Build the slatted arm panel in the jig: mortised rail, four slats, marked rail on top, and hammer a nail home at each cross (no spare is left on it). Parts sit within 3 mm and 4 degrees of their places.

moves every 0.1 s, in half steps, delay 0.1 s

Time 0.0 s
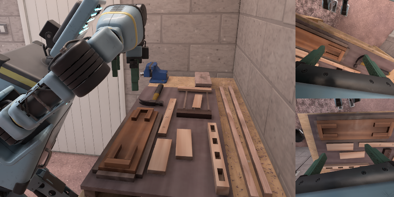C520 R489562452500600500499500600110e464531384 L466569520501600500500500600110e454538593

hold
B502501495
B506505481
B512509463
B517512448
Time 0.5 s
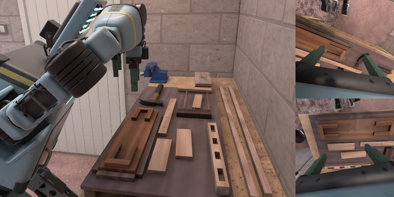C520 R490561448500600500505500600110e461531381 L470569517501600500505500600110e463538591

B520514440
B522515437
B520514440
B517512449
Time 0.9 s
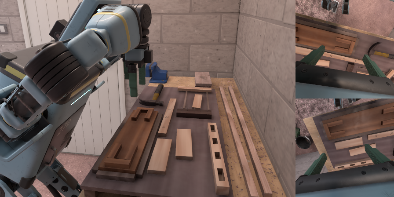C520 R492562435500600500523500597110e451531375 L486569507500600499524500597110e492538581

B511509464
B505504483
hold
hold
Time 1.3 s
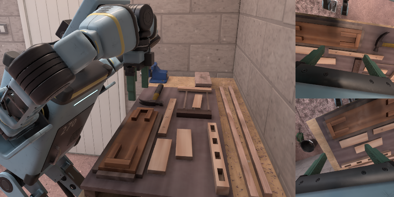C520 R492562430500600500530500595110e447531373 L491569503500600499530500595110e502538576

hold
hold
hold
hold
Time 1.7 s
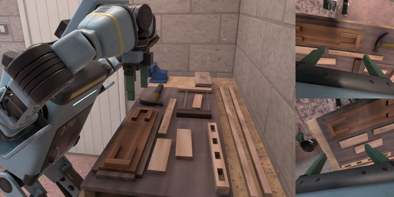C520 R492562430500600500530500596110e447531373 L490569503500600499530500595110e501538576

L503500495498500498500
L508502488495498497500
L515502483491498497500
L521504478489498496500
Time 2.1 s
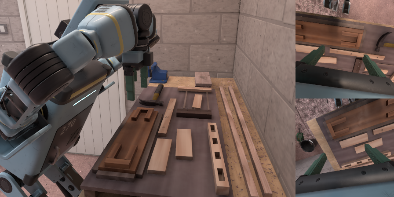C520 R492562430500600500530500596110e447531373 L492570501502600496529503596110e502539576

L525504471486496492500
L531502466484496489500
L538500461480496489500e502504502
L545500456478496488500e502504502
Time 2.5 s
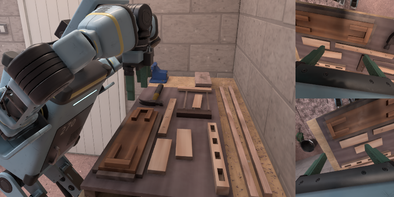C520 R492562430500600500530500596110e447531373 L499570493509598484527513595110e503540575

L551498453475496484500e504508499
L556494450473496482500e506512499
L564490446472496479500e508512499
L568486445470498477500e508514499
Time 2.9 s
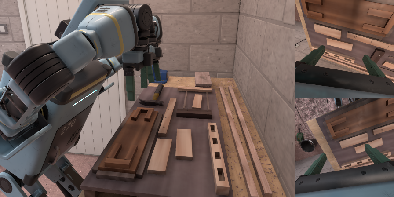C520 R492562430500600500530500596110e447531373 L509569483520593467527527593110e503542575

L571480443469500473500e508514499
L573474444469500471500e508514499
L576468446466502467500e508516499
L576464450467504465500e508518501
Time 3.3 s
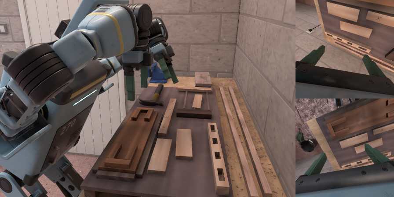C520 R492562430500600500530500596110e447531373 L527563469539574445535544583110e506545574

L575458452469506463500e510520498
L571452453468508459500e510520498
L564452458470510457500e510522496
L556448462474512454500e508520501
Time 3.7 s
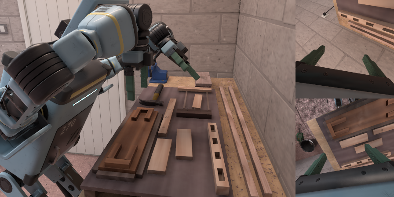C520 R492562430500600500530500596110e447531373 L542553459552545428554548569110e508550573

L549450465475514452500e510522496
L537450467479518449500e508522501
L525458471484520446500e510528498
L512460476488522443500e508524499
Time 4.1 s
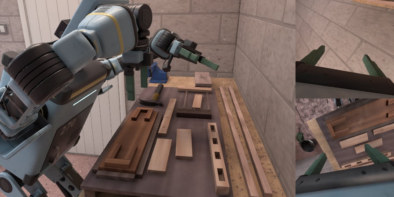C520 R492562430500600500530500596110e447531373 L549543453554516417575536556110e509553573

L500468476492524441500e508524499
L488476478499526437500e508522497
L476484478504528430500e507520495
L466492482509526423500
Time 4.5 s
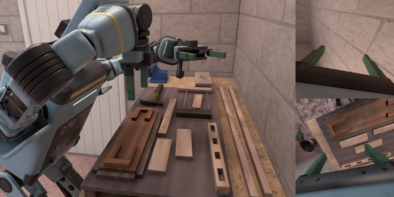C520 R492562430500600500530500596110e447531373 L548537448539491408592498539110e511558572

L454502484514526416500
L451512488517526412500
L450522493520526403500
L451534496520526397500
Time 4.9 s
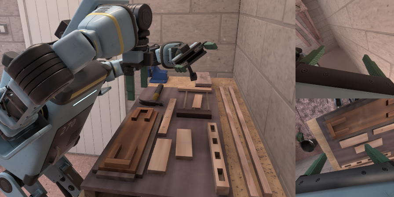C520 R492562430500600500530500596110e447531373 L538538445511485402576438518110e512561572

L455544500522526395500
L462550505520524397500
L470554511520524403500
L478558516519524409500
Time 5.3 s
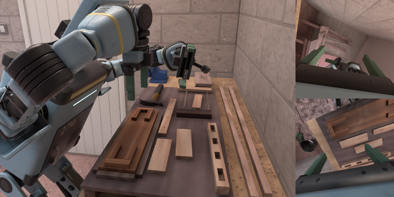C520 R492562430500600500530500596110e447531373 L529549445486502401510401497110e512562572

L487558519519526413500e502508500
L496558521518526418500e503506495
L504556524517526424500e502504498
L509558527518526430500
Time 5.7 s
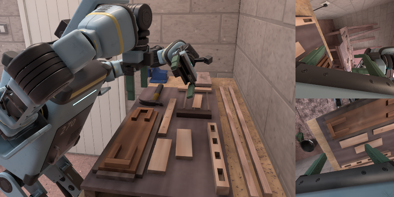C520 R492562430500600500530500596110e447531373 L528561450476527407446416489110e513563572

L511554530519526436500
L516548532518526442500
L518546531519524448500
L520542531518522452500
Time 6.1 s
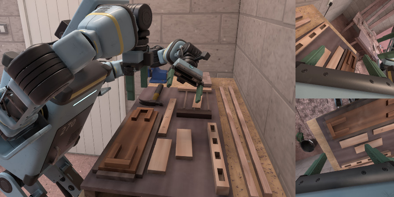C520 R492562430500600500530500596110e447531373 L531573456477550416412452495110e513563571

L522536531517522458500e502502498
L522534531518520464500e502504498
L519530529517518469500e502502498
L519524525514516473500
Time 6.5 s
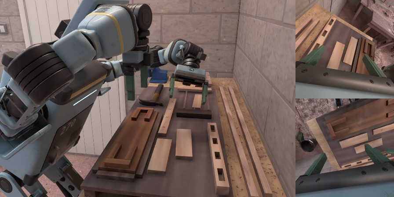C520 R492562430500600500530500596110e447531373 L535581463483566427402481505110e513563571

L516518522512514478500
L514518520511512482500
L511510516508508486500
L508508511506506491500
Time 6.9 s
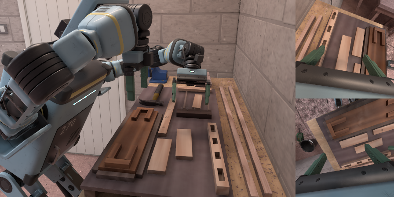C520 R492562430500600500530500596110e447531373 L539585468488574434401496515110e513563571

L505506505505504493500
L502502502
hold
hold
L511512484500500500460
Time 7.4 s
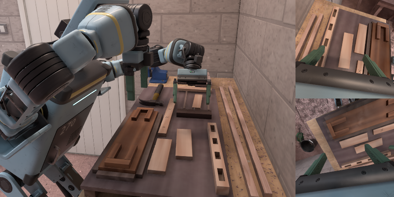C520 R492562430500600500530500596110e447531373 L540586469489577437401500517110e513563571

L522526466500500500460
L534540449500500500460
L540546440500500500460
L542550436
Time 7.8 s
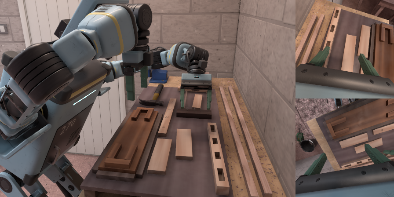C520 R492562430500600500530500596110e447531373 L545592461489577437401500517070e516566561

L542550436
L542546440
L539544444
L530534454
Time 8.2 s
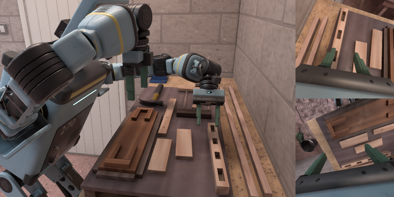C520 R492562430500600500530500596110e447531373 L553601448488577437402499517051e519570548

L521524468
L511512484
hold
hold
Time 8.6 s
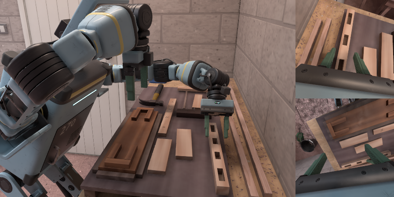C520 R492562430500600500530500596110e447531373 L558607441488577437402499517051e519573538

hold
L500520500
L500540498
L498548500
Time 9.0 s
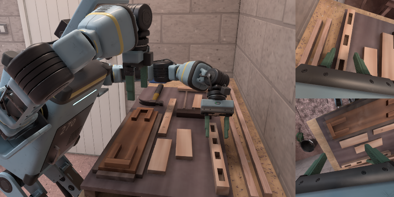C520 R492562430500600500530500596110e447531373 L558608441489577437401500517051e519574538

L498542500
L500538500
L500534500
L500520500
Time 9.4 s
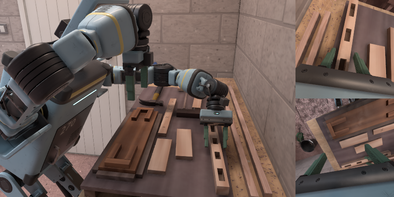C520 R492562430500600500530500596110e447531373 L558619441489577437401500517051e519580539

L500508500
hold
L500500500500500500460
L500500500500500500460
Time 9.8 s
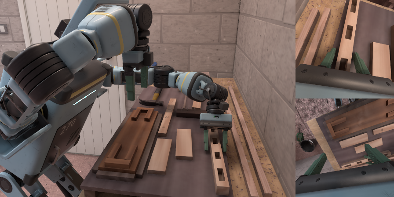C520 R492562430500600500530500596110e447531373 L558621441489577437401500517051e519580539

L500500500500500500460
L500500500500500500466
hold
hold
L492474503
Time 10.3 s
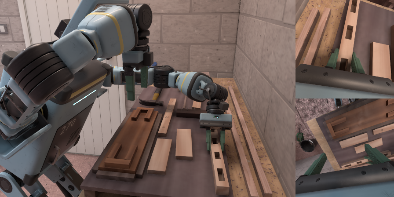C520 R492562430500600500530500596110e447531373 L558621441489577437401500517033e519580539

L481454507
L451456521
L423476534
L410484540e492478581
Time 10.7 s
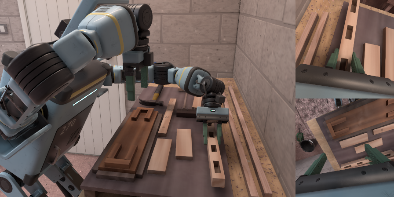C520 R492562430500600500530500596110e447531373 L550614444489577437401500517033e519576549

L405484539e488476573
L405482537500504502500e485482568
L405480537e484482560
L407482537e482480558
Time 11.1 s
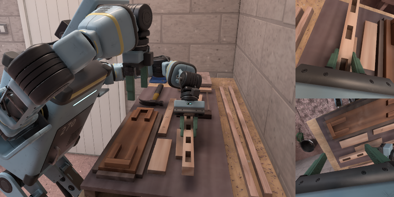C520 R492562430500600500530500596110e447531373 L533611452489577437402500517033e517572561

L405482539e481478552
L407482539500502500500e480484550
L407482537500504500500e483484542
L409478534e481480540
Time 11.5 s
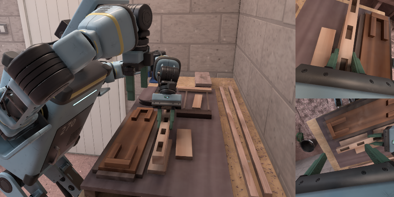C520 R492562430500600500530500596110e447531373 L510607461489577437402501518033e512567574

L407478537e480478534
L411484536e481482532
L420490532498502502500e482486527
L449512519
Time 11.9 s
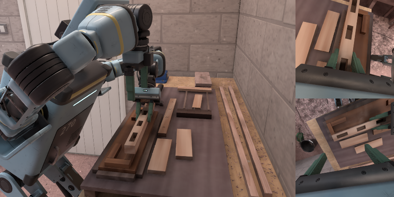C520 R492562430500600500530500596110e447531373 L490603469488577437402501519033e508562581

L479532508
L496528501
hold
hold
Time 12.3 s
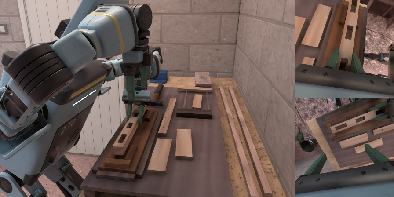C520 R492562430500600500530500596110e447531373 L486608471487576437402500520033e508565582

hold
L503500506506500497500
L506504511508500497500
L503512508506500497500
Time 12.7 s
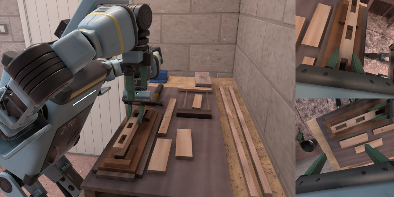C520 R492562430500600500530500596110e447531373 L486608472488578439402501520033e508564582

L500520502
L499518496
L498508490
L499504492
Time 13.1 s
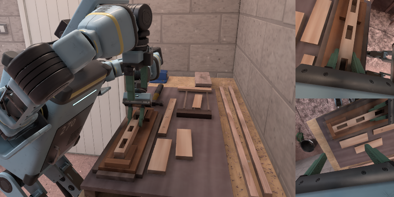C520 R492562430500600500530500596110e447531373 L486611472489579440402501520033e509565581

L500506498498500500500
L500512500496500501500
L500516500494500501500
L500514502
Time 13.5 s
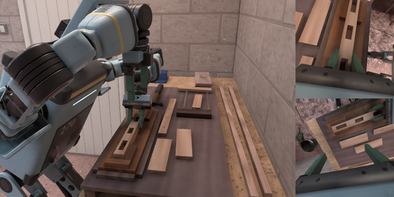C520 R492562430500600500530500596110e447531373 L486613471488578438402501520033e509568581

L500508502498500500500
L500504502
hold
hold
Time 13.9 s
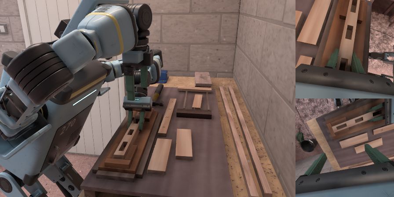C520 R492562430500600500530500596110e447531373 L486614472488577437402501520033e509568582

L500504502500500500516
hold
hold
hold
hold
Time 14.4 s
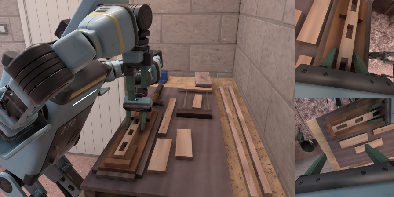C520 R492562430500600500530500596110e447531373 L486615472488577437402501520049e509569582

hold
R508512509505508503466 L500472500
R518524519509518506500 L505448503500500500510e491470508
R525536526514526510500 L525446524498502500500e475480533
R530540529516530509500 L545460549e462504560
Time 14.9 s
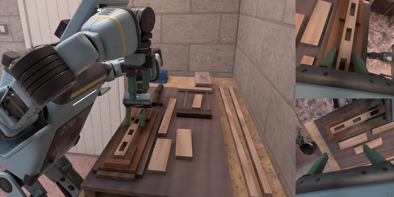C520 R494564432498600504536498593093e449532373 L486609472488577437402501520055e508565583

R532542533516532509500 L560480567e454522571
R532542533518532511500 L566500574498502500500e449530570
R534542531518532511500 L568508573e450528562
R534540533518532509500 L570508575498500500500e450522551
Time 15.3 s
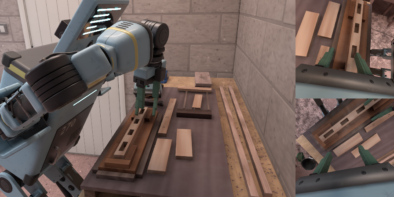C520 R501574440492598519560489580076e455539375 L500604487487576436402501522059e496570600

R532542533516532511500 L570508575498502500500e455520542
R532540531516530511500 L568508575498502500500e463516533
R534540531518530509500 L568508575498502500500e470512524
R534542531518532509500 L568510573e477510518
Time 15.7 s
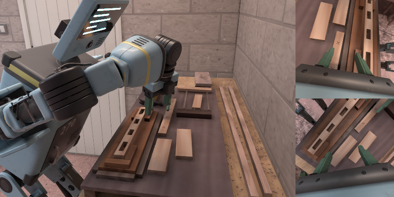C520 R509583447490594534578486562076e460545376 L516606503486574435403501522059e487574608

R534540531518532511500 L570508573498502500500
R534540533516532511500 L568508575
R534540533516532509500 L568508575
R534540533518532509500 L568506575498500500500
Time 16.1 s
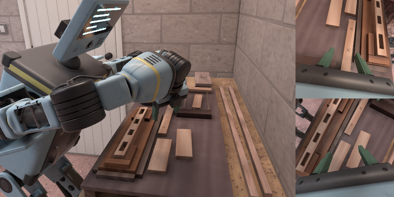C520 R516591453492588546590486542076e463550377 L529607518484573434403500524059e485575610

R536538530518532511500 L568506573
R536538530518532511500 L570508575498502500500
R536540530516532509500e511524506 L570508575e524494484
R536540530516532509500e512522508 L568508573500502500500
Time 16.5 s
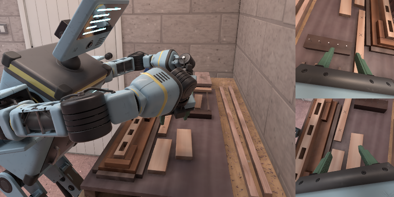C520 R524601460499580560599491514076e467559378 L546609536483572432403500525059e487576608

R535538528516530509500 L565506572500502500500
R533538527516528509500 L563508568498500500500
R528532521514524508500 L552508554
R521520517511518504500 L537504538500500500500
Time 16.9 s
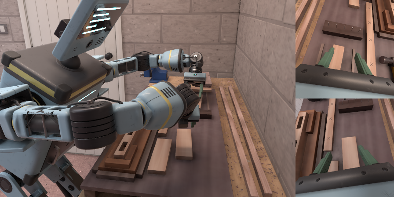C520 R532609466507573568600498491076e469565380 L560610551482571431403500526059e495576601

R510508508507510503500 L520500519
R502502502 L505500505
hold
hold
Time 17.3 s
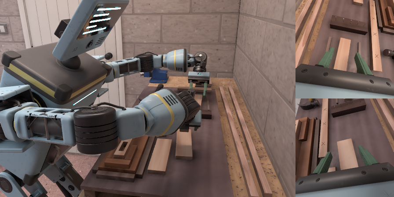C520 R534611468510570570599500485076e470566380 L564610555482571431403500526059e497576599

R501522504
R501544506500498498500
R501550504
R500540500
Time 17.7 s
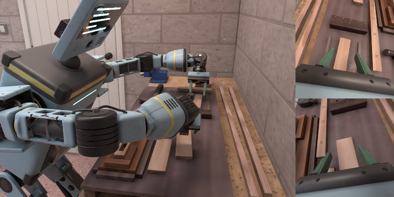C520 R534616469510570570599500485076e470569381 L564610555482571432403500526059e497576599

R500524500 L500500500
hold
hold
R500500500498500500460
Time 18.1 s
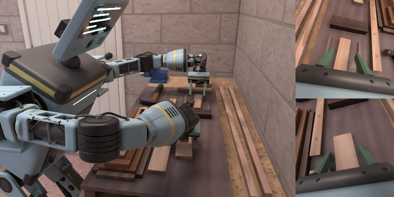C520 R534621469510570570599500486076e471572381 L564610555482571432403500526059e497576599

R500500500500500500460
R500500500500500500460
R500500500500500500460
R500500500500500500490
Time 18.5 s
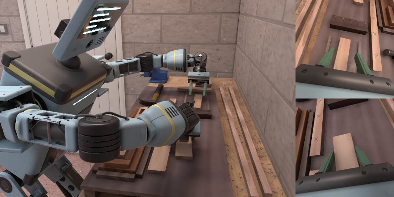C520 R534621469511570570599499486057e471572381 L564610555482571432403500526059e497576599

R500500500500500500490
R500500500500500500490
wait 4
R497476496498502502500
R493454493495506507500
R483458485490512514500e491442497
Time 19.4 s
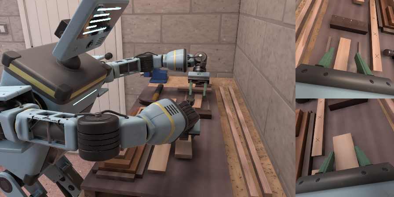C520 R534618468510571570599501484057e471571381 L564611555482571432403500526059e497576599

R472478479485518521500e487438498
R469486475482522524500e488446500
R469486475482522524500e486450500
R467490475482520525500
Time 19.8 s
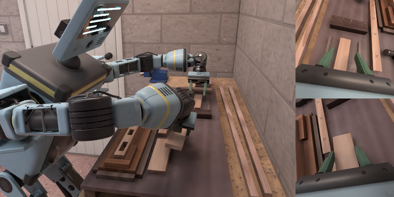C520 R527613463507581558593515468057e467556380 L564611555482571432403500526059e497576599

R470484477484520523500
R468486477482522524500
R468484477482522524500
R468484477482520525500
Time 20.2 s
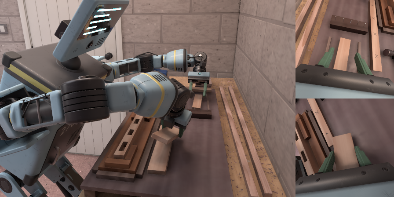C520 R520609458501588547583526450057e464547381 L564610555482571432403500526059e497576599

R468486477482520525500
R468484477482520524500
R468484477482520524500
R468482477484522523500
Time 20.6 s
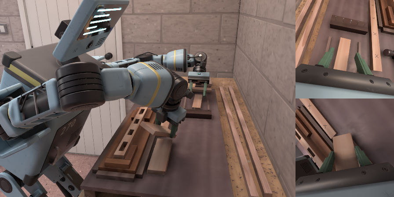C520 R513606453490593536568532435057e462540384 L564610555482571432403500526059e497576599

R468482477484522523500
R466484478482522525500
R466482480482520525500
R466482480482520525500e498494502
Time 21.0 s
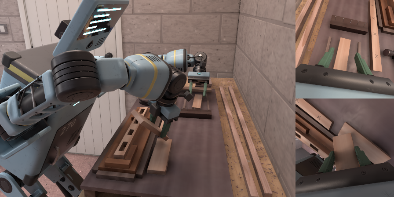C520 R506603449480594527552534422057e460536385 L564610555482571432403500526059e497576599

R466482480484522525500e501504494
R468482477484522523500e501506492
R466482478482520524500e497500496
R466480480482520525500
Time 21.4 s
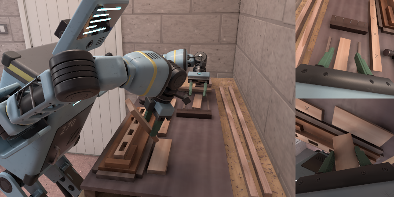C520 R498598444465592519530531410057e460536384 L564611555482571432403500526059e497576599

R466480480482522525500e498498498
R466480480482522524500e499504492
R466480480484520523500
R466480482484520525500
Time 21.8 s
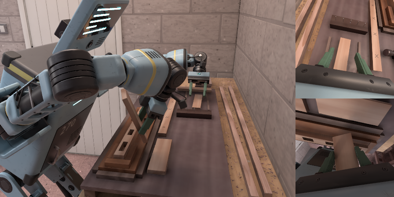C520 R490594439451586515510522403057e459535383 L564610555482571432403500526059e497576599

R466478482482522525500
R469478483482522525500
R469478483482520525500
R469480483484520523500e494500491
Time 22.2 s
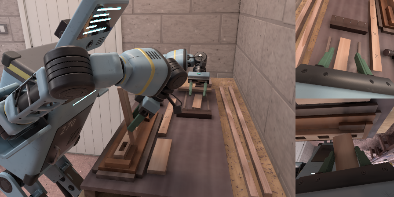C520 R484590436439578513492511401057e458534383 L564610555482571432403500526059e497576599

R471486485485520521500e497512482
R482512489490512514500
R493534495495504507500
R498528500
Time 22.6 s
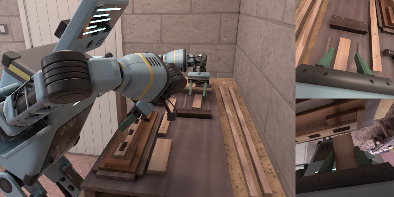C520 R479591433431571514480500402057e457536380 L564610555482571432403500526059e497576599

hold
hold
hold
R498510500
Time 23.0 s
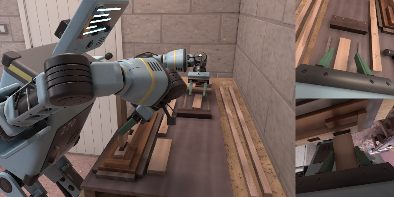C520 R479592433431571514480500402057e458537380 L564610555482571432403500526059e497576599

R496522501
R498528500502502502500
R500528500
R500530500500500500500
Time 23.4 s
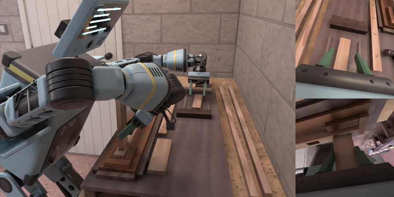C520 R478596433430570515480500402057e458539379 L564610555482571432403500526059e497576599

R498530500
R500516500
hold
hold
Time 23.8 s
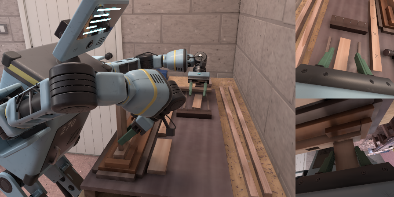C520 R478601433430570514480500402057e460541379 L564610555482571432403500526059e497576599

hold
R500504500500500498517
hold
hold
hold
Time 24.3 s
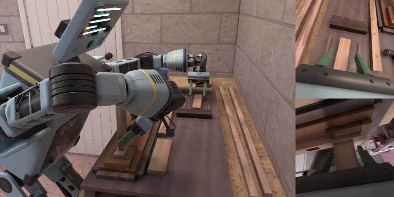C520 R478602433431571514480500402074e460541379 L564611555482571432403500526059e497576599

L500500500
hold
hold
hold
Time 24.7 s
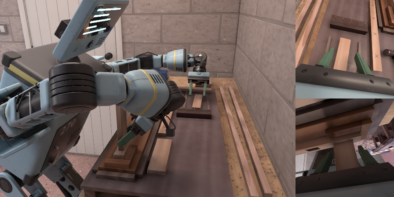C520 R478602433431571514480500402074e460541379 L564610555482571432403500526059e497576599

L502522500
L502544500
L502550500
L502542500
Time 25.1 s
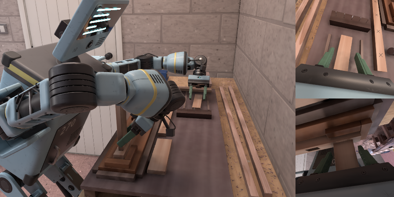C520 R478602433431571514480500402074e460541379 L564618555482571432403500526059e497579599

L500524500
hold
hold
L500498500500502500460
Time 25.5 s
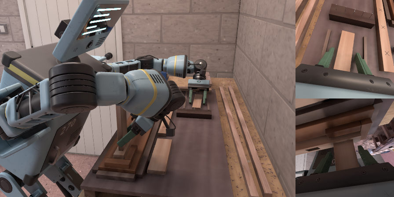C520 R478602433431571514480500402074e460541379 L564621555482571432403500526059e497580599

L500500500500502500460
L502500498500500500460
L500500500500500500460
L500500500500500500490
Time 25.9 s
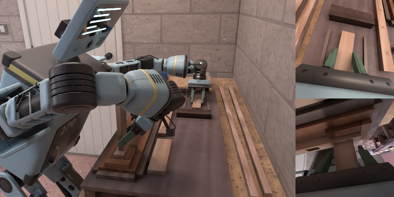C520 R478602433431571514480500402074e460541379 L564621555482571432403500526041e497580599

L500500500500500500490
L500500500500500500490
hold
hold
hold
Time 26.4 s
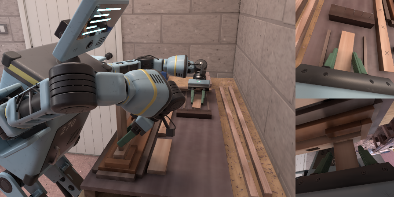C520 R478602433431571514480500402074e460541379 L564621555482571432404501526041e497580599

hold
R519478495 L497472494502498502500
R539456489500502500500 L492446487505494503500
R549444477504506497500 L479442473514488508500
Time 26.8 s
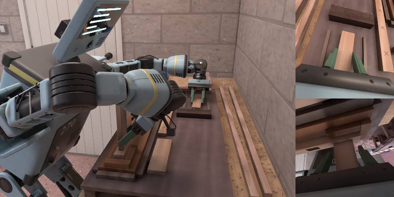C520 R481598433431571514480500402074e460540380 L564617554482571432403499525041e496578600

R546444461507514493500 L466452459521482515500
R531458446512522488500e465488462 L461456450523480516500
R513476437516526485500 L460456448525478516500
R505482436516528485500 L458458448525478516500
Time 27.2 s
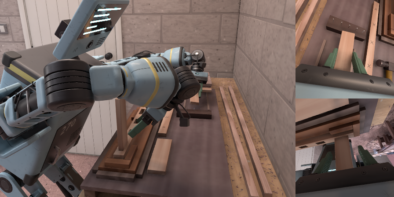C520 R489589425437573525470507405074e456539376 L558608547483578440402489513041e494574602

R507482436514528485500 L458460446525478516500e503470491
R507482436513528483500e442522435 L458462446525478518500e510466486
R507482436515528483500e440532435 L458464446524478518500
R507484434516528485500 L456468445523478516500
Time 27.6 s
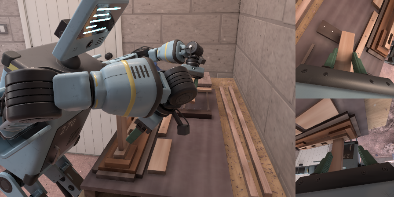C520 R490584411453576545453522414074e443541362 L548599535482587454403477493041e494568601

R509480434516530485500 L453466443525480516500
R509480434515530483500 L453468443525480518500
R509480434515528483500e444532461 L453470441525478518500
R508480432515528483500e449536464 L453472439525478516500
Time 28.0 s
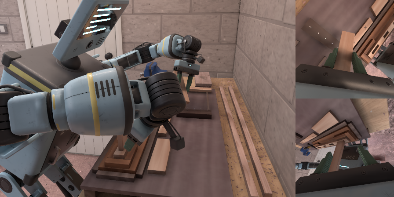C520 R492580395478574564438540432074e427549349 L537591522477592469410468470041e500560593

R508480432516528485500 L451474440525478516500
R507480434514528485500 L451474440525478516500e521458448
R509480434514530485500 L451478440525478518500
R508478432515528483500 L451480440523478516500
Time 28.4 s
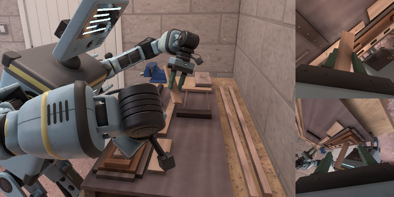C520 R494576380501567574431554452074e417554344 L526585508470594483421466449041e505551581

R510478429515528483500 L450482438523478516500
R508478432516528485500 L448484438525478516500
R508476432515530483500 L448484438525478518500e512466431
R508478430515530483500 L448486438525478516500e508466430
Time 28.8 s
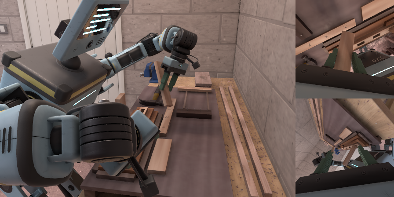C520 R495571367522558579430566472074e411558342 L516582497462592494433468433041e508546570

R510478427516528485500 L448488436525478516500e508474428
R510478429514528485500 L448492436523478516500e508482428
R509480434514526485500 L450496436523478516500e504484428
R505482448512522488500 L450500438525478516500
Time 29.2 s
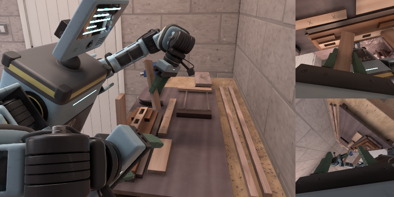C520 R497566349548543576436577497074e404563340 L503580481450587505451477416041e509540551

R503488461506516491500 L448502436525478516500
R502492479503508495500 L450508438523478516500
L450512438523480516500
L453516439523480516500
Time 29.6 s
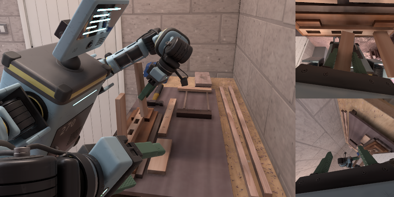C520 R498563342558536573441580507074e402564340 L493580469440579511466488407041e510539539

L455520443521480515500
L471534462514486510500e499512462
L487542486
L498530498
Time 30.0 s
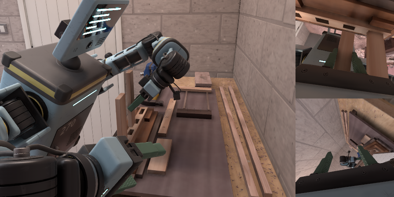C520 R498563342558536573441580507074e402564340 L484586458431571514479500402041e509542526

L500510502500500500500
hold
hold
L498508502500502500500
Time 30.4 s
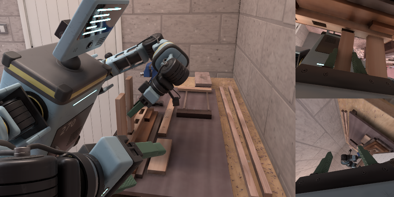C520 R498563342558536573441580507074e402564340 L484589457431571514480500402041e510543526

L496520503
L496526503502502500500
L498526502
L500528500
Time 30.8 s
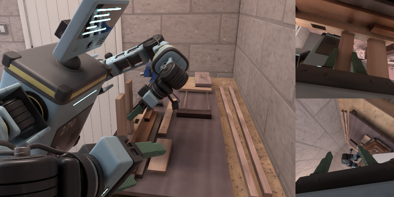C520 R498563342558536573441580507074e402564340 L483594458431571516479501402041e510544526

L500526500
L500516500
L500506500
hold
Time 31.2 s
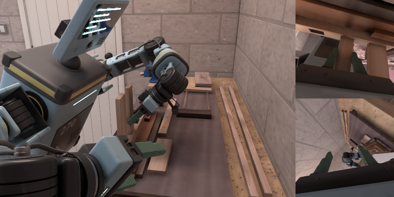C520 R498563342558536573441580507074e402564340 L483597458431570515479501402041e511547525

hold
L500506500500500498517
hold
R500500500
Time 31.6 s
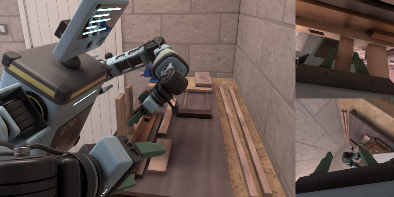C520 R498563342558536573441580507074e402564340 L483598458431571515479500402056e511547525

hold
hold
hold
L519480495
L540458495
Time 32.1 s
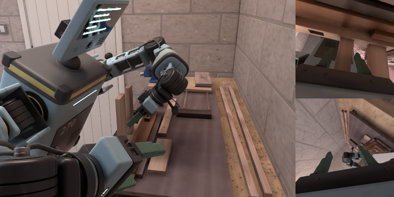C520 R498563342558536573441580507074e402564340 L484598458431571516479501402058e511547525

L557452510499500494500
L567460533498500488503
L566482562497500480500e496472558
L556506586494500475500e498472584
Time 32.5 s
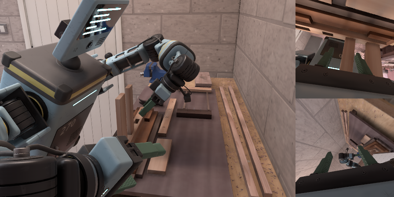C520 R498563342558536573441580507074e402564340 L496588462436575514479501402061e511544527

L549516595493502473500e495476596
L549516595495502472500
L551516593495500472500
L551518593494500475500
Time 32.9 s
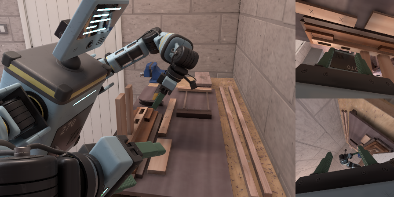C520 R498563342558536573441580507074e402564340 L508592482453587511478500402061e509539547

L551518593494502475500
L549516593495502472500
L549514593495500472500e476524594
L551514593495500472500
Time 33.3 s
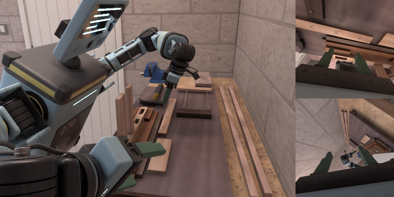C520 R498563342558536573441580507074e402564340 L520596505473596505478499402061e504542573

L551516593495500472500
L551514593495502472500e468544585
L551514593495502474500
L551516593495500474500
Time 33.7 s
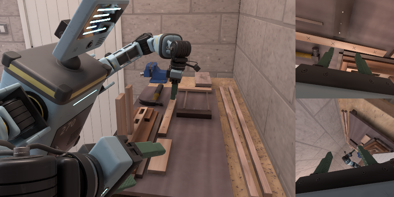C520 R498563342558536573441580507074e402564340 L531598523491600502477500403061e499548587

L548514591493500473500
L550512591493500473500e453554565
L551512593495500472500
L551514595495500472500
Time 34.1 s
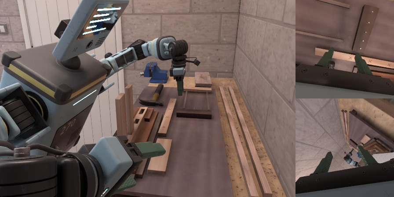C520 R498563342558536573441580507074e402564340 L542601543511599496477499403061e490559603

L550512591495502472500
L551512593495500472500
L551510593495500472500
L551512593495500472500
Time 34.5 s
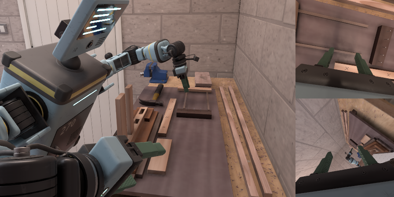C520 R498563342558536573441580507074e402564340 L553604563531595492477499403061e478569613

L549512593495500472500
L549510593493500473500
L549510593493500473500
L548510591495500472500
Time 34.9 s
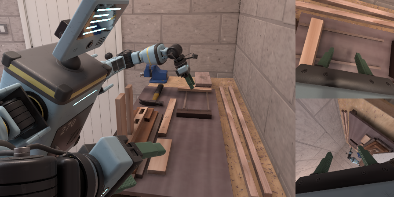C520 R498563342558536573441580507074e402564340 L565606583550586487476499403061e468576619

L548508589495500472500
L545508585495500474500
L537506571497500480500
L527504550497500484500
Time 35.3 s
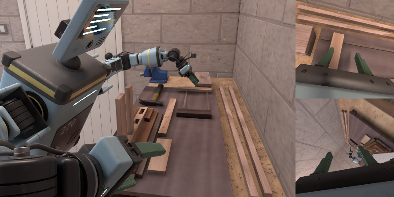C520 R498563342558536573441580507074e402564340 L575608602565574484476500403061e463579621

L514502524
hold
hold
hold
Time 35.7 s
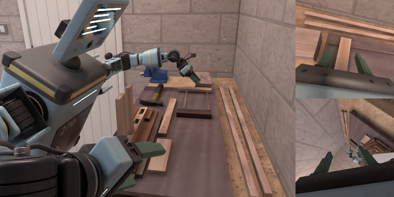C520 R498563342558536573441580507074e402564340 L578609607569571483476500403061e463579621

L500500500
hold
L502512500
L506534497
L506548499498502500500
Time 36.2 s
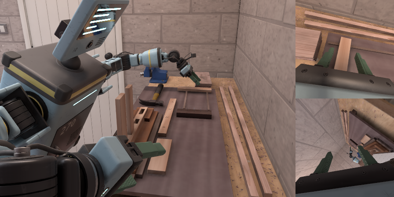C520 R498563342558536573441580507074e402564340 L578609607569571483476500403061e463579621

L504546499
L502532500
L500514500
hold
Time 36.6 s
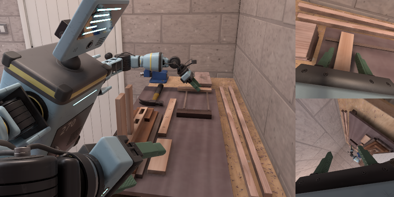C520 R498563342558536573441580507074e402564340 L579619607568571482475500403061e464579621

hold
L500500500500500500460
L500500500500500500460
L500500500500500500460
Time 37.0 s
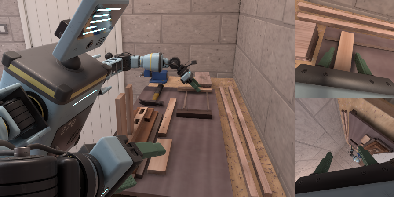C520 R498563342558536573441580507074e402564340 L579619607568571482475500403051e464579621

L500500500500500500460
L500500500500500500490
L500500500500500500490
L500500500500500500490
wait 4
L495476493500500502500
L486454480501500506500
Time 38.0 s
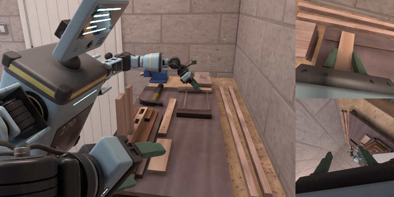C520 R498563342558536573441580507074e402564340 L579619607568571482475500403041e464579621

L465458451505498515500
L446476426506498525500
L438484415507500529500
L438486411506500532500
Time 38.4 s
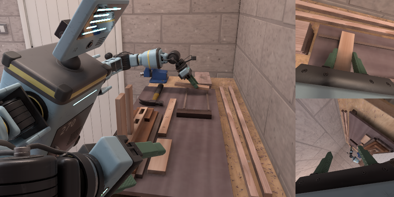C520 R498563342558536573441580507074e402564340 L572611597560578485476500403041e463579621

L437486409506500533500
L437484409506500533500
L437482409506500532500
Re500500502 L439482409506500532500e545470478
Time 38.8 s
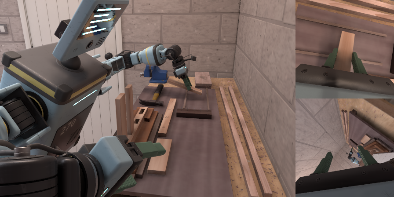C520 R498563342558536573441580507074e402564340 L556607576538592490476499403041e470575618

L437482409506500533500e548464473
L437478409508500533500e555460466
L437482409508500533500e556462462
L439480409506500532500e554458458
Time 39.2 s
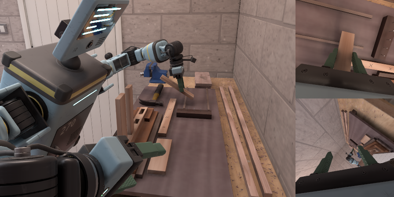C520 R498563342558536573441580507074e402564340 L544604559519598495477499403041e479569613

L439480409506498532500
L437478409506498532500
L437478409506500532500
L438478411506500532500
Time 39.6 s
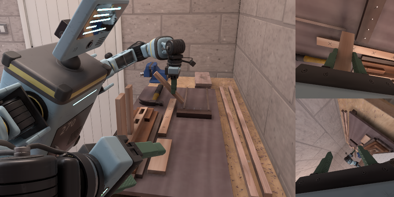C520 R498563342558536573441580507074e402564340 L529599538493600501478500402041e493559600

L438476411506500533500e549462431
L439476409506498533500e546466427
L439476409506498532500e542470426
L440476411505500530500e537476424
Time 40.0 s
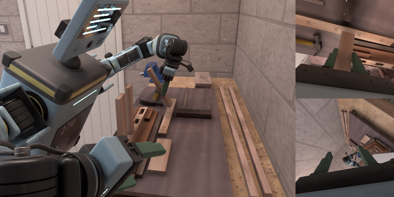C520 R498563342558536573441580507074e402564340 L516594521473596506479500402041e501553588

L438474411506500532500e535480421
L438474413506498532500e531484419
L440472413506498532500e526486418
L440474413506500532500e524492417
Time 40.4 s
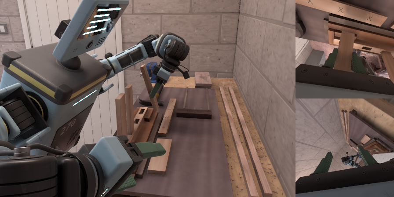C520 R498563342558536573441580507074e402564340 L503589502451587510479500402041e508548571

L440476415505500530500e520498419
L446482422505498528500e517504422
L465510449503498520500e514516451
L484534480e509518482
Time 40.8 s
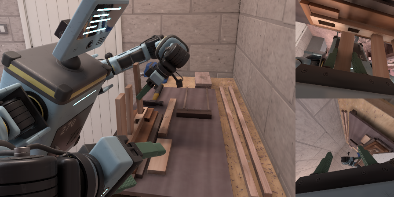C520 R498563342558536573441580507074e402564340 L490584484433573514480500402041e513547552

L498528498
hold
hold
hold
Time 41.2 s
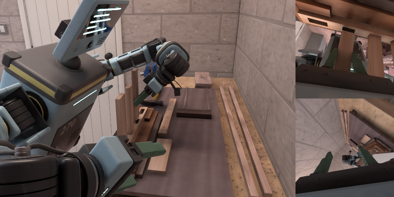C520 R498563342558536573441580507074e402564340 L488589481431571514480500402041e514550550

L500512500500502500500
L500522500
L500526500
L502526500
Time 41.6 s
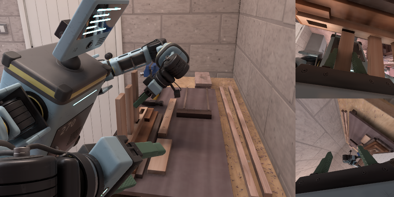C520 R498563342558536573441580507074e402564340 L488591481431571514479500402041e515551550

L502528500
L500528500
L500518500
hold
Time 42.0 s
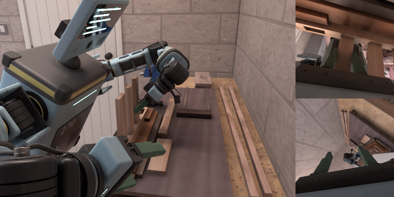C520 R498563342558536573441580507074e402564340 L488597481431571514479500402041e516554550

hold
L500502500500500498517
hold
L500500500500500500500
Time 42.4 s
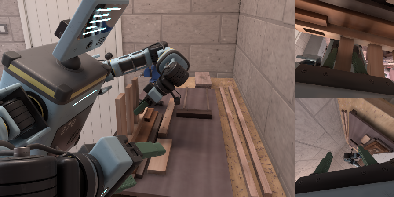C520 R498563342558536573441580507074e402564340 L488598481431571515479500402057e516554550

hold
hold
hold
L520480497
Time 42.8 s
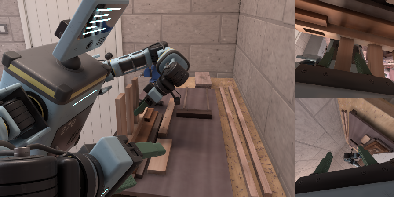C520 R498563342558536573441580507074e402564340 L488598481431571515479500402058e516554550

L539458491
L552452483493506495500
L551462477486512490518
L536484473481516487500
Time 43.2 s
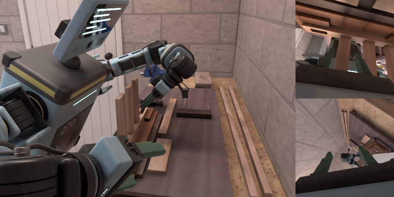C520 R498563342558536573441580507074e402564340 L496590478433573514476497403058e515552547

L519508472479520485500
L511518472475522484500
L511518472475520482500
L511518472475520482500
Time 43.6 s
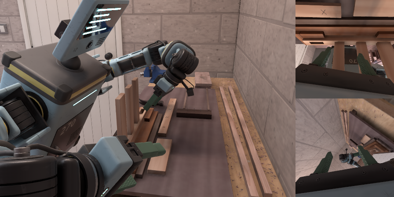C520 R498563342558536573441580507074e402564340 L501591472443582510461484409076e515552542

L511518472475522482500e499498496
L511518470475522484500
L511516470475520484500
L511516472475520484500
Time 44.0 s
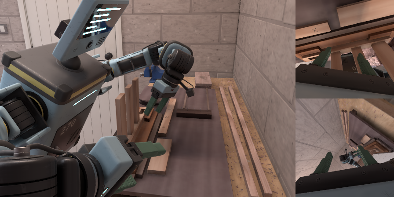C520 R498563342558536573441580507074e402564340 L503595466455589502445474421076e515552541

L511516472475520482500
L511516470475520482500
L511516470475520484500
L511516470477520484500
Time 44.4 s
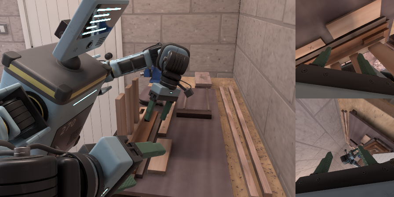C520 R498563342558536573441580507074e402564340 L506598458467594489428467439076e516555541

L511514470475522482500
L511514470475522482500
L511514470475520484500
L511514470475520484500
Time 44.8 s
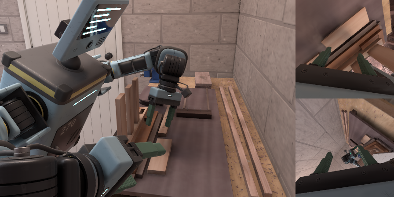C520 R498563342558536573441580507074e402564340 L508602451476594476415468458076e517559542

L511514470475520484500
L509514468475520484500
L509514470475520484500
L509512470475522484500
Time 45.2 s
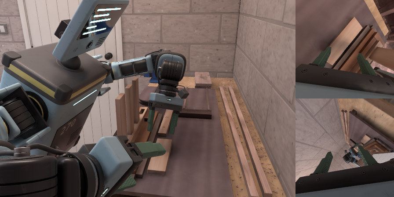C520 R498563342558536573441580507074e402564340 L510605444482590461407472478076e518564543

L509512470475522484500
L509512468475520482500
L507514468475520482500
L507512470477520484500e502524502
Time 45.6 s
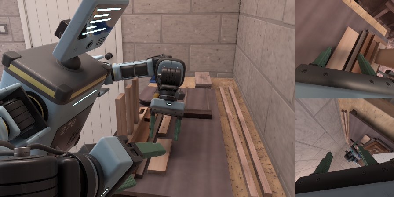C520 R498563342558536573441580507074e402564340 L512607438486585449402481495076e519568544

L509512470477520484500e502526502
Re498494500 L509512470475520484500e503530504
L505512473475520486500
L504506479481516487500
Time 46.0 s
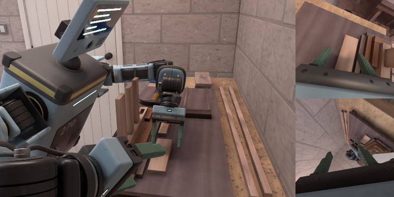C520 R498563342558536573441580507074e402564340 L513610432486576436401493513076e519575544

L503506485486510492500
L503502491493506495500
L502502498
hold
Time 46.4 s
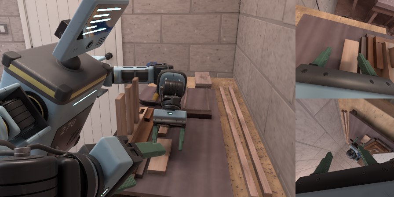C520 R498563342558536573441580507074e402563340 L514611429485571431402500521076e519579544

hold
L491502506501500506460
L482504511502500514460
L478504514503500516460
L476504514503500516460
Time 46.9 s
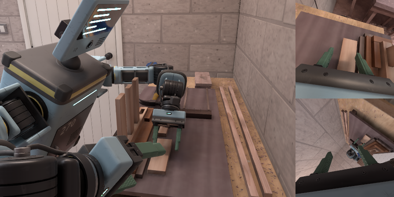C520 R498563342558536573441580507074e402563340 L512611430482571432402495521056e519580545

L476504514503500516460
L476504514503500516473
L476504514503500516500
L478506514503500516500
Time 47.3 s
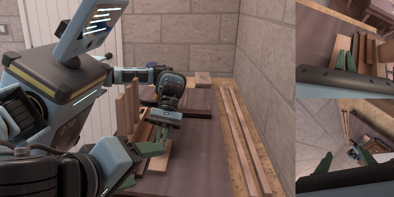C520 R498563342558536573441580507074e402563340 L506612434473569433404482521000e519583548

L478504514505500515500
L478504514505500515500
L478504512503500516500
L482504511502500514500
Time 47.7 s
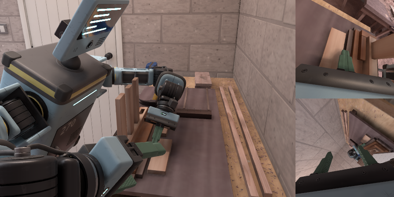C520 R498563342558536573441580507074e402563340 L502613437465568435407470520000e519585550

L489502508
L496502503
L500508500
L500516500
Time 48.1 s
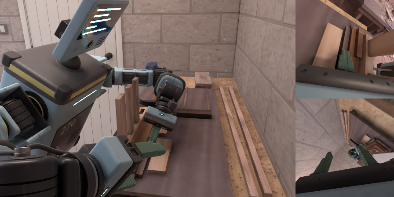C520 R498563342558536573441580507074e402563340 L500613438462567436408466519000e519586551

L500520500
L500518500
L500510500
L500504500
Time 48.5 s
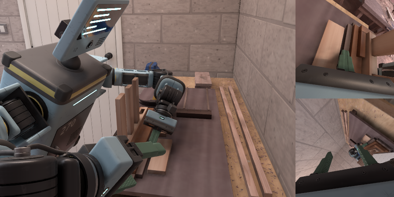C520 R498563342558536573441580507074e402563340 L500617438462567436408466519000e518588551

hold
hold
L510502498
L520502497
L523500494
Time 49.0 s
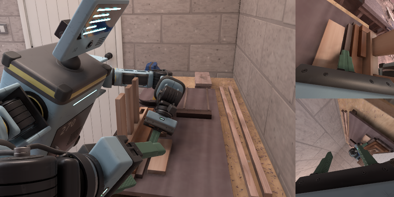C520 R498563342558536573441580507074e402563340 L501618438462567436408466519000e518588550

L525500494
L526500495
L522498496
L511486496
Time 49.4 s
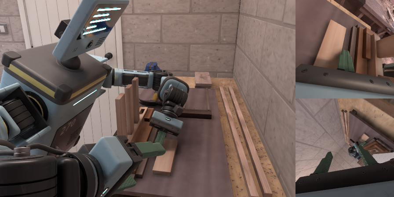C520 R498563342558536573441580507074e402563340 L506617437462567436408466519000e518589549

L502472498500500498540
L503470495499500492540
L508474490497500484540e503470495
L515484483494500479540e503472491
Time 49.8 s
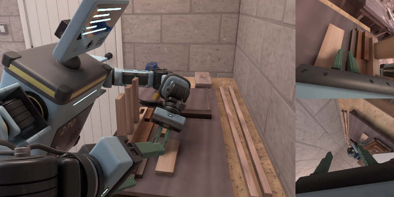C520 R498563342558536573441580507074e402563340 L507613436463567436407468520022e519586548

L522490478493500473540
L524494477495500470500
L521496480495500472500
L516496485496500478500
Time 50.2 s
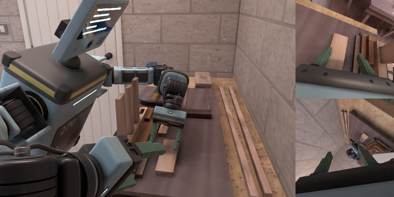C520 R498563342558536573441580507074e402563340 L512610431478571433403490521076e519580545

L512496490497498484500
L507498495
L502500498498500498500
hold
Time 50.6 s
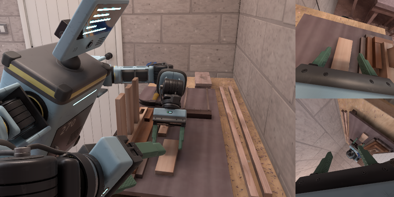C520 R498563342558536573441580507074e402563340 L514610429485571431402499520076e519578545

hold
L500524498500502500500
L500550498500504498500
L500558498500504500500
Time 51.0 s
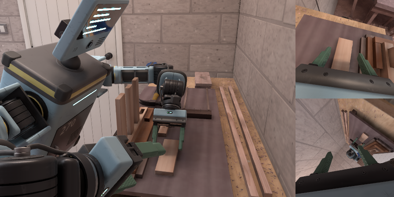C520 R498563342558536573441580507074e402563340 L514611429485570431402500521076e519580545

L500544498500502500500
L498526500
hold
hold
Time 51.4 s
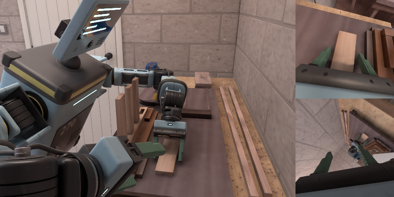C520 R498563342558536573441580507074e402563340 L514621429484570431403500523076e519586544

L500500500500500500460
L500500500500500500460
L500500500500500500460
L500500500500500500460
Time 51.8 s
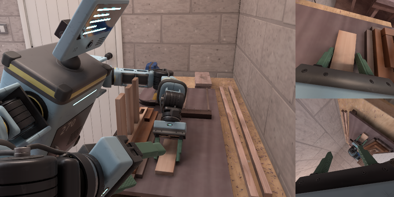C520 R498563342558536573441580507074e402563340 L514621429484570431403500523057e519585544

L500500500500500500490
L500498500500500500490
L500498500500500500490
hold
L500500500
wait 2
L503472504502498502500
L504448510507496505500
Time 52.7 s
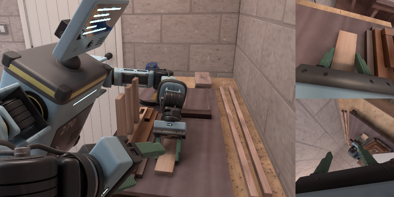C520 R498563342558536573441580507074e402563340 L514621429484571431403500523057e519585544

L506448521514488510500
L509464531520482513500
L513468538525480516500e499450506
L511470539525480518500
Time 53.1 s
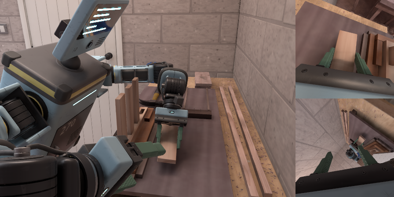C520 R498563342558536573441580507074e402563340 L516611434485577438401491512057e519578545

L509470539525478516500
L507472541525478516500
L504472544525480516500
L500472545525480516500
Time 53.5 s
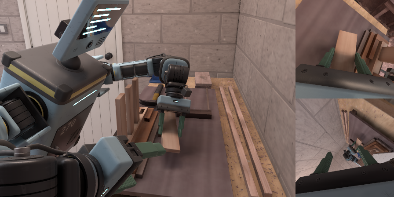C520 R498563342558536573441580507074e402563340 L518604445483587453403476491057e518567547

L498474545525480516500
L496476545525480516500
L494474548525478516500
L492474548525478518500
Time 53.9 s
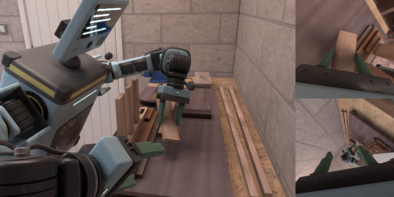C520 R498563342558536573441580507074e402563340 L517599453480592465409470473057e518562548

L492476548525480518500
L490478548525480516500
L486478549525480516500
L484478547525480516500
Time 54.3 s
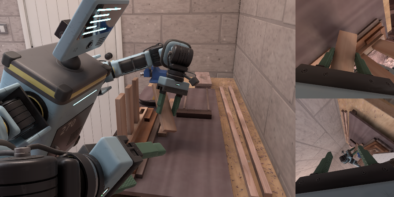C520 R498563342558536573441580507074e402563340 L515593464473594479419466453057e516557550

L484480547525478516500e492480514
L482482548525478516500e491478516
L480482550525480518500
L478482551525480518500
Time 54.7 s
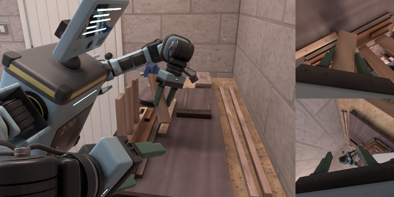C520 R498563342558536573441580507074e402563340 L511589476463592494434469432057e514552554

L478482549525480516500
L476486547525480516500
L474488547525478518500
L474488547524478518500
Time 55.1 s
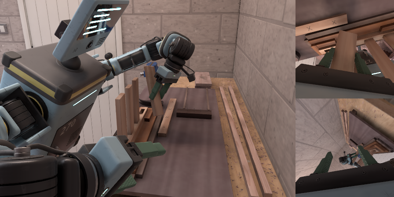C520 R498563342558536573441580507074e402563340 L506586486453588503448475419057e513550557

L471488546523480516500
L470490546525480516500
L467492544525480518500
L465494545525480518500e487494533
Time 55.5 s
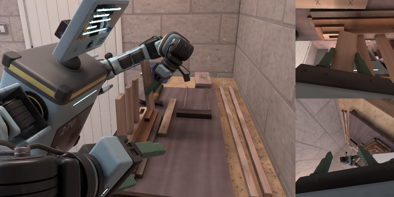C520 R498563342558536573441580507074e402563340 L500584496442581510464486408057e511550564

L467496544525480516500
L468502540523482514500
L480522526514488510500
L494538509
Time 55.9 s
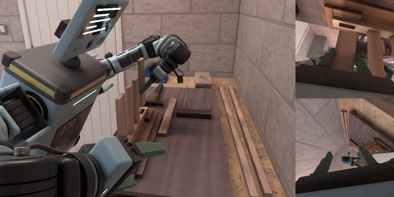C520 R498563342558536573441580507074e402563340 L493584505432572514479499402057e509549571

L500530500
L500510500500500500500
hold
hold
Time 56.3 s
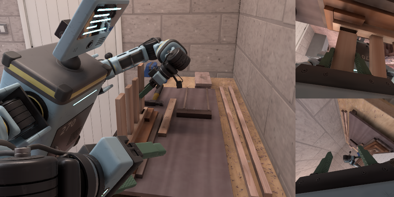C520 R498563342558536573441580507074e402563340 L493589506431571514480500402057e509552572

L500510500
L502522498500502500500
L502526500
L500526500
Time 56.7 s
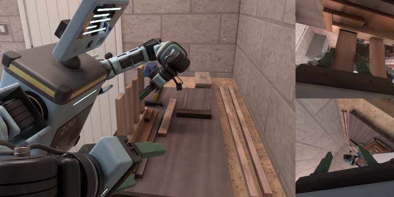C520 R498563342558536573441580507074e402563340 L493592505431571515479500402057e510553572

L498528500
L500528500
L500518500
hold
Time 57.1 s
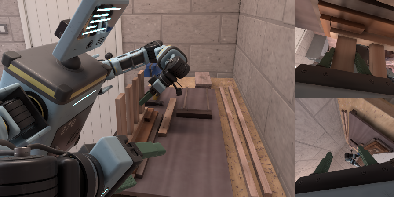C520 R498563342558536573441580507074e402563340 L493597505431571515479500402057e511556572

L500504500500500498500
hold
L500504500500500498517
hold
hold
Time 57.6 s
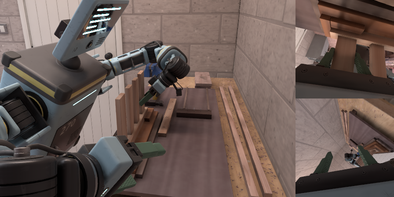C520 R498563342558536573441580507074e402563340 L493598505431571515479501402067e511556572

hold
hold
hold
L520478497
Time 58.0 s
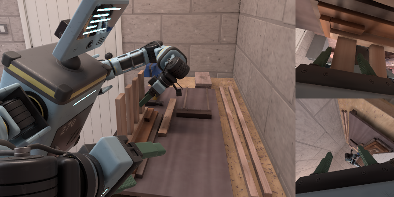C520 R498563342558536573441580507074e402563340 L493598505431571515479500402074e511556572

L539458493e501480482
L552454495493506497500e499478484
L553462503486512492478
L541482513480516487500
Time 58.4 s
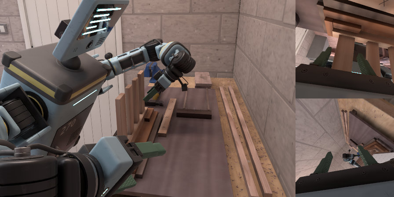C520 R498563342558536573441580507074e402563340 L502590504433573514476497403071e511553569

L524506520477520484500
L514518524476522482500
L514518522475522482500
L516518520475522484500
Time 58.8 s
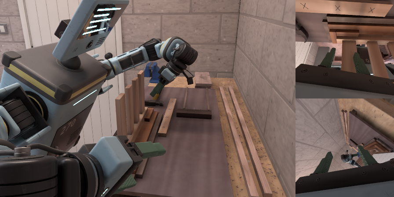C520 R498563342558536573441580507074e402563340 L507591509444582510461485409052e509555576

L516518520475522484500
L516518522475520484500
L516516522475520484500
L514516520477520484500
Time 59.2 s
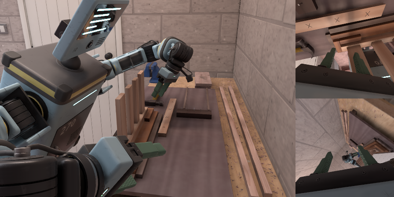C520 R498563342558536573441580507074e402563340 L510594513454589502446475419052e506558582

L514516520477520484500
L516514520475522484500
L516514520475522484500
L514516520475520484500
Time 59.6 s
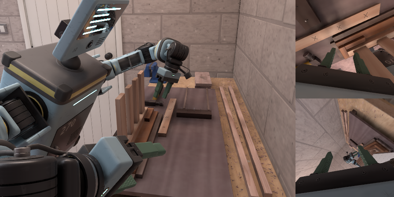C520 R498563342558536573441580507074e402563340 L513598517465593492431468435052e502562591

L514516520475520484500
L514514520475522484500
L516514520475522482500
L515514518476520482500
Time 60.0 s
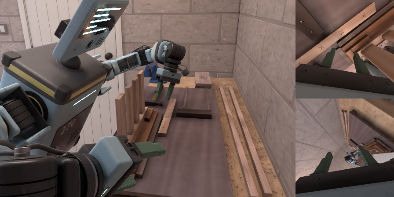C520 R498563342558536573441580507074e402563340 L517601521473594479418466454052e496567599

L513512518475520484500
L514512520475520484500
L514512520475520484500
L513512518475522484500
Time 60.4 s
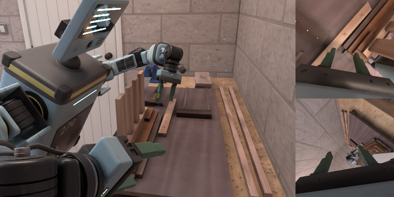C520 R498563342558536573441580507074e402563340 L520604525481592465408471473052e488572607

L513512518475522484500
L512514520477520484500
L512512520477520484500
L511512518475522482500
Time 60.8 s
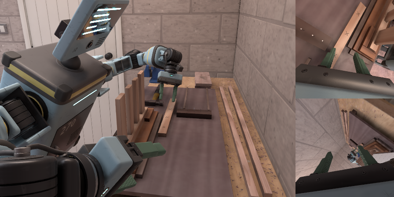C520 R498563342558536573441580507074e402563340 L523607530485585449402480496052e478576614

L511512518475522482500
L512510520475520484500
L511510518477520486500
L509508515482516489500
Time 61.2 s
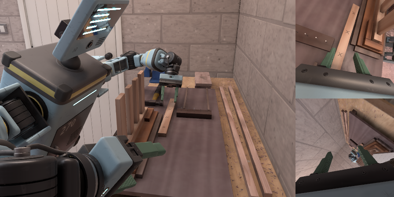C520 R498563342558536573441580507074e402563340 L526609534486575436401493514052e473577617

L506506511488510490500
L503504506493506495500
hold
hold
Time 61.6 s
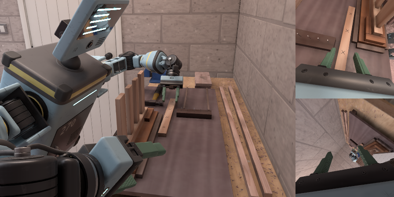C520 R498563342558536573441580507074e402563340 L527610536485571431402500522052e471578618

L500524500
L502546500
L502552500500500498500
L502544500
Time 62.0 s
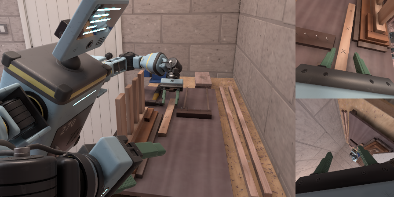C520 R498563342558536573441580507074e402563340 L527617536484570431402500522052e471579618

L500526500500500500500
hold
hold
L500500500500500500460
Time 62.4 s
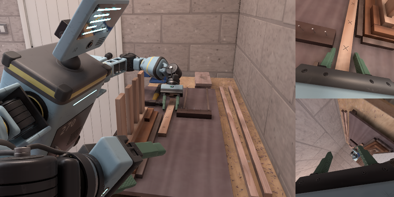C520 R498563342558536573441580507074e402563340 L527621536485570431402500522052e472579618

L500500500500500500460
L500500500500500500460
L500500500500500500466
hold
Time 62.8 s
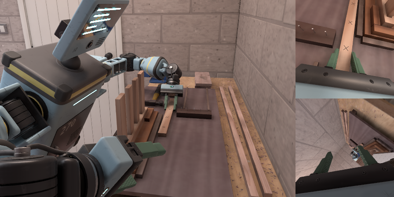C520 R498563342558536573441580507074e402563340 L527621536485570431402500522033e472579618

hold
L500472500
L499442496
L493420483
L484412466
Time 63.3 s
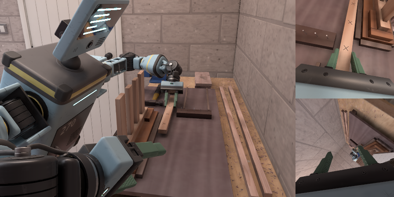C520 R498563342558536573441580507074e402563340 L527613535485571431402501522033e472578617

L472418446
Re500500502 L466430433500500502500e524482488
L465434427
L464428425
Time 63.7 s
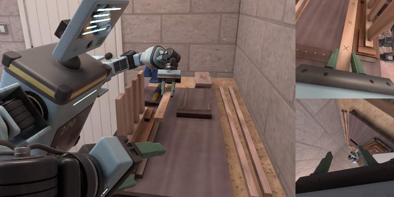C520 R498563342558536573441580507074e402563340 L522599525485571431402500522033e475576616

L467432427498498500500
L467434429
L467432427
L467432427
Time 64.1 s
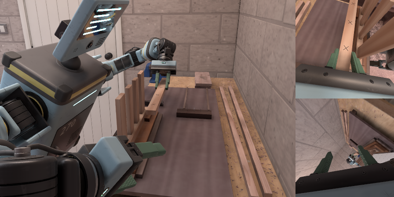C520 R498563342558536573441580507074e402563340 L513582508486571431402500521033e487569608

L467432427
L465432429e542450448
L466432431
L469436436
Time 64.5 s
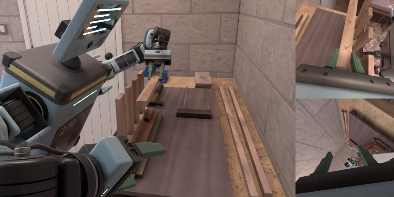C520 R498563342558536573441580507074e402563340 L506569494485571431402500521033e494561599

L477448449498498500500
L484462464
L491478481
hold
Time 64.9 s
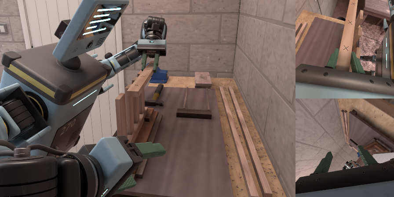C520 R498563342558536573441580507074e402563340 L500558482486571431402500520033e500553590

hold
hold
L478504504
L457510508
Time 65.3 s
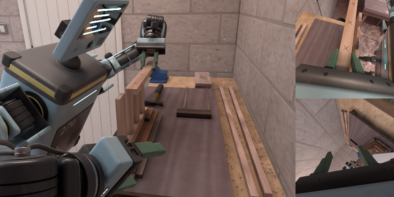C520 R498563342558536573441580507074e402563340 L499557482486571431402500520033e500552589

L447512511
L449512511e484496515
L467516506e488498512
L486520502
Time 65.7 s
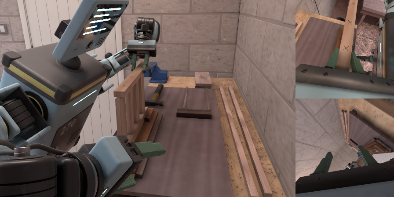C520 R498563342558536573441580507074e402563340 L490559484486571431402500520033e497552593

L498520500
L500516500
L500514500
L500514500
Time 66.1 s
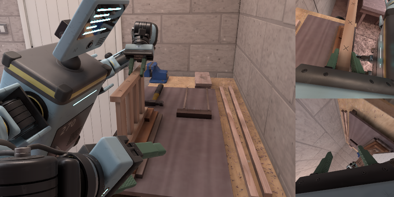C520 R498563342558536573441580507074e402563340 L488564484486571431402500520033e497554594

L500510500
hold
hold
L500506500502500500517
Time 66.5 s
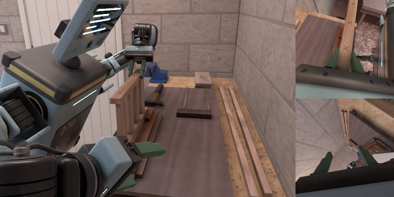C520 R498563342558536573441580507074e402563340 L488565484486571430402500520033e496554594

hold
L500502500
hold
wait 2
L500474500
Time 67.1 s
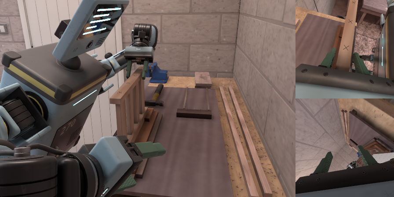C520 R498563342558536573441580507074e402563340 L488565484486571431402500520050e497554594

L500448500
L500442500
L500450500e498476490
L500472500
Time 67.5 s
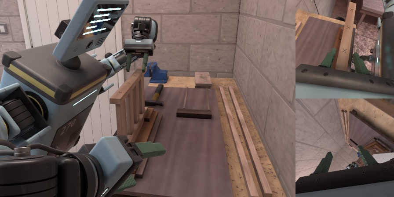C520 R498563342558536573441580507074e402563340 L488555484486571431402500520050e497550592

hold
L500500500
hold
B499500500
B492501499
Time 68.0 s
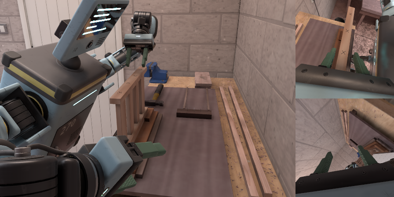C520 R498563342558536573441580507074e402563340 L488553484486571431402500520050e497549591

B479504497
B465507494
B454509492
B446511491
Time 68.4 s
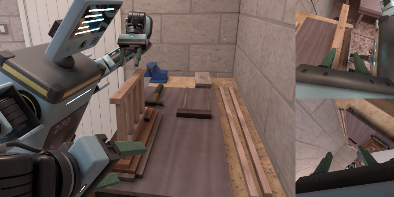C520 R487564346558536573441580508074e394563344 L479553488485571431402500521050e490549594

B443511491
B444511491
B450510492
B460508494
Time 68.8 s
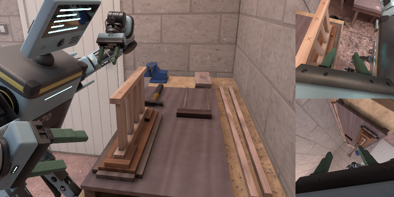C520 R457563357561536571441580509074e362563359 L453553499484571432403501524050e467549606

B472505496
B487503498
L507502495
hold
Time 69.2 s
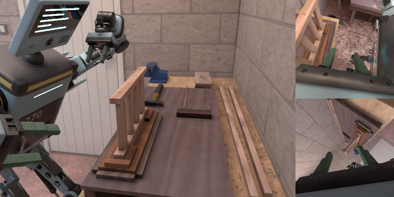C520 R449563361562536570441580510074e354563363 L446553503483571432403501525050e461549609

hold
hold
hold
hold
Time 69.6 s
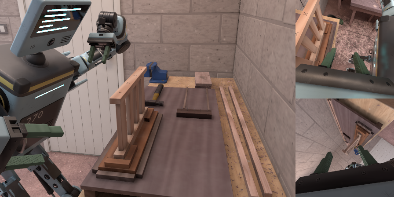C520 R450563360561536570441580510074e355563363 L448553502483571432403500525050e462549609

hold
L530506507500490500465
L560510516502480500500
L586512526502470502500
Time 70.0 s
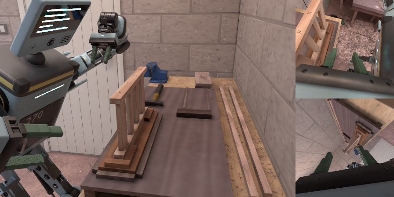C520 R450563360561536570441580510074e355563363 L454554504488572431402500518031e461550611

L600510527502464502500
L609502530502462502500
L607494530502464500500e492500510
L607492530502464500500e493494505
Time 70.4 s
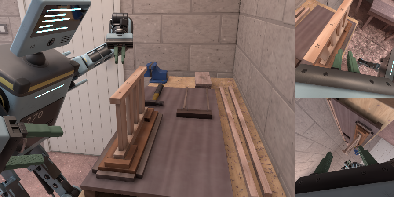C520 R450563360561536570441580510074e355563363 L477555510505572431400499491015e460553614

L607494532502462500500
L607500532502462502500
L607508530504462501500
L599522529504464499500
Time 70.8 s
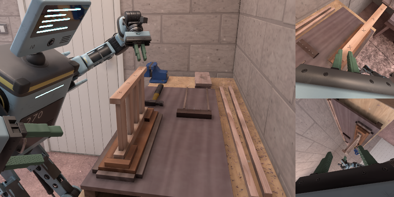C520 R450563360561536570441580510074e355563363 L497554516521573436406498467015e460552614

L588534527502464500500
L575554523502462500500e501510504
L560570520502462500500e499510506
L547586516502462500500
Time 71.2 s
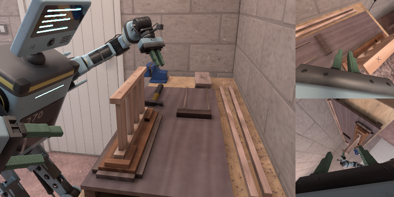C520 R450563360561536570441580510074e355563363 L516564521538575445419498442015e461554613

L539596515502464500500
L535600514502464502500
L535600514502464502500
L533598515502464500500e512518490
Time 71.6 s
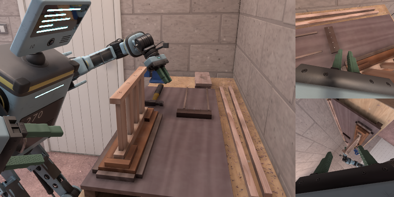C520 R450563360561536570441580510074e355563363 L525584524550576459438499422015e462559614

L531594515502466500500
L524574512502472500500
L517554507502480502500
L509528505
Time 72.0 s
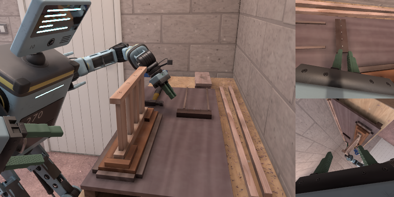C520 R450563360561536570441580510074e355563363 L531602527558576472457500410015e465564612

L502508502500496500500
hold
hold
L511512496
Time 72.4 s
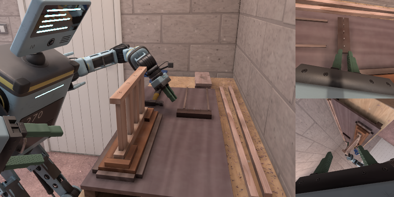C520 R450563360561536570441580510074e355563363 L532605527559576474460500408015e466565611

L521526492
L527534491
L527532489
L523528492
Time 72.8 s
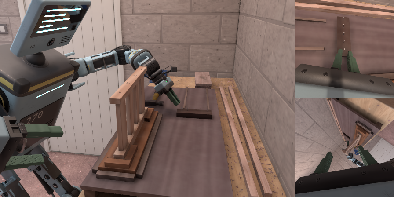C520 R450563360561536570441580510074e355563363 L537611525559577474460500408015e468567608

L517520493e508498486
L510512496e505494491
Le502500498
hold
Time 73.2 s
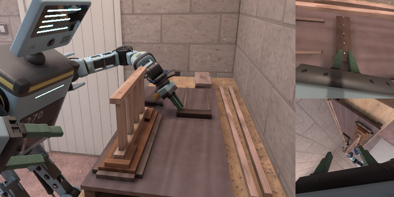C520 R450563360561536570441580510074e355563363 L540614524559577474460500408015e469567606

L500500500500500500485
L500498500
hold
hold
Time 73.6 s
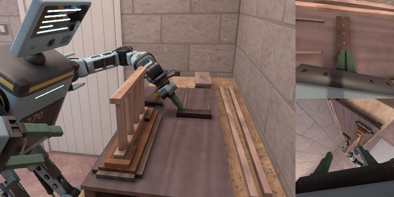C520 R450563360561536570441580510074e355563363 L540614524559577474460500408003e469567606

hold
hold
L500486500
L498466500
L494438501
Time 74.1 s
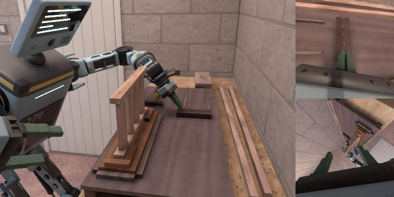C520 R450563360561536570441580510074e355563363 L539610524559577474460500408003e469566606

L488416502
L484402501e490460502
L482396499e490458500
L480396489500502500500e494460491
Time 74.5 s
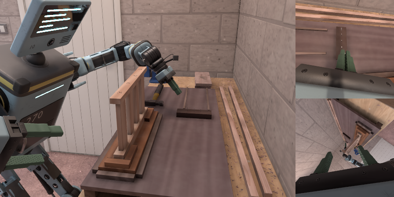C520 R450563360561536570441580510074e355563363 L537593525559576474460500408003e468561607

L476400478500504502500e497458482
L471402462500508500500e501454471
L465408451500510500500e502454465
L462414444500508500500
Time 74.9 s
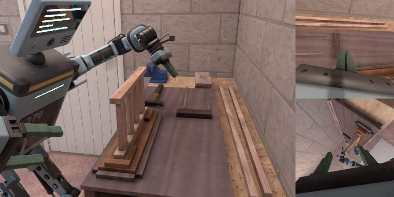C520 R450563360561536570441580510074e355563363 L530571519558576471456500410003e467551603

L461420438500508500500
L455432429500510500500
L450446422500510500500
L445462416500510500500e512478439
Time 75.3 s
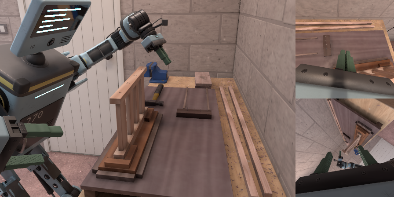C520 R450563360561536570441580510074e355563363 L520555504555577468450500413003e468542593

L442476411500510500500
L441488409500510500500
L439492409500510498500
L437498409498510500500
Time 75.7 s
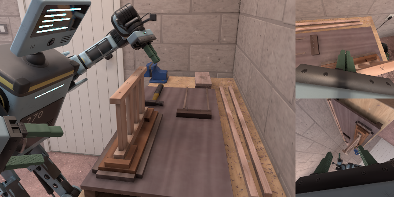C520 R450563360561536570441580510074e355563363 L506550483553577464443500418003e469535575

L437504409498510500500
L439508409500510500500
L439510409500510500500e490482429
L439506409500510500500
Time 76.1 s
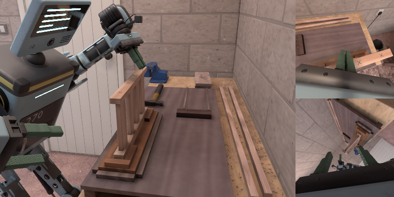C520 R450563360561536570441580510074e355563363 L493551465550577460438500422003e469533563

L440498411500510500500
L440490411500510500500
L443482417498510498500
L454482433498508498500
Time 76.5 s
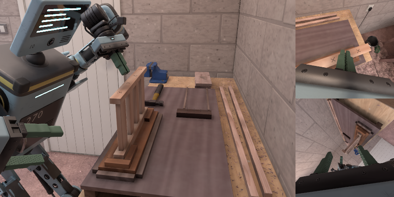C520 R450563360561536570441580510074e355563363 L480550446547577457432500427003e465530546

L467486453
L483492475500502500500
hold
hold
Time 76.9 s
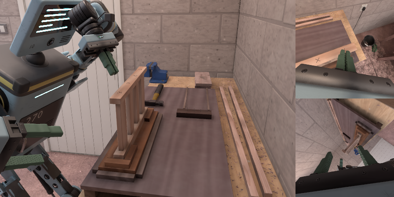C520 R450563360561536570441580510074e355563363 L474548437546577455430500429003e460528536

hold
hold
L510516490502500502500
L521532478503500506500
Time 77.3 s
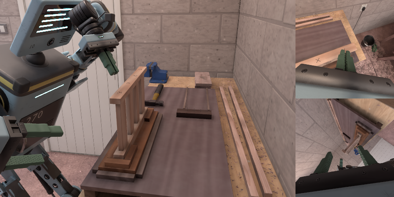C520 R450563360561536570441580510074e355563363 L474548437546577455430500429003e460528536

L521538478
L514532485502500502500
L505522493
L502514498
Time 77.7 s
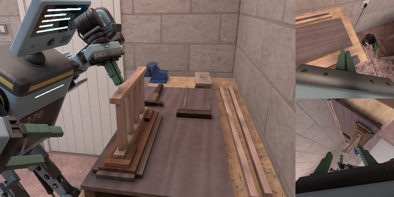C520 R450563360561536570441580510074e355563363 L478556433544579457430500429003e461532532

L502514500
L504516499500500502500
L504526497
L503534495
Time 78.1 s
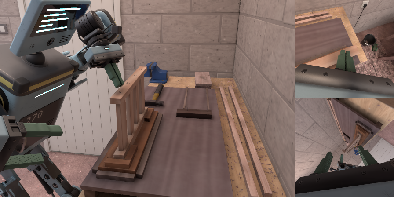C520 R450563360561536570441580510074e355562363 L478557433544578455430499429003e462533532

L503536495
hold
hold
hold
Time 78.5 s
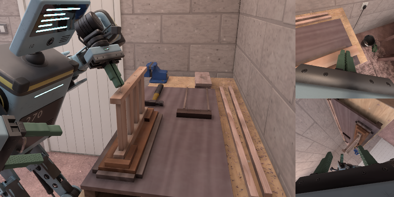C520 R450563360561536570441580510074e355563363 L478557433545577455430499429003e462533532

L503534495505500505513
hold
L505532495
hold
hold
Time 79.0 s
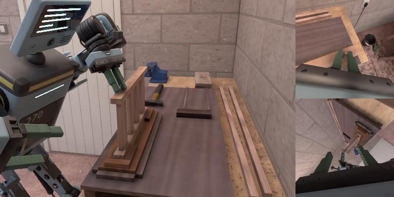C520 R451563360561536570441580510074e355563363 L479560433544578456430499429016e463534532

hold
hold
L491480508
L481454522
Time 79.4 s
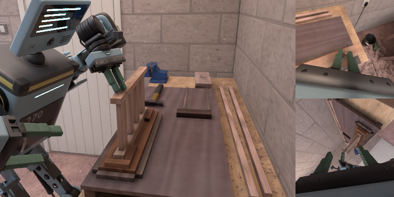C520 R450563360561536570441580510074e355563363 L478560433543579456430499429016e462534532

L489434543
L506434560500498500500e494468548
L533450573500494500500
L551468580500492500500
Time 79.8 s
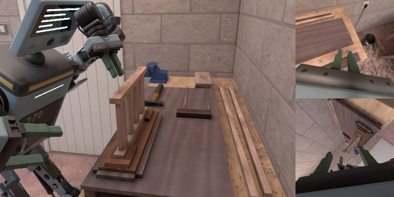C520 R450563360561536570441580510074e355563363 L477548441544579457430499428016e461529538

L562478585500492500500
L564482586500494500500
L562486585502494500500
L562488587502492498500
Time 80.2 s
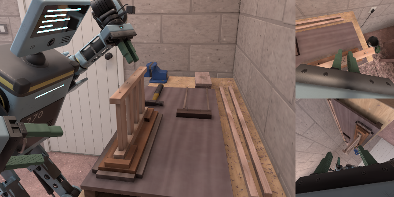C520 R450563360561536570441580510074e355563363 L490543459546578459434499425016e465529554

L564492584500492498500
L564494586500492500500
L562498587500492500500e505514562
L562502587500492500500e503514560
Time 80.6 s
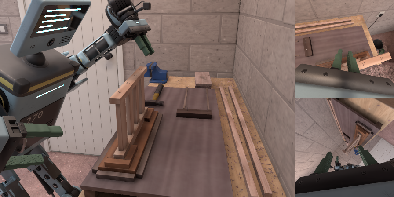C520 R450563360561536570441580510074e355563363 L504540478549578462439500421016e468532568

L562506585500492500500e502520559
L562514585500492500500e501524555
L561528583500492498500
L556544577500492498500
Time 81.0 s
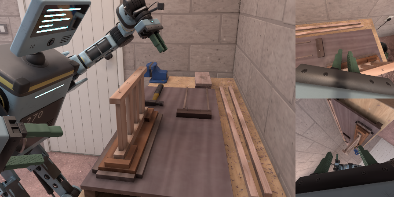C520 R450563360561536570441580510074e355563363 L517542496551578464443499418016e469536581

L546562565500492500500
L538578552502492500500
L530592541502492498500
L524598532500492498500
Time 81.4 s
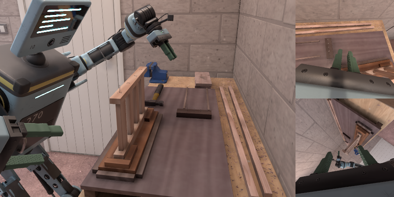C520 R450563360561536570441580510074e355563363 L528554511554578467448500414016e470545592

L522600531500492500500e498542537
L519600529500494500500e496540535
L519600529500494500500e497544531
L519600529500492500500e497542527
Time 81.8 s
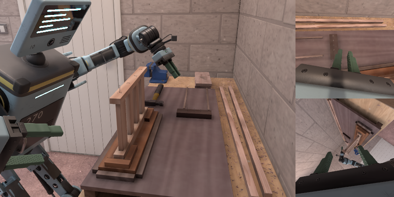C520 R450563360561536570441580510074e355563363 L533576518556577470453500412016e470555601

L519596529500492500500e496538523
L519590527500494500500e496538521
L514572522500496498500e498530513
L511554516500496498500
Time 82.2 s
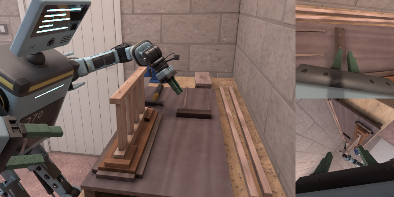C520 R450563360561536570441580510074e355563363 L538599525558577474459500409016e469566607

L505526507
hold
hold
hold
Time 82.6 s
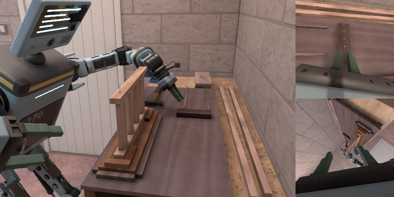C520 R450563360561536570441580510074e355563363 L539604526559576474460500408016e469567607

hold
L510512496
L521526490
L526534487
L524534488
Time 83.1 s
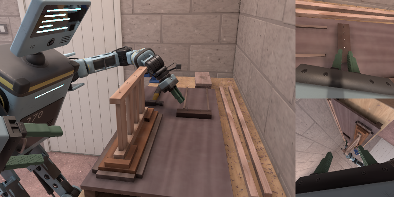C520 R450563360561536570441580510074e355563363 L542608525559577474460500408016e470569605

L521530490
L517520493500500500500
L510512496
hold
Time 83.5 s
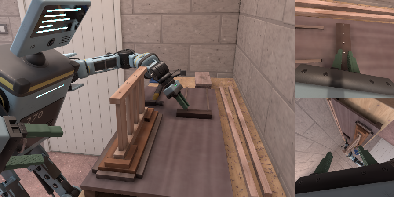C520 R450563360561536570441580510074e355563363 L547614523559577474460500408016e472571602

hold
L500498500500500500484
hold
hold
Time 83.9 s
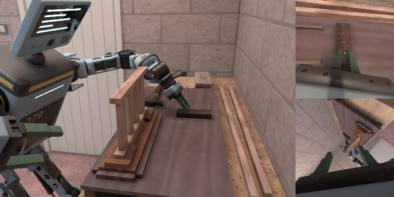C520 R450563360561536570441580510074e355563363 L547614523559577474460500408013e472571602

hold
hold
hold
L500486500
L498466500
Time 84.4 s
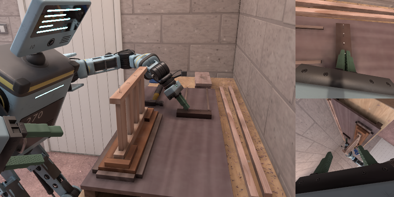C520 R450563360561536570441580510074e355563363 L547614523559577474460500408003e472571602

L492442501e496474503
L486422500e492464503
L481406493e494462499
L475402486500502502500e496458490
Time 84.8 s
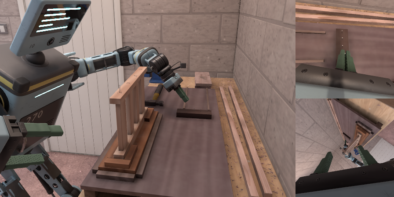C520 R450563360561536570441580510074e355562363 L545602523559576474460500408003e471566602

L474400478500504502500
L473398472500504500500
L472402470500504500500
L470402471500504500500
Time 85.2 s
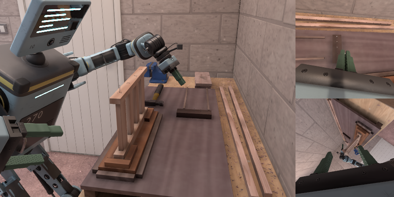C520 R450563360561536570441580510074e355563363 L538577518558577473457500410003e471555598

L468406467500504500500
L463412462500504500500e494452468
L451426452500506500500e494452465
L439440442e494458465
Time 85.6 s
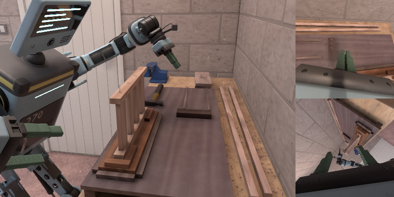C520 R450563360561536570441580510074e355563363 L530557510557577471454500411003e470545591

L431462433500504500500e497468462
L426478428500506500500e497470460
L424492428
L422498426498504500500
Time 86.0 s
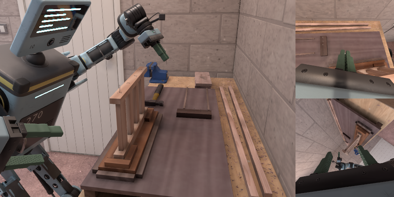C520 R450563360561536570441580510074e355563363 L517550498556577469451500413003e470539584

L422504426498506500500
L424508426500506500500
L424508426500504500500
L424504428500504500500
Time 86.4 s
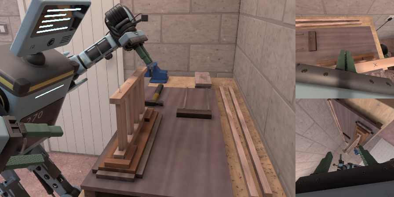C520 R450563360561536570441580510074e355563363 L500551482555577467448500414003e469535573

L425496430500506500500e496490432
L427486434
L444486447500502502500
L461486460500504500500
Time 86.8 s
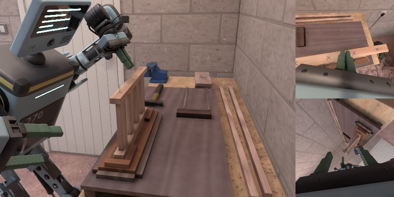C520 R450563360561536570441580510074e355563363 L483550467554577465446500416003e467531559

L480494479
L495498495
hold
hold
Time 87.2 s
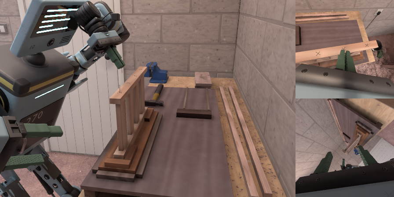C520 R450563360561536570441580510074e355563363 L477549461554577464444500417003e465529553

L515514491503500504500
L529530483505500507500
L529536481505500507500
L522530486503500504500
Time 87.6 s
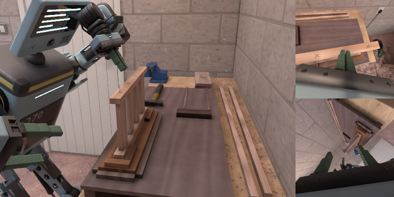C520 R450563360561536570441580510074e355563363 L480552460551579466444500417003e466531551

L511520494500500502500
L502514498
L500514500
L502520498
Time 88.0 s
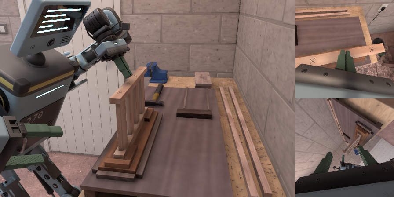C520 R450563360561536570441580510074e355563363 L483556458550580467444500417003e468534550

L504528497
L505536495
L505538495
hold
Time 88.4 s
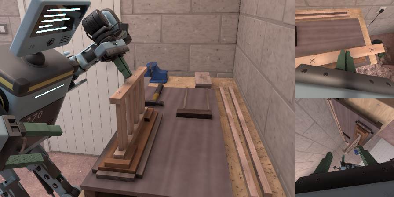C520 R450563360561536570441580510074e355563363 L483557458552578465445500417003e468534550

hold
L505536495505500507513
hold
hold
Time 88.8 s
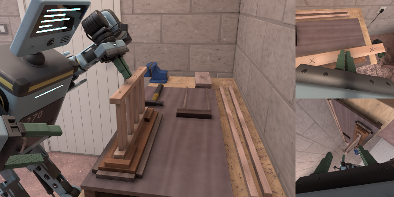C520 R450563360561536570441580510074e355563363 L483559458551579466445500417011e469535550

L498506500502500502500
hold
hold
hold
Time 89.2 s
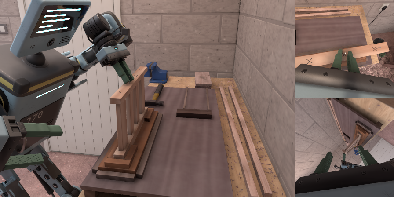C520 R450563360561536570441580510074e355563363 L484560457550580467445500417016e469535549

L491482506
L482458515
L492452534
L509466553500498500500
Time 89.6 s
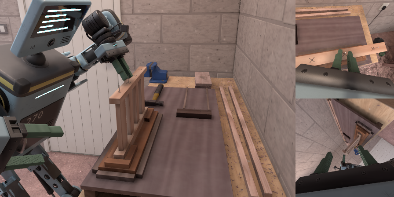C520 R450563360561536570441580510074e355563363 L482556459550580467445500417016e468533550

L540496564500496500500
L562520566498496498500
L573522568500496498500e516526570
L573510570500496500500e509520565
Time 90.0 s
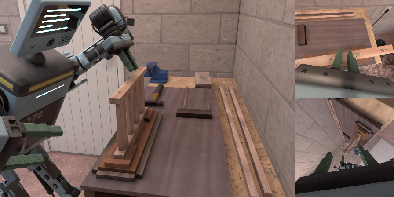C520 R450563360561536570441580510074e355563363 L490554471551580468447500415016e470535562

L573498570500496500500
L576494572500496498500
L576494572500496498500
L576496572500494498500
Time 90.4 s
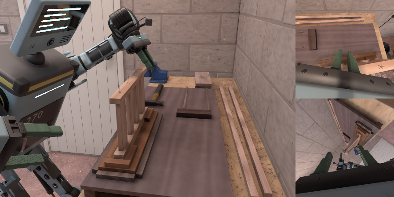C520 R450563360561536570441580510074e355563363 L508554489553579469449500414016e472541578

L573504570
L573512570500496498500
L571524569500496498500
L568538565500494498500e497528541
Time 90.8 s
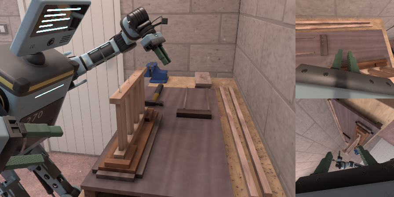C520 R450563360561536570441580510074e355563363 L522555502554579470452500412016e472545585

L558558555500494498500e497530539
L546574545
L535588535498496500500
L530594529498494498500
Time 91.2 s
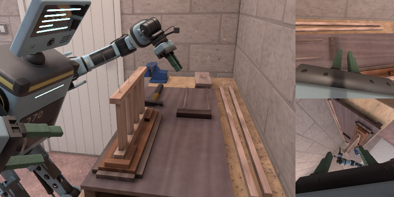C520 R450563360561536570441580510074e355563363 L536567514556578472455501411016e472553594

L527596528
L525594526500496498500
L525594526
L524588522500496500500e497534517
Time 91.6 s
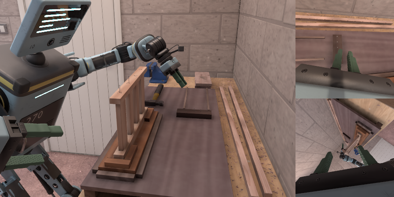C520 R450563360561536570441580510074e355563363 L542587520558577473458500409016e472563600

L520570519e496522513
L513548514500498498500
L506526509
hold
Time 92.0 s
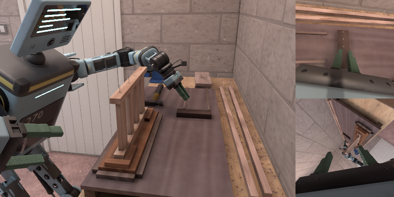C520 R450563360561536570441580510074e355563363 L547604525559577474460500408016e471570603

hold
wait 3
L502500498
hold
hold
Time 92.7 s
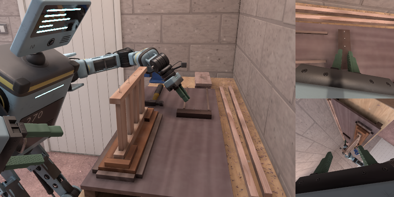C520 R450563360561536570441580510074e355563363 L547604525559577474460500408016e471570603

hold
L510512496
L521526490
L526534487
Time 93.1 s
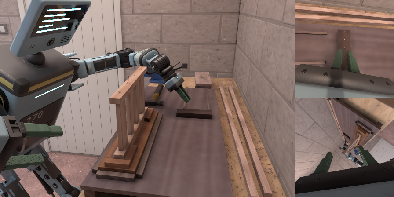C520 R450563360561536570441580510074e355563363 L549607523559577474460500408016e473571601

L524534488
L521530490
L517522493
L510512496
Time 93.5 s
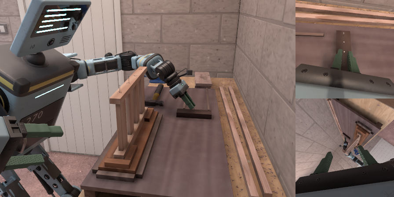C520 R450563360561536570441580510074e355563363 L553613521559577474460500408016e474573598

hold
hold
L498498500500500500484
hold
L500500500
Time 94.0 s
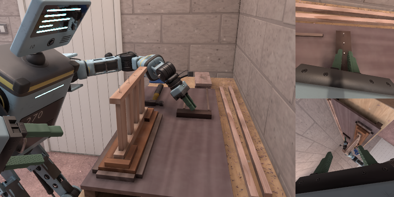C520 R450563360561536570441580510074e355563363 L554614521559577474460500408010e475574597

hold
hold
hold
L500486500
L500466500
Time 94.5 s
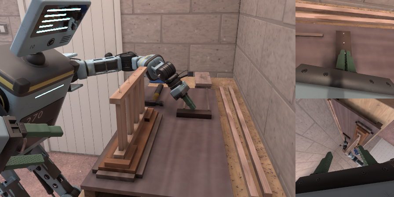C520 R450563360561536570441580510074e355563363 L554613521559577474460500408003e475574597

L494438501
L486418500
Re500500500 L479404498e494456501
L474400492e495452495
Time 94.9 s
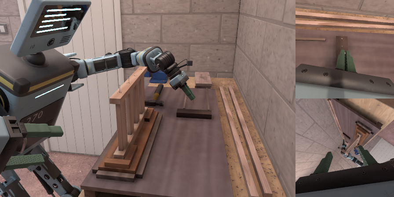C520 R450563360561536570441580510074e355563363 L552599521559577474460500408003e474569597

L471398485e496454489
L470400481500502500500e497456484
L470400481e495452483
L468398481e494450479
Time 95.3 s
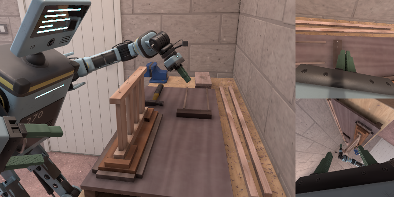C520 R450563360561536570441580510074e355563363 L545576518559576474459500409003e473559595

L462404478500502502500
L455410473
L441426464500502500500
L425446456
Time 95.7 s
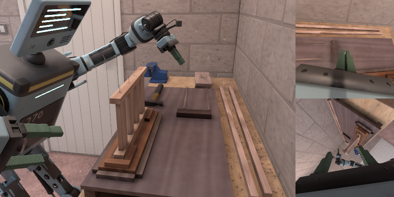C520 R450563360561536570441580510074e355563363 L534554512558577473458500409003e471547589

L414468452500502500500
L410484449
L407498445
L405506446500502500500e494476479
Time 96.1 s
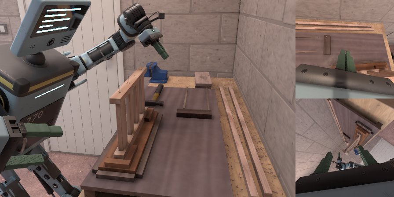C520 R450563360561536570441580510074e355563363 L514550501558577473457500410003e470541585

L407510447e494474475
L408508449500502502500
L410498449
L416488452
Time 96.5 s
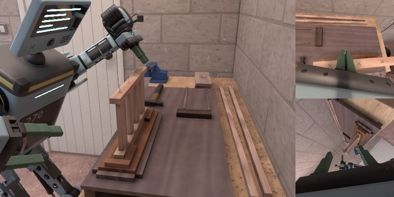C520 R450563360561536570441580510074e355563363 L496552491558577472456500410003e469537580

L430484460498502500500
L450488472
L475492486
hold
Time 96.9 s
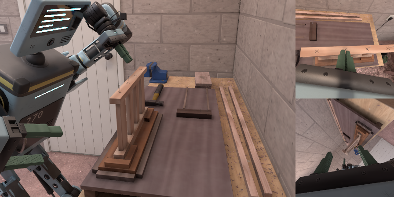C520 R450563360561536570441580510074e355563363 L482549484558576471456500410003e467531572

hold
hold
L515514493503500504500
L530528487503500506500
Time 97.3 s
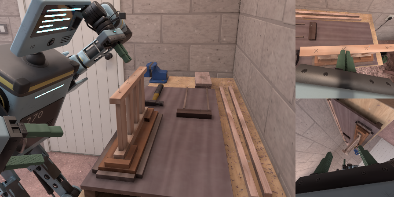C520 R450563360561536570441580510074e355563363 L482549484557577471455500410003e467531571

L532534484503500506500
L523530490503500504500
L510522496
L502512500
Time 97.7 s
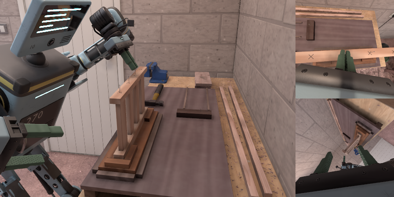C520 R450563360561536570441580510074e355563363 L488556481554580473456500410003e470535569

L502512500
L504520499e501502504
L504528497
L506534497
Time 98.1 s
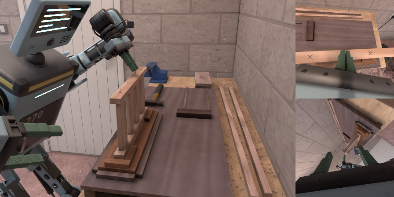C520 R450563360561536570441580510074e355563363 L488556481556578472456500410003e470535570

L506536497
hold
hold
L506536497505502507513
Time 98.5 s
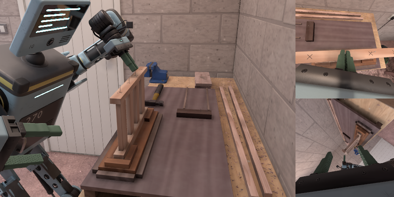C520 R450563360561536570441580510074e355563363 L488556481557577472456499410003e470535570

hold
hold
L498504498501500504500
hold
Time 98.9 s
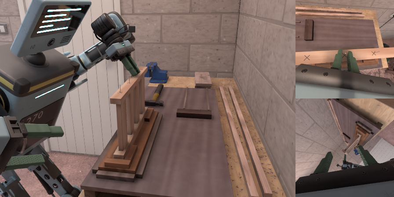C520 R450563360561536570441580510074e355563363 L489560480555579473455500411016e471536570

hold
hold
L489480504
L480454514
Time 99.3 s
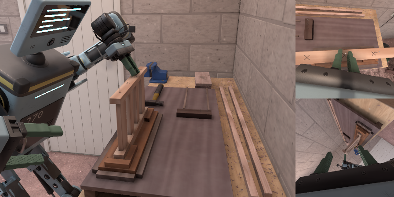C520 R450563360561536570441580510074e355563363 L489560481554580473455500410016e471536570

L493438528
L519442541
L553470548500498500500
L580498551500498498500
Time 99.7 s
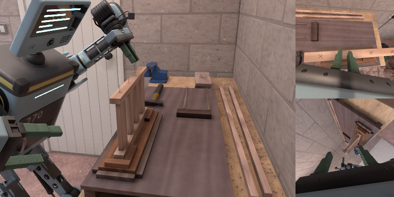C520 R450563360561536570441580510074e355563363 L490548487554580473455500410016e468533573

L590524551500498498500
L588538550
L581546547500498498500e508538543
L579550545
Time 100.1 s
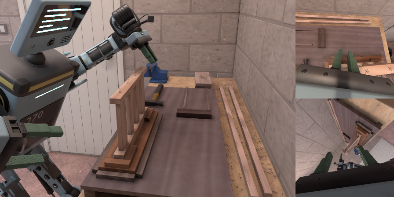C520 R450563360561536570441580510074e355563363 L511555499555579473457500410016e471542584

L577556543500498498500
L575562544
L570566542500498498500
L566568539
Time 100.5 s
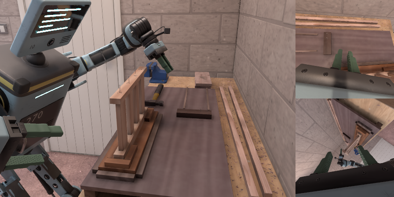C520 R450563360561536570441580510074e355563363 L526566507556579474458500409016e472549590

L563572538500498498500
L563576538
L561580536500498498500e501534518
L557582533
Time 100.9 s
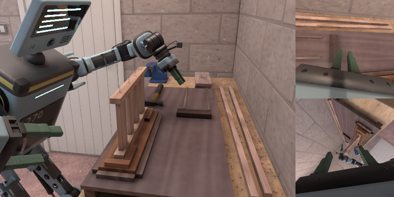C520 R450563360561536570441580510074e355563363 L540582515557578474459500409016e473559595

L552580531498498498500
L548578528
L538564522500500498500
L527546516
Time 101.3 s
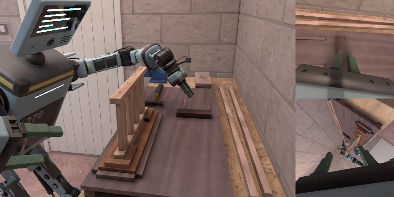C520 R450563360561536570441580510074e355563363 L552601522558577474459500409016e474568598

L514524510
hold
hold
L500498500500498500500
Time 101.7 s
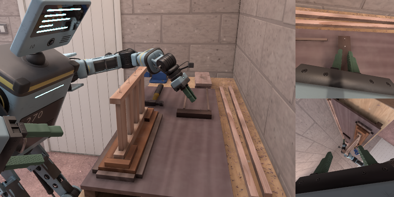C520 R450563360561536570441580510074e355563363 L554604523558577474459500409016e474570598

hold
L500500498
L502502498
L509514494
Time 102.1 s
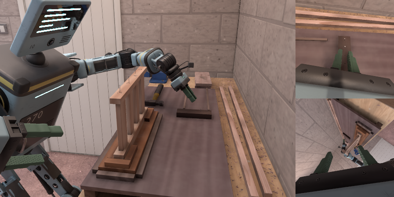C520 R450563360561536570441580510074e355563363 L554604523559577475460500408016e474570598

L519526491
L524534488
L526534487
L523528490
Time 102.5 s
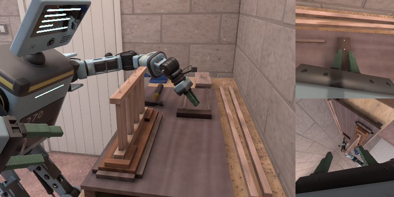C520 R450563360561536570441580510074e355563363 L558610521559577475460500408016e476572594

L517522491
L508512497
hold
L500500500
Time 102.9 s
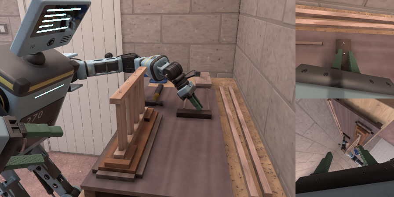C520 R450563360561536570441580510074e355563363 L561614520559577474460500408016e477574591

L500500500500500500484
hold
hold
hold
hold
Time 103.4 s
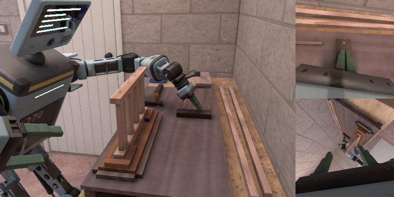C520 R450563360561536570441580510074e355563363 L561614519559577474460500408003e477574591

hold
L500486500
L500470500
L494446499e498470500
L486426500
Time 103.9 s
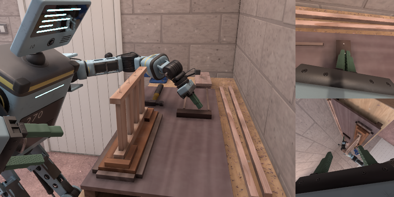C520 R450563360561536570441580510074e355563363 L561609520558577474460500408003e477571591

L471414499
L459412495
L446418491
L435426489
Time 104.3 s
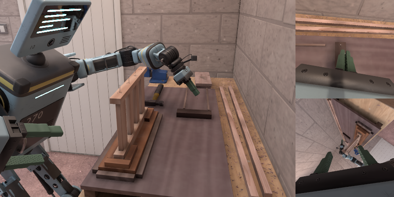C520 R450563360561536570441580510074e355563363 L555593519559577474460500408003e475565593

L431430488500500500500
L429432486e486466513
L424436485e484460511
L422438485
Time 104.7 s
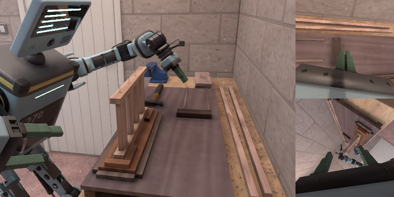C520 R450563360561536570441580510074e355563363 L540577517559576474460500408003e473558596

L420442486
L420442484
L418446484
L416450484
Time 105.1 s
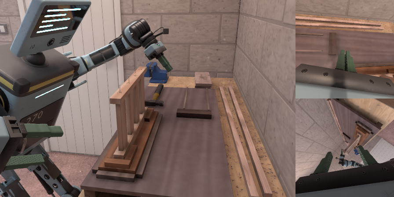C520 R450563360561536570441580510074e355563363 L522564514559576474460500408003e470550597

L414452485
L412456483
L412464483e486462490
L414472483e484462491
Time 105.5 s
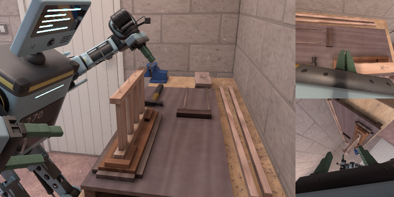C520 R450563360561536570441580510074e355563363 L501553510559576475460500408003e466541595

L429480486
L450488491
L475494494
hold
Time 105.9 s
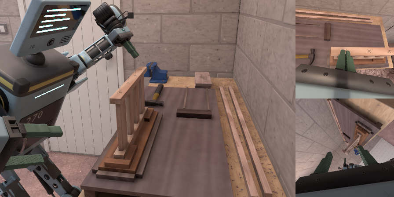C520 R450563360561536570441580510074e355563363 L488549508559576475460500408003e465537593

hold
hold
hold
L517514493501500504500
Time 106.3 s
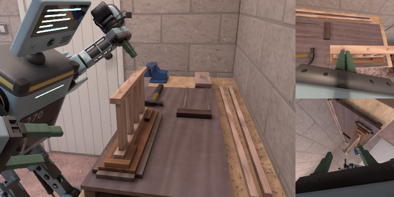C520 R450563360561536570441580510074e355563363 L487549508559577475460500408003e465536593

L530528487503500508500
L532534486505500505500
L523530490503500504500
L509520494
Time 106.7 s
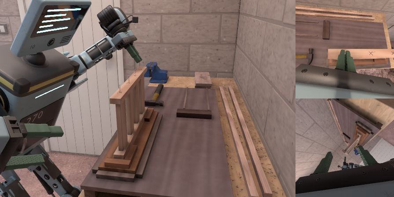C520 R451563360561536570441580510074e355563363 L492554505556580477460501408003e467538591

L502512500
L502512500
L504520499
L504528499
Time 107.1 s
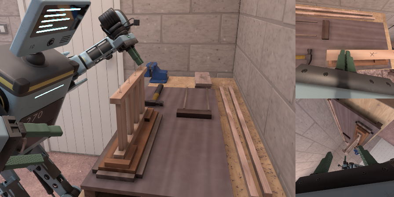C520 R450563360561536570441580510074e355563363 L493556505557579476460501408003e468540591

L506536497
L508538497
hold
hold
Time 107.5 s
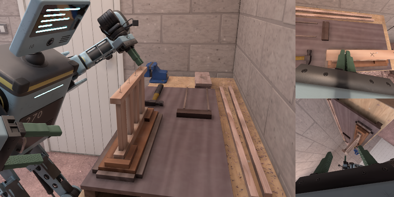C520 R450563360561536570441580510074e355563363 L493556505558577475461500408003e468541591

hold
L506536499506502509513
hold
L506514497501500504500
hold
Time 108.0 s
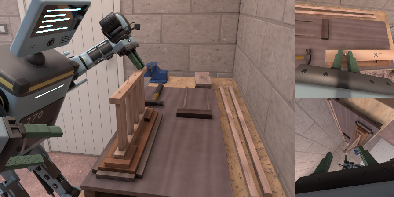C520 R451563360561536570441580510074e355563363 L494560505556579476460501408016e469542591

hold
hold
hold
L489480504
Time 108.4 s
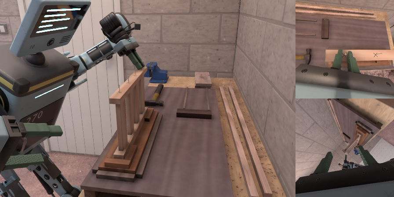C520 R450563360561536570441580510074e355563363 L494560505556580476460501408016e469542591

L474456513500502502530e485476505
L464454525502510502500e479480522
L462476537507520503500
L471512544507528505500
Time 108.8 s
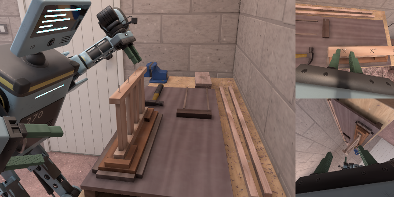C520 R450563360561536570441580510074e355563363 L488553509553581475455502411040e465539595

L480542546509532505500
L482556548509534506500
L482556548509536506500
L482554548509536506500
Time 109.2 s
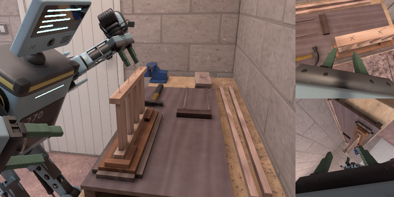C520 R450563360561536570441580510074e355563363 L483562519543584469435505424046e463550608

L480554548511536506500
L480554548511536506500
L482554548509534505500
L482554548509534506500
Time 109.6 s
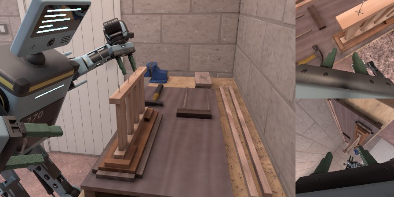C520 R450563360561536570441580510074e355563363 L480572528532588465418508443046e459557617

L480554548509536506500e459532546
L482554550511536506500
L482554550511536504500
L480554550509536506500
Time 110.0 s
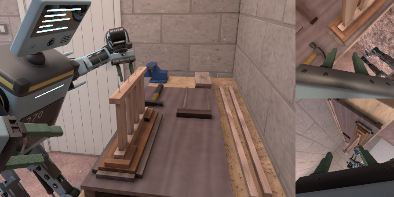C520 R450563360561536570441580510074e355563363 L476584539520592465406507467046e451565627

L480552550509534506500
L481554552511534506500
L483554552511536504500
L482552550509536505500
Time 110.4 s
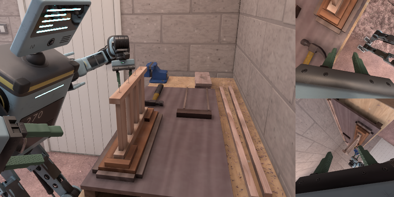C520 R450563360561536570441580510074e355563363 L472597551505595470400504497046e439573636

L484550547509532506500
L487540539509526505500
L491528528507520503500
L495514515
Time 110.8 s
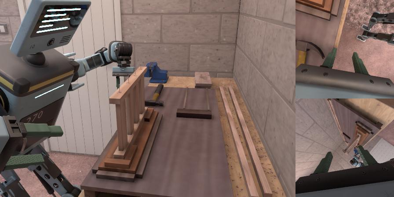C520 R450563360561536570441580510074e355563363 L469606560496597475401501517046e434575638

L499504504
L500500500500500500500
hold
B501500500
B508503500
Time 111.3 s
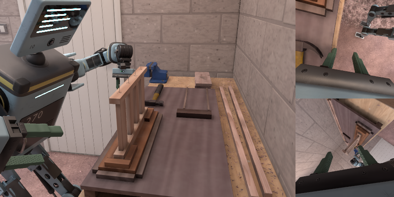C520 R450563360561536570441580510074e355563363 L468608562494597476402500522046e433576639

B521509501
B534515502
B545519503
B551521503
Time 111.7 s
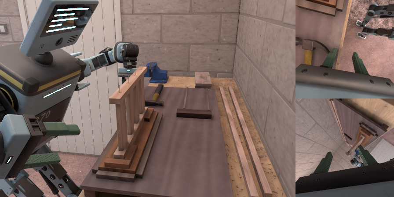C520 R465563361561536570441580510074e370563363 L482608563495597476402500521046e447576640

B551521503
B547520503
B538516502
B526511501
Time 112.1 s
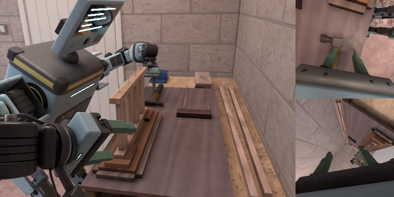C520 R488563363560537571441580509074e389563364 L503608565495597476402500520046e464576641

B512505501
hold
hold
hold
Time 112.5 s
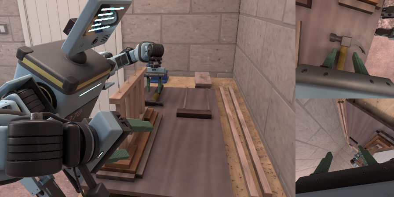C520 R493563363560536571441580509074e398563365 L507608565495597476402500520046e471576642

hold
hold
hold
hold
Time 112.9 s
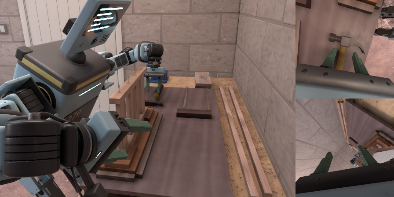C520 R493563363560536571441580509074e397563365 L507608566495597476402500520046e471576642

L500520500
L502540500
L502548500
L502546500
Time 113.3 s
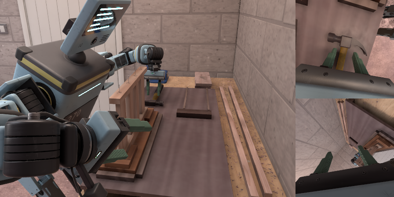C520 R493563363560536571441580509074e397563365 L508614565495597476402500520046e470576642

L500542500
L500534500
L500520500
hold
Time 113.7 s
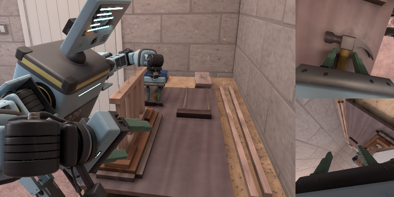C520 R493563363560536571441580509074e397563365 L508622565495597476402500520046e469577643

hold
L500500500502500500460
L500500500502500500460
L500500500500500500462
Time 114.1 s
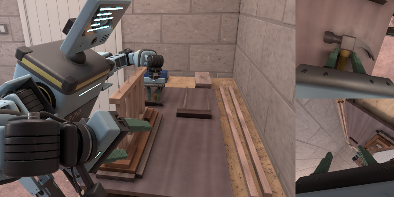C520 R493563363560536571441580509074e397563365 L508622565495597477402500520030e469577643

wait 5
L498500500
hold
hold
L500470500
L501438496498496502500
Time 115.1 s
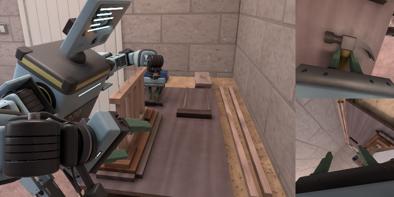C520 R493563363560536571441580509074e397563365 L508622565495597477402499520025e469577643

L512424476495486507500
L520424454492476512500
L524432443491472516500
L526442441489470518500
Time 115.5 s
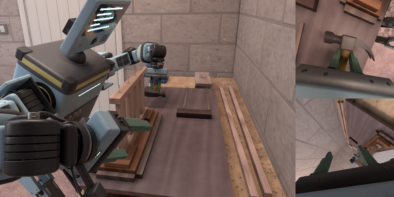C520 R493563363560536571441580509074e397563365 L511605557491595470400492505025e479575638

L526448441489468518500
L524448443489470518500e543480468
L526446443489470518500e541476466
L526446443489470516500
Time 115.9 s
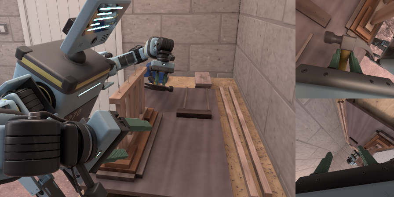C520 R493563363560536571441580509074e397562365 L516595546486591461403478485025e487572632

L526446441489470516500
L526444443489470518500
L526446443489468518500
L526446443489468518500
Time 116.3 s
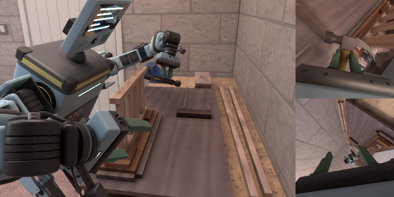C520 R493563363560536571441580509074e397563365 L521584533484585450414463465025e496568625

L526446443489470518500
L524446443487472520500
L521444444487474520500e520472466
L517440444488474522500e520472464
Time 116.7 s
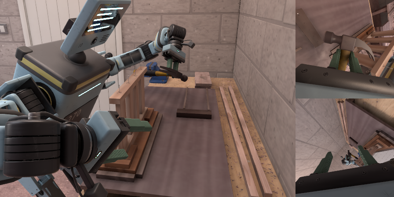C520 R493563363560536571441580509074e397563365 L527573520484578440430448451025e502564616

L511438445486478527500e522478462
L503438447485484531500
L494440454485492533500
L484444464485498533500
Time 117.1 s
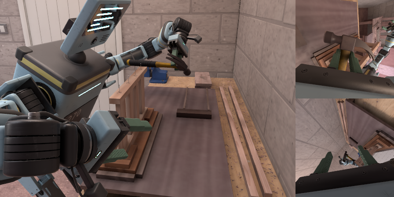C520 R493563363560536571441580509074e397563365 L528558507476566429454428448025e508558606

L473450474485506533500
L467456484485512531500
L460462493485518529500
L457466499486522527500
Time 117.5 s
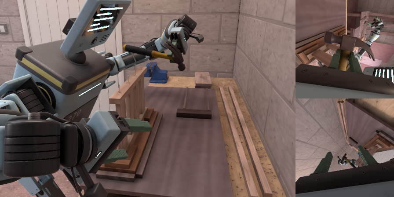C520 R493563363560536571441580509074e397563365 L521549503456550426469414460025e511560602

L454474506486526525500
L451478511486528523500
L452480515488530522500
L452480515488530522500
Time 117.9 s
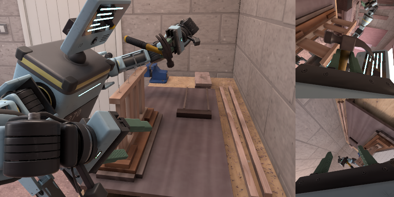C520 R493563363560536571441580509074e397563365 L511544505433534434478406474025e513564599

L452480515488528522500e509518492
L452480517487528520500e505514495
L454480518487530520500
L454482516490530522500
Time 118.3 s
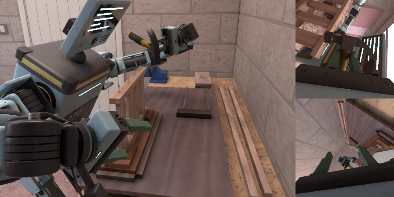C520 R493563363560536571441580509074e397563365 L501541509418519446487402486025e514567598

L454480516489528520500
L458480515489526520500
L468484514491522518500
L477488510494516511500
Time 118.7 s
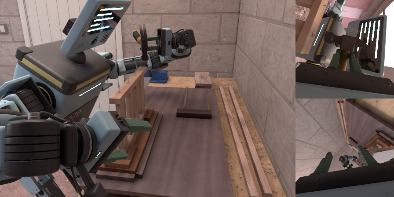C520 R493563363560536571441580509074e397563365 L492537512407501464500400495025e516572595

L487492504497508507500
hold
hold
hold
L498430511487518486500
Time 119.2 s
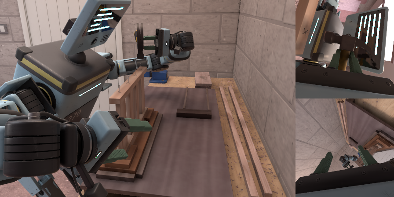C520 R493563363560536571441580509074e397563365 L490536513405497469504400497025e516574593

L497392517478532478500
L500516502500522498500e510502466
L510658486525508524500e498590533
L509560503510502512500e499536516
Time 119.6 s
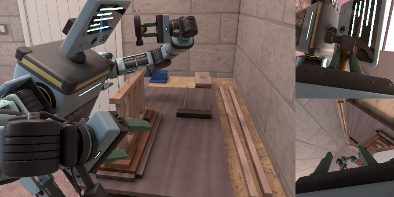C520 R492564363560536571441580509074e397563364 L490535514401501484499400500025e518576587

L495376515480500481500e501424469
L488434502491498485500e502456486
L497620484522500519500e497572529
L513592496515500518500e498560525
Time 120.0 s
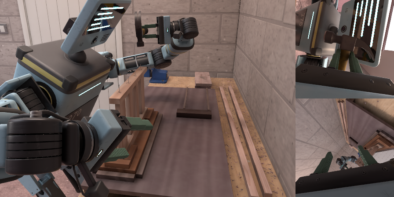C520 R492563363560536571441580509074e397562365 L489528515401504484495400505025e519568584

L503396518483500485500e500436478
L490406510489500482500e501438482
L491588485517500513500e498552521
L510614488
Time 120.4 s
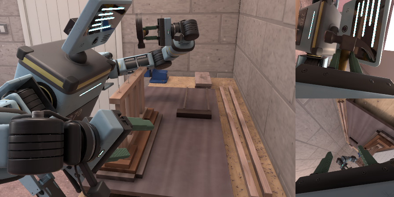C520 R492563363560536571441580509074e397563364 L489531515401503485497400503025e519574586

L511438516489500494500
L495386517482500481500
L486546488509500506500e497524515
L500628480522500522500
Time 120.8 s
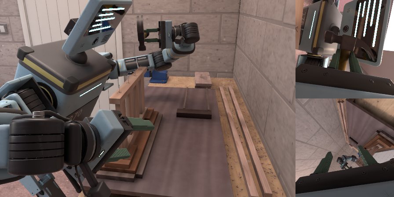C520 R492563363560536571441580509074e397563365 L490529516401503484496400505025e519573586

L512480512498502500500
L505372526480500479500
L489502496504500497500e499498504
L493638473524500522500e495580531
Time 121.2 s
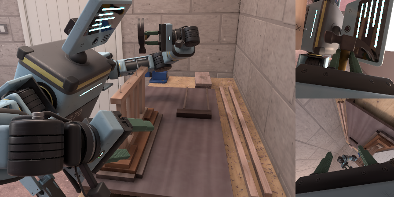C520 R493563364560536571441580509074e397563365 L491528517401504484495400506025e519571586

L511522502503500508500e498516511
L508360533476500478500e501414473
L493422516489500486500e500450488
L487566482514500512500e499542516
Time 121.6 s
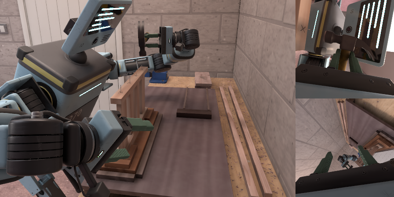C520 R493563364560537571441580509074e397563365 L492526518401505485494400507025e518568585

L502608475520500521500
L506572487512500512500
L499532494
L495508497502500502500
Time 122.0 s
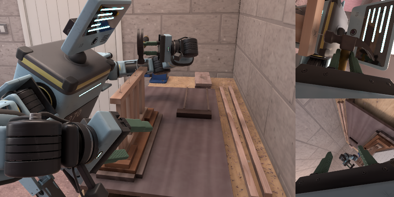C520 R493563364560537571441580509074e397563365 L492543514401497485504400497025e518578587

hold
hold
L500492500502498498500
L498416513489496486500
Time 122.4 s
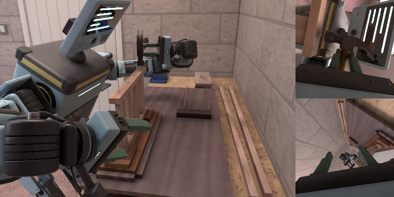C520 R493563364560536571441580509074e397563365 L491543514401495485505400498025e518578588

L498360523480496481500e499416482
L496490501500496502500e497494509
L500648476525498526500e494590536
L509564494510500512500e498544514
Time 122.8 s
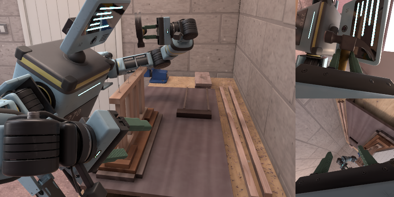C520 R492563363560536571441580509074e397562365 L490530516402502482497400503025e518570587

L505368530478500481500e502422477
L494432511494500487500e501454492
L487624470522500519500e497572519
L503592483515500518500e499558516
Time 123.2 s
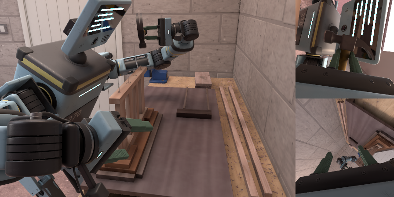C520 R492563363560536571441580509074e397563365 L491530517402503482496400503025e518570587

L514396532483502487500e501440484
L500402524487500482500
L483586475517500513500
L496628466
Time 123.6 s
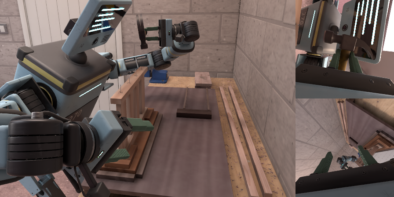C520 R492563363560536571441580509074e397563365 L491532517402502482498400503025e518575588

L513462514493500497500e501476494
L508368535480500477500e501416482
L487502498502500500500e499496504
L487648460525500526500
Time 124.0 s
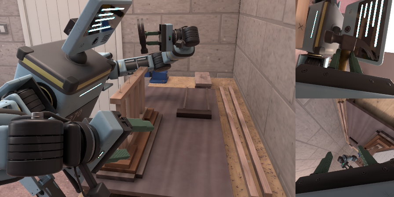C520 R493563364560536571441580509074e397563365 L492528518402503482496400505025e518572588

L506546491508500511500
L513362538478500479500e502420477
L497432517493500485500e499454494
L482622465522500519500e496568521
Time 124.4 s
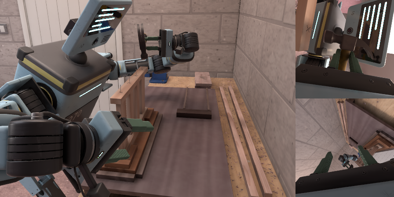C520 R494563364560537571441580509074e397563365 L493531518402501482498400504025e518571587

L499608472518500521500
L513410526486500488500
L504370536482500477500
L486498500502500498500e499498504
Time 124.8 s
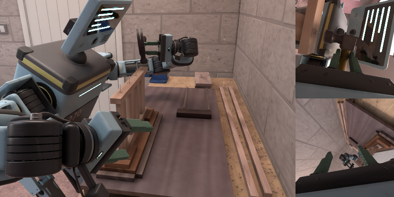C520 R494564364560537571441580509074e397563365 L493535517402499482500400501025e518574588

L493602471518500519500e498560521
L502594475516500520500e497554517
L500550486508500509500
hold
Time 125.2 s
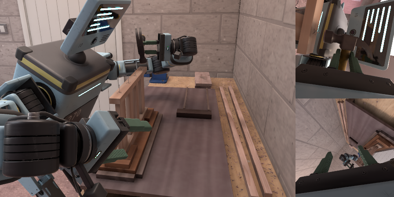C520 R493563363560536571441580509074e397563365 L491542515402496482504400497025e518578589

L496504499
L500504498504500499500
hold
L503484504500502500500
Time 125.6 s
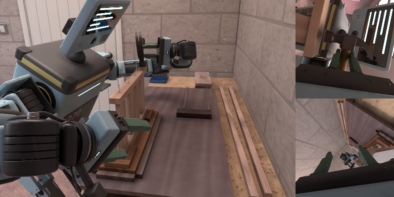C520 R492563364560536571441580509074e397563365 L491544514402496482505400497025e518579590

L507402527487510494500
L509362539479514496500
L496504499502510514500e503516491
L490658457526504532500e495600519
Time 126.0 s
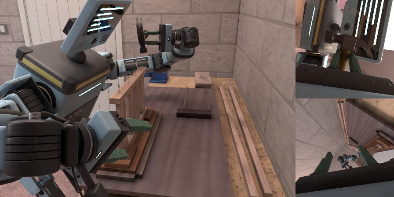C520 R493563363560536571441580509074e397563365 L492528519401498488502400504025e519572585

L502562486511500514500e498542511
L511364537478500479500e502416486
L500412520489500482500
L484606468519500517500
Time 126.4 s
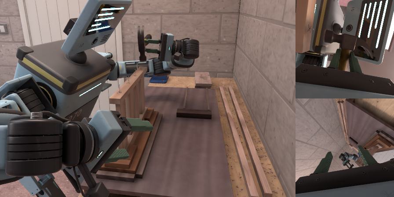C520 R493563364560536571441580509074e397563365 L493528519401495490504400505025e519572585

L496622468520500523500
L510438521488500492500e501462494
L504370536482500477500e502414487
L486522492507500503500e497510509
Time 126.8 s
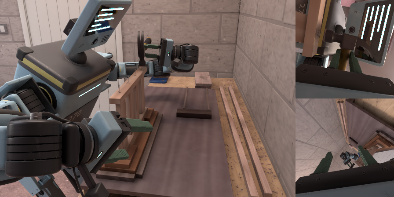C520 R494563364560537571441580509074e397563365 L493537517401490489510401500025e519578586

L490650457525500526500e495594519
L507524495503500508500e500520502
L511356541478500478500e504414479
L494444513494500487500e500464498
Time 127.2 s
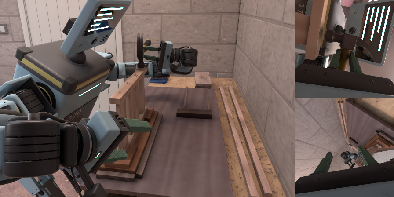C520 R494564364560537571441580509074e397563365 L493537517401490489510400500025e519574585

L483634460524500522500e495580517
L500596476516500520500e497564515
L514396532483500485500e503438485
L503390530484500478500e502428489
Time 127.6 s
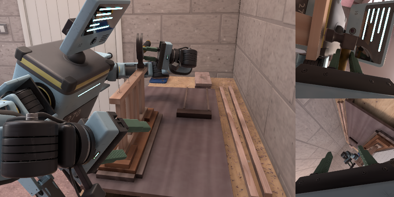C520 R493564363560536571441580509074e397563364 L492545515402485489515401496025e518583587

L484570478512500512500e496542513
L491640461523500526500e495588519
L510478508496500499500e501494496
L509360539479500473500e504414479
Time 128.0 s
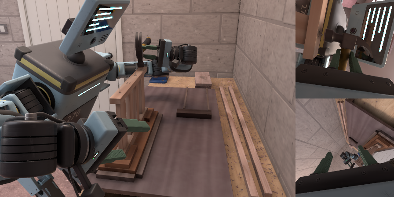C520 R493563363560536571441580509074e397563365 L492545515402486489515401496025e519580586

L491480506499500496500e499484504
L485652458527500526500e494590521
L503564483511500514500e498542511
L513362538478500479500e503418483
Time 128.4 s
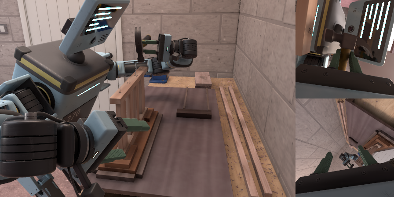C520 R492563363560536571441580509074e397563364 L491545514401488488513401495025e518583587

L501384530484500478500e503424485
L486538488507500507500e499526506
L496614468520500523500e498576514
L502586479515500516500e497552509
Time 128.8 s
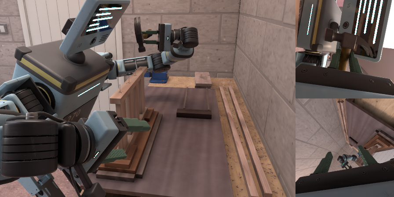C520 R492563363560536571441580509074e397563365 L491535517401494489506400501025e519576586

L498542488507500507500e497524507
L493514495e498508502
Le500500500
hold
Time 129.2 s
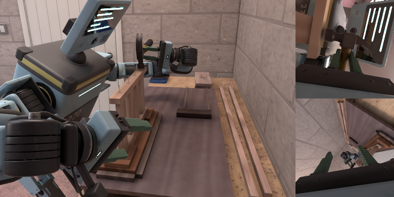C520 R492563364560536571441580509074e397563365 L491546515402487489514401495025e518583587

L502504498
L505440515493494493500
L509356541479484485500e496426513
L500434522491486497500e492470526
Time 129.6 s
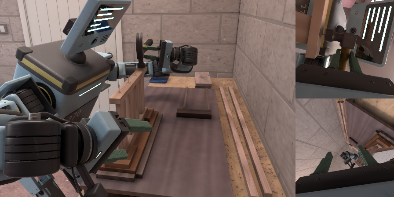C520 R493563363560536571441580509074e397563365 L492537517402489486511401500025e518576588

L489620471522494522500e486570537
L498624466521500525500e492574522
L509426519488502490500e503462491
L503380530484500476500e507430483
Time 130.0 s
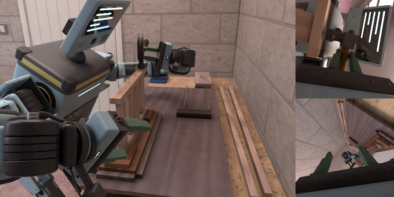C520 R493563364560536571441580509074e397563365 L492546516404481481520402496025e517585593

L486540488507500505500e495524509
L491644461523500526500e491584520
L509494503499500504500
L509364537479500475500e507420483
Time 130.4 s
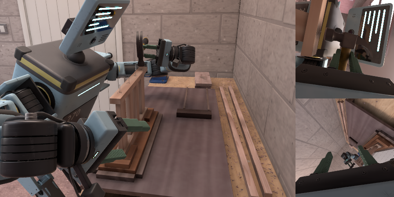C520 R493563364560536571441580509074e397563365 L492546515404481481520402497025e517583591

L491478506499500494500e500480502
L485646458525500524500e490580522
L503558485510502512500e497538507
L513364538478502479500e507428481
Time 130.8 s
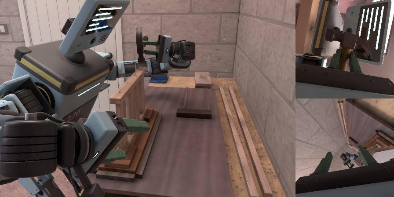C520 R492563363560536571441580509074e397563365 L491546515404481481520402497026e517584592

L499430516491500485500e505458491
L484620464522500519500e491570518
L497606472518500521500e493564517
L511408529484500489500e504448489
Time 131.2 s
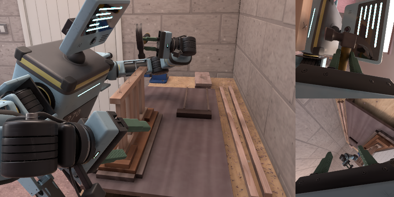C520 R492563363560536571441580509074e397563365 L491543516403486480515401497025e517583592

L503390530e506432489
L484562480512500508500e495536509
L491638461523500526500e493584516
L508468511496502499500e501484496
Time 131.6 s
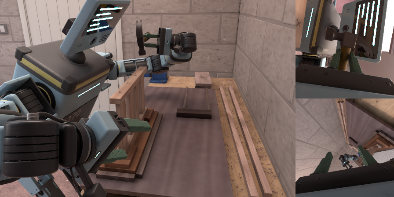C520 R492563363560536571441580509074e397563365 L491540517403488480513401499025e517581592

L507364539479500475500e509418480
L490496502502500498500e499496504
L486648458525500526500e490584522
L505536491506502509500e497524507
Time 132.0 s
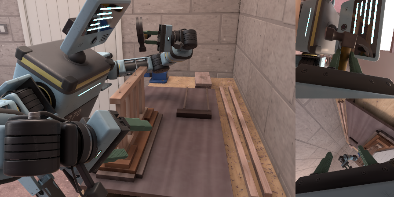C520 R492563363560536571441580509074e397563365 L491535518402490481511401501025e517578591

L511358541476500478500e507420483
L497442515494498487500e503464495
L483632460522500522500e491576518
L497592474516502520500e494556513
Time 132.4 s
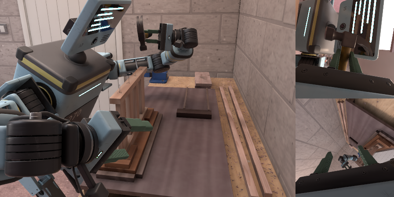C520 R492563363560536571441580509074e397563365 L492533519402491481509400503025e517576591

L511396530483502485500e507442483
L503388530e506434487
L484570480512500510500e494538513
L493640461523500526500e491582520
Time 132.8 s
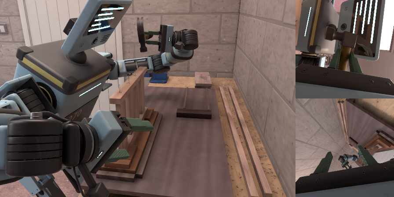C520 R492563363560536571441580509074e397563365 L491533519402491481509400503025e517580592

L509480506496500501500e502492498
L507358539477500476500e507416483
L489480506499500494500e500488500
L485646458525500526500e491584518
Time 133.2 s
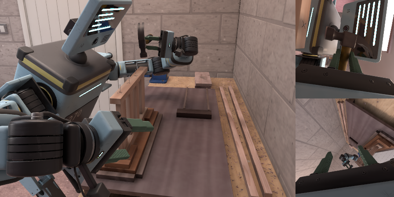C520 R493563364560536571441580509074e397563365 L493531520402490481509400504025e518576590

L503562483511502514500e497542507
L513364538478502479500e508426478
L500412520489498482500e506444489
L482608467519498517500e491560520
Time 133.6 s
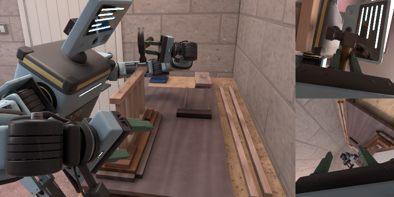C520 R493563364560536571441580509074e397563365 L493529520402491482508400505025e518576590

L496622466521500525500e491572520
L510436521488502492500e504466489
L505356540477500472500e507412483
L489478506497500494500e500486500
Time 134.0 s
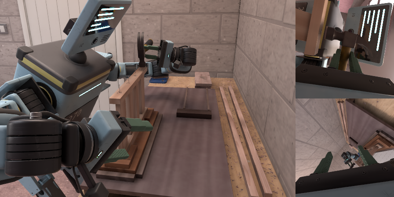C520 R494563364560537571441580509074e397563365 L493538518403486481514401500025e517580591

L491600471518500519500e493562519
L501610471518500521500e493566517
L499560484510500512500e494534511
L495524493e497512505
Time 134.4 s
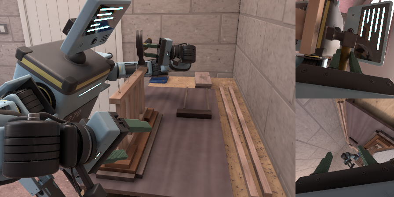C520 R493564363560536571441580509074e397563365 L492545516403484481517401497025e517584592

Le498504502
L499506496504500499500
hold
hold
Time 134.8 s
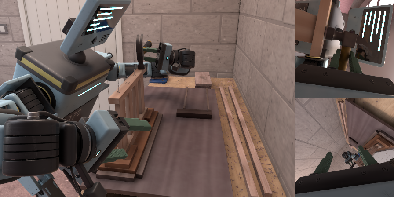C520 R492563364560536571441580509074e397563365 L491547516404482481519402496025e516585593

L499480494
L498452490
L492442465502498502500
L483454436501496504500e514472455
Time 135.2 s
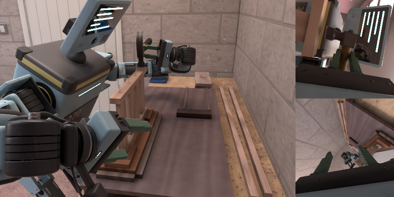C520 R493563363560536571441580509074e397563365 L491542515403483480518402494025e517583591

L479474416503494504500
L480494412503494504500
L483504426503494504500
L487504448
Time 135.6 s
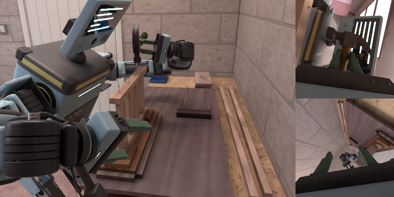C520 R493563363560536571441580509074e397563364 L487536498405482477520402493025e520578579

L493500473500498502500
hold
hold
hold
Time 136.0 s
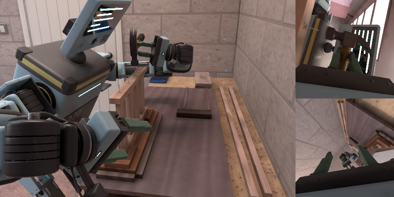C520 R493563363560536571441580509074e397563365 L485537491405481475521403493025e521579574

L496414511480502491500
L493364517467504485500e499428462
L496504501496502501500e500500500
L507666483530500523500e497596543
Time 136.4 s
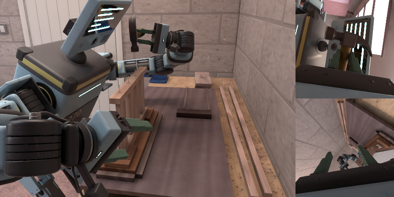C520 R493563363560536571441580509074e397563365 L485521493404484479515401506025e521573571

L510562496510500510500e500542514
L495366517473502482500e500426465
L489448504494500489500e501464492
L497638484529500517500e496578537
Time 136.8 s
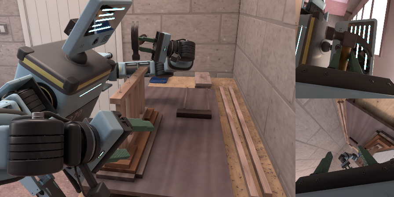C520 R494563364560537571441580509074e397563365 L487526493404482479517402505025e521573570

L512564498512500512500e499546518
L504366522473500484500e501426469
L491446506492500489500e501462492
L492642479529500517500e496576535
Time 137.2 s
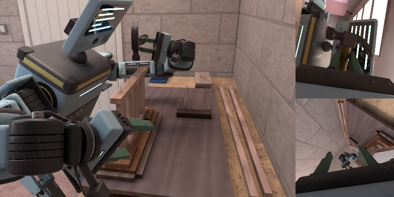C520 R494563364560537571441580509074e397563365 L487527494404482478517402505025e521574571

L510560496512500512500e499540518
L509366529473500486500e501428473
L493448507492500489500e501466492
L487642472529500517500e497578527
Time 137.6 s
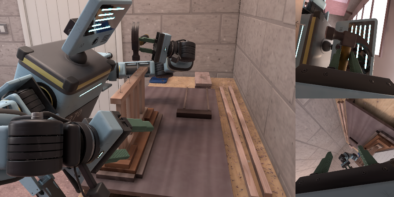C520 R493563364560536571441580509074e397562365 L487523495404483479516402507025e521574572

L507564493512500512500e500540514
L512370532475500484500e500430480
L495448509494500489500e501468492
L486640468529500517500e496576523
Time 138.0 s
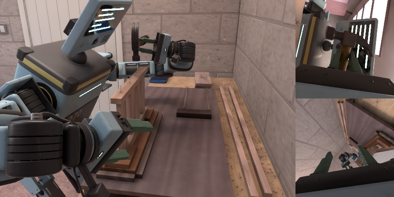C520 R494563364560537571441580509074e397563365 L488527495404482478517402505025e521574572

L506568489512500512500e500544512
L515366538473500484500e501426484
L496450513492500491500e501466496
L481642463529500517500e497578517
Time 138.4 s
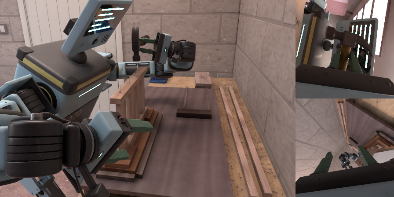C520 R494564364560537571441580509074e397563365 L488527495404482478517402505025e521575573

L503566485514500512500e500542510
L517370540475500486500e500426490
L498450514492500491500e500464500
L479644459529500517500e497578515
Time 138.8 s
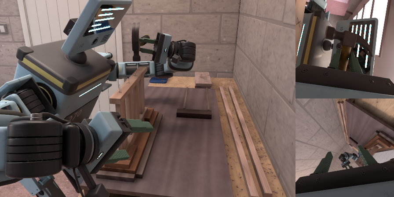C520 R493563363560536571441580509074e397562365 L488524497404483479516402507025e521574573

L499566480512500512500e501544504
L517370540475500484500e502430486
L499450516492500489500e500462502
L479642459529500517500
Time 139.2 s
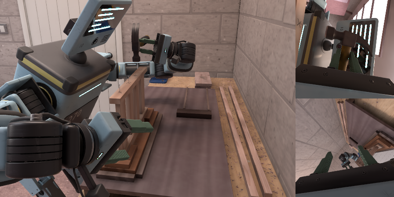C520 R494564363560537571441580509074e397563365 L488528496404482479518402504025e521575573

L500564480512500512500
L517372538475500484500e500434488
L499452516492498489500e500466502
L479642461529500517500e497574517
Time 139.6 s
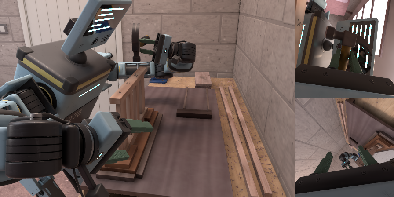C520 R494563363560536571441580509074e397563365 L489528495404482479518402504025e521575573

L499568480512500512500e501542504
L515372538475500484500e500430490
L499450516494500489500e500466500
L479642461529500517500e497576515
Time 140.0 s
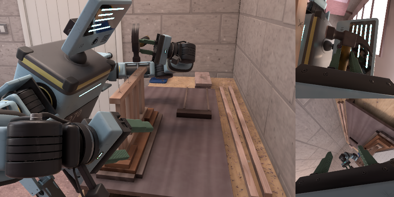C520 R494563363560536571441580509074e397563365 L488528495404482478518402505025e521575573

L499566480512500512500e499544508
L517366540473500484500e502428486
L501402530483500485500e501440494
L482570481516500507500e498538513
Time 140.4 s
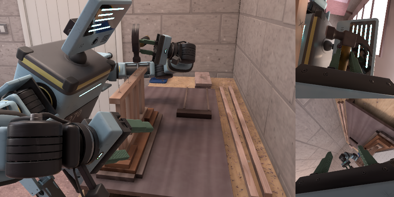C520 R494564363560537571441580509074e397563365 L489528496404482479518402505025e521575573

L493628463525500518500e498574514
L500588476518500511500e497548509
L496542489509500505500e499520504
hold
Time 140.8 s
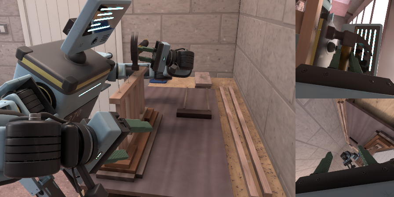C520 R493564363560536571441580509074e397563365 L487544491405478476524403494025e521584575

hold
hold
L512406524484498489500
L518344544473496482500
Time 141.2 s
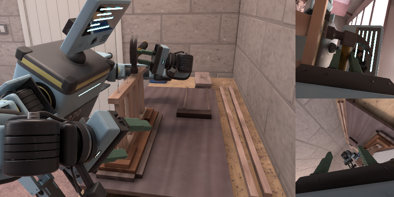C520 R493563364560536571441580509074e397563365 L486544492405478477524403494025e521584575

L499486506500496500500e499490508
L488658455532498521500e496582521
L504544487508500509500e499526506
L511362541473500484500e502426489
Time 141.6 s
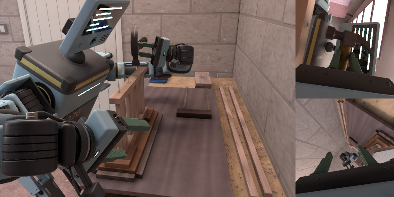C520 R492563364560536571441580509074e397563365 L487543492406478474524403494025e520583576

L494466509497500492500e500476502
L481640461529500517500e496578511
L502542489508500509500e500526502
L515360542473500482500e502422489
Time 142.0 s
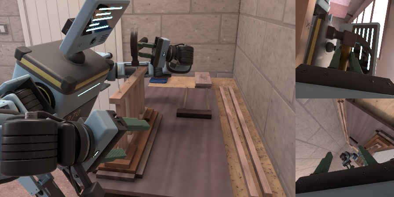C520 R492563363560536571441580509074e397563365 L486543492406478474524403494025e520584576

L495466509497500492500e500474502
L480644457528500519500e496578511
L502546486508500509500e500534500
L515362542473500482500e502426489
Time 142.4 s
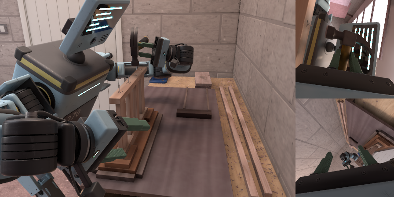C520 R492563363560536571441580509074e397563365 L486543492406478474524403494025e520584576

L496470511497500492500e500476502
L481646459530500519500e496578511
L502544486508500511500e500532500
L515366538473500484500e502428489
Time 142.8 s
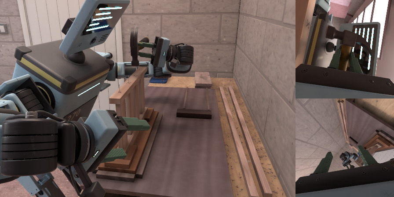C520 R492563364560536571441580509074e397563365 L486543492406479474523403495025e520584576

L496468511497500492500e500476502
L481644459529500517500e496576511
L502548486508500509500e499532506
L515366540473500484500e503430485
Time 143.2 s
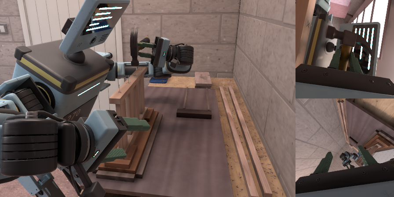C520 R492563363560536571441580509074e397563365 L487545491406476474526404495025e520584575

L495468509497500492500e500476502
L480646457532500519500e495578515
L502546487510500510500e499532506
L513366540473500484500e503428485
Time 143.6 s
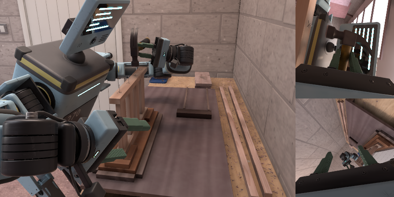C520 R492563363560536571441580509074e397563365 L486544492406478474524403495025e520584576

L495468509497500492500e500476502
L480646457529500517500e495576515
L502548486508500509500e499530506
L514356544471500483500e503424485
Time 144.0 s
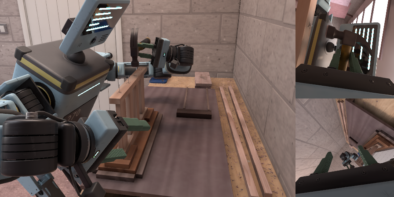C520 R492563363560536571441580509074e397563365 L486544492406478474524403494025e520584576

L499416527485500486500e501450496
L482580479518500509500e498544511
L493626463525500518500e498572511
L500580476516500511500e497542507
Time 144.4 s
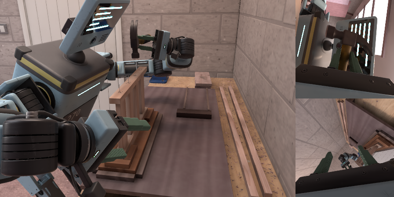C520 R492563363560536571441580509074e397563365 L487540493405479475522402497025e520583576

L496536489e498516502
Le499506504
hold
L500506498
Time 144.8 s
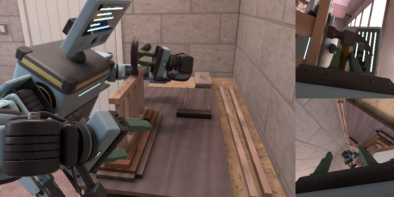C520 R492563364560536571441580509074e397563365 L486546492406477474525403495025e520585576

L502490502502500498500
L507406527485494484500
L508346545472488477500e500412510
L494496503501490496500e497490519
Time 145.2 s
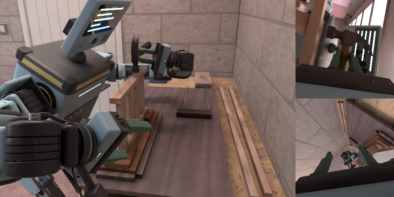C520 R493564363560536571441580509074e397563365 L488538494406480473521402499025e521581576

L488658455532496521500
L504544487508502509500e500530500
L511360541473502484500e504428487
L494464509497500492500e500472502
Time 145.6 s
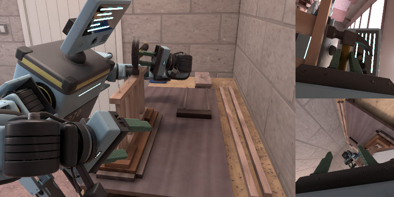C520 R493564363560537571441580509074e397563365 L488542493407479470523403498025e520584579

L481642459529500517500e495572515
L502542487508500509500e500526500
L515362540473500484500e502432489
L497466509495500495500e500478502
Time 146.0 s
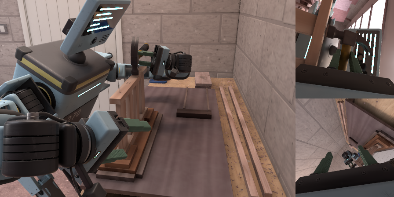C520 R493564363560537571441580509074e397563365 L488536494406482470519402501025e520576578

L481644459530500519500e496574511
L502542487508500509500e500528502
L515360540473500482500e502428489
L495468509497500492500e500478500
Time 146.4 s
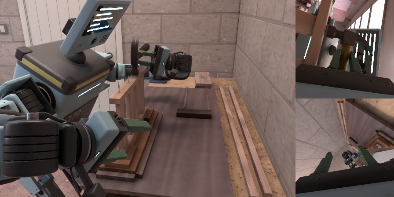C520 R493563363560536571441580509074e397563365 L488542493407479469522403498025e520583579

L481644459530500519500e496574511
L502546487508500509500e500528502
L515360540473500482500e502430489
L495466509495500493500e500478500
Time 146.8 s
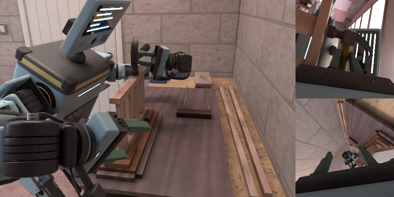C520 R493564363560537571441580509074e397563365 L488542493407480469522402497025e520583579

L481644459528500519500e496574511
L500548486508502511500e499530506
L515362540473500484500e504430487
L495468509496498490500e500476502
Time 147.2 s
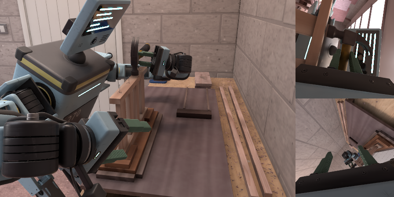C520 R493564363560536571441580509074e397563365 L488542493407479470523403498025e520583579

L481646459529500517500e495576509
L500546488510502510500e499532504
L515364540475500484500e503430491
L495468509497500492500e500476502
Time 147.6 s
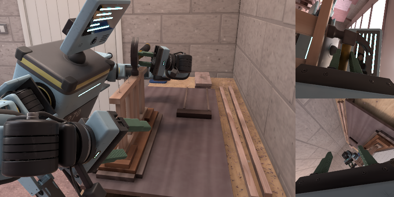C520 R493564363560537571441580509074e397563364 L488536495406481470519402501025e520576578

L480644457529500517500e495574509
L500546486508500509500e500530500
L515366540473500484500e502434489
L496466511495500495500e500478502
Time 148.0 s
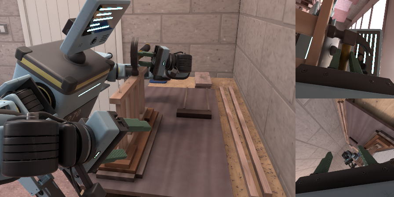C520 R493564363560537571441580509074e397563365 L488536495406482470518402502025e520576578

L480646457530500519500e496572511
L502548486510500510500e500530502
L513362540473500484500e504430487
L496466511496500490500e500474502
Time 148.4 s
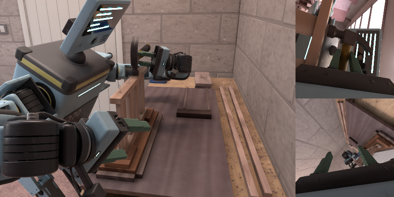C520 R493564363560536571441580509074e397563365 L488542493407479470523403498025e520584579

L480646457529500517500e495572509
L502546486508500509500e499532504
L515356542473500482500e502428489
L498418525488500488500e501456496
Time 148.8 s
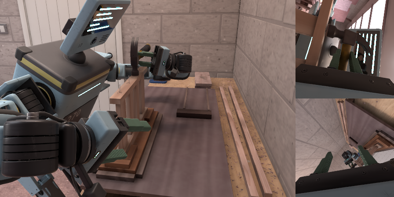C520 R493564363560537571441580509074e397563365 L489536495406482470519402502025e520576578

L482582477518500511500e498544511
L493630461524500520500e497570515
L500582476516500511500
L496536490
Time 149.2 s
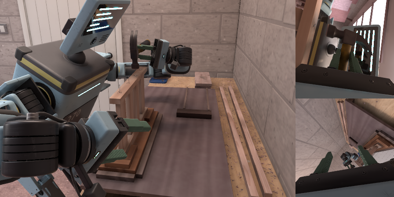C520 R493564363560536571441580509074e397563365 L487544492407480469522403496025e520584580

hold
hold
hold
L502476498
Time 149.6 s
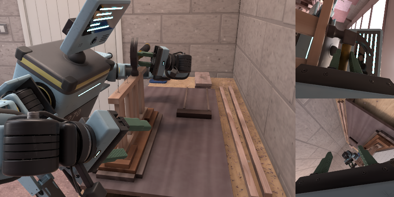C520 R492563364560536571441580509074e397563365 L486546492407480468523403495024e520585580

L504452497506498497500
L518456497504490489500
L534482496505480481500
L544502496508476476500
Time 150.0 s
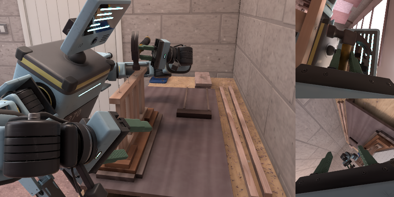C520 R492563363560536571441580509074e397563364 L489540491408487463517402492024e520577580

L546512496508474476500
L548514496508474474500
L546514496508476474500
L546514498508476476500
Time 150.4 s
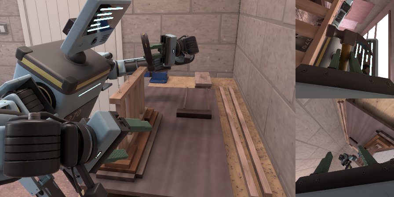C520 R493563363560536571441580509074e397563365 L498542490415504447502401489024e519572585

L546516498508474476500e492472522
L548516498508474474500e490470522
L547514500508476474500e489472520
L545516504508478474500e489478520
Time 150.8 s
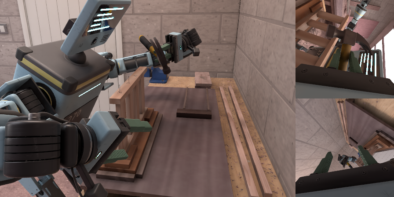C520 R493563363560536571441580509074e397563365 L509546489429523433485403482024e517566589

L546520508507478472500e488482524
L543524513507482470500e488486524
L538526522507484468500e486484527
L533536529509488468500
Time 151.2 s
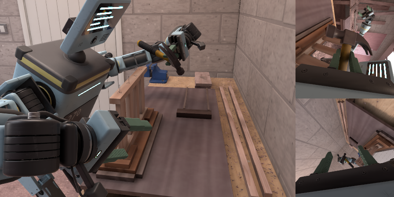C520 R493563363560536571441580509074e397562365 L519550491448540425469409473024e515562594

L527534538506492466500
L519538548506496464500
L514546556508500464500
L505550562508508466500
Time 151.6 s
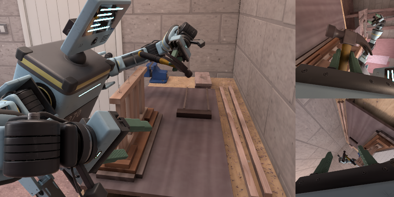C520 R493563363560536571441580509074e397563365 L525559498466555424449421466024e511562603

L497552565507512468500
L492552570507516468500
L485552574507518470500
L479554577507520472500
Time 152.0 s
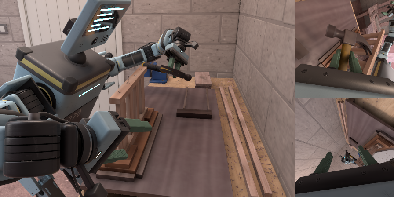C520 R493563363560536571441580509074e397563365 L525573515477567430425442469024e503567617

L477552577509522472500e453516555
L475552576510524474500e452514551
L471550576508526476500e448516550
L471552576508526476500
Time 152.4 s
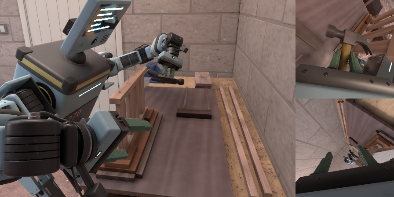C520 R493563363560536571441580509074e397563365 L520585531480576438410460480024e492571629

L473552578508526476500
L473552578508526476500
L473550578510524476500
L473550576510524476500
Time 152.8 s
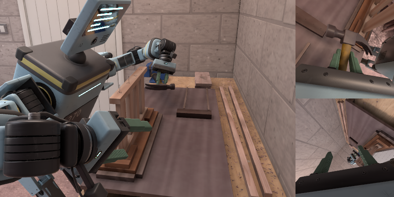C520 R493563363560536571441580509074e397563365 L515596546482582445403476496024e482574637

L473550576508526476500
L476552571506524477500
L479556565506520479500
L485558541506512487500
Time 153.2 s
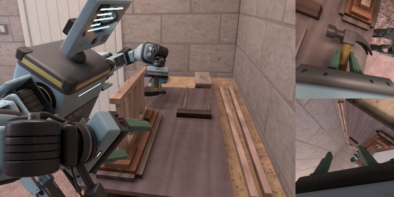C520 R493563363560536571441580509074e397563365 L510608563489587453401495514024e465577644

L493556517503506495500
L499544504
L502532500500500500515
L500520498
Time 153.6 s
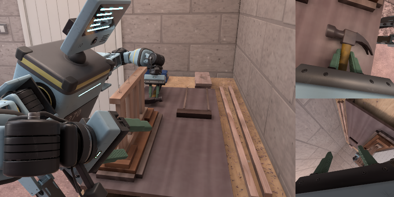C520 R493563363560536571441580509074e397563365 L508621568490589455402499520025e458577647

hold
hold
hold
hold
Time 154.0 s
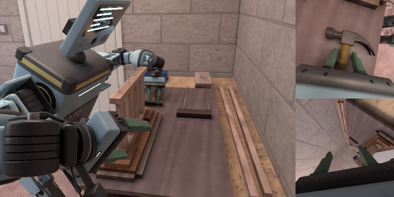C520 R493563363560536571441580509074e397563365 L508622568491589455402500520040e458577647

L500474500
L500446500500500500506e506508501
L502434498504500499500
L501436496512500498500
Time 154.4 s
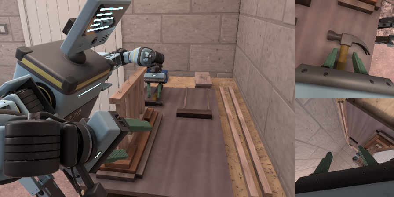C520 R493563363560536571441580509074e397563365 L508613568492590456402500520046e459577646

L499462492520500497500
L498492488528502495500
L498504490526502495500
L499504492518500497500
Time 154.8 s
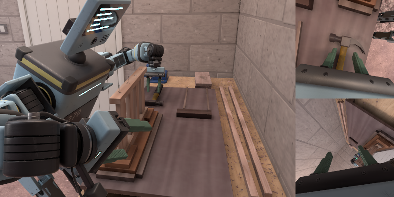C520 R493563363560536571441580509074e397563365 L508609566495596473402500520046e469576643

L499502496508500499500
hold
L500500500500500500500
L500500500
L500504500
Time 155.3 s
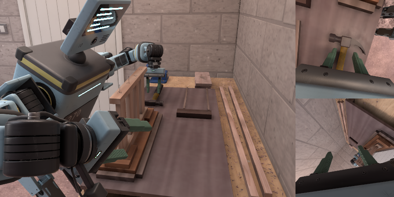C520 R493563363560536571441580509074e397563365 L508609565495597476402500520046e471576642

L498520500
L498538502
L500544502500498500500
L500542500
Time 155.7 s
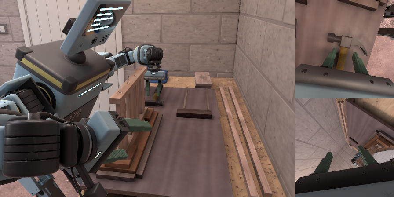C520 R493563363560536571441580509074e397563365 L507614566495597476402500520046e470576643

L500538500
L500532500
L500520500
hold
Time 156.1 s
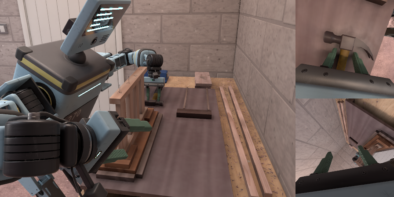C520 R493563363560536571441580509074e397563365 L508622566495597476402500519046e468577643

hold
L500498500500500500460
L500500500500500500460
L500500500500500500461
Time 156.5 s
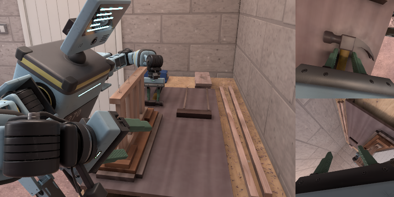C520 R493563363560536571441580509074e397563365 L507622566495597476402500519032e468577643

hold
hold
hold
L500472500
L501442494500498502500
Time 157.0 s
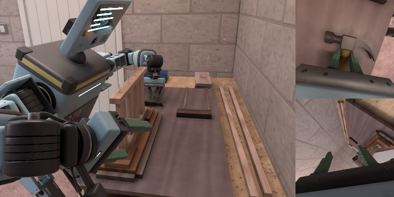C520 R493563363560536571441580509074e397563365 L507622566495597476402500519025e468577643

L511424472497490507500
L519422448495480515500
L524428431491474520500
Re500502500 L526438426491474520500e573482455
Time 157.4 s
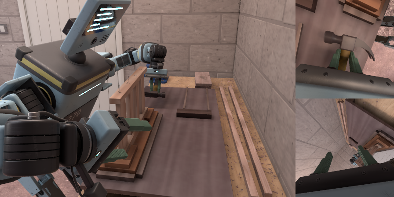C520 R493563363560536571441580509074e397563365 L511605556489595471401490506025e481575637

L524442427491474520500
L524440427491472520500
L523442425489472520500
L526442426489472520500
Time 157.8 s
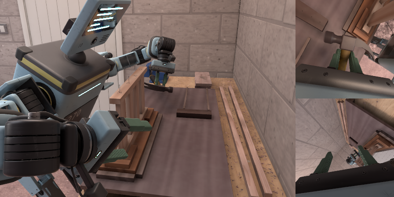C520 R493563363560536571441580509074e397563364 L516593540481590462404474486025e495571626

L526442426491472520500
L526442426491474520500
L526442426489474520500e536472449
L526440426489472520500
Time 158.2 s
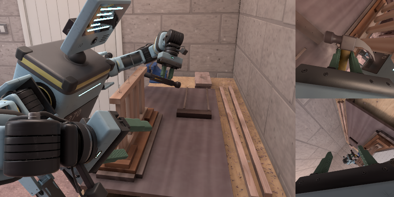C520 R493563363560536571441580509074e397563364 L520582525477585453413460471025e503568617

L521438425492474522500
L519438424490476522500
L514440420490478524500
L506438420489480528500
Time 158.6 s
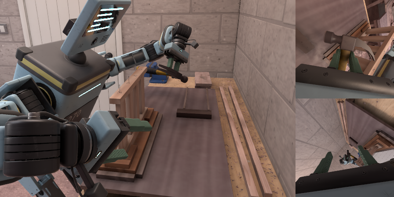C520 R493563363560536571441580509074e397563364 L525568506472576441430442458025e511561602

L496438421489486530500
L487438425487492533500
L475444429487498533500
L466450435487504533500e513492449
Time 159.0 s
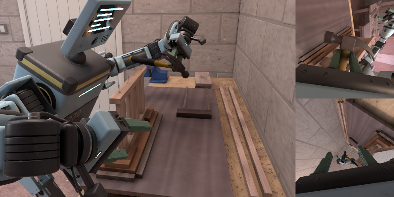C520 R493563363560536571441580509074e397563364 L523557491462564434448426458025e515558591

L457456443489510532500
L451460452489514532500
L448468460489518530500
L445470467488522526500
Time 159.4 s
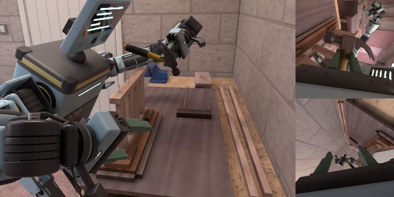C520 R493563363560536571441580509074e397563364 L512547478440545435466411469025e518559577

L442476472488524524500
L441476476488524524500
L441478478490524524500
L442478480490524524500
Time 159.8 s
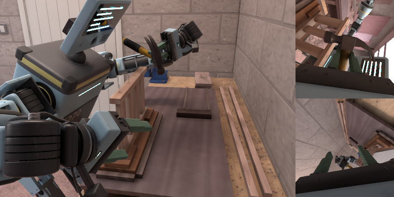C520 R493563363560536571441580509074e397563364 L501543474423530443477405481025e520563570

L444478479490526524500
L443478477488526524500
L446480479490524524500
L448480481492522524500
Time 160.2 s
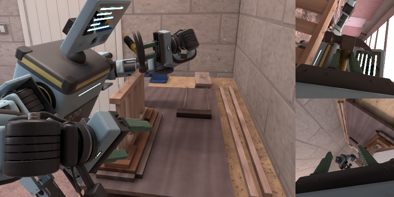C520 R493563363560536571441580509074e397563364 L488538469410511458492401492025e521569560

L457482485493518519500
L470488489494512513500
L485492495497506507500
hold
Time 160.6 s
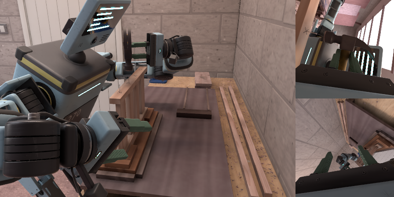C520 R493563363560536571441580509074e397563364 L480536466405498469504400497025e520574550

L500498502500500502500
hold
L498486502498500500500
L495420509478500492500e494452489
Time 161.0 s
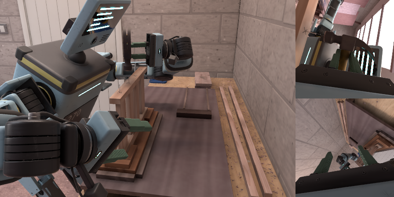C520 R493563363560536571441580509074e397563364 L480535466405497469504400497025e520575550

L493384516467500485500
L496524501502500500500
L505670483535500516500
L509550494510500508500
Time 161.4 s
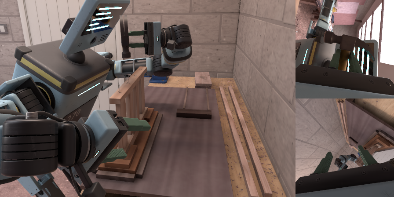C520 R492563363560536571441580509074e397563364 L479534467405499469501400502025e519569549

L499364516472500489500e490418479
L489466504497500492500
L496644487531500513500
L512544498508500509500
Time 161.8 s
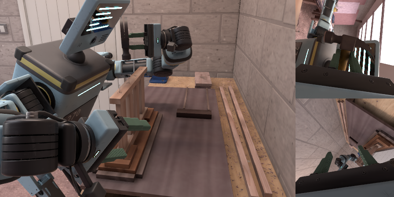C520 R491563363560536571441580509074e397563364 L478535467405499469500400502025e519569549

L505362519472500489500
L490464504497500494500e498472500
L491644481531500513500e507578529
L510544498507500507500e504530511
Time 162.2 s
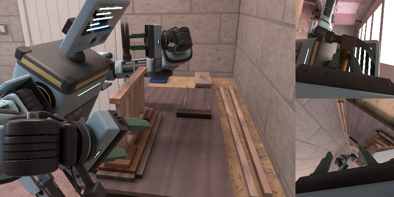C520 R491563363560536571441580509074e397563364 L479541466405497469503400498025e520578552

L511360527472500489500e493420481
L493466505497500494500e499474494
L487644474533500513500e505580519
L507548495510500508500e504534510
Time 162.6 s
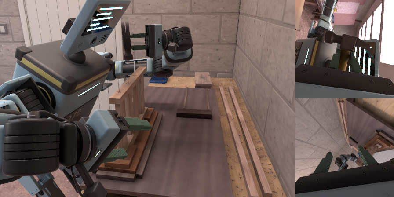C520 R492563363560536571441580509074e397563364 L479541466405498469503400498025e520578551

L514362532472500489500e494424487
L495466507495500495500e499472496
L482646469533500513500
L505546493509500506500
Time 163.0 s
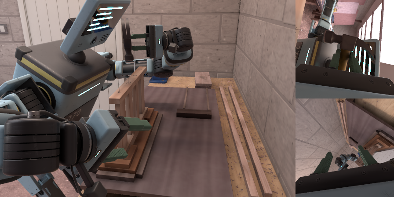C520 R492563364560536571441580509074e397563364 L479536468405498469501400502025e520571551

L517356538470500489500
L500416524484500491500
L485578482519500507500
L494628465527500516500e506570509
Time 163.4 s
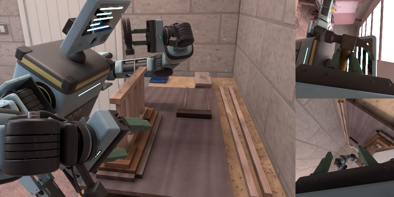C520 R492563364560536571441580509074e397563364 L479533469405498469501400504025e520574551

L502580477518500509500
L499534492509500503500
hold
hold
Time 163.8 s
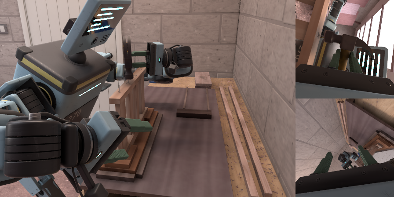C520 R493563363560536571441580509074e397563364 L480543466405496469505400498025e520579552

hold
L508406525484502493500
L511344541472502489500
L495484507500500502500
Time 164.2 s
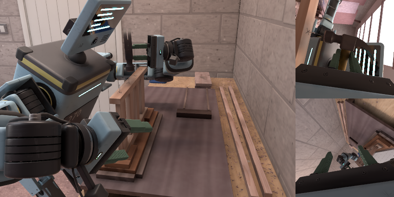C520 R493564363560536571441580509074e397563364 L481530470404497471502400506025e520576551

L487660462534500518500e505590515
L507542493507502507500
L517360540471500487500
L495466509497500494500
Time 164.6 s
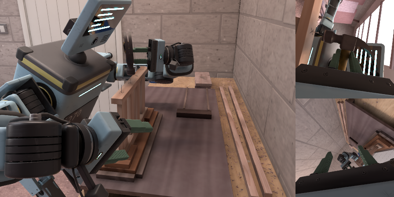C520 R493564363560537571441580509074e397563364 L482534469404495471504400504025e520579551

L479644459531500515500
L502544486508500509500e502528502
L517360540471500487500e496418503
L498466513497500492500e500470502
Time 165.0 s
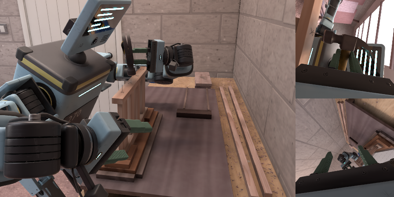C520 R493564363560536571441580509074e397563364 L482534469404494471505400504025e520580551

L479644461531500513500e501578508
L502546486508500509500
L517360540472500489500
L498466513497500494500
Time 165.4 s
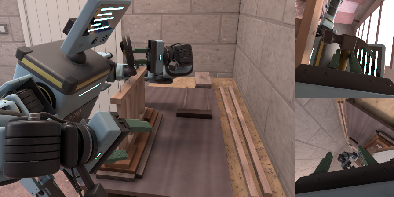C520 R493564363560536571441580509074e397563364 L482529470404496471501400508025e520572551

L479644461531500515500
L502548486510500508500e502530502
L517364538472500489500e498420498
L498466511497500494500e500470502
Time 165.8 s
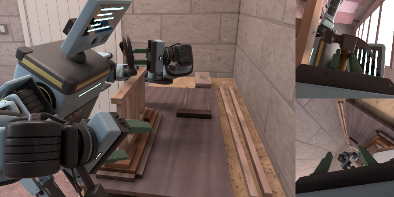C520 R493564363560536571441580509074e397563365 L482534469405495471504400504025e520580551

L479646459533500513500
L502548486510500508500
L517356542470500489500
L501414528484500491500
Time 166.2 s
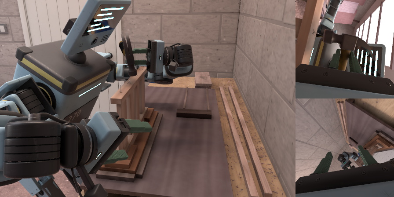C520 R493564363560536571441580509074e397563365 L482535469405495471504400504025e520580551

L482578481517500507500e503538506
L493626461527500514500
L500580476518500509500
L496536490
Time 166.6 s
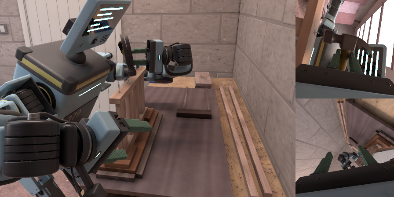C520 R493564363560536571441580509074e397563364 L480544466405495470506400497025e520580552

hold
hold
hold
L511408527483514507500
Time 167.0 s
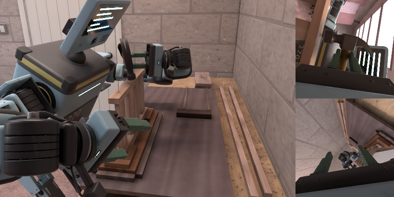C520 R492563364560536571441580509074e397563364 L480544467405494470507400498025e520581552

L517344548466526514500
L499488504496518521500
L483660452533504525500e496604503
L502544487510500508500e501530506
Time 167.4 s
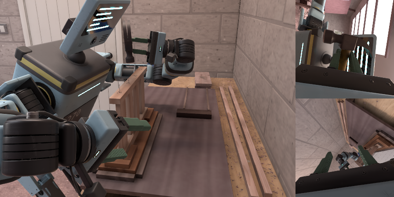C520 R492563363560536571441580509074e397563364 L480537469403482482518402502025e519579545

L514360544471500487500e502414489
L496468511495500495500e502474500
L480644457531500515500
L501548484510500508500
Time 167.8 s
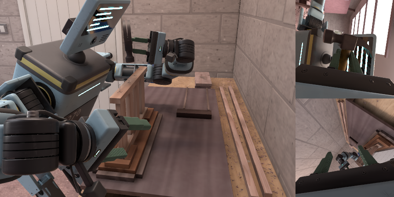C520 R492563364560536571441580509074e397563364 L480543467404480481521402499025e519587547

L515364540471500487500
L496466513497500492500
L479644459533500515500e497584515
L501548484510500508500e501528506
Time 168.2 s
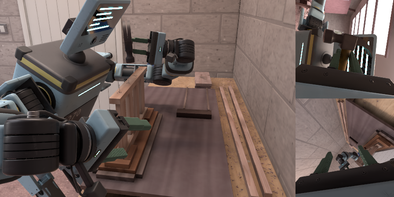C520 R492563364560536571441580509074e397563364 L479543468404480481520402498025e518587546

L517364540469500487500
L498466511495500495500
L479646459533500515500
L502548486510500508500
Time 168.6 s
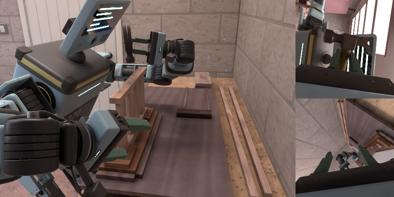C520 R492563364560536571441580509074e397563364 L480537469403482482518402503025e519579546

L517364540472500489500e503416491
L498468511497500492500e503468504
L479646459533500513500e496582513
L502546486510500508500e500532502
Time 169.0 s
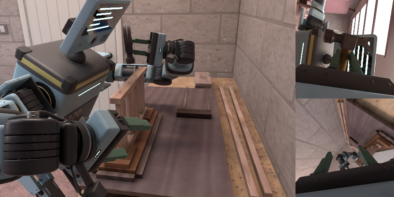C520 R492563364560536571441580509074e397563364 L480543468404481481520402499025e519587546

L517366540472500489500e503420491
L498468513495500495500e502476502
L479646459531500513500
L500546486509500506500
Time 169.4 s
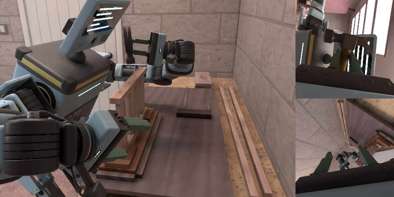C520 R492563364560536571441580509074e397563364 L480538469403482482518402503025e519579546

L515366540472500489500
L498468511497498494500
L479648459533500515500e496584513
L502546486510500508500e501528504
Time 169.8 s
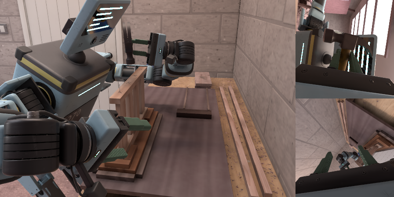C520 R492563364560536571441580509074e397563364 L480544468404480481521402499025e518588547

L517364540471500487500e503416491
L498468511495500493500e502476498
L479644459531500515500e496586511
L500548486510500508500
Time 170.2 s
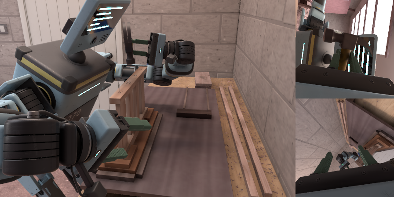C520 R492563364560536571441580509074e397563364 L480538469403482482518402503025e519580546

L515364540471500487500
L498468511497500494500
L481646459533500515500
L502548486510500508500e499534508
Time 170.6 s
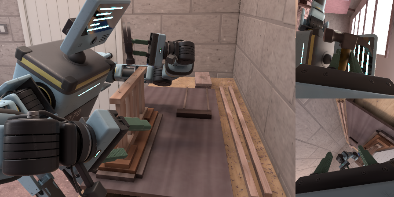C520 R492563364560536571441580509074e397563364 L480539469403482482518402502025e519580546

L515354542469500487500e503408493
L499418527486500488500e502444502
L482578481517500507500e499548508
L493626463527500516500e498584511
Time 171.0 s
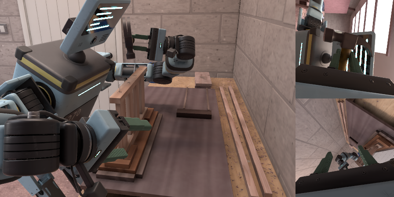C520 R492563364560536571441580509074e397563364 L480532471403484483515401508025e519577546

L500580476518500509500e497548507
L496536489e498516502
hold
hold
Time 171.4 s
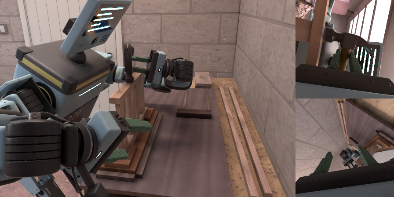C520 R493563364560536571441580509074e397563364 L480546467404479481521402499025e518589547

hold
hold
L509408529483498493500
L513346549470494489500
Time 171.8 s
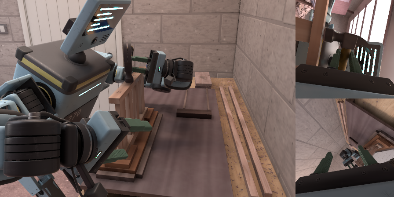C520 R493563363560536571441580509074e397563364 L481545467404480481521402499025e518589547

L497490507500496502500
L486658454536498518500e495592517
L502542486510500508500e499528508
L514356542469500487500e505416491
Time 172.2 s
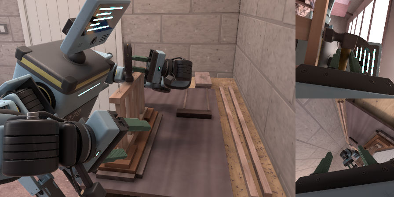C520 R493563364560536571441580509074e397563364 L481546468405476479525403499025e519590549

L496466511495500493500e502476500
L481640461531500515500e494582511
L502542487508502509500e498530502
L515358542469500487500
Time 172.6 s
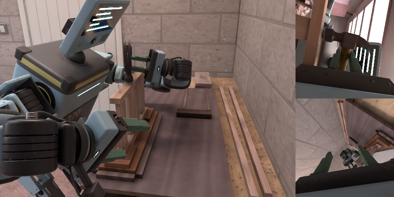C520 R492563364560536571441580509074e397563364 L480546468405476479525403499025e519590549

L498462511497498492500
L479642459533500515500
L500542488508502509500
L517360542470500489500e506416489
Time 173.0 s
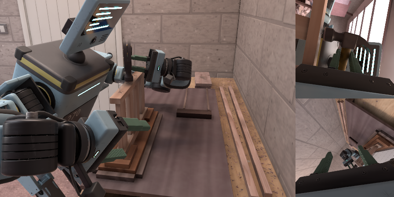C520 R492563364560536571441580509074e397563364 L480546468405477479524403499025e519590549

L498464511495500495500e505468503
L479642459531500513500
L500542488507500507500
L517362542472500489500
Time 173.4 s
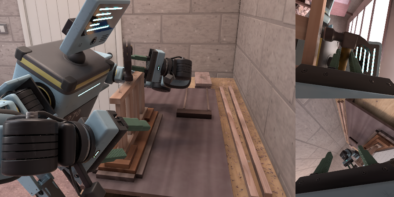C520 R493564363560536571441580509074e397563364 L481543469405477480523403502025e519589548

L498462513497500492500
L479642459533500515500e494578511
L502542486508500509500e499528504
L517364540470500489500e505420491
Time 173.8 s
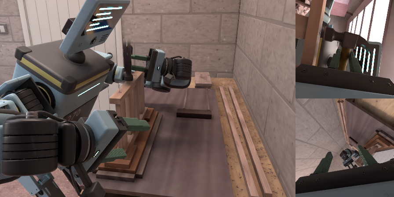C520 R492563364560536571441580509074e397563364 L480546468405476479525403499025e519589549

L498468511497500492500
L479642459533500513500
L500544486509500506500
L517360540471500487500
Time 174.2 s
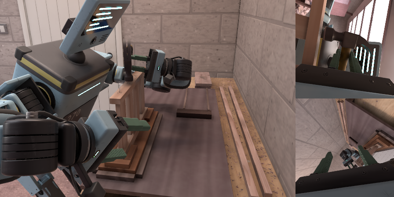C520 R492563364560536571441580509074e397563364 L480546468405477479524403499025e519590549

L498464511495500495500e504470501
L479646459533500515500
L502546486510500508500
L518350544469500487500
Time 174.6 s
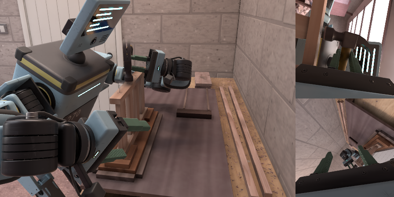C520 R492563364560536571441580509074e397563364 L480546468405477479524403499025e519590549

L501416526484500489500
L484584478520500509500
L493628461527500516500e496576513
L497580474518500509500
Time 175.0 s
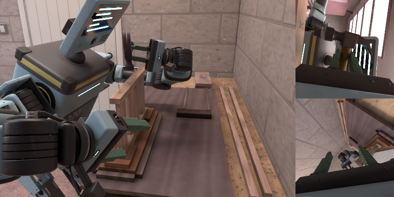C520 R493563363560536571441580509074e397563364 L481543469405478479522403501025e519589549

L494534491
L494512499
hold
hold
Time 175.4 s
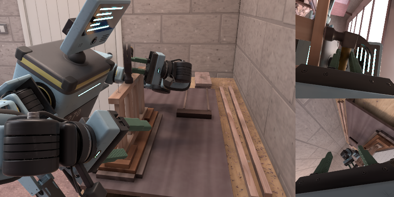C520 R492563364560536571441580509074e397563364 L480546468405477478524403499025e519591549

L504476497
L506452497506500497500
L517454503505494485500
L534484506508488474500
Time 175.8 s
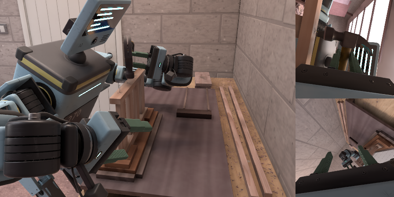C520 R493563363560536571441580509074e397563364 L481540467404481478521402497025e519587548

L544504510509486470500
L544514510511486468500
L544516510510486466500
L544516508509488468500
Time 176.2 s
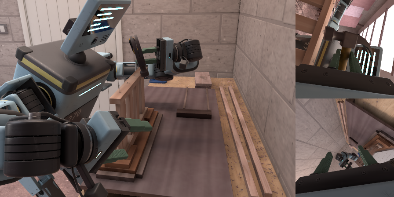C520 R493563363560536571441580509074e397563364 L490542469406506467497400491025e520575552

L546516508509488468500
L546516510511486468500
L547516512511486468500
L547516512509486468500
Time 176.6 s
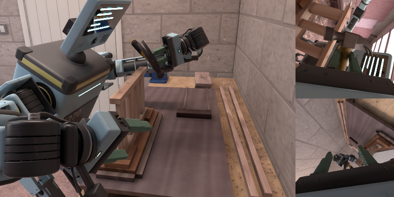C520 R493563363560536571441580509074e397563364 L501546471414531459474405482025e520566556

L547516512508488466500
L545516514510488466500
L544520519510488466500
L543522527508490466500
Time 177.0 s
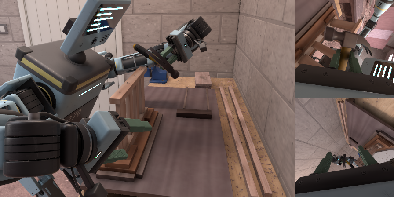C520 R493563363560536571441580509074e397563364 L511551474430555455452416473025e519558559

L539528538508494466500
L534532545508496466500
L530538554508500464500e495490554
L524542565508504464500e493498566
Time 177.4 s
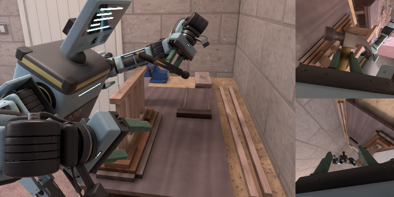C520 R493563363560536571441580509074e397563364 L520558482449574455433434466025e518555567

L516548578506508466500e491506579
L509552586507510468500
L502554591507514470500
L492554593508518474500
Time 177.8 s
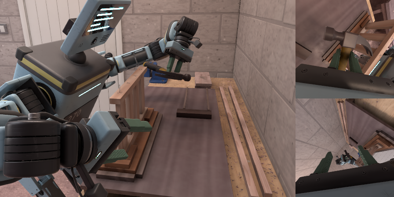C520 R493563363560536571441580509074e397563364 L523571502470588462415458470025e516558588

L486554592506518479500
L482552593505520481500
L480552593505522483500
L477552591505522485500
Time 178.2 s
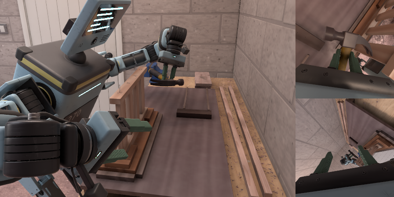C520 R493563363560536571441580509074e397563364 L520582520478592468406471481025e511563602

L475552590505522485500
L473550590505522485500e443522579
L474552592505522485500e435520579
L475550590506520487500e428520576
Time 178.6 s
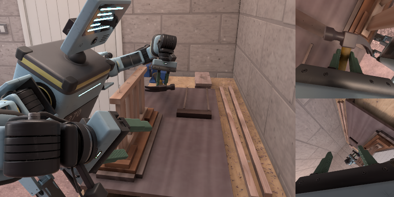C520 R493563363560536571441580509074e397563364 L515595539485596474401484497025e501570620

L475552590506520487500
L475552590505522485500
L476552585505520485500
L481554574504518487500
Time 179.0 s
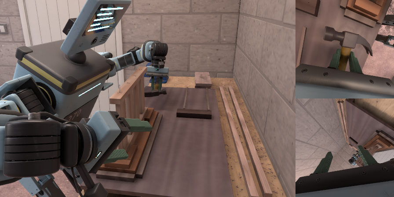C520 R493563364560536571441580509074e397563364 L510609561494598480401496515025e478575638

L488558547503512493500
L493556519502504498500
L499544504
L500532500502500498515
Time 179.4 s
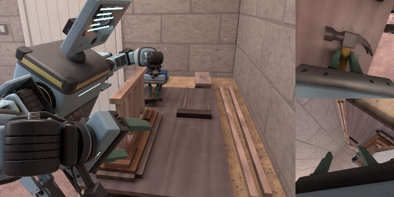C520 R493563363560536571441580509074e397563364 L508621568495598481402499520025e469577643

L500520498
hold
hold
hold
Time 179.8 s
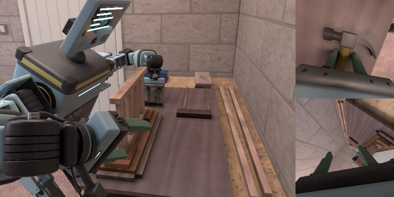C520 R493563363560536571441580509074e397563364 L508623568497598482402500520040e469577643

hold
L500478500
L500454500
L502436500
L502430498498500500506
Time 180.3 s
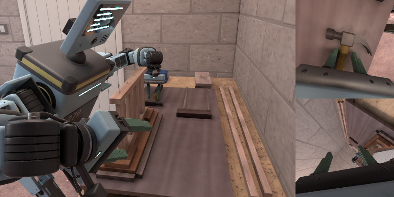C520 R493563363560536571441580509074e397563364 L508614568497598482402500520040e470576642

L498456490494500503500
L496488487490500504500
L498502488492500501500
hold
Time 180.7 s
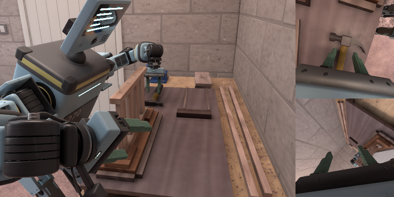C520 R493563363560536571441580509074e397563364 L507609566495597477402500520046e471576642

hold
hold
L498520500
L498540502
L500546502
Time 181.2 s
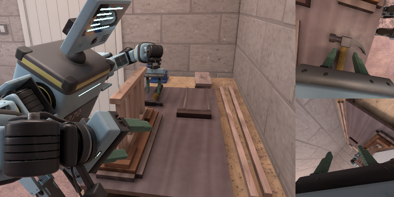C520 R493563363560536571441580509074e397563364 L507611565495597477402500520046e471576642

L500542500
L500538500
L500532500
L500520500
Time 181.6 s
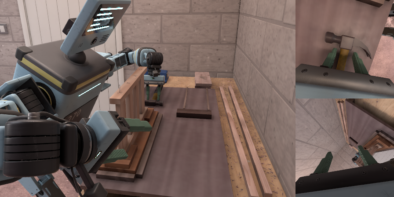C520 R493563363560536571441580509074e397563364 L507621565495597477402500520046e469577643

hold
hold
L500500500500500500460
L500500500498500500460
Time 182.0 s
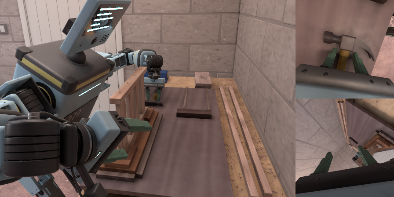C520 R493563363560536571441580509074e397563364 L507623565495597477402500520045e468577643

L500500500498500500461
hold
hold
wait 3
L500470500
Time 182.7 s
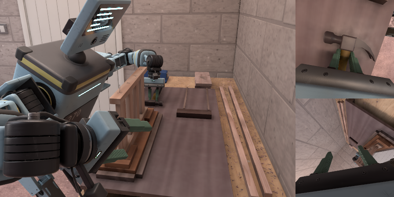C520 R493563363560536571441580509074e397563364 L507623565495597476402500520025e468577643

L501440494500498502500
L510426466499490508500
L518422438497484515500
Re502500500 L522426419493480519500e592486447
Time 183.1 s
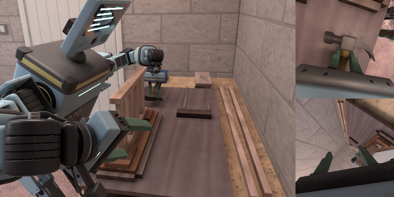C520 R492563364560536571441580509074e397563364 L508613563493597475401497516025e473576641

L521436413494480521500e588482444
L523438411494478521500e585478438
L523440411492478522500e576480434
L523438411492478522500e567480433
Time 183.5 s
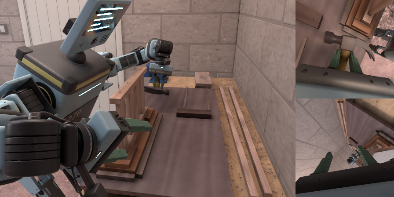C520 R493563363560536571441580509074e397563364 L513599544482593469402481501025e493573628

L523438413494478521500e559476431
Re500494500 L523438413494478521500e551474430
L523440411492478522500e544474429
L523442411492478522500e540476428
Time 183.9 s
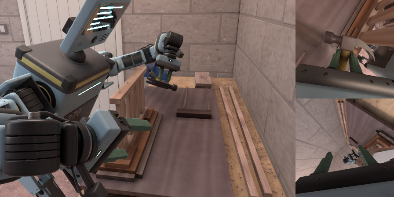C520 R493563363560536571441580509074e397562365 L517585525473588461408465485025e506568613

L523436411494478521500e534476429
L519436409492478524500e530470426
L515440410492480524500
L508440409492484526500
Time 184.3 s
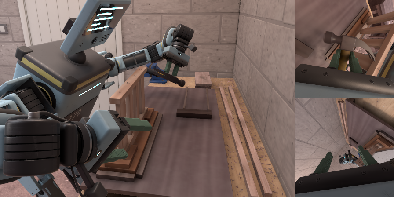C520 R493563363560536571441580509074e397563365 L522571502464579450421446472025e515561592

L500438409493486528500
L490440408493490530500
L480442408491494532500
L466444413492500534500
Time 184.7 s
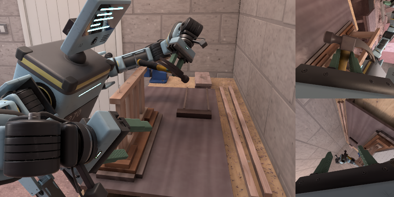C520 R493563363560536571441580509074e397563365 L522560485455569443435431468025e518557579

L457450418492504534500
L449456428490508534500
L442462435490512534500
L435466444491516532500
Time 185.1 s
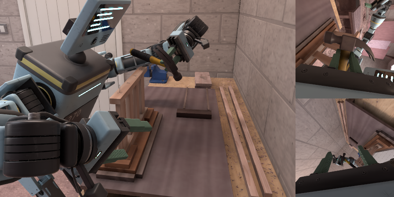C520 R493563363560536571441580509074e397563365 L511548465435549442457413475025e519558558

L431470451491520530500
L431472455491520530500e493518450
L432476457491520530500
L432476457491520528500
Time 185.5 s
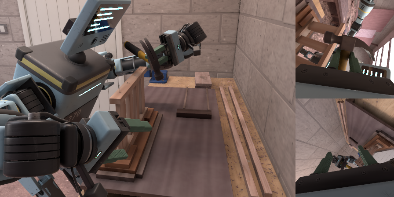C520 R493563363560536571441580509074e397563365 L498543455420531449473405485025e518561549

L432476457491520528500
L432474459491520530500
L439476462493520528500
L450480470494516521500
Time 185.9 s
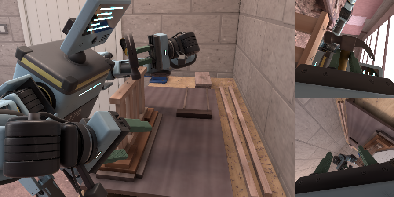C520 R493563363560536571441580509074e397563365 L483538446408510461492401494025e515567535

L462484478495510515500
L480492489497504509500
L496496499501502504500
hold
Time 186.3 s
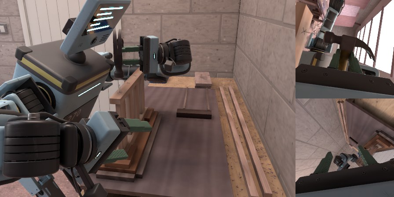C520 R493563363560536571441580509074e397563365 L474535441405497469504400498025e511570527

hold
hold
L498498500e502482512
Le503466520
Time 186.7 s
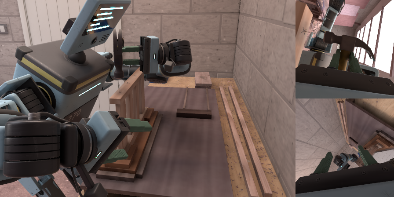C520 R493563363560536571441580509074e397562365 L475535441405497469504400497025e511569527

Le503458516
Re502506500 Le501460516
Le497456515
Le494456513
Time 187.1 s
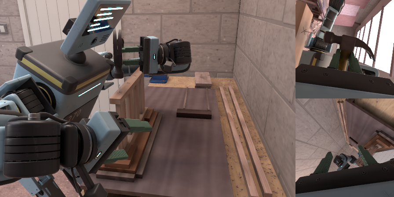C520 R493563363560536571441580509074e397563364 L474535441405497470504400497025e511560531

Le493460507
Le491462508
L500498502e489458506
Le489462504
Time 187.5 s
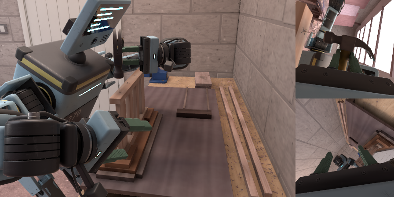C520 R493563363560536571441580509074e397563364 L474535441405497469504400497025e510553532

L500496500
hold
hold
hold
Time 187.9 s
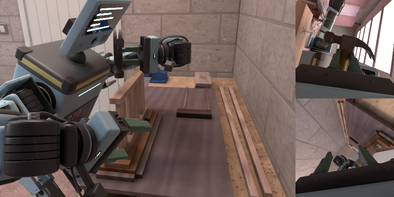C520 R493563363560536571441580509074e397563364 L475535441405497469504400497025e509549533

L498418511477494496500
L497372517462488492500e486450515
L499500504496492501500e506494523
L503674483537498514500
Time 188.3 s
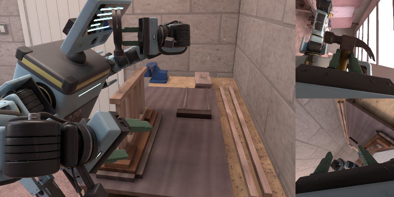C520 R492563364560536571441580509074e397563364 L474524443406496465501400510025e508544536

L508602486522500510500
L502380512474500492500e477452494
L490392514480500489500e477446498
L489598494523500506500e516532507
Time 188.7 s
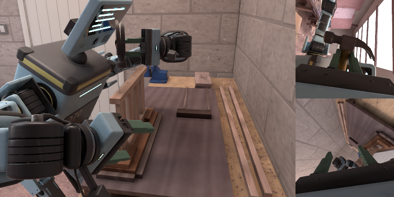C520 R493563363560536571441580509074e397563364 L474524443407496465500401510025e508544536

L506628487526500512500
L514422512481500497500
L499382516476500490500
L484582493521500504500e510524500
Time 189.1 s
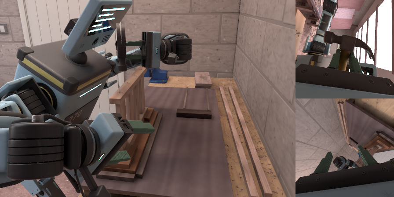C520 R493563363560536571441580509074e397563364 L475525444407496465501401511025e509545537

L499624484528500511500
L515424516483502497500
L506384521476500490500
L486580490519500505500e510526496
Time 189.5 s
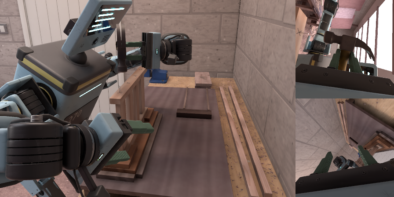C520 R493563363560536571441580509074e397563364 L476525444407496465500401510025e509545537

L494624479526500512500
L513426516483500497500
L508384525478500490500
L484578489519500505500e507522493
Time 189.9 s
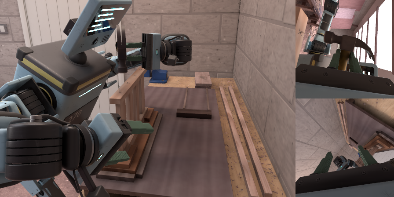C520 R493563363560536571441580509074e397563364 L477525445407496465501401510025e510545538

L490624475526500512500e517546493
L514424520483500497500e494472509
L511384530478500490500e486450513
L483580485519500505500e508528486
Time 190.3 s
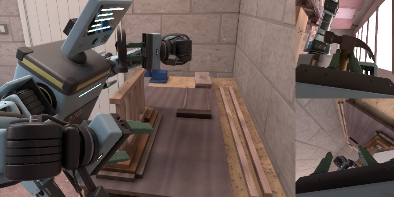C520 R494564363560536571441580509074e397563364 L477526445407494465502401510025e511548538

L489622470526500512500
L514424520483502497500
L515354542469500487500
L489498508502500498500e498494502
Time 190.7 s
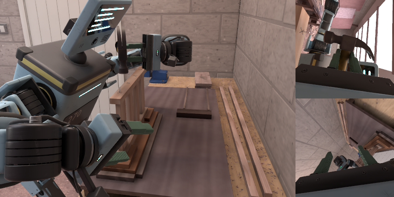C520 R493564362560536571441580509074e397563364 L478526445406494465502401511025e511549538

L484618466526500512500e512542486
L496604464522500510500
L499548482511500504500
L494514499
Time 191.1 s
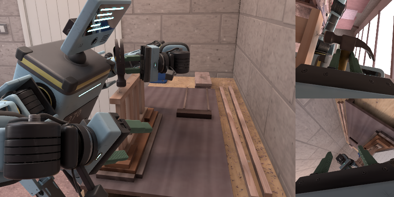C520 R493564363560536571441580509074e397563364 L475543441407494464506400499025e512552537

hold
hold
hold
L508404523484504493500
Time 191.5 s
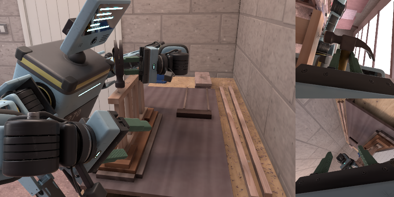C520 R493563363560536571441580509074e397563365 L474543441407494464507400499025e512553537

L511340539470504491500e476436502
L499482504500502502500e495490497
L488660464537500514500e520564486
L505546491509502506500e508524501
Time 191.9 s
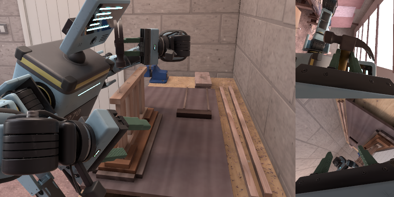C520 R492563364560536571441580509074e397563365 L474542442406494466507400497025e511552536

L517354540468500491500e485444517
L498460513495500495500e493478507
L477642463532500509500e513554481
L500546486509500506500e508522499
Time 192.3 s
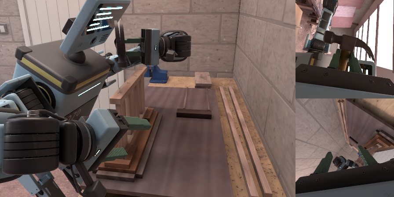C520 R492562364560536571441580509074e397563364 L475536444406495466505400502025e510547538

L521358539468500491500e485444521
L500460514493500495500e495482507
L475642462532500511500e512556478
L497544484509502506500e506524491
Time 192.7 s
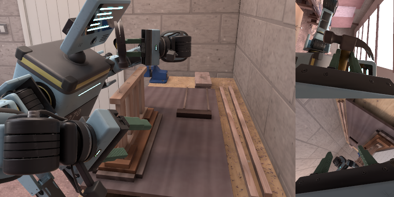C520 R492562364560536571441580509074e397563364 L475536444406495466505400502025e510547538

L521358537470500491500e487446517
L502462514495498495500e497482509
L478642465532500511500e513556481
L496542487507502507500e505518493
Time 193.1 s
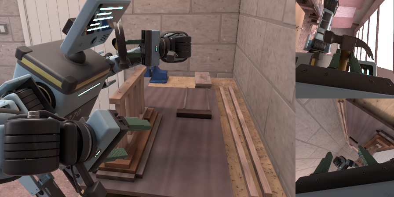C520 R492563364560536571441580509074e397563365 L474543442406494466507400497025e512553536

L519356537468500491500e485442519
L502460514495500495500e493476507
L478642465532500509500e514558475
L495544485507500505500e507522495
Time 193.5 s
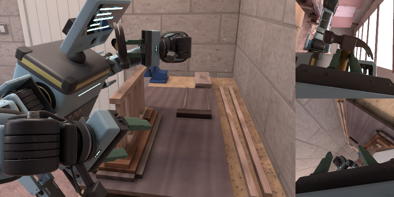C520 R492562364560536571441580509074e397563364 L475537444406495466505400502025e510547538

L521348539466500492500e485444521
L508406531483500493500e490460514
L483576485519500505500e509528492
L487626462526500512500e515552481
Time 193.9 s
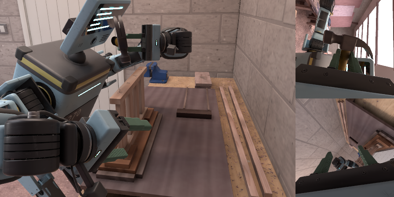C520 R492563364560536571441580509074e397563365 L475535445406494466505400504025e511549537

L497574472517500507500
L497528492
L494504503
hold
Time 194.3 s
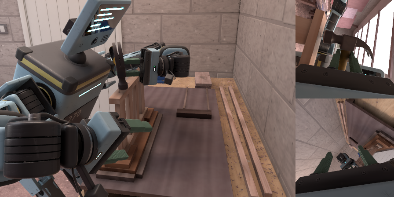C520 R492563364560536571441580509074e397563364 L474544441406493466508400498025e512554536

hold
L513404530480508501500
L517342552464514504500e484460493
L499484506496510511500e497510482
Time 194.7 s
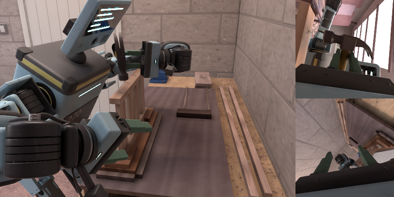C520 R493564363560536571441580509074e397563364 L477531445405489471509401508025e512553536

L479660451533504516500e513576469
L497546482507502507500e505526493
L517356542468500491500e487440517
L499458516495498495500e498476511
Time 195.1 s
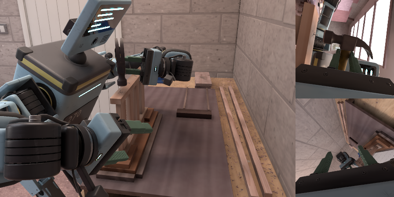C520 R493564363560536571441580509074e397563364 L477529445404485475512401510025e510552534

L479640463532500511500e512560486
L499544484509502506500e505524493
L519358537470500491500e486438515
L500460514495498495500e497478509
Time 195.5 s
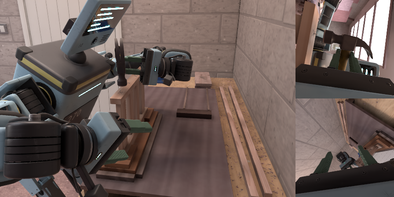C520 R493564362560536571441580509074e397563364 L477530445404486474512401509025e510551534

L477640463532500509500e511562482
L497544484507502507500e505524491
L519358537468500491500e487438517
L500460514495498495500e498476511
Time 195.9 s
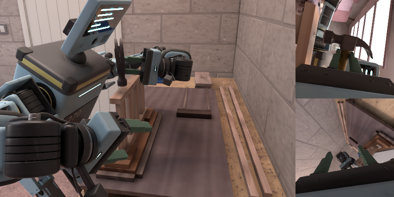C520 R493564363560536571441580509074e397563364 L477530445404485474512401510025e510552534

L477640463532500511500e511562484
L498544486507502507500e505524493
L521358537468500491500e487440517
L500458514495498495500e498476511
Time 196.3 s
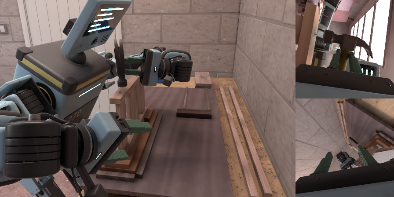C520 R493564363560536571441580509074e397563364 L477530445404485474513401510025e511552534

L477644463534500508500e511562484
L498544486509502506500e505524495
L519360537468500491500e487438517
L500458514493500495500e495476507
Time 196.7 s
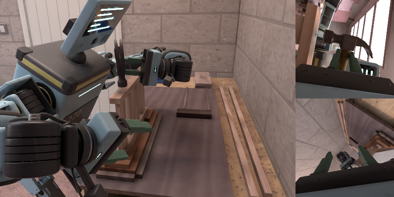C520 R493564363560536571441580509074e397563365 L477536444405484474515401506025e512558533

L477644463532500511500e511562484
L497544484509500506500
L521348541468500489500
L506408532482500491500e492456512
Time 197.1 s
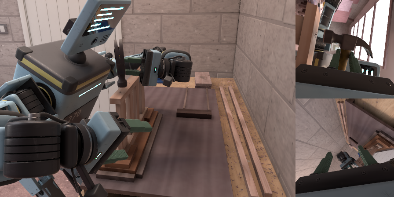C520 R493564363560536571441580509074e397563364 L477530446404486474512401510025e511552534

L483574485517500505500e507528495
L489622461526500512500e512554486
L497574472517500507500
L496528490
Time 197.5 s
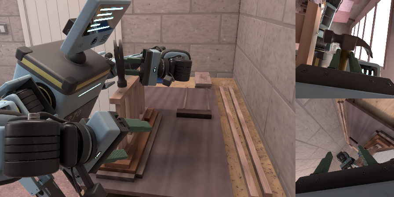C520 R493564363560536571441580509074e397563365 L475544442405485472516401500025e512557533

hold
hold
hold
L511402530479500498500
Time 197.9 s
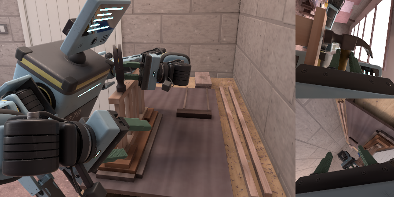C520 R493563363560536571441580509074e397563364 L475546442405485472516401499025e512559533

L515342552465498496500e493440530
L499486508497496505500e504496513
L481662452535498516500e515574483
L499546482509500506500e507528493
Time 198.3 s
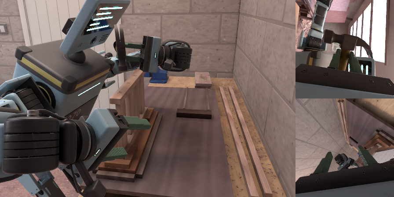C520 R492563364560536571441580509074e397563365 L475545443406481471519402501025e513560535

L515358540468500491500e489438516
L498458514495500495500e495472505
L477640461532500511500e509558480
L499546484509500506500e507526493
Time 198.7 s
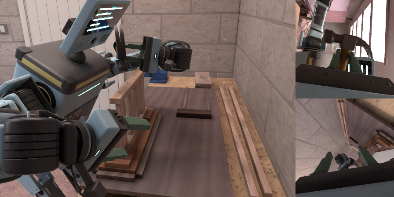C520 R492562364560536571441580509074e397563364 L475539445406482472517402505025e512554536

L519356539468500489500e489440518
L500460514495500495500e497478505
L477640463532500511500e510562478
L500542486507502507500e503522495
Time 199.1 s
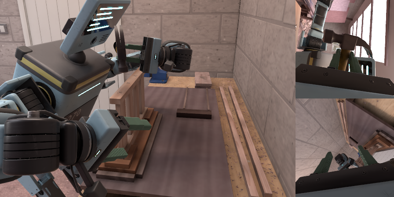C520 R492563364560536571441580509074e397563365 L474545443406482471519402501025e513560534

L519358539468500491500e490440514
L500458514493500495500e497478505
L477640463532500511500e509560484
L497544484509500506500e505522495
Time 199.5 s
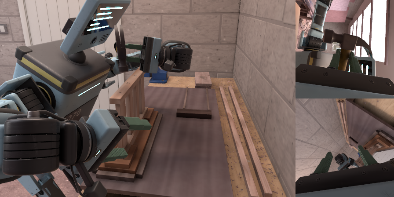C520 R492563364560536571441580509074e397563364 L475539445406482472517402505025e512554536

L519354537468500491500e488438514
L500460514493500495500e497480505
L479642463532500511500e511566482
L500542486509500506500e506522497
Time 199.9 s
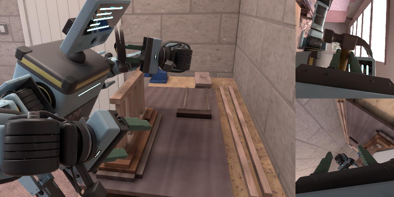C520 R492563364560536571441580509074e397563364 L475539445406482472517402506025e512554536

L517358540468500491500e489438518
L500460514493500495500e495474507
L477642461532500511500
L497540484509500506500
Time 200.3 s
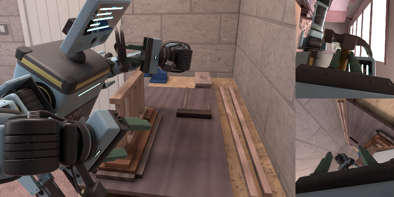C520 R492563364560536571441580509074e397563364 L475539445406482472517402506025e512554536

L519354539470500489500e489438516
L500458514493500493500e495472505
L477642463532500511500e509558482
L497546484510500508500e507528495
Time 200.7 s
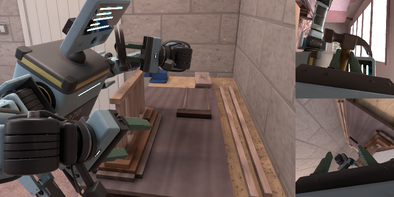C520 R492562364560536571441580509074e397563364 L475539445406483472516401506025e512554536

L521354539468500491500e489438516
L500458514493500495500e496476503
L477642463532500511500e509560484
L497548484509500506500e506524497
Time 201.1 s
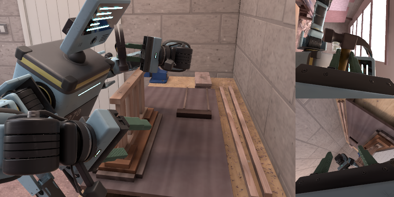C520 R492563364560536571441580509074e397563365 L474545443406481471519402501025e513560535

L521346541466500490500e488438514
L505408530483500493500e492456512
L483580483519500507500
L489628459528500511500
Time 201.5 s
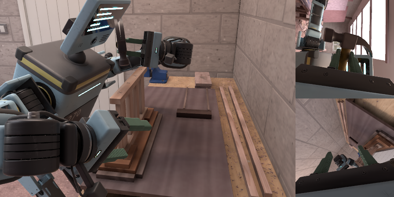C520 R492563364560536571441580509074e397563364 L475532447405482473515402511025e512552537

L497578472517502507500
L497526492
L494506501502500500500
hold
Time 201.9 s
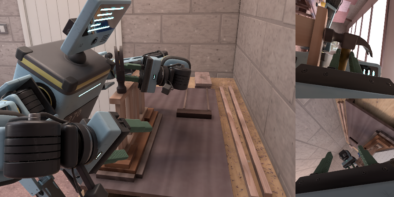C520 R493563363560536571441580509074e397563364 L475547442406480472520402501025e513562534

hold
hold
L502474502
L507448505506498497500
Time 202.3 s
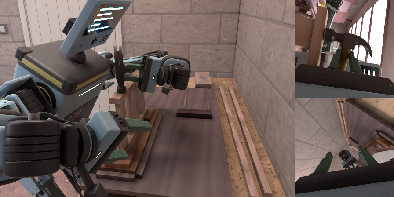C520 R493563363560536571441580509074e397563364 L475545442406481471520402500025e513561534

L530452523503494485500e496450525
L554486539503490473500e501452542
L569508547505486469500e505460550
L571518548507486468500e503464550
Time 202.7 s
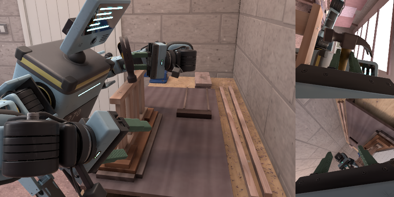C520 R493563363560536571441580509074e397563364 L483540447406496466505400498025e513553539

L571520548509488468500
L571518548508488466500
L569522549508488466500
L570522551506488466500
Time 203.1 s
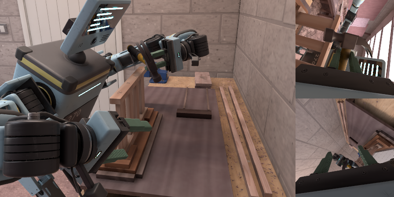C520 R493563363560536571441580509074e397563364 L499545458412521457480402492025e513546549

L567526555506490466500
L561530560506492464500
L555534568506494464500e493476552
L548536575506496464500e490476561
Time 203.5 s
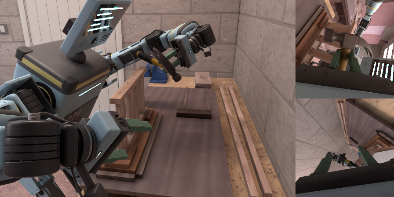C520 R493563363560536571441580509074e397563364 L513552470425545452456411486025e513542558

L537542581506500464500e490482569
L529548586508502464500e489490575
L518550590506506466500e486492580
L508552594507510468500e487508586
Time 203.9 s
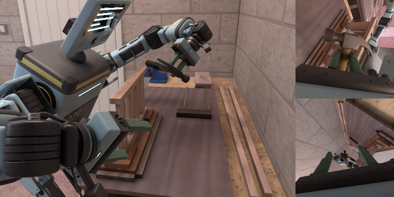C520 R493563363560536571441580509074e397563364 L522564490442568455431430483025e510538578

L497554596507512470500e487518588
L490554593505514473500e485530588
L484552592505516473500e483534586
L479554591506516475500e480540583
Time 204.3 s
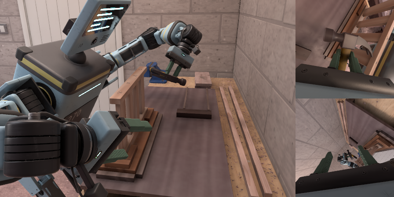C520 R493563363560536571441580509074e397563364 L520577511455582463415448489025e507544598

L477554589506516477500e475544579
L477554591506516477500e467538577
L477552591506518475500e459538578
L477552591506518475500e458552574
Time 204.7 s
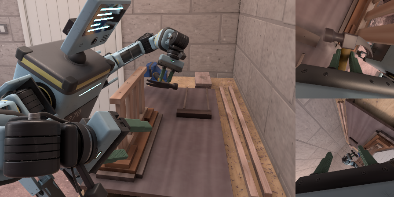C520 R493563363560536571441580509074e397563364 L516588529466589470407464497025e502551611

L477554591508516476500
L477552591506516477500
L477552591506516475500
L479552589506516475500
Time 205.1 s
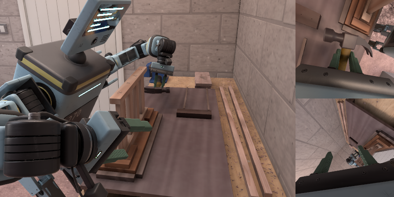C520 R493563363560536571441580509074e397563364 L511602551483596478402485510025e487566632

L480554585506516477500
L483556574505514481500
L488558547504508487500
L493556517
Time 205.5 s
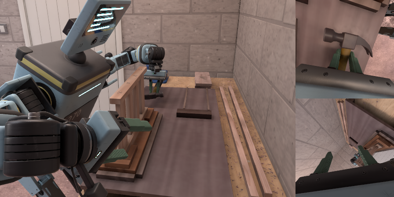C520 R493563364560536571441580509074e397563364 L508614566495598482402499519025e474575641

L498544502
L500532498500500500515
L500520498
hold
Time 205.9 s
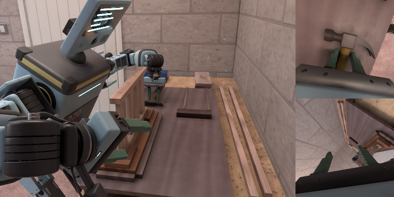C520 R493563363560536571441580509074e397563364 L508623567496598482402499520040e470578642

hold
hold
hold
L500472502
L500442502
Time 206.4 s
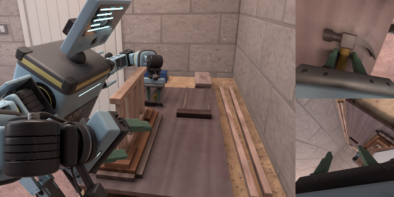C520 R493563363560536571441580509074e397563364 L508623567496598482402500520040e470578643

L497422509
L495416515
L493428519
L493448517
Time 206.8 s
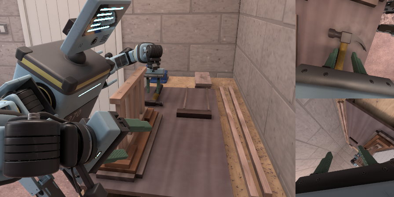C520 R493563363560536571441580509074e397563364 L507608569496598482402500520040e471576642

L495472509
hold
hold
L500502500
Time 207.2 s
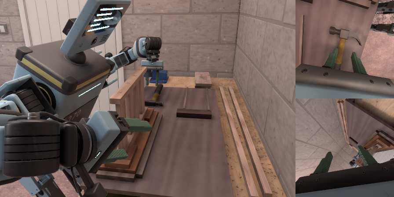C520 R493563363560536571441580509074e397563364 L506600571496598482402500520040e471575642

hold
hold
hold
hold
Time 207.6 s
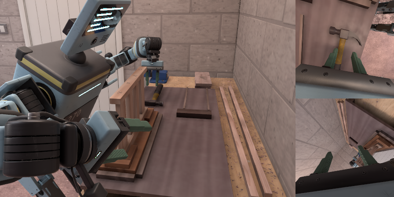C520 R493563363560536571441580509074e397563364 L506601571496598482402500520040e471575642

hold
hold
hold
hold
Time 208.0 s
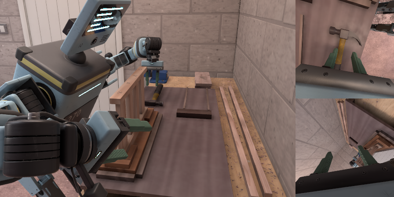C520 R493563363560536571441580509074e397563364 L506601571496598482402500520040e471575642

done
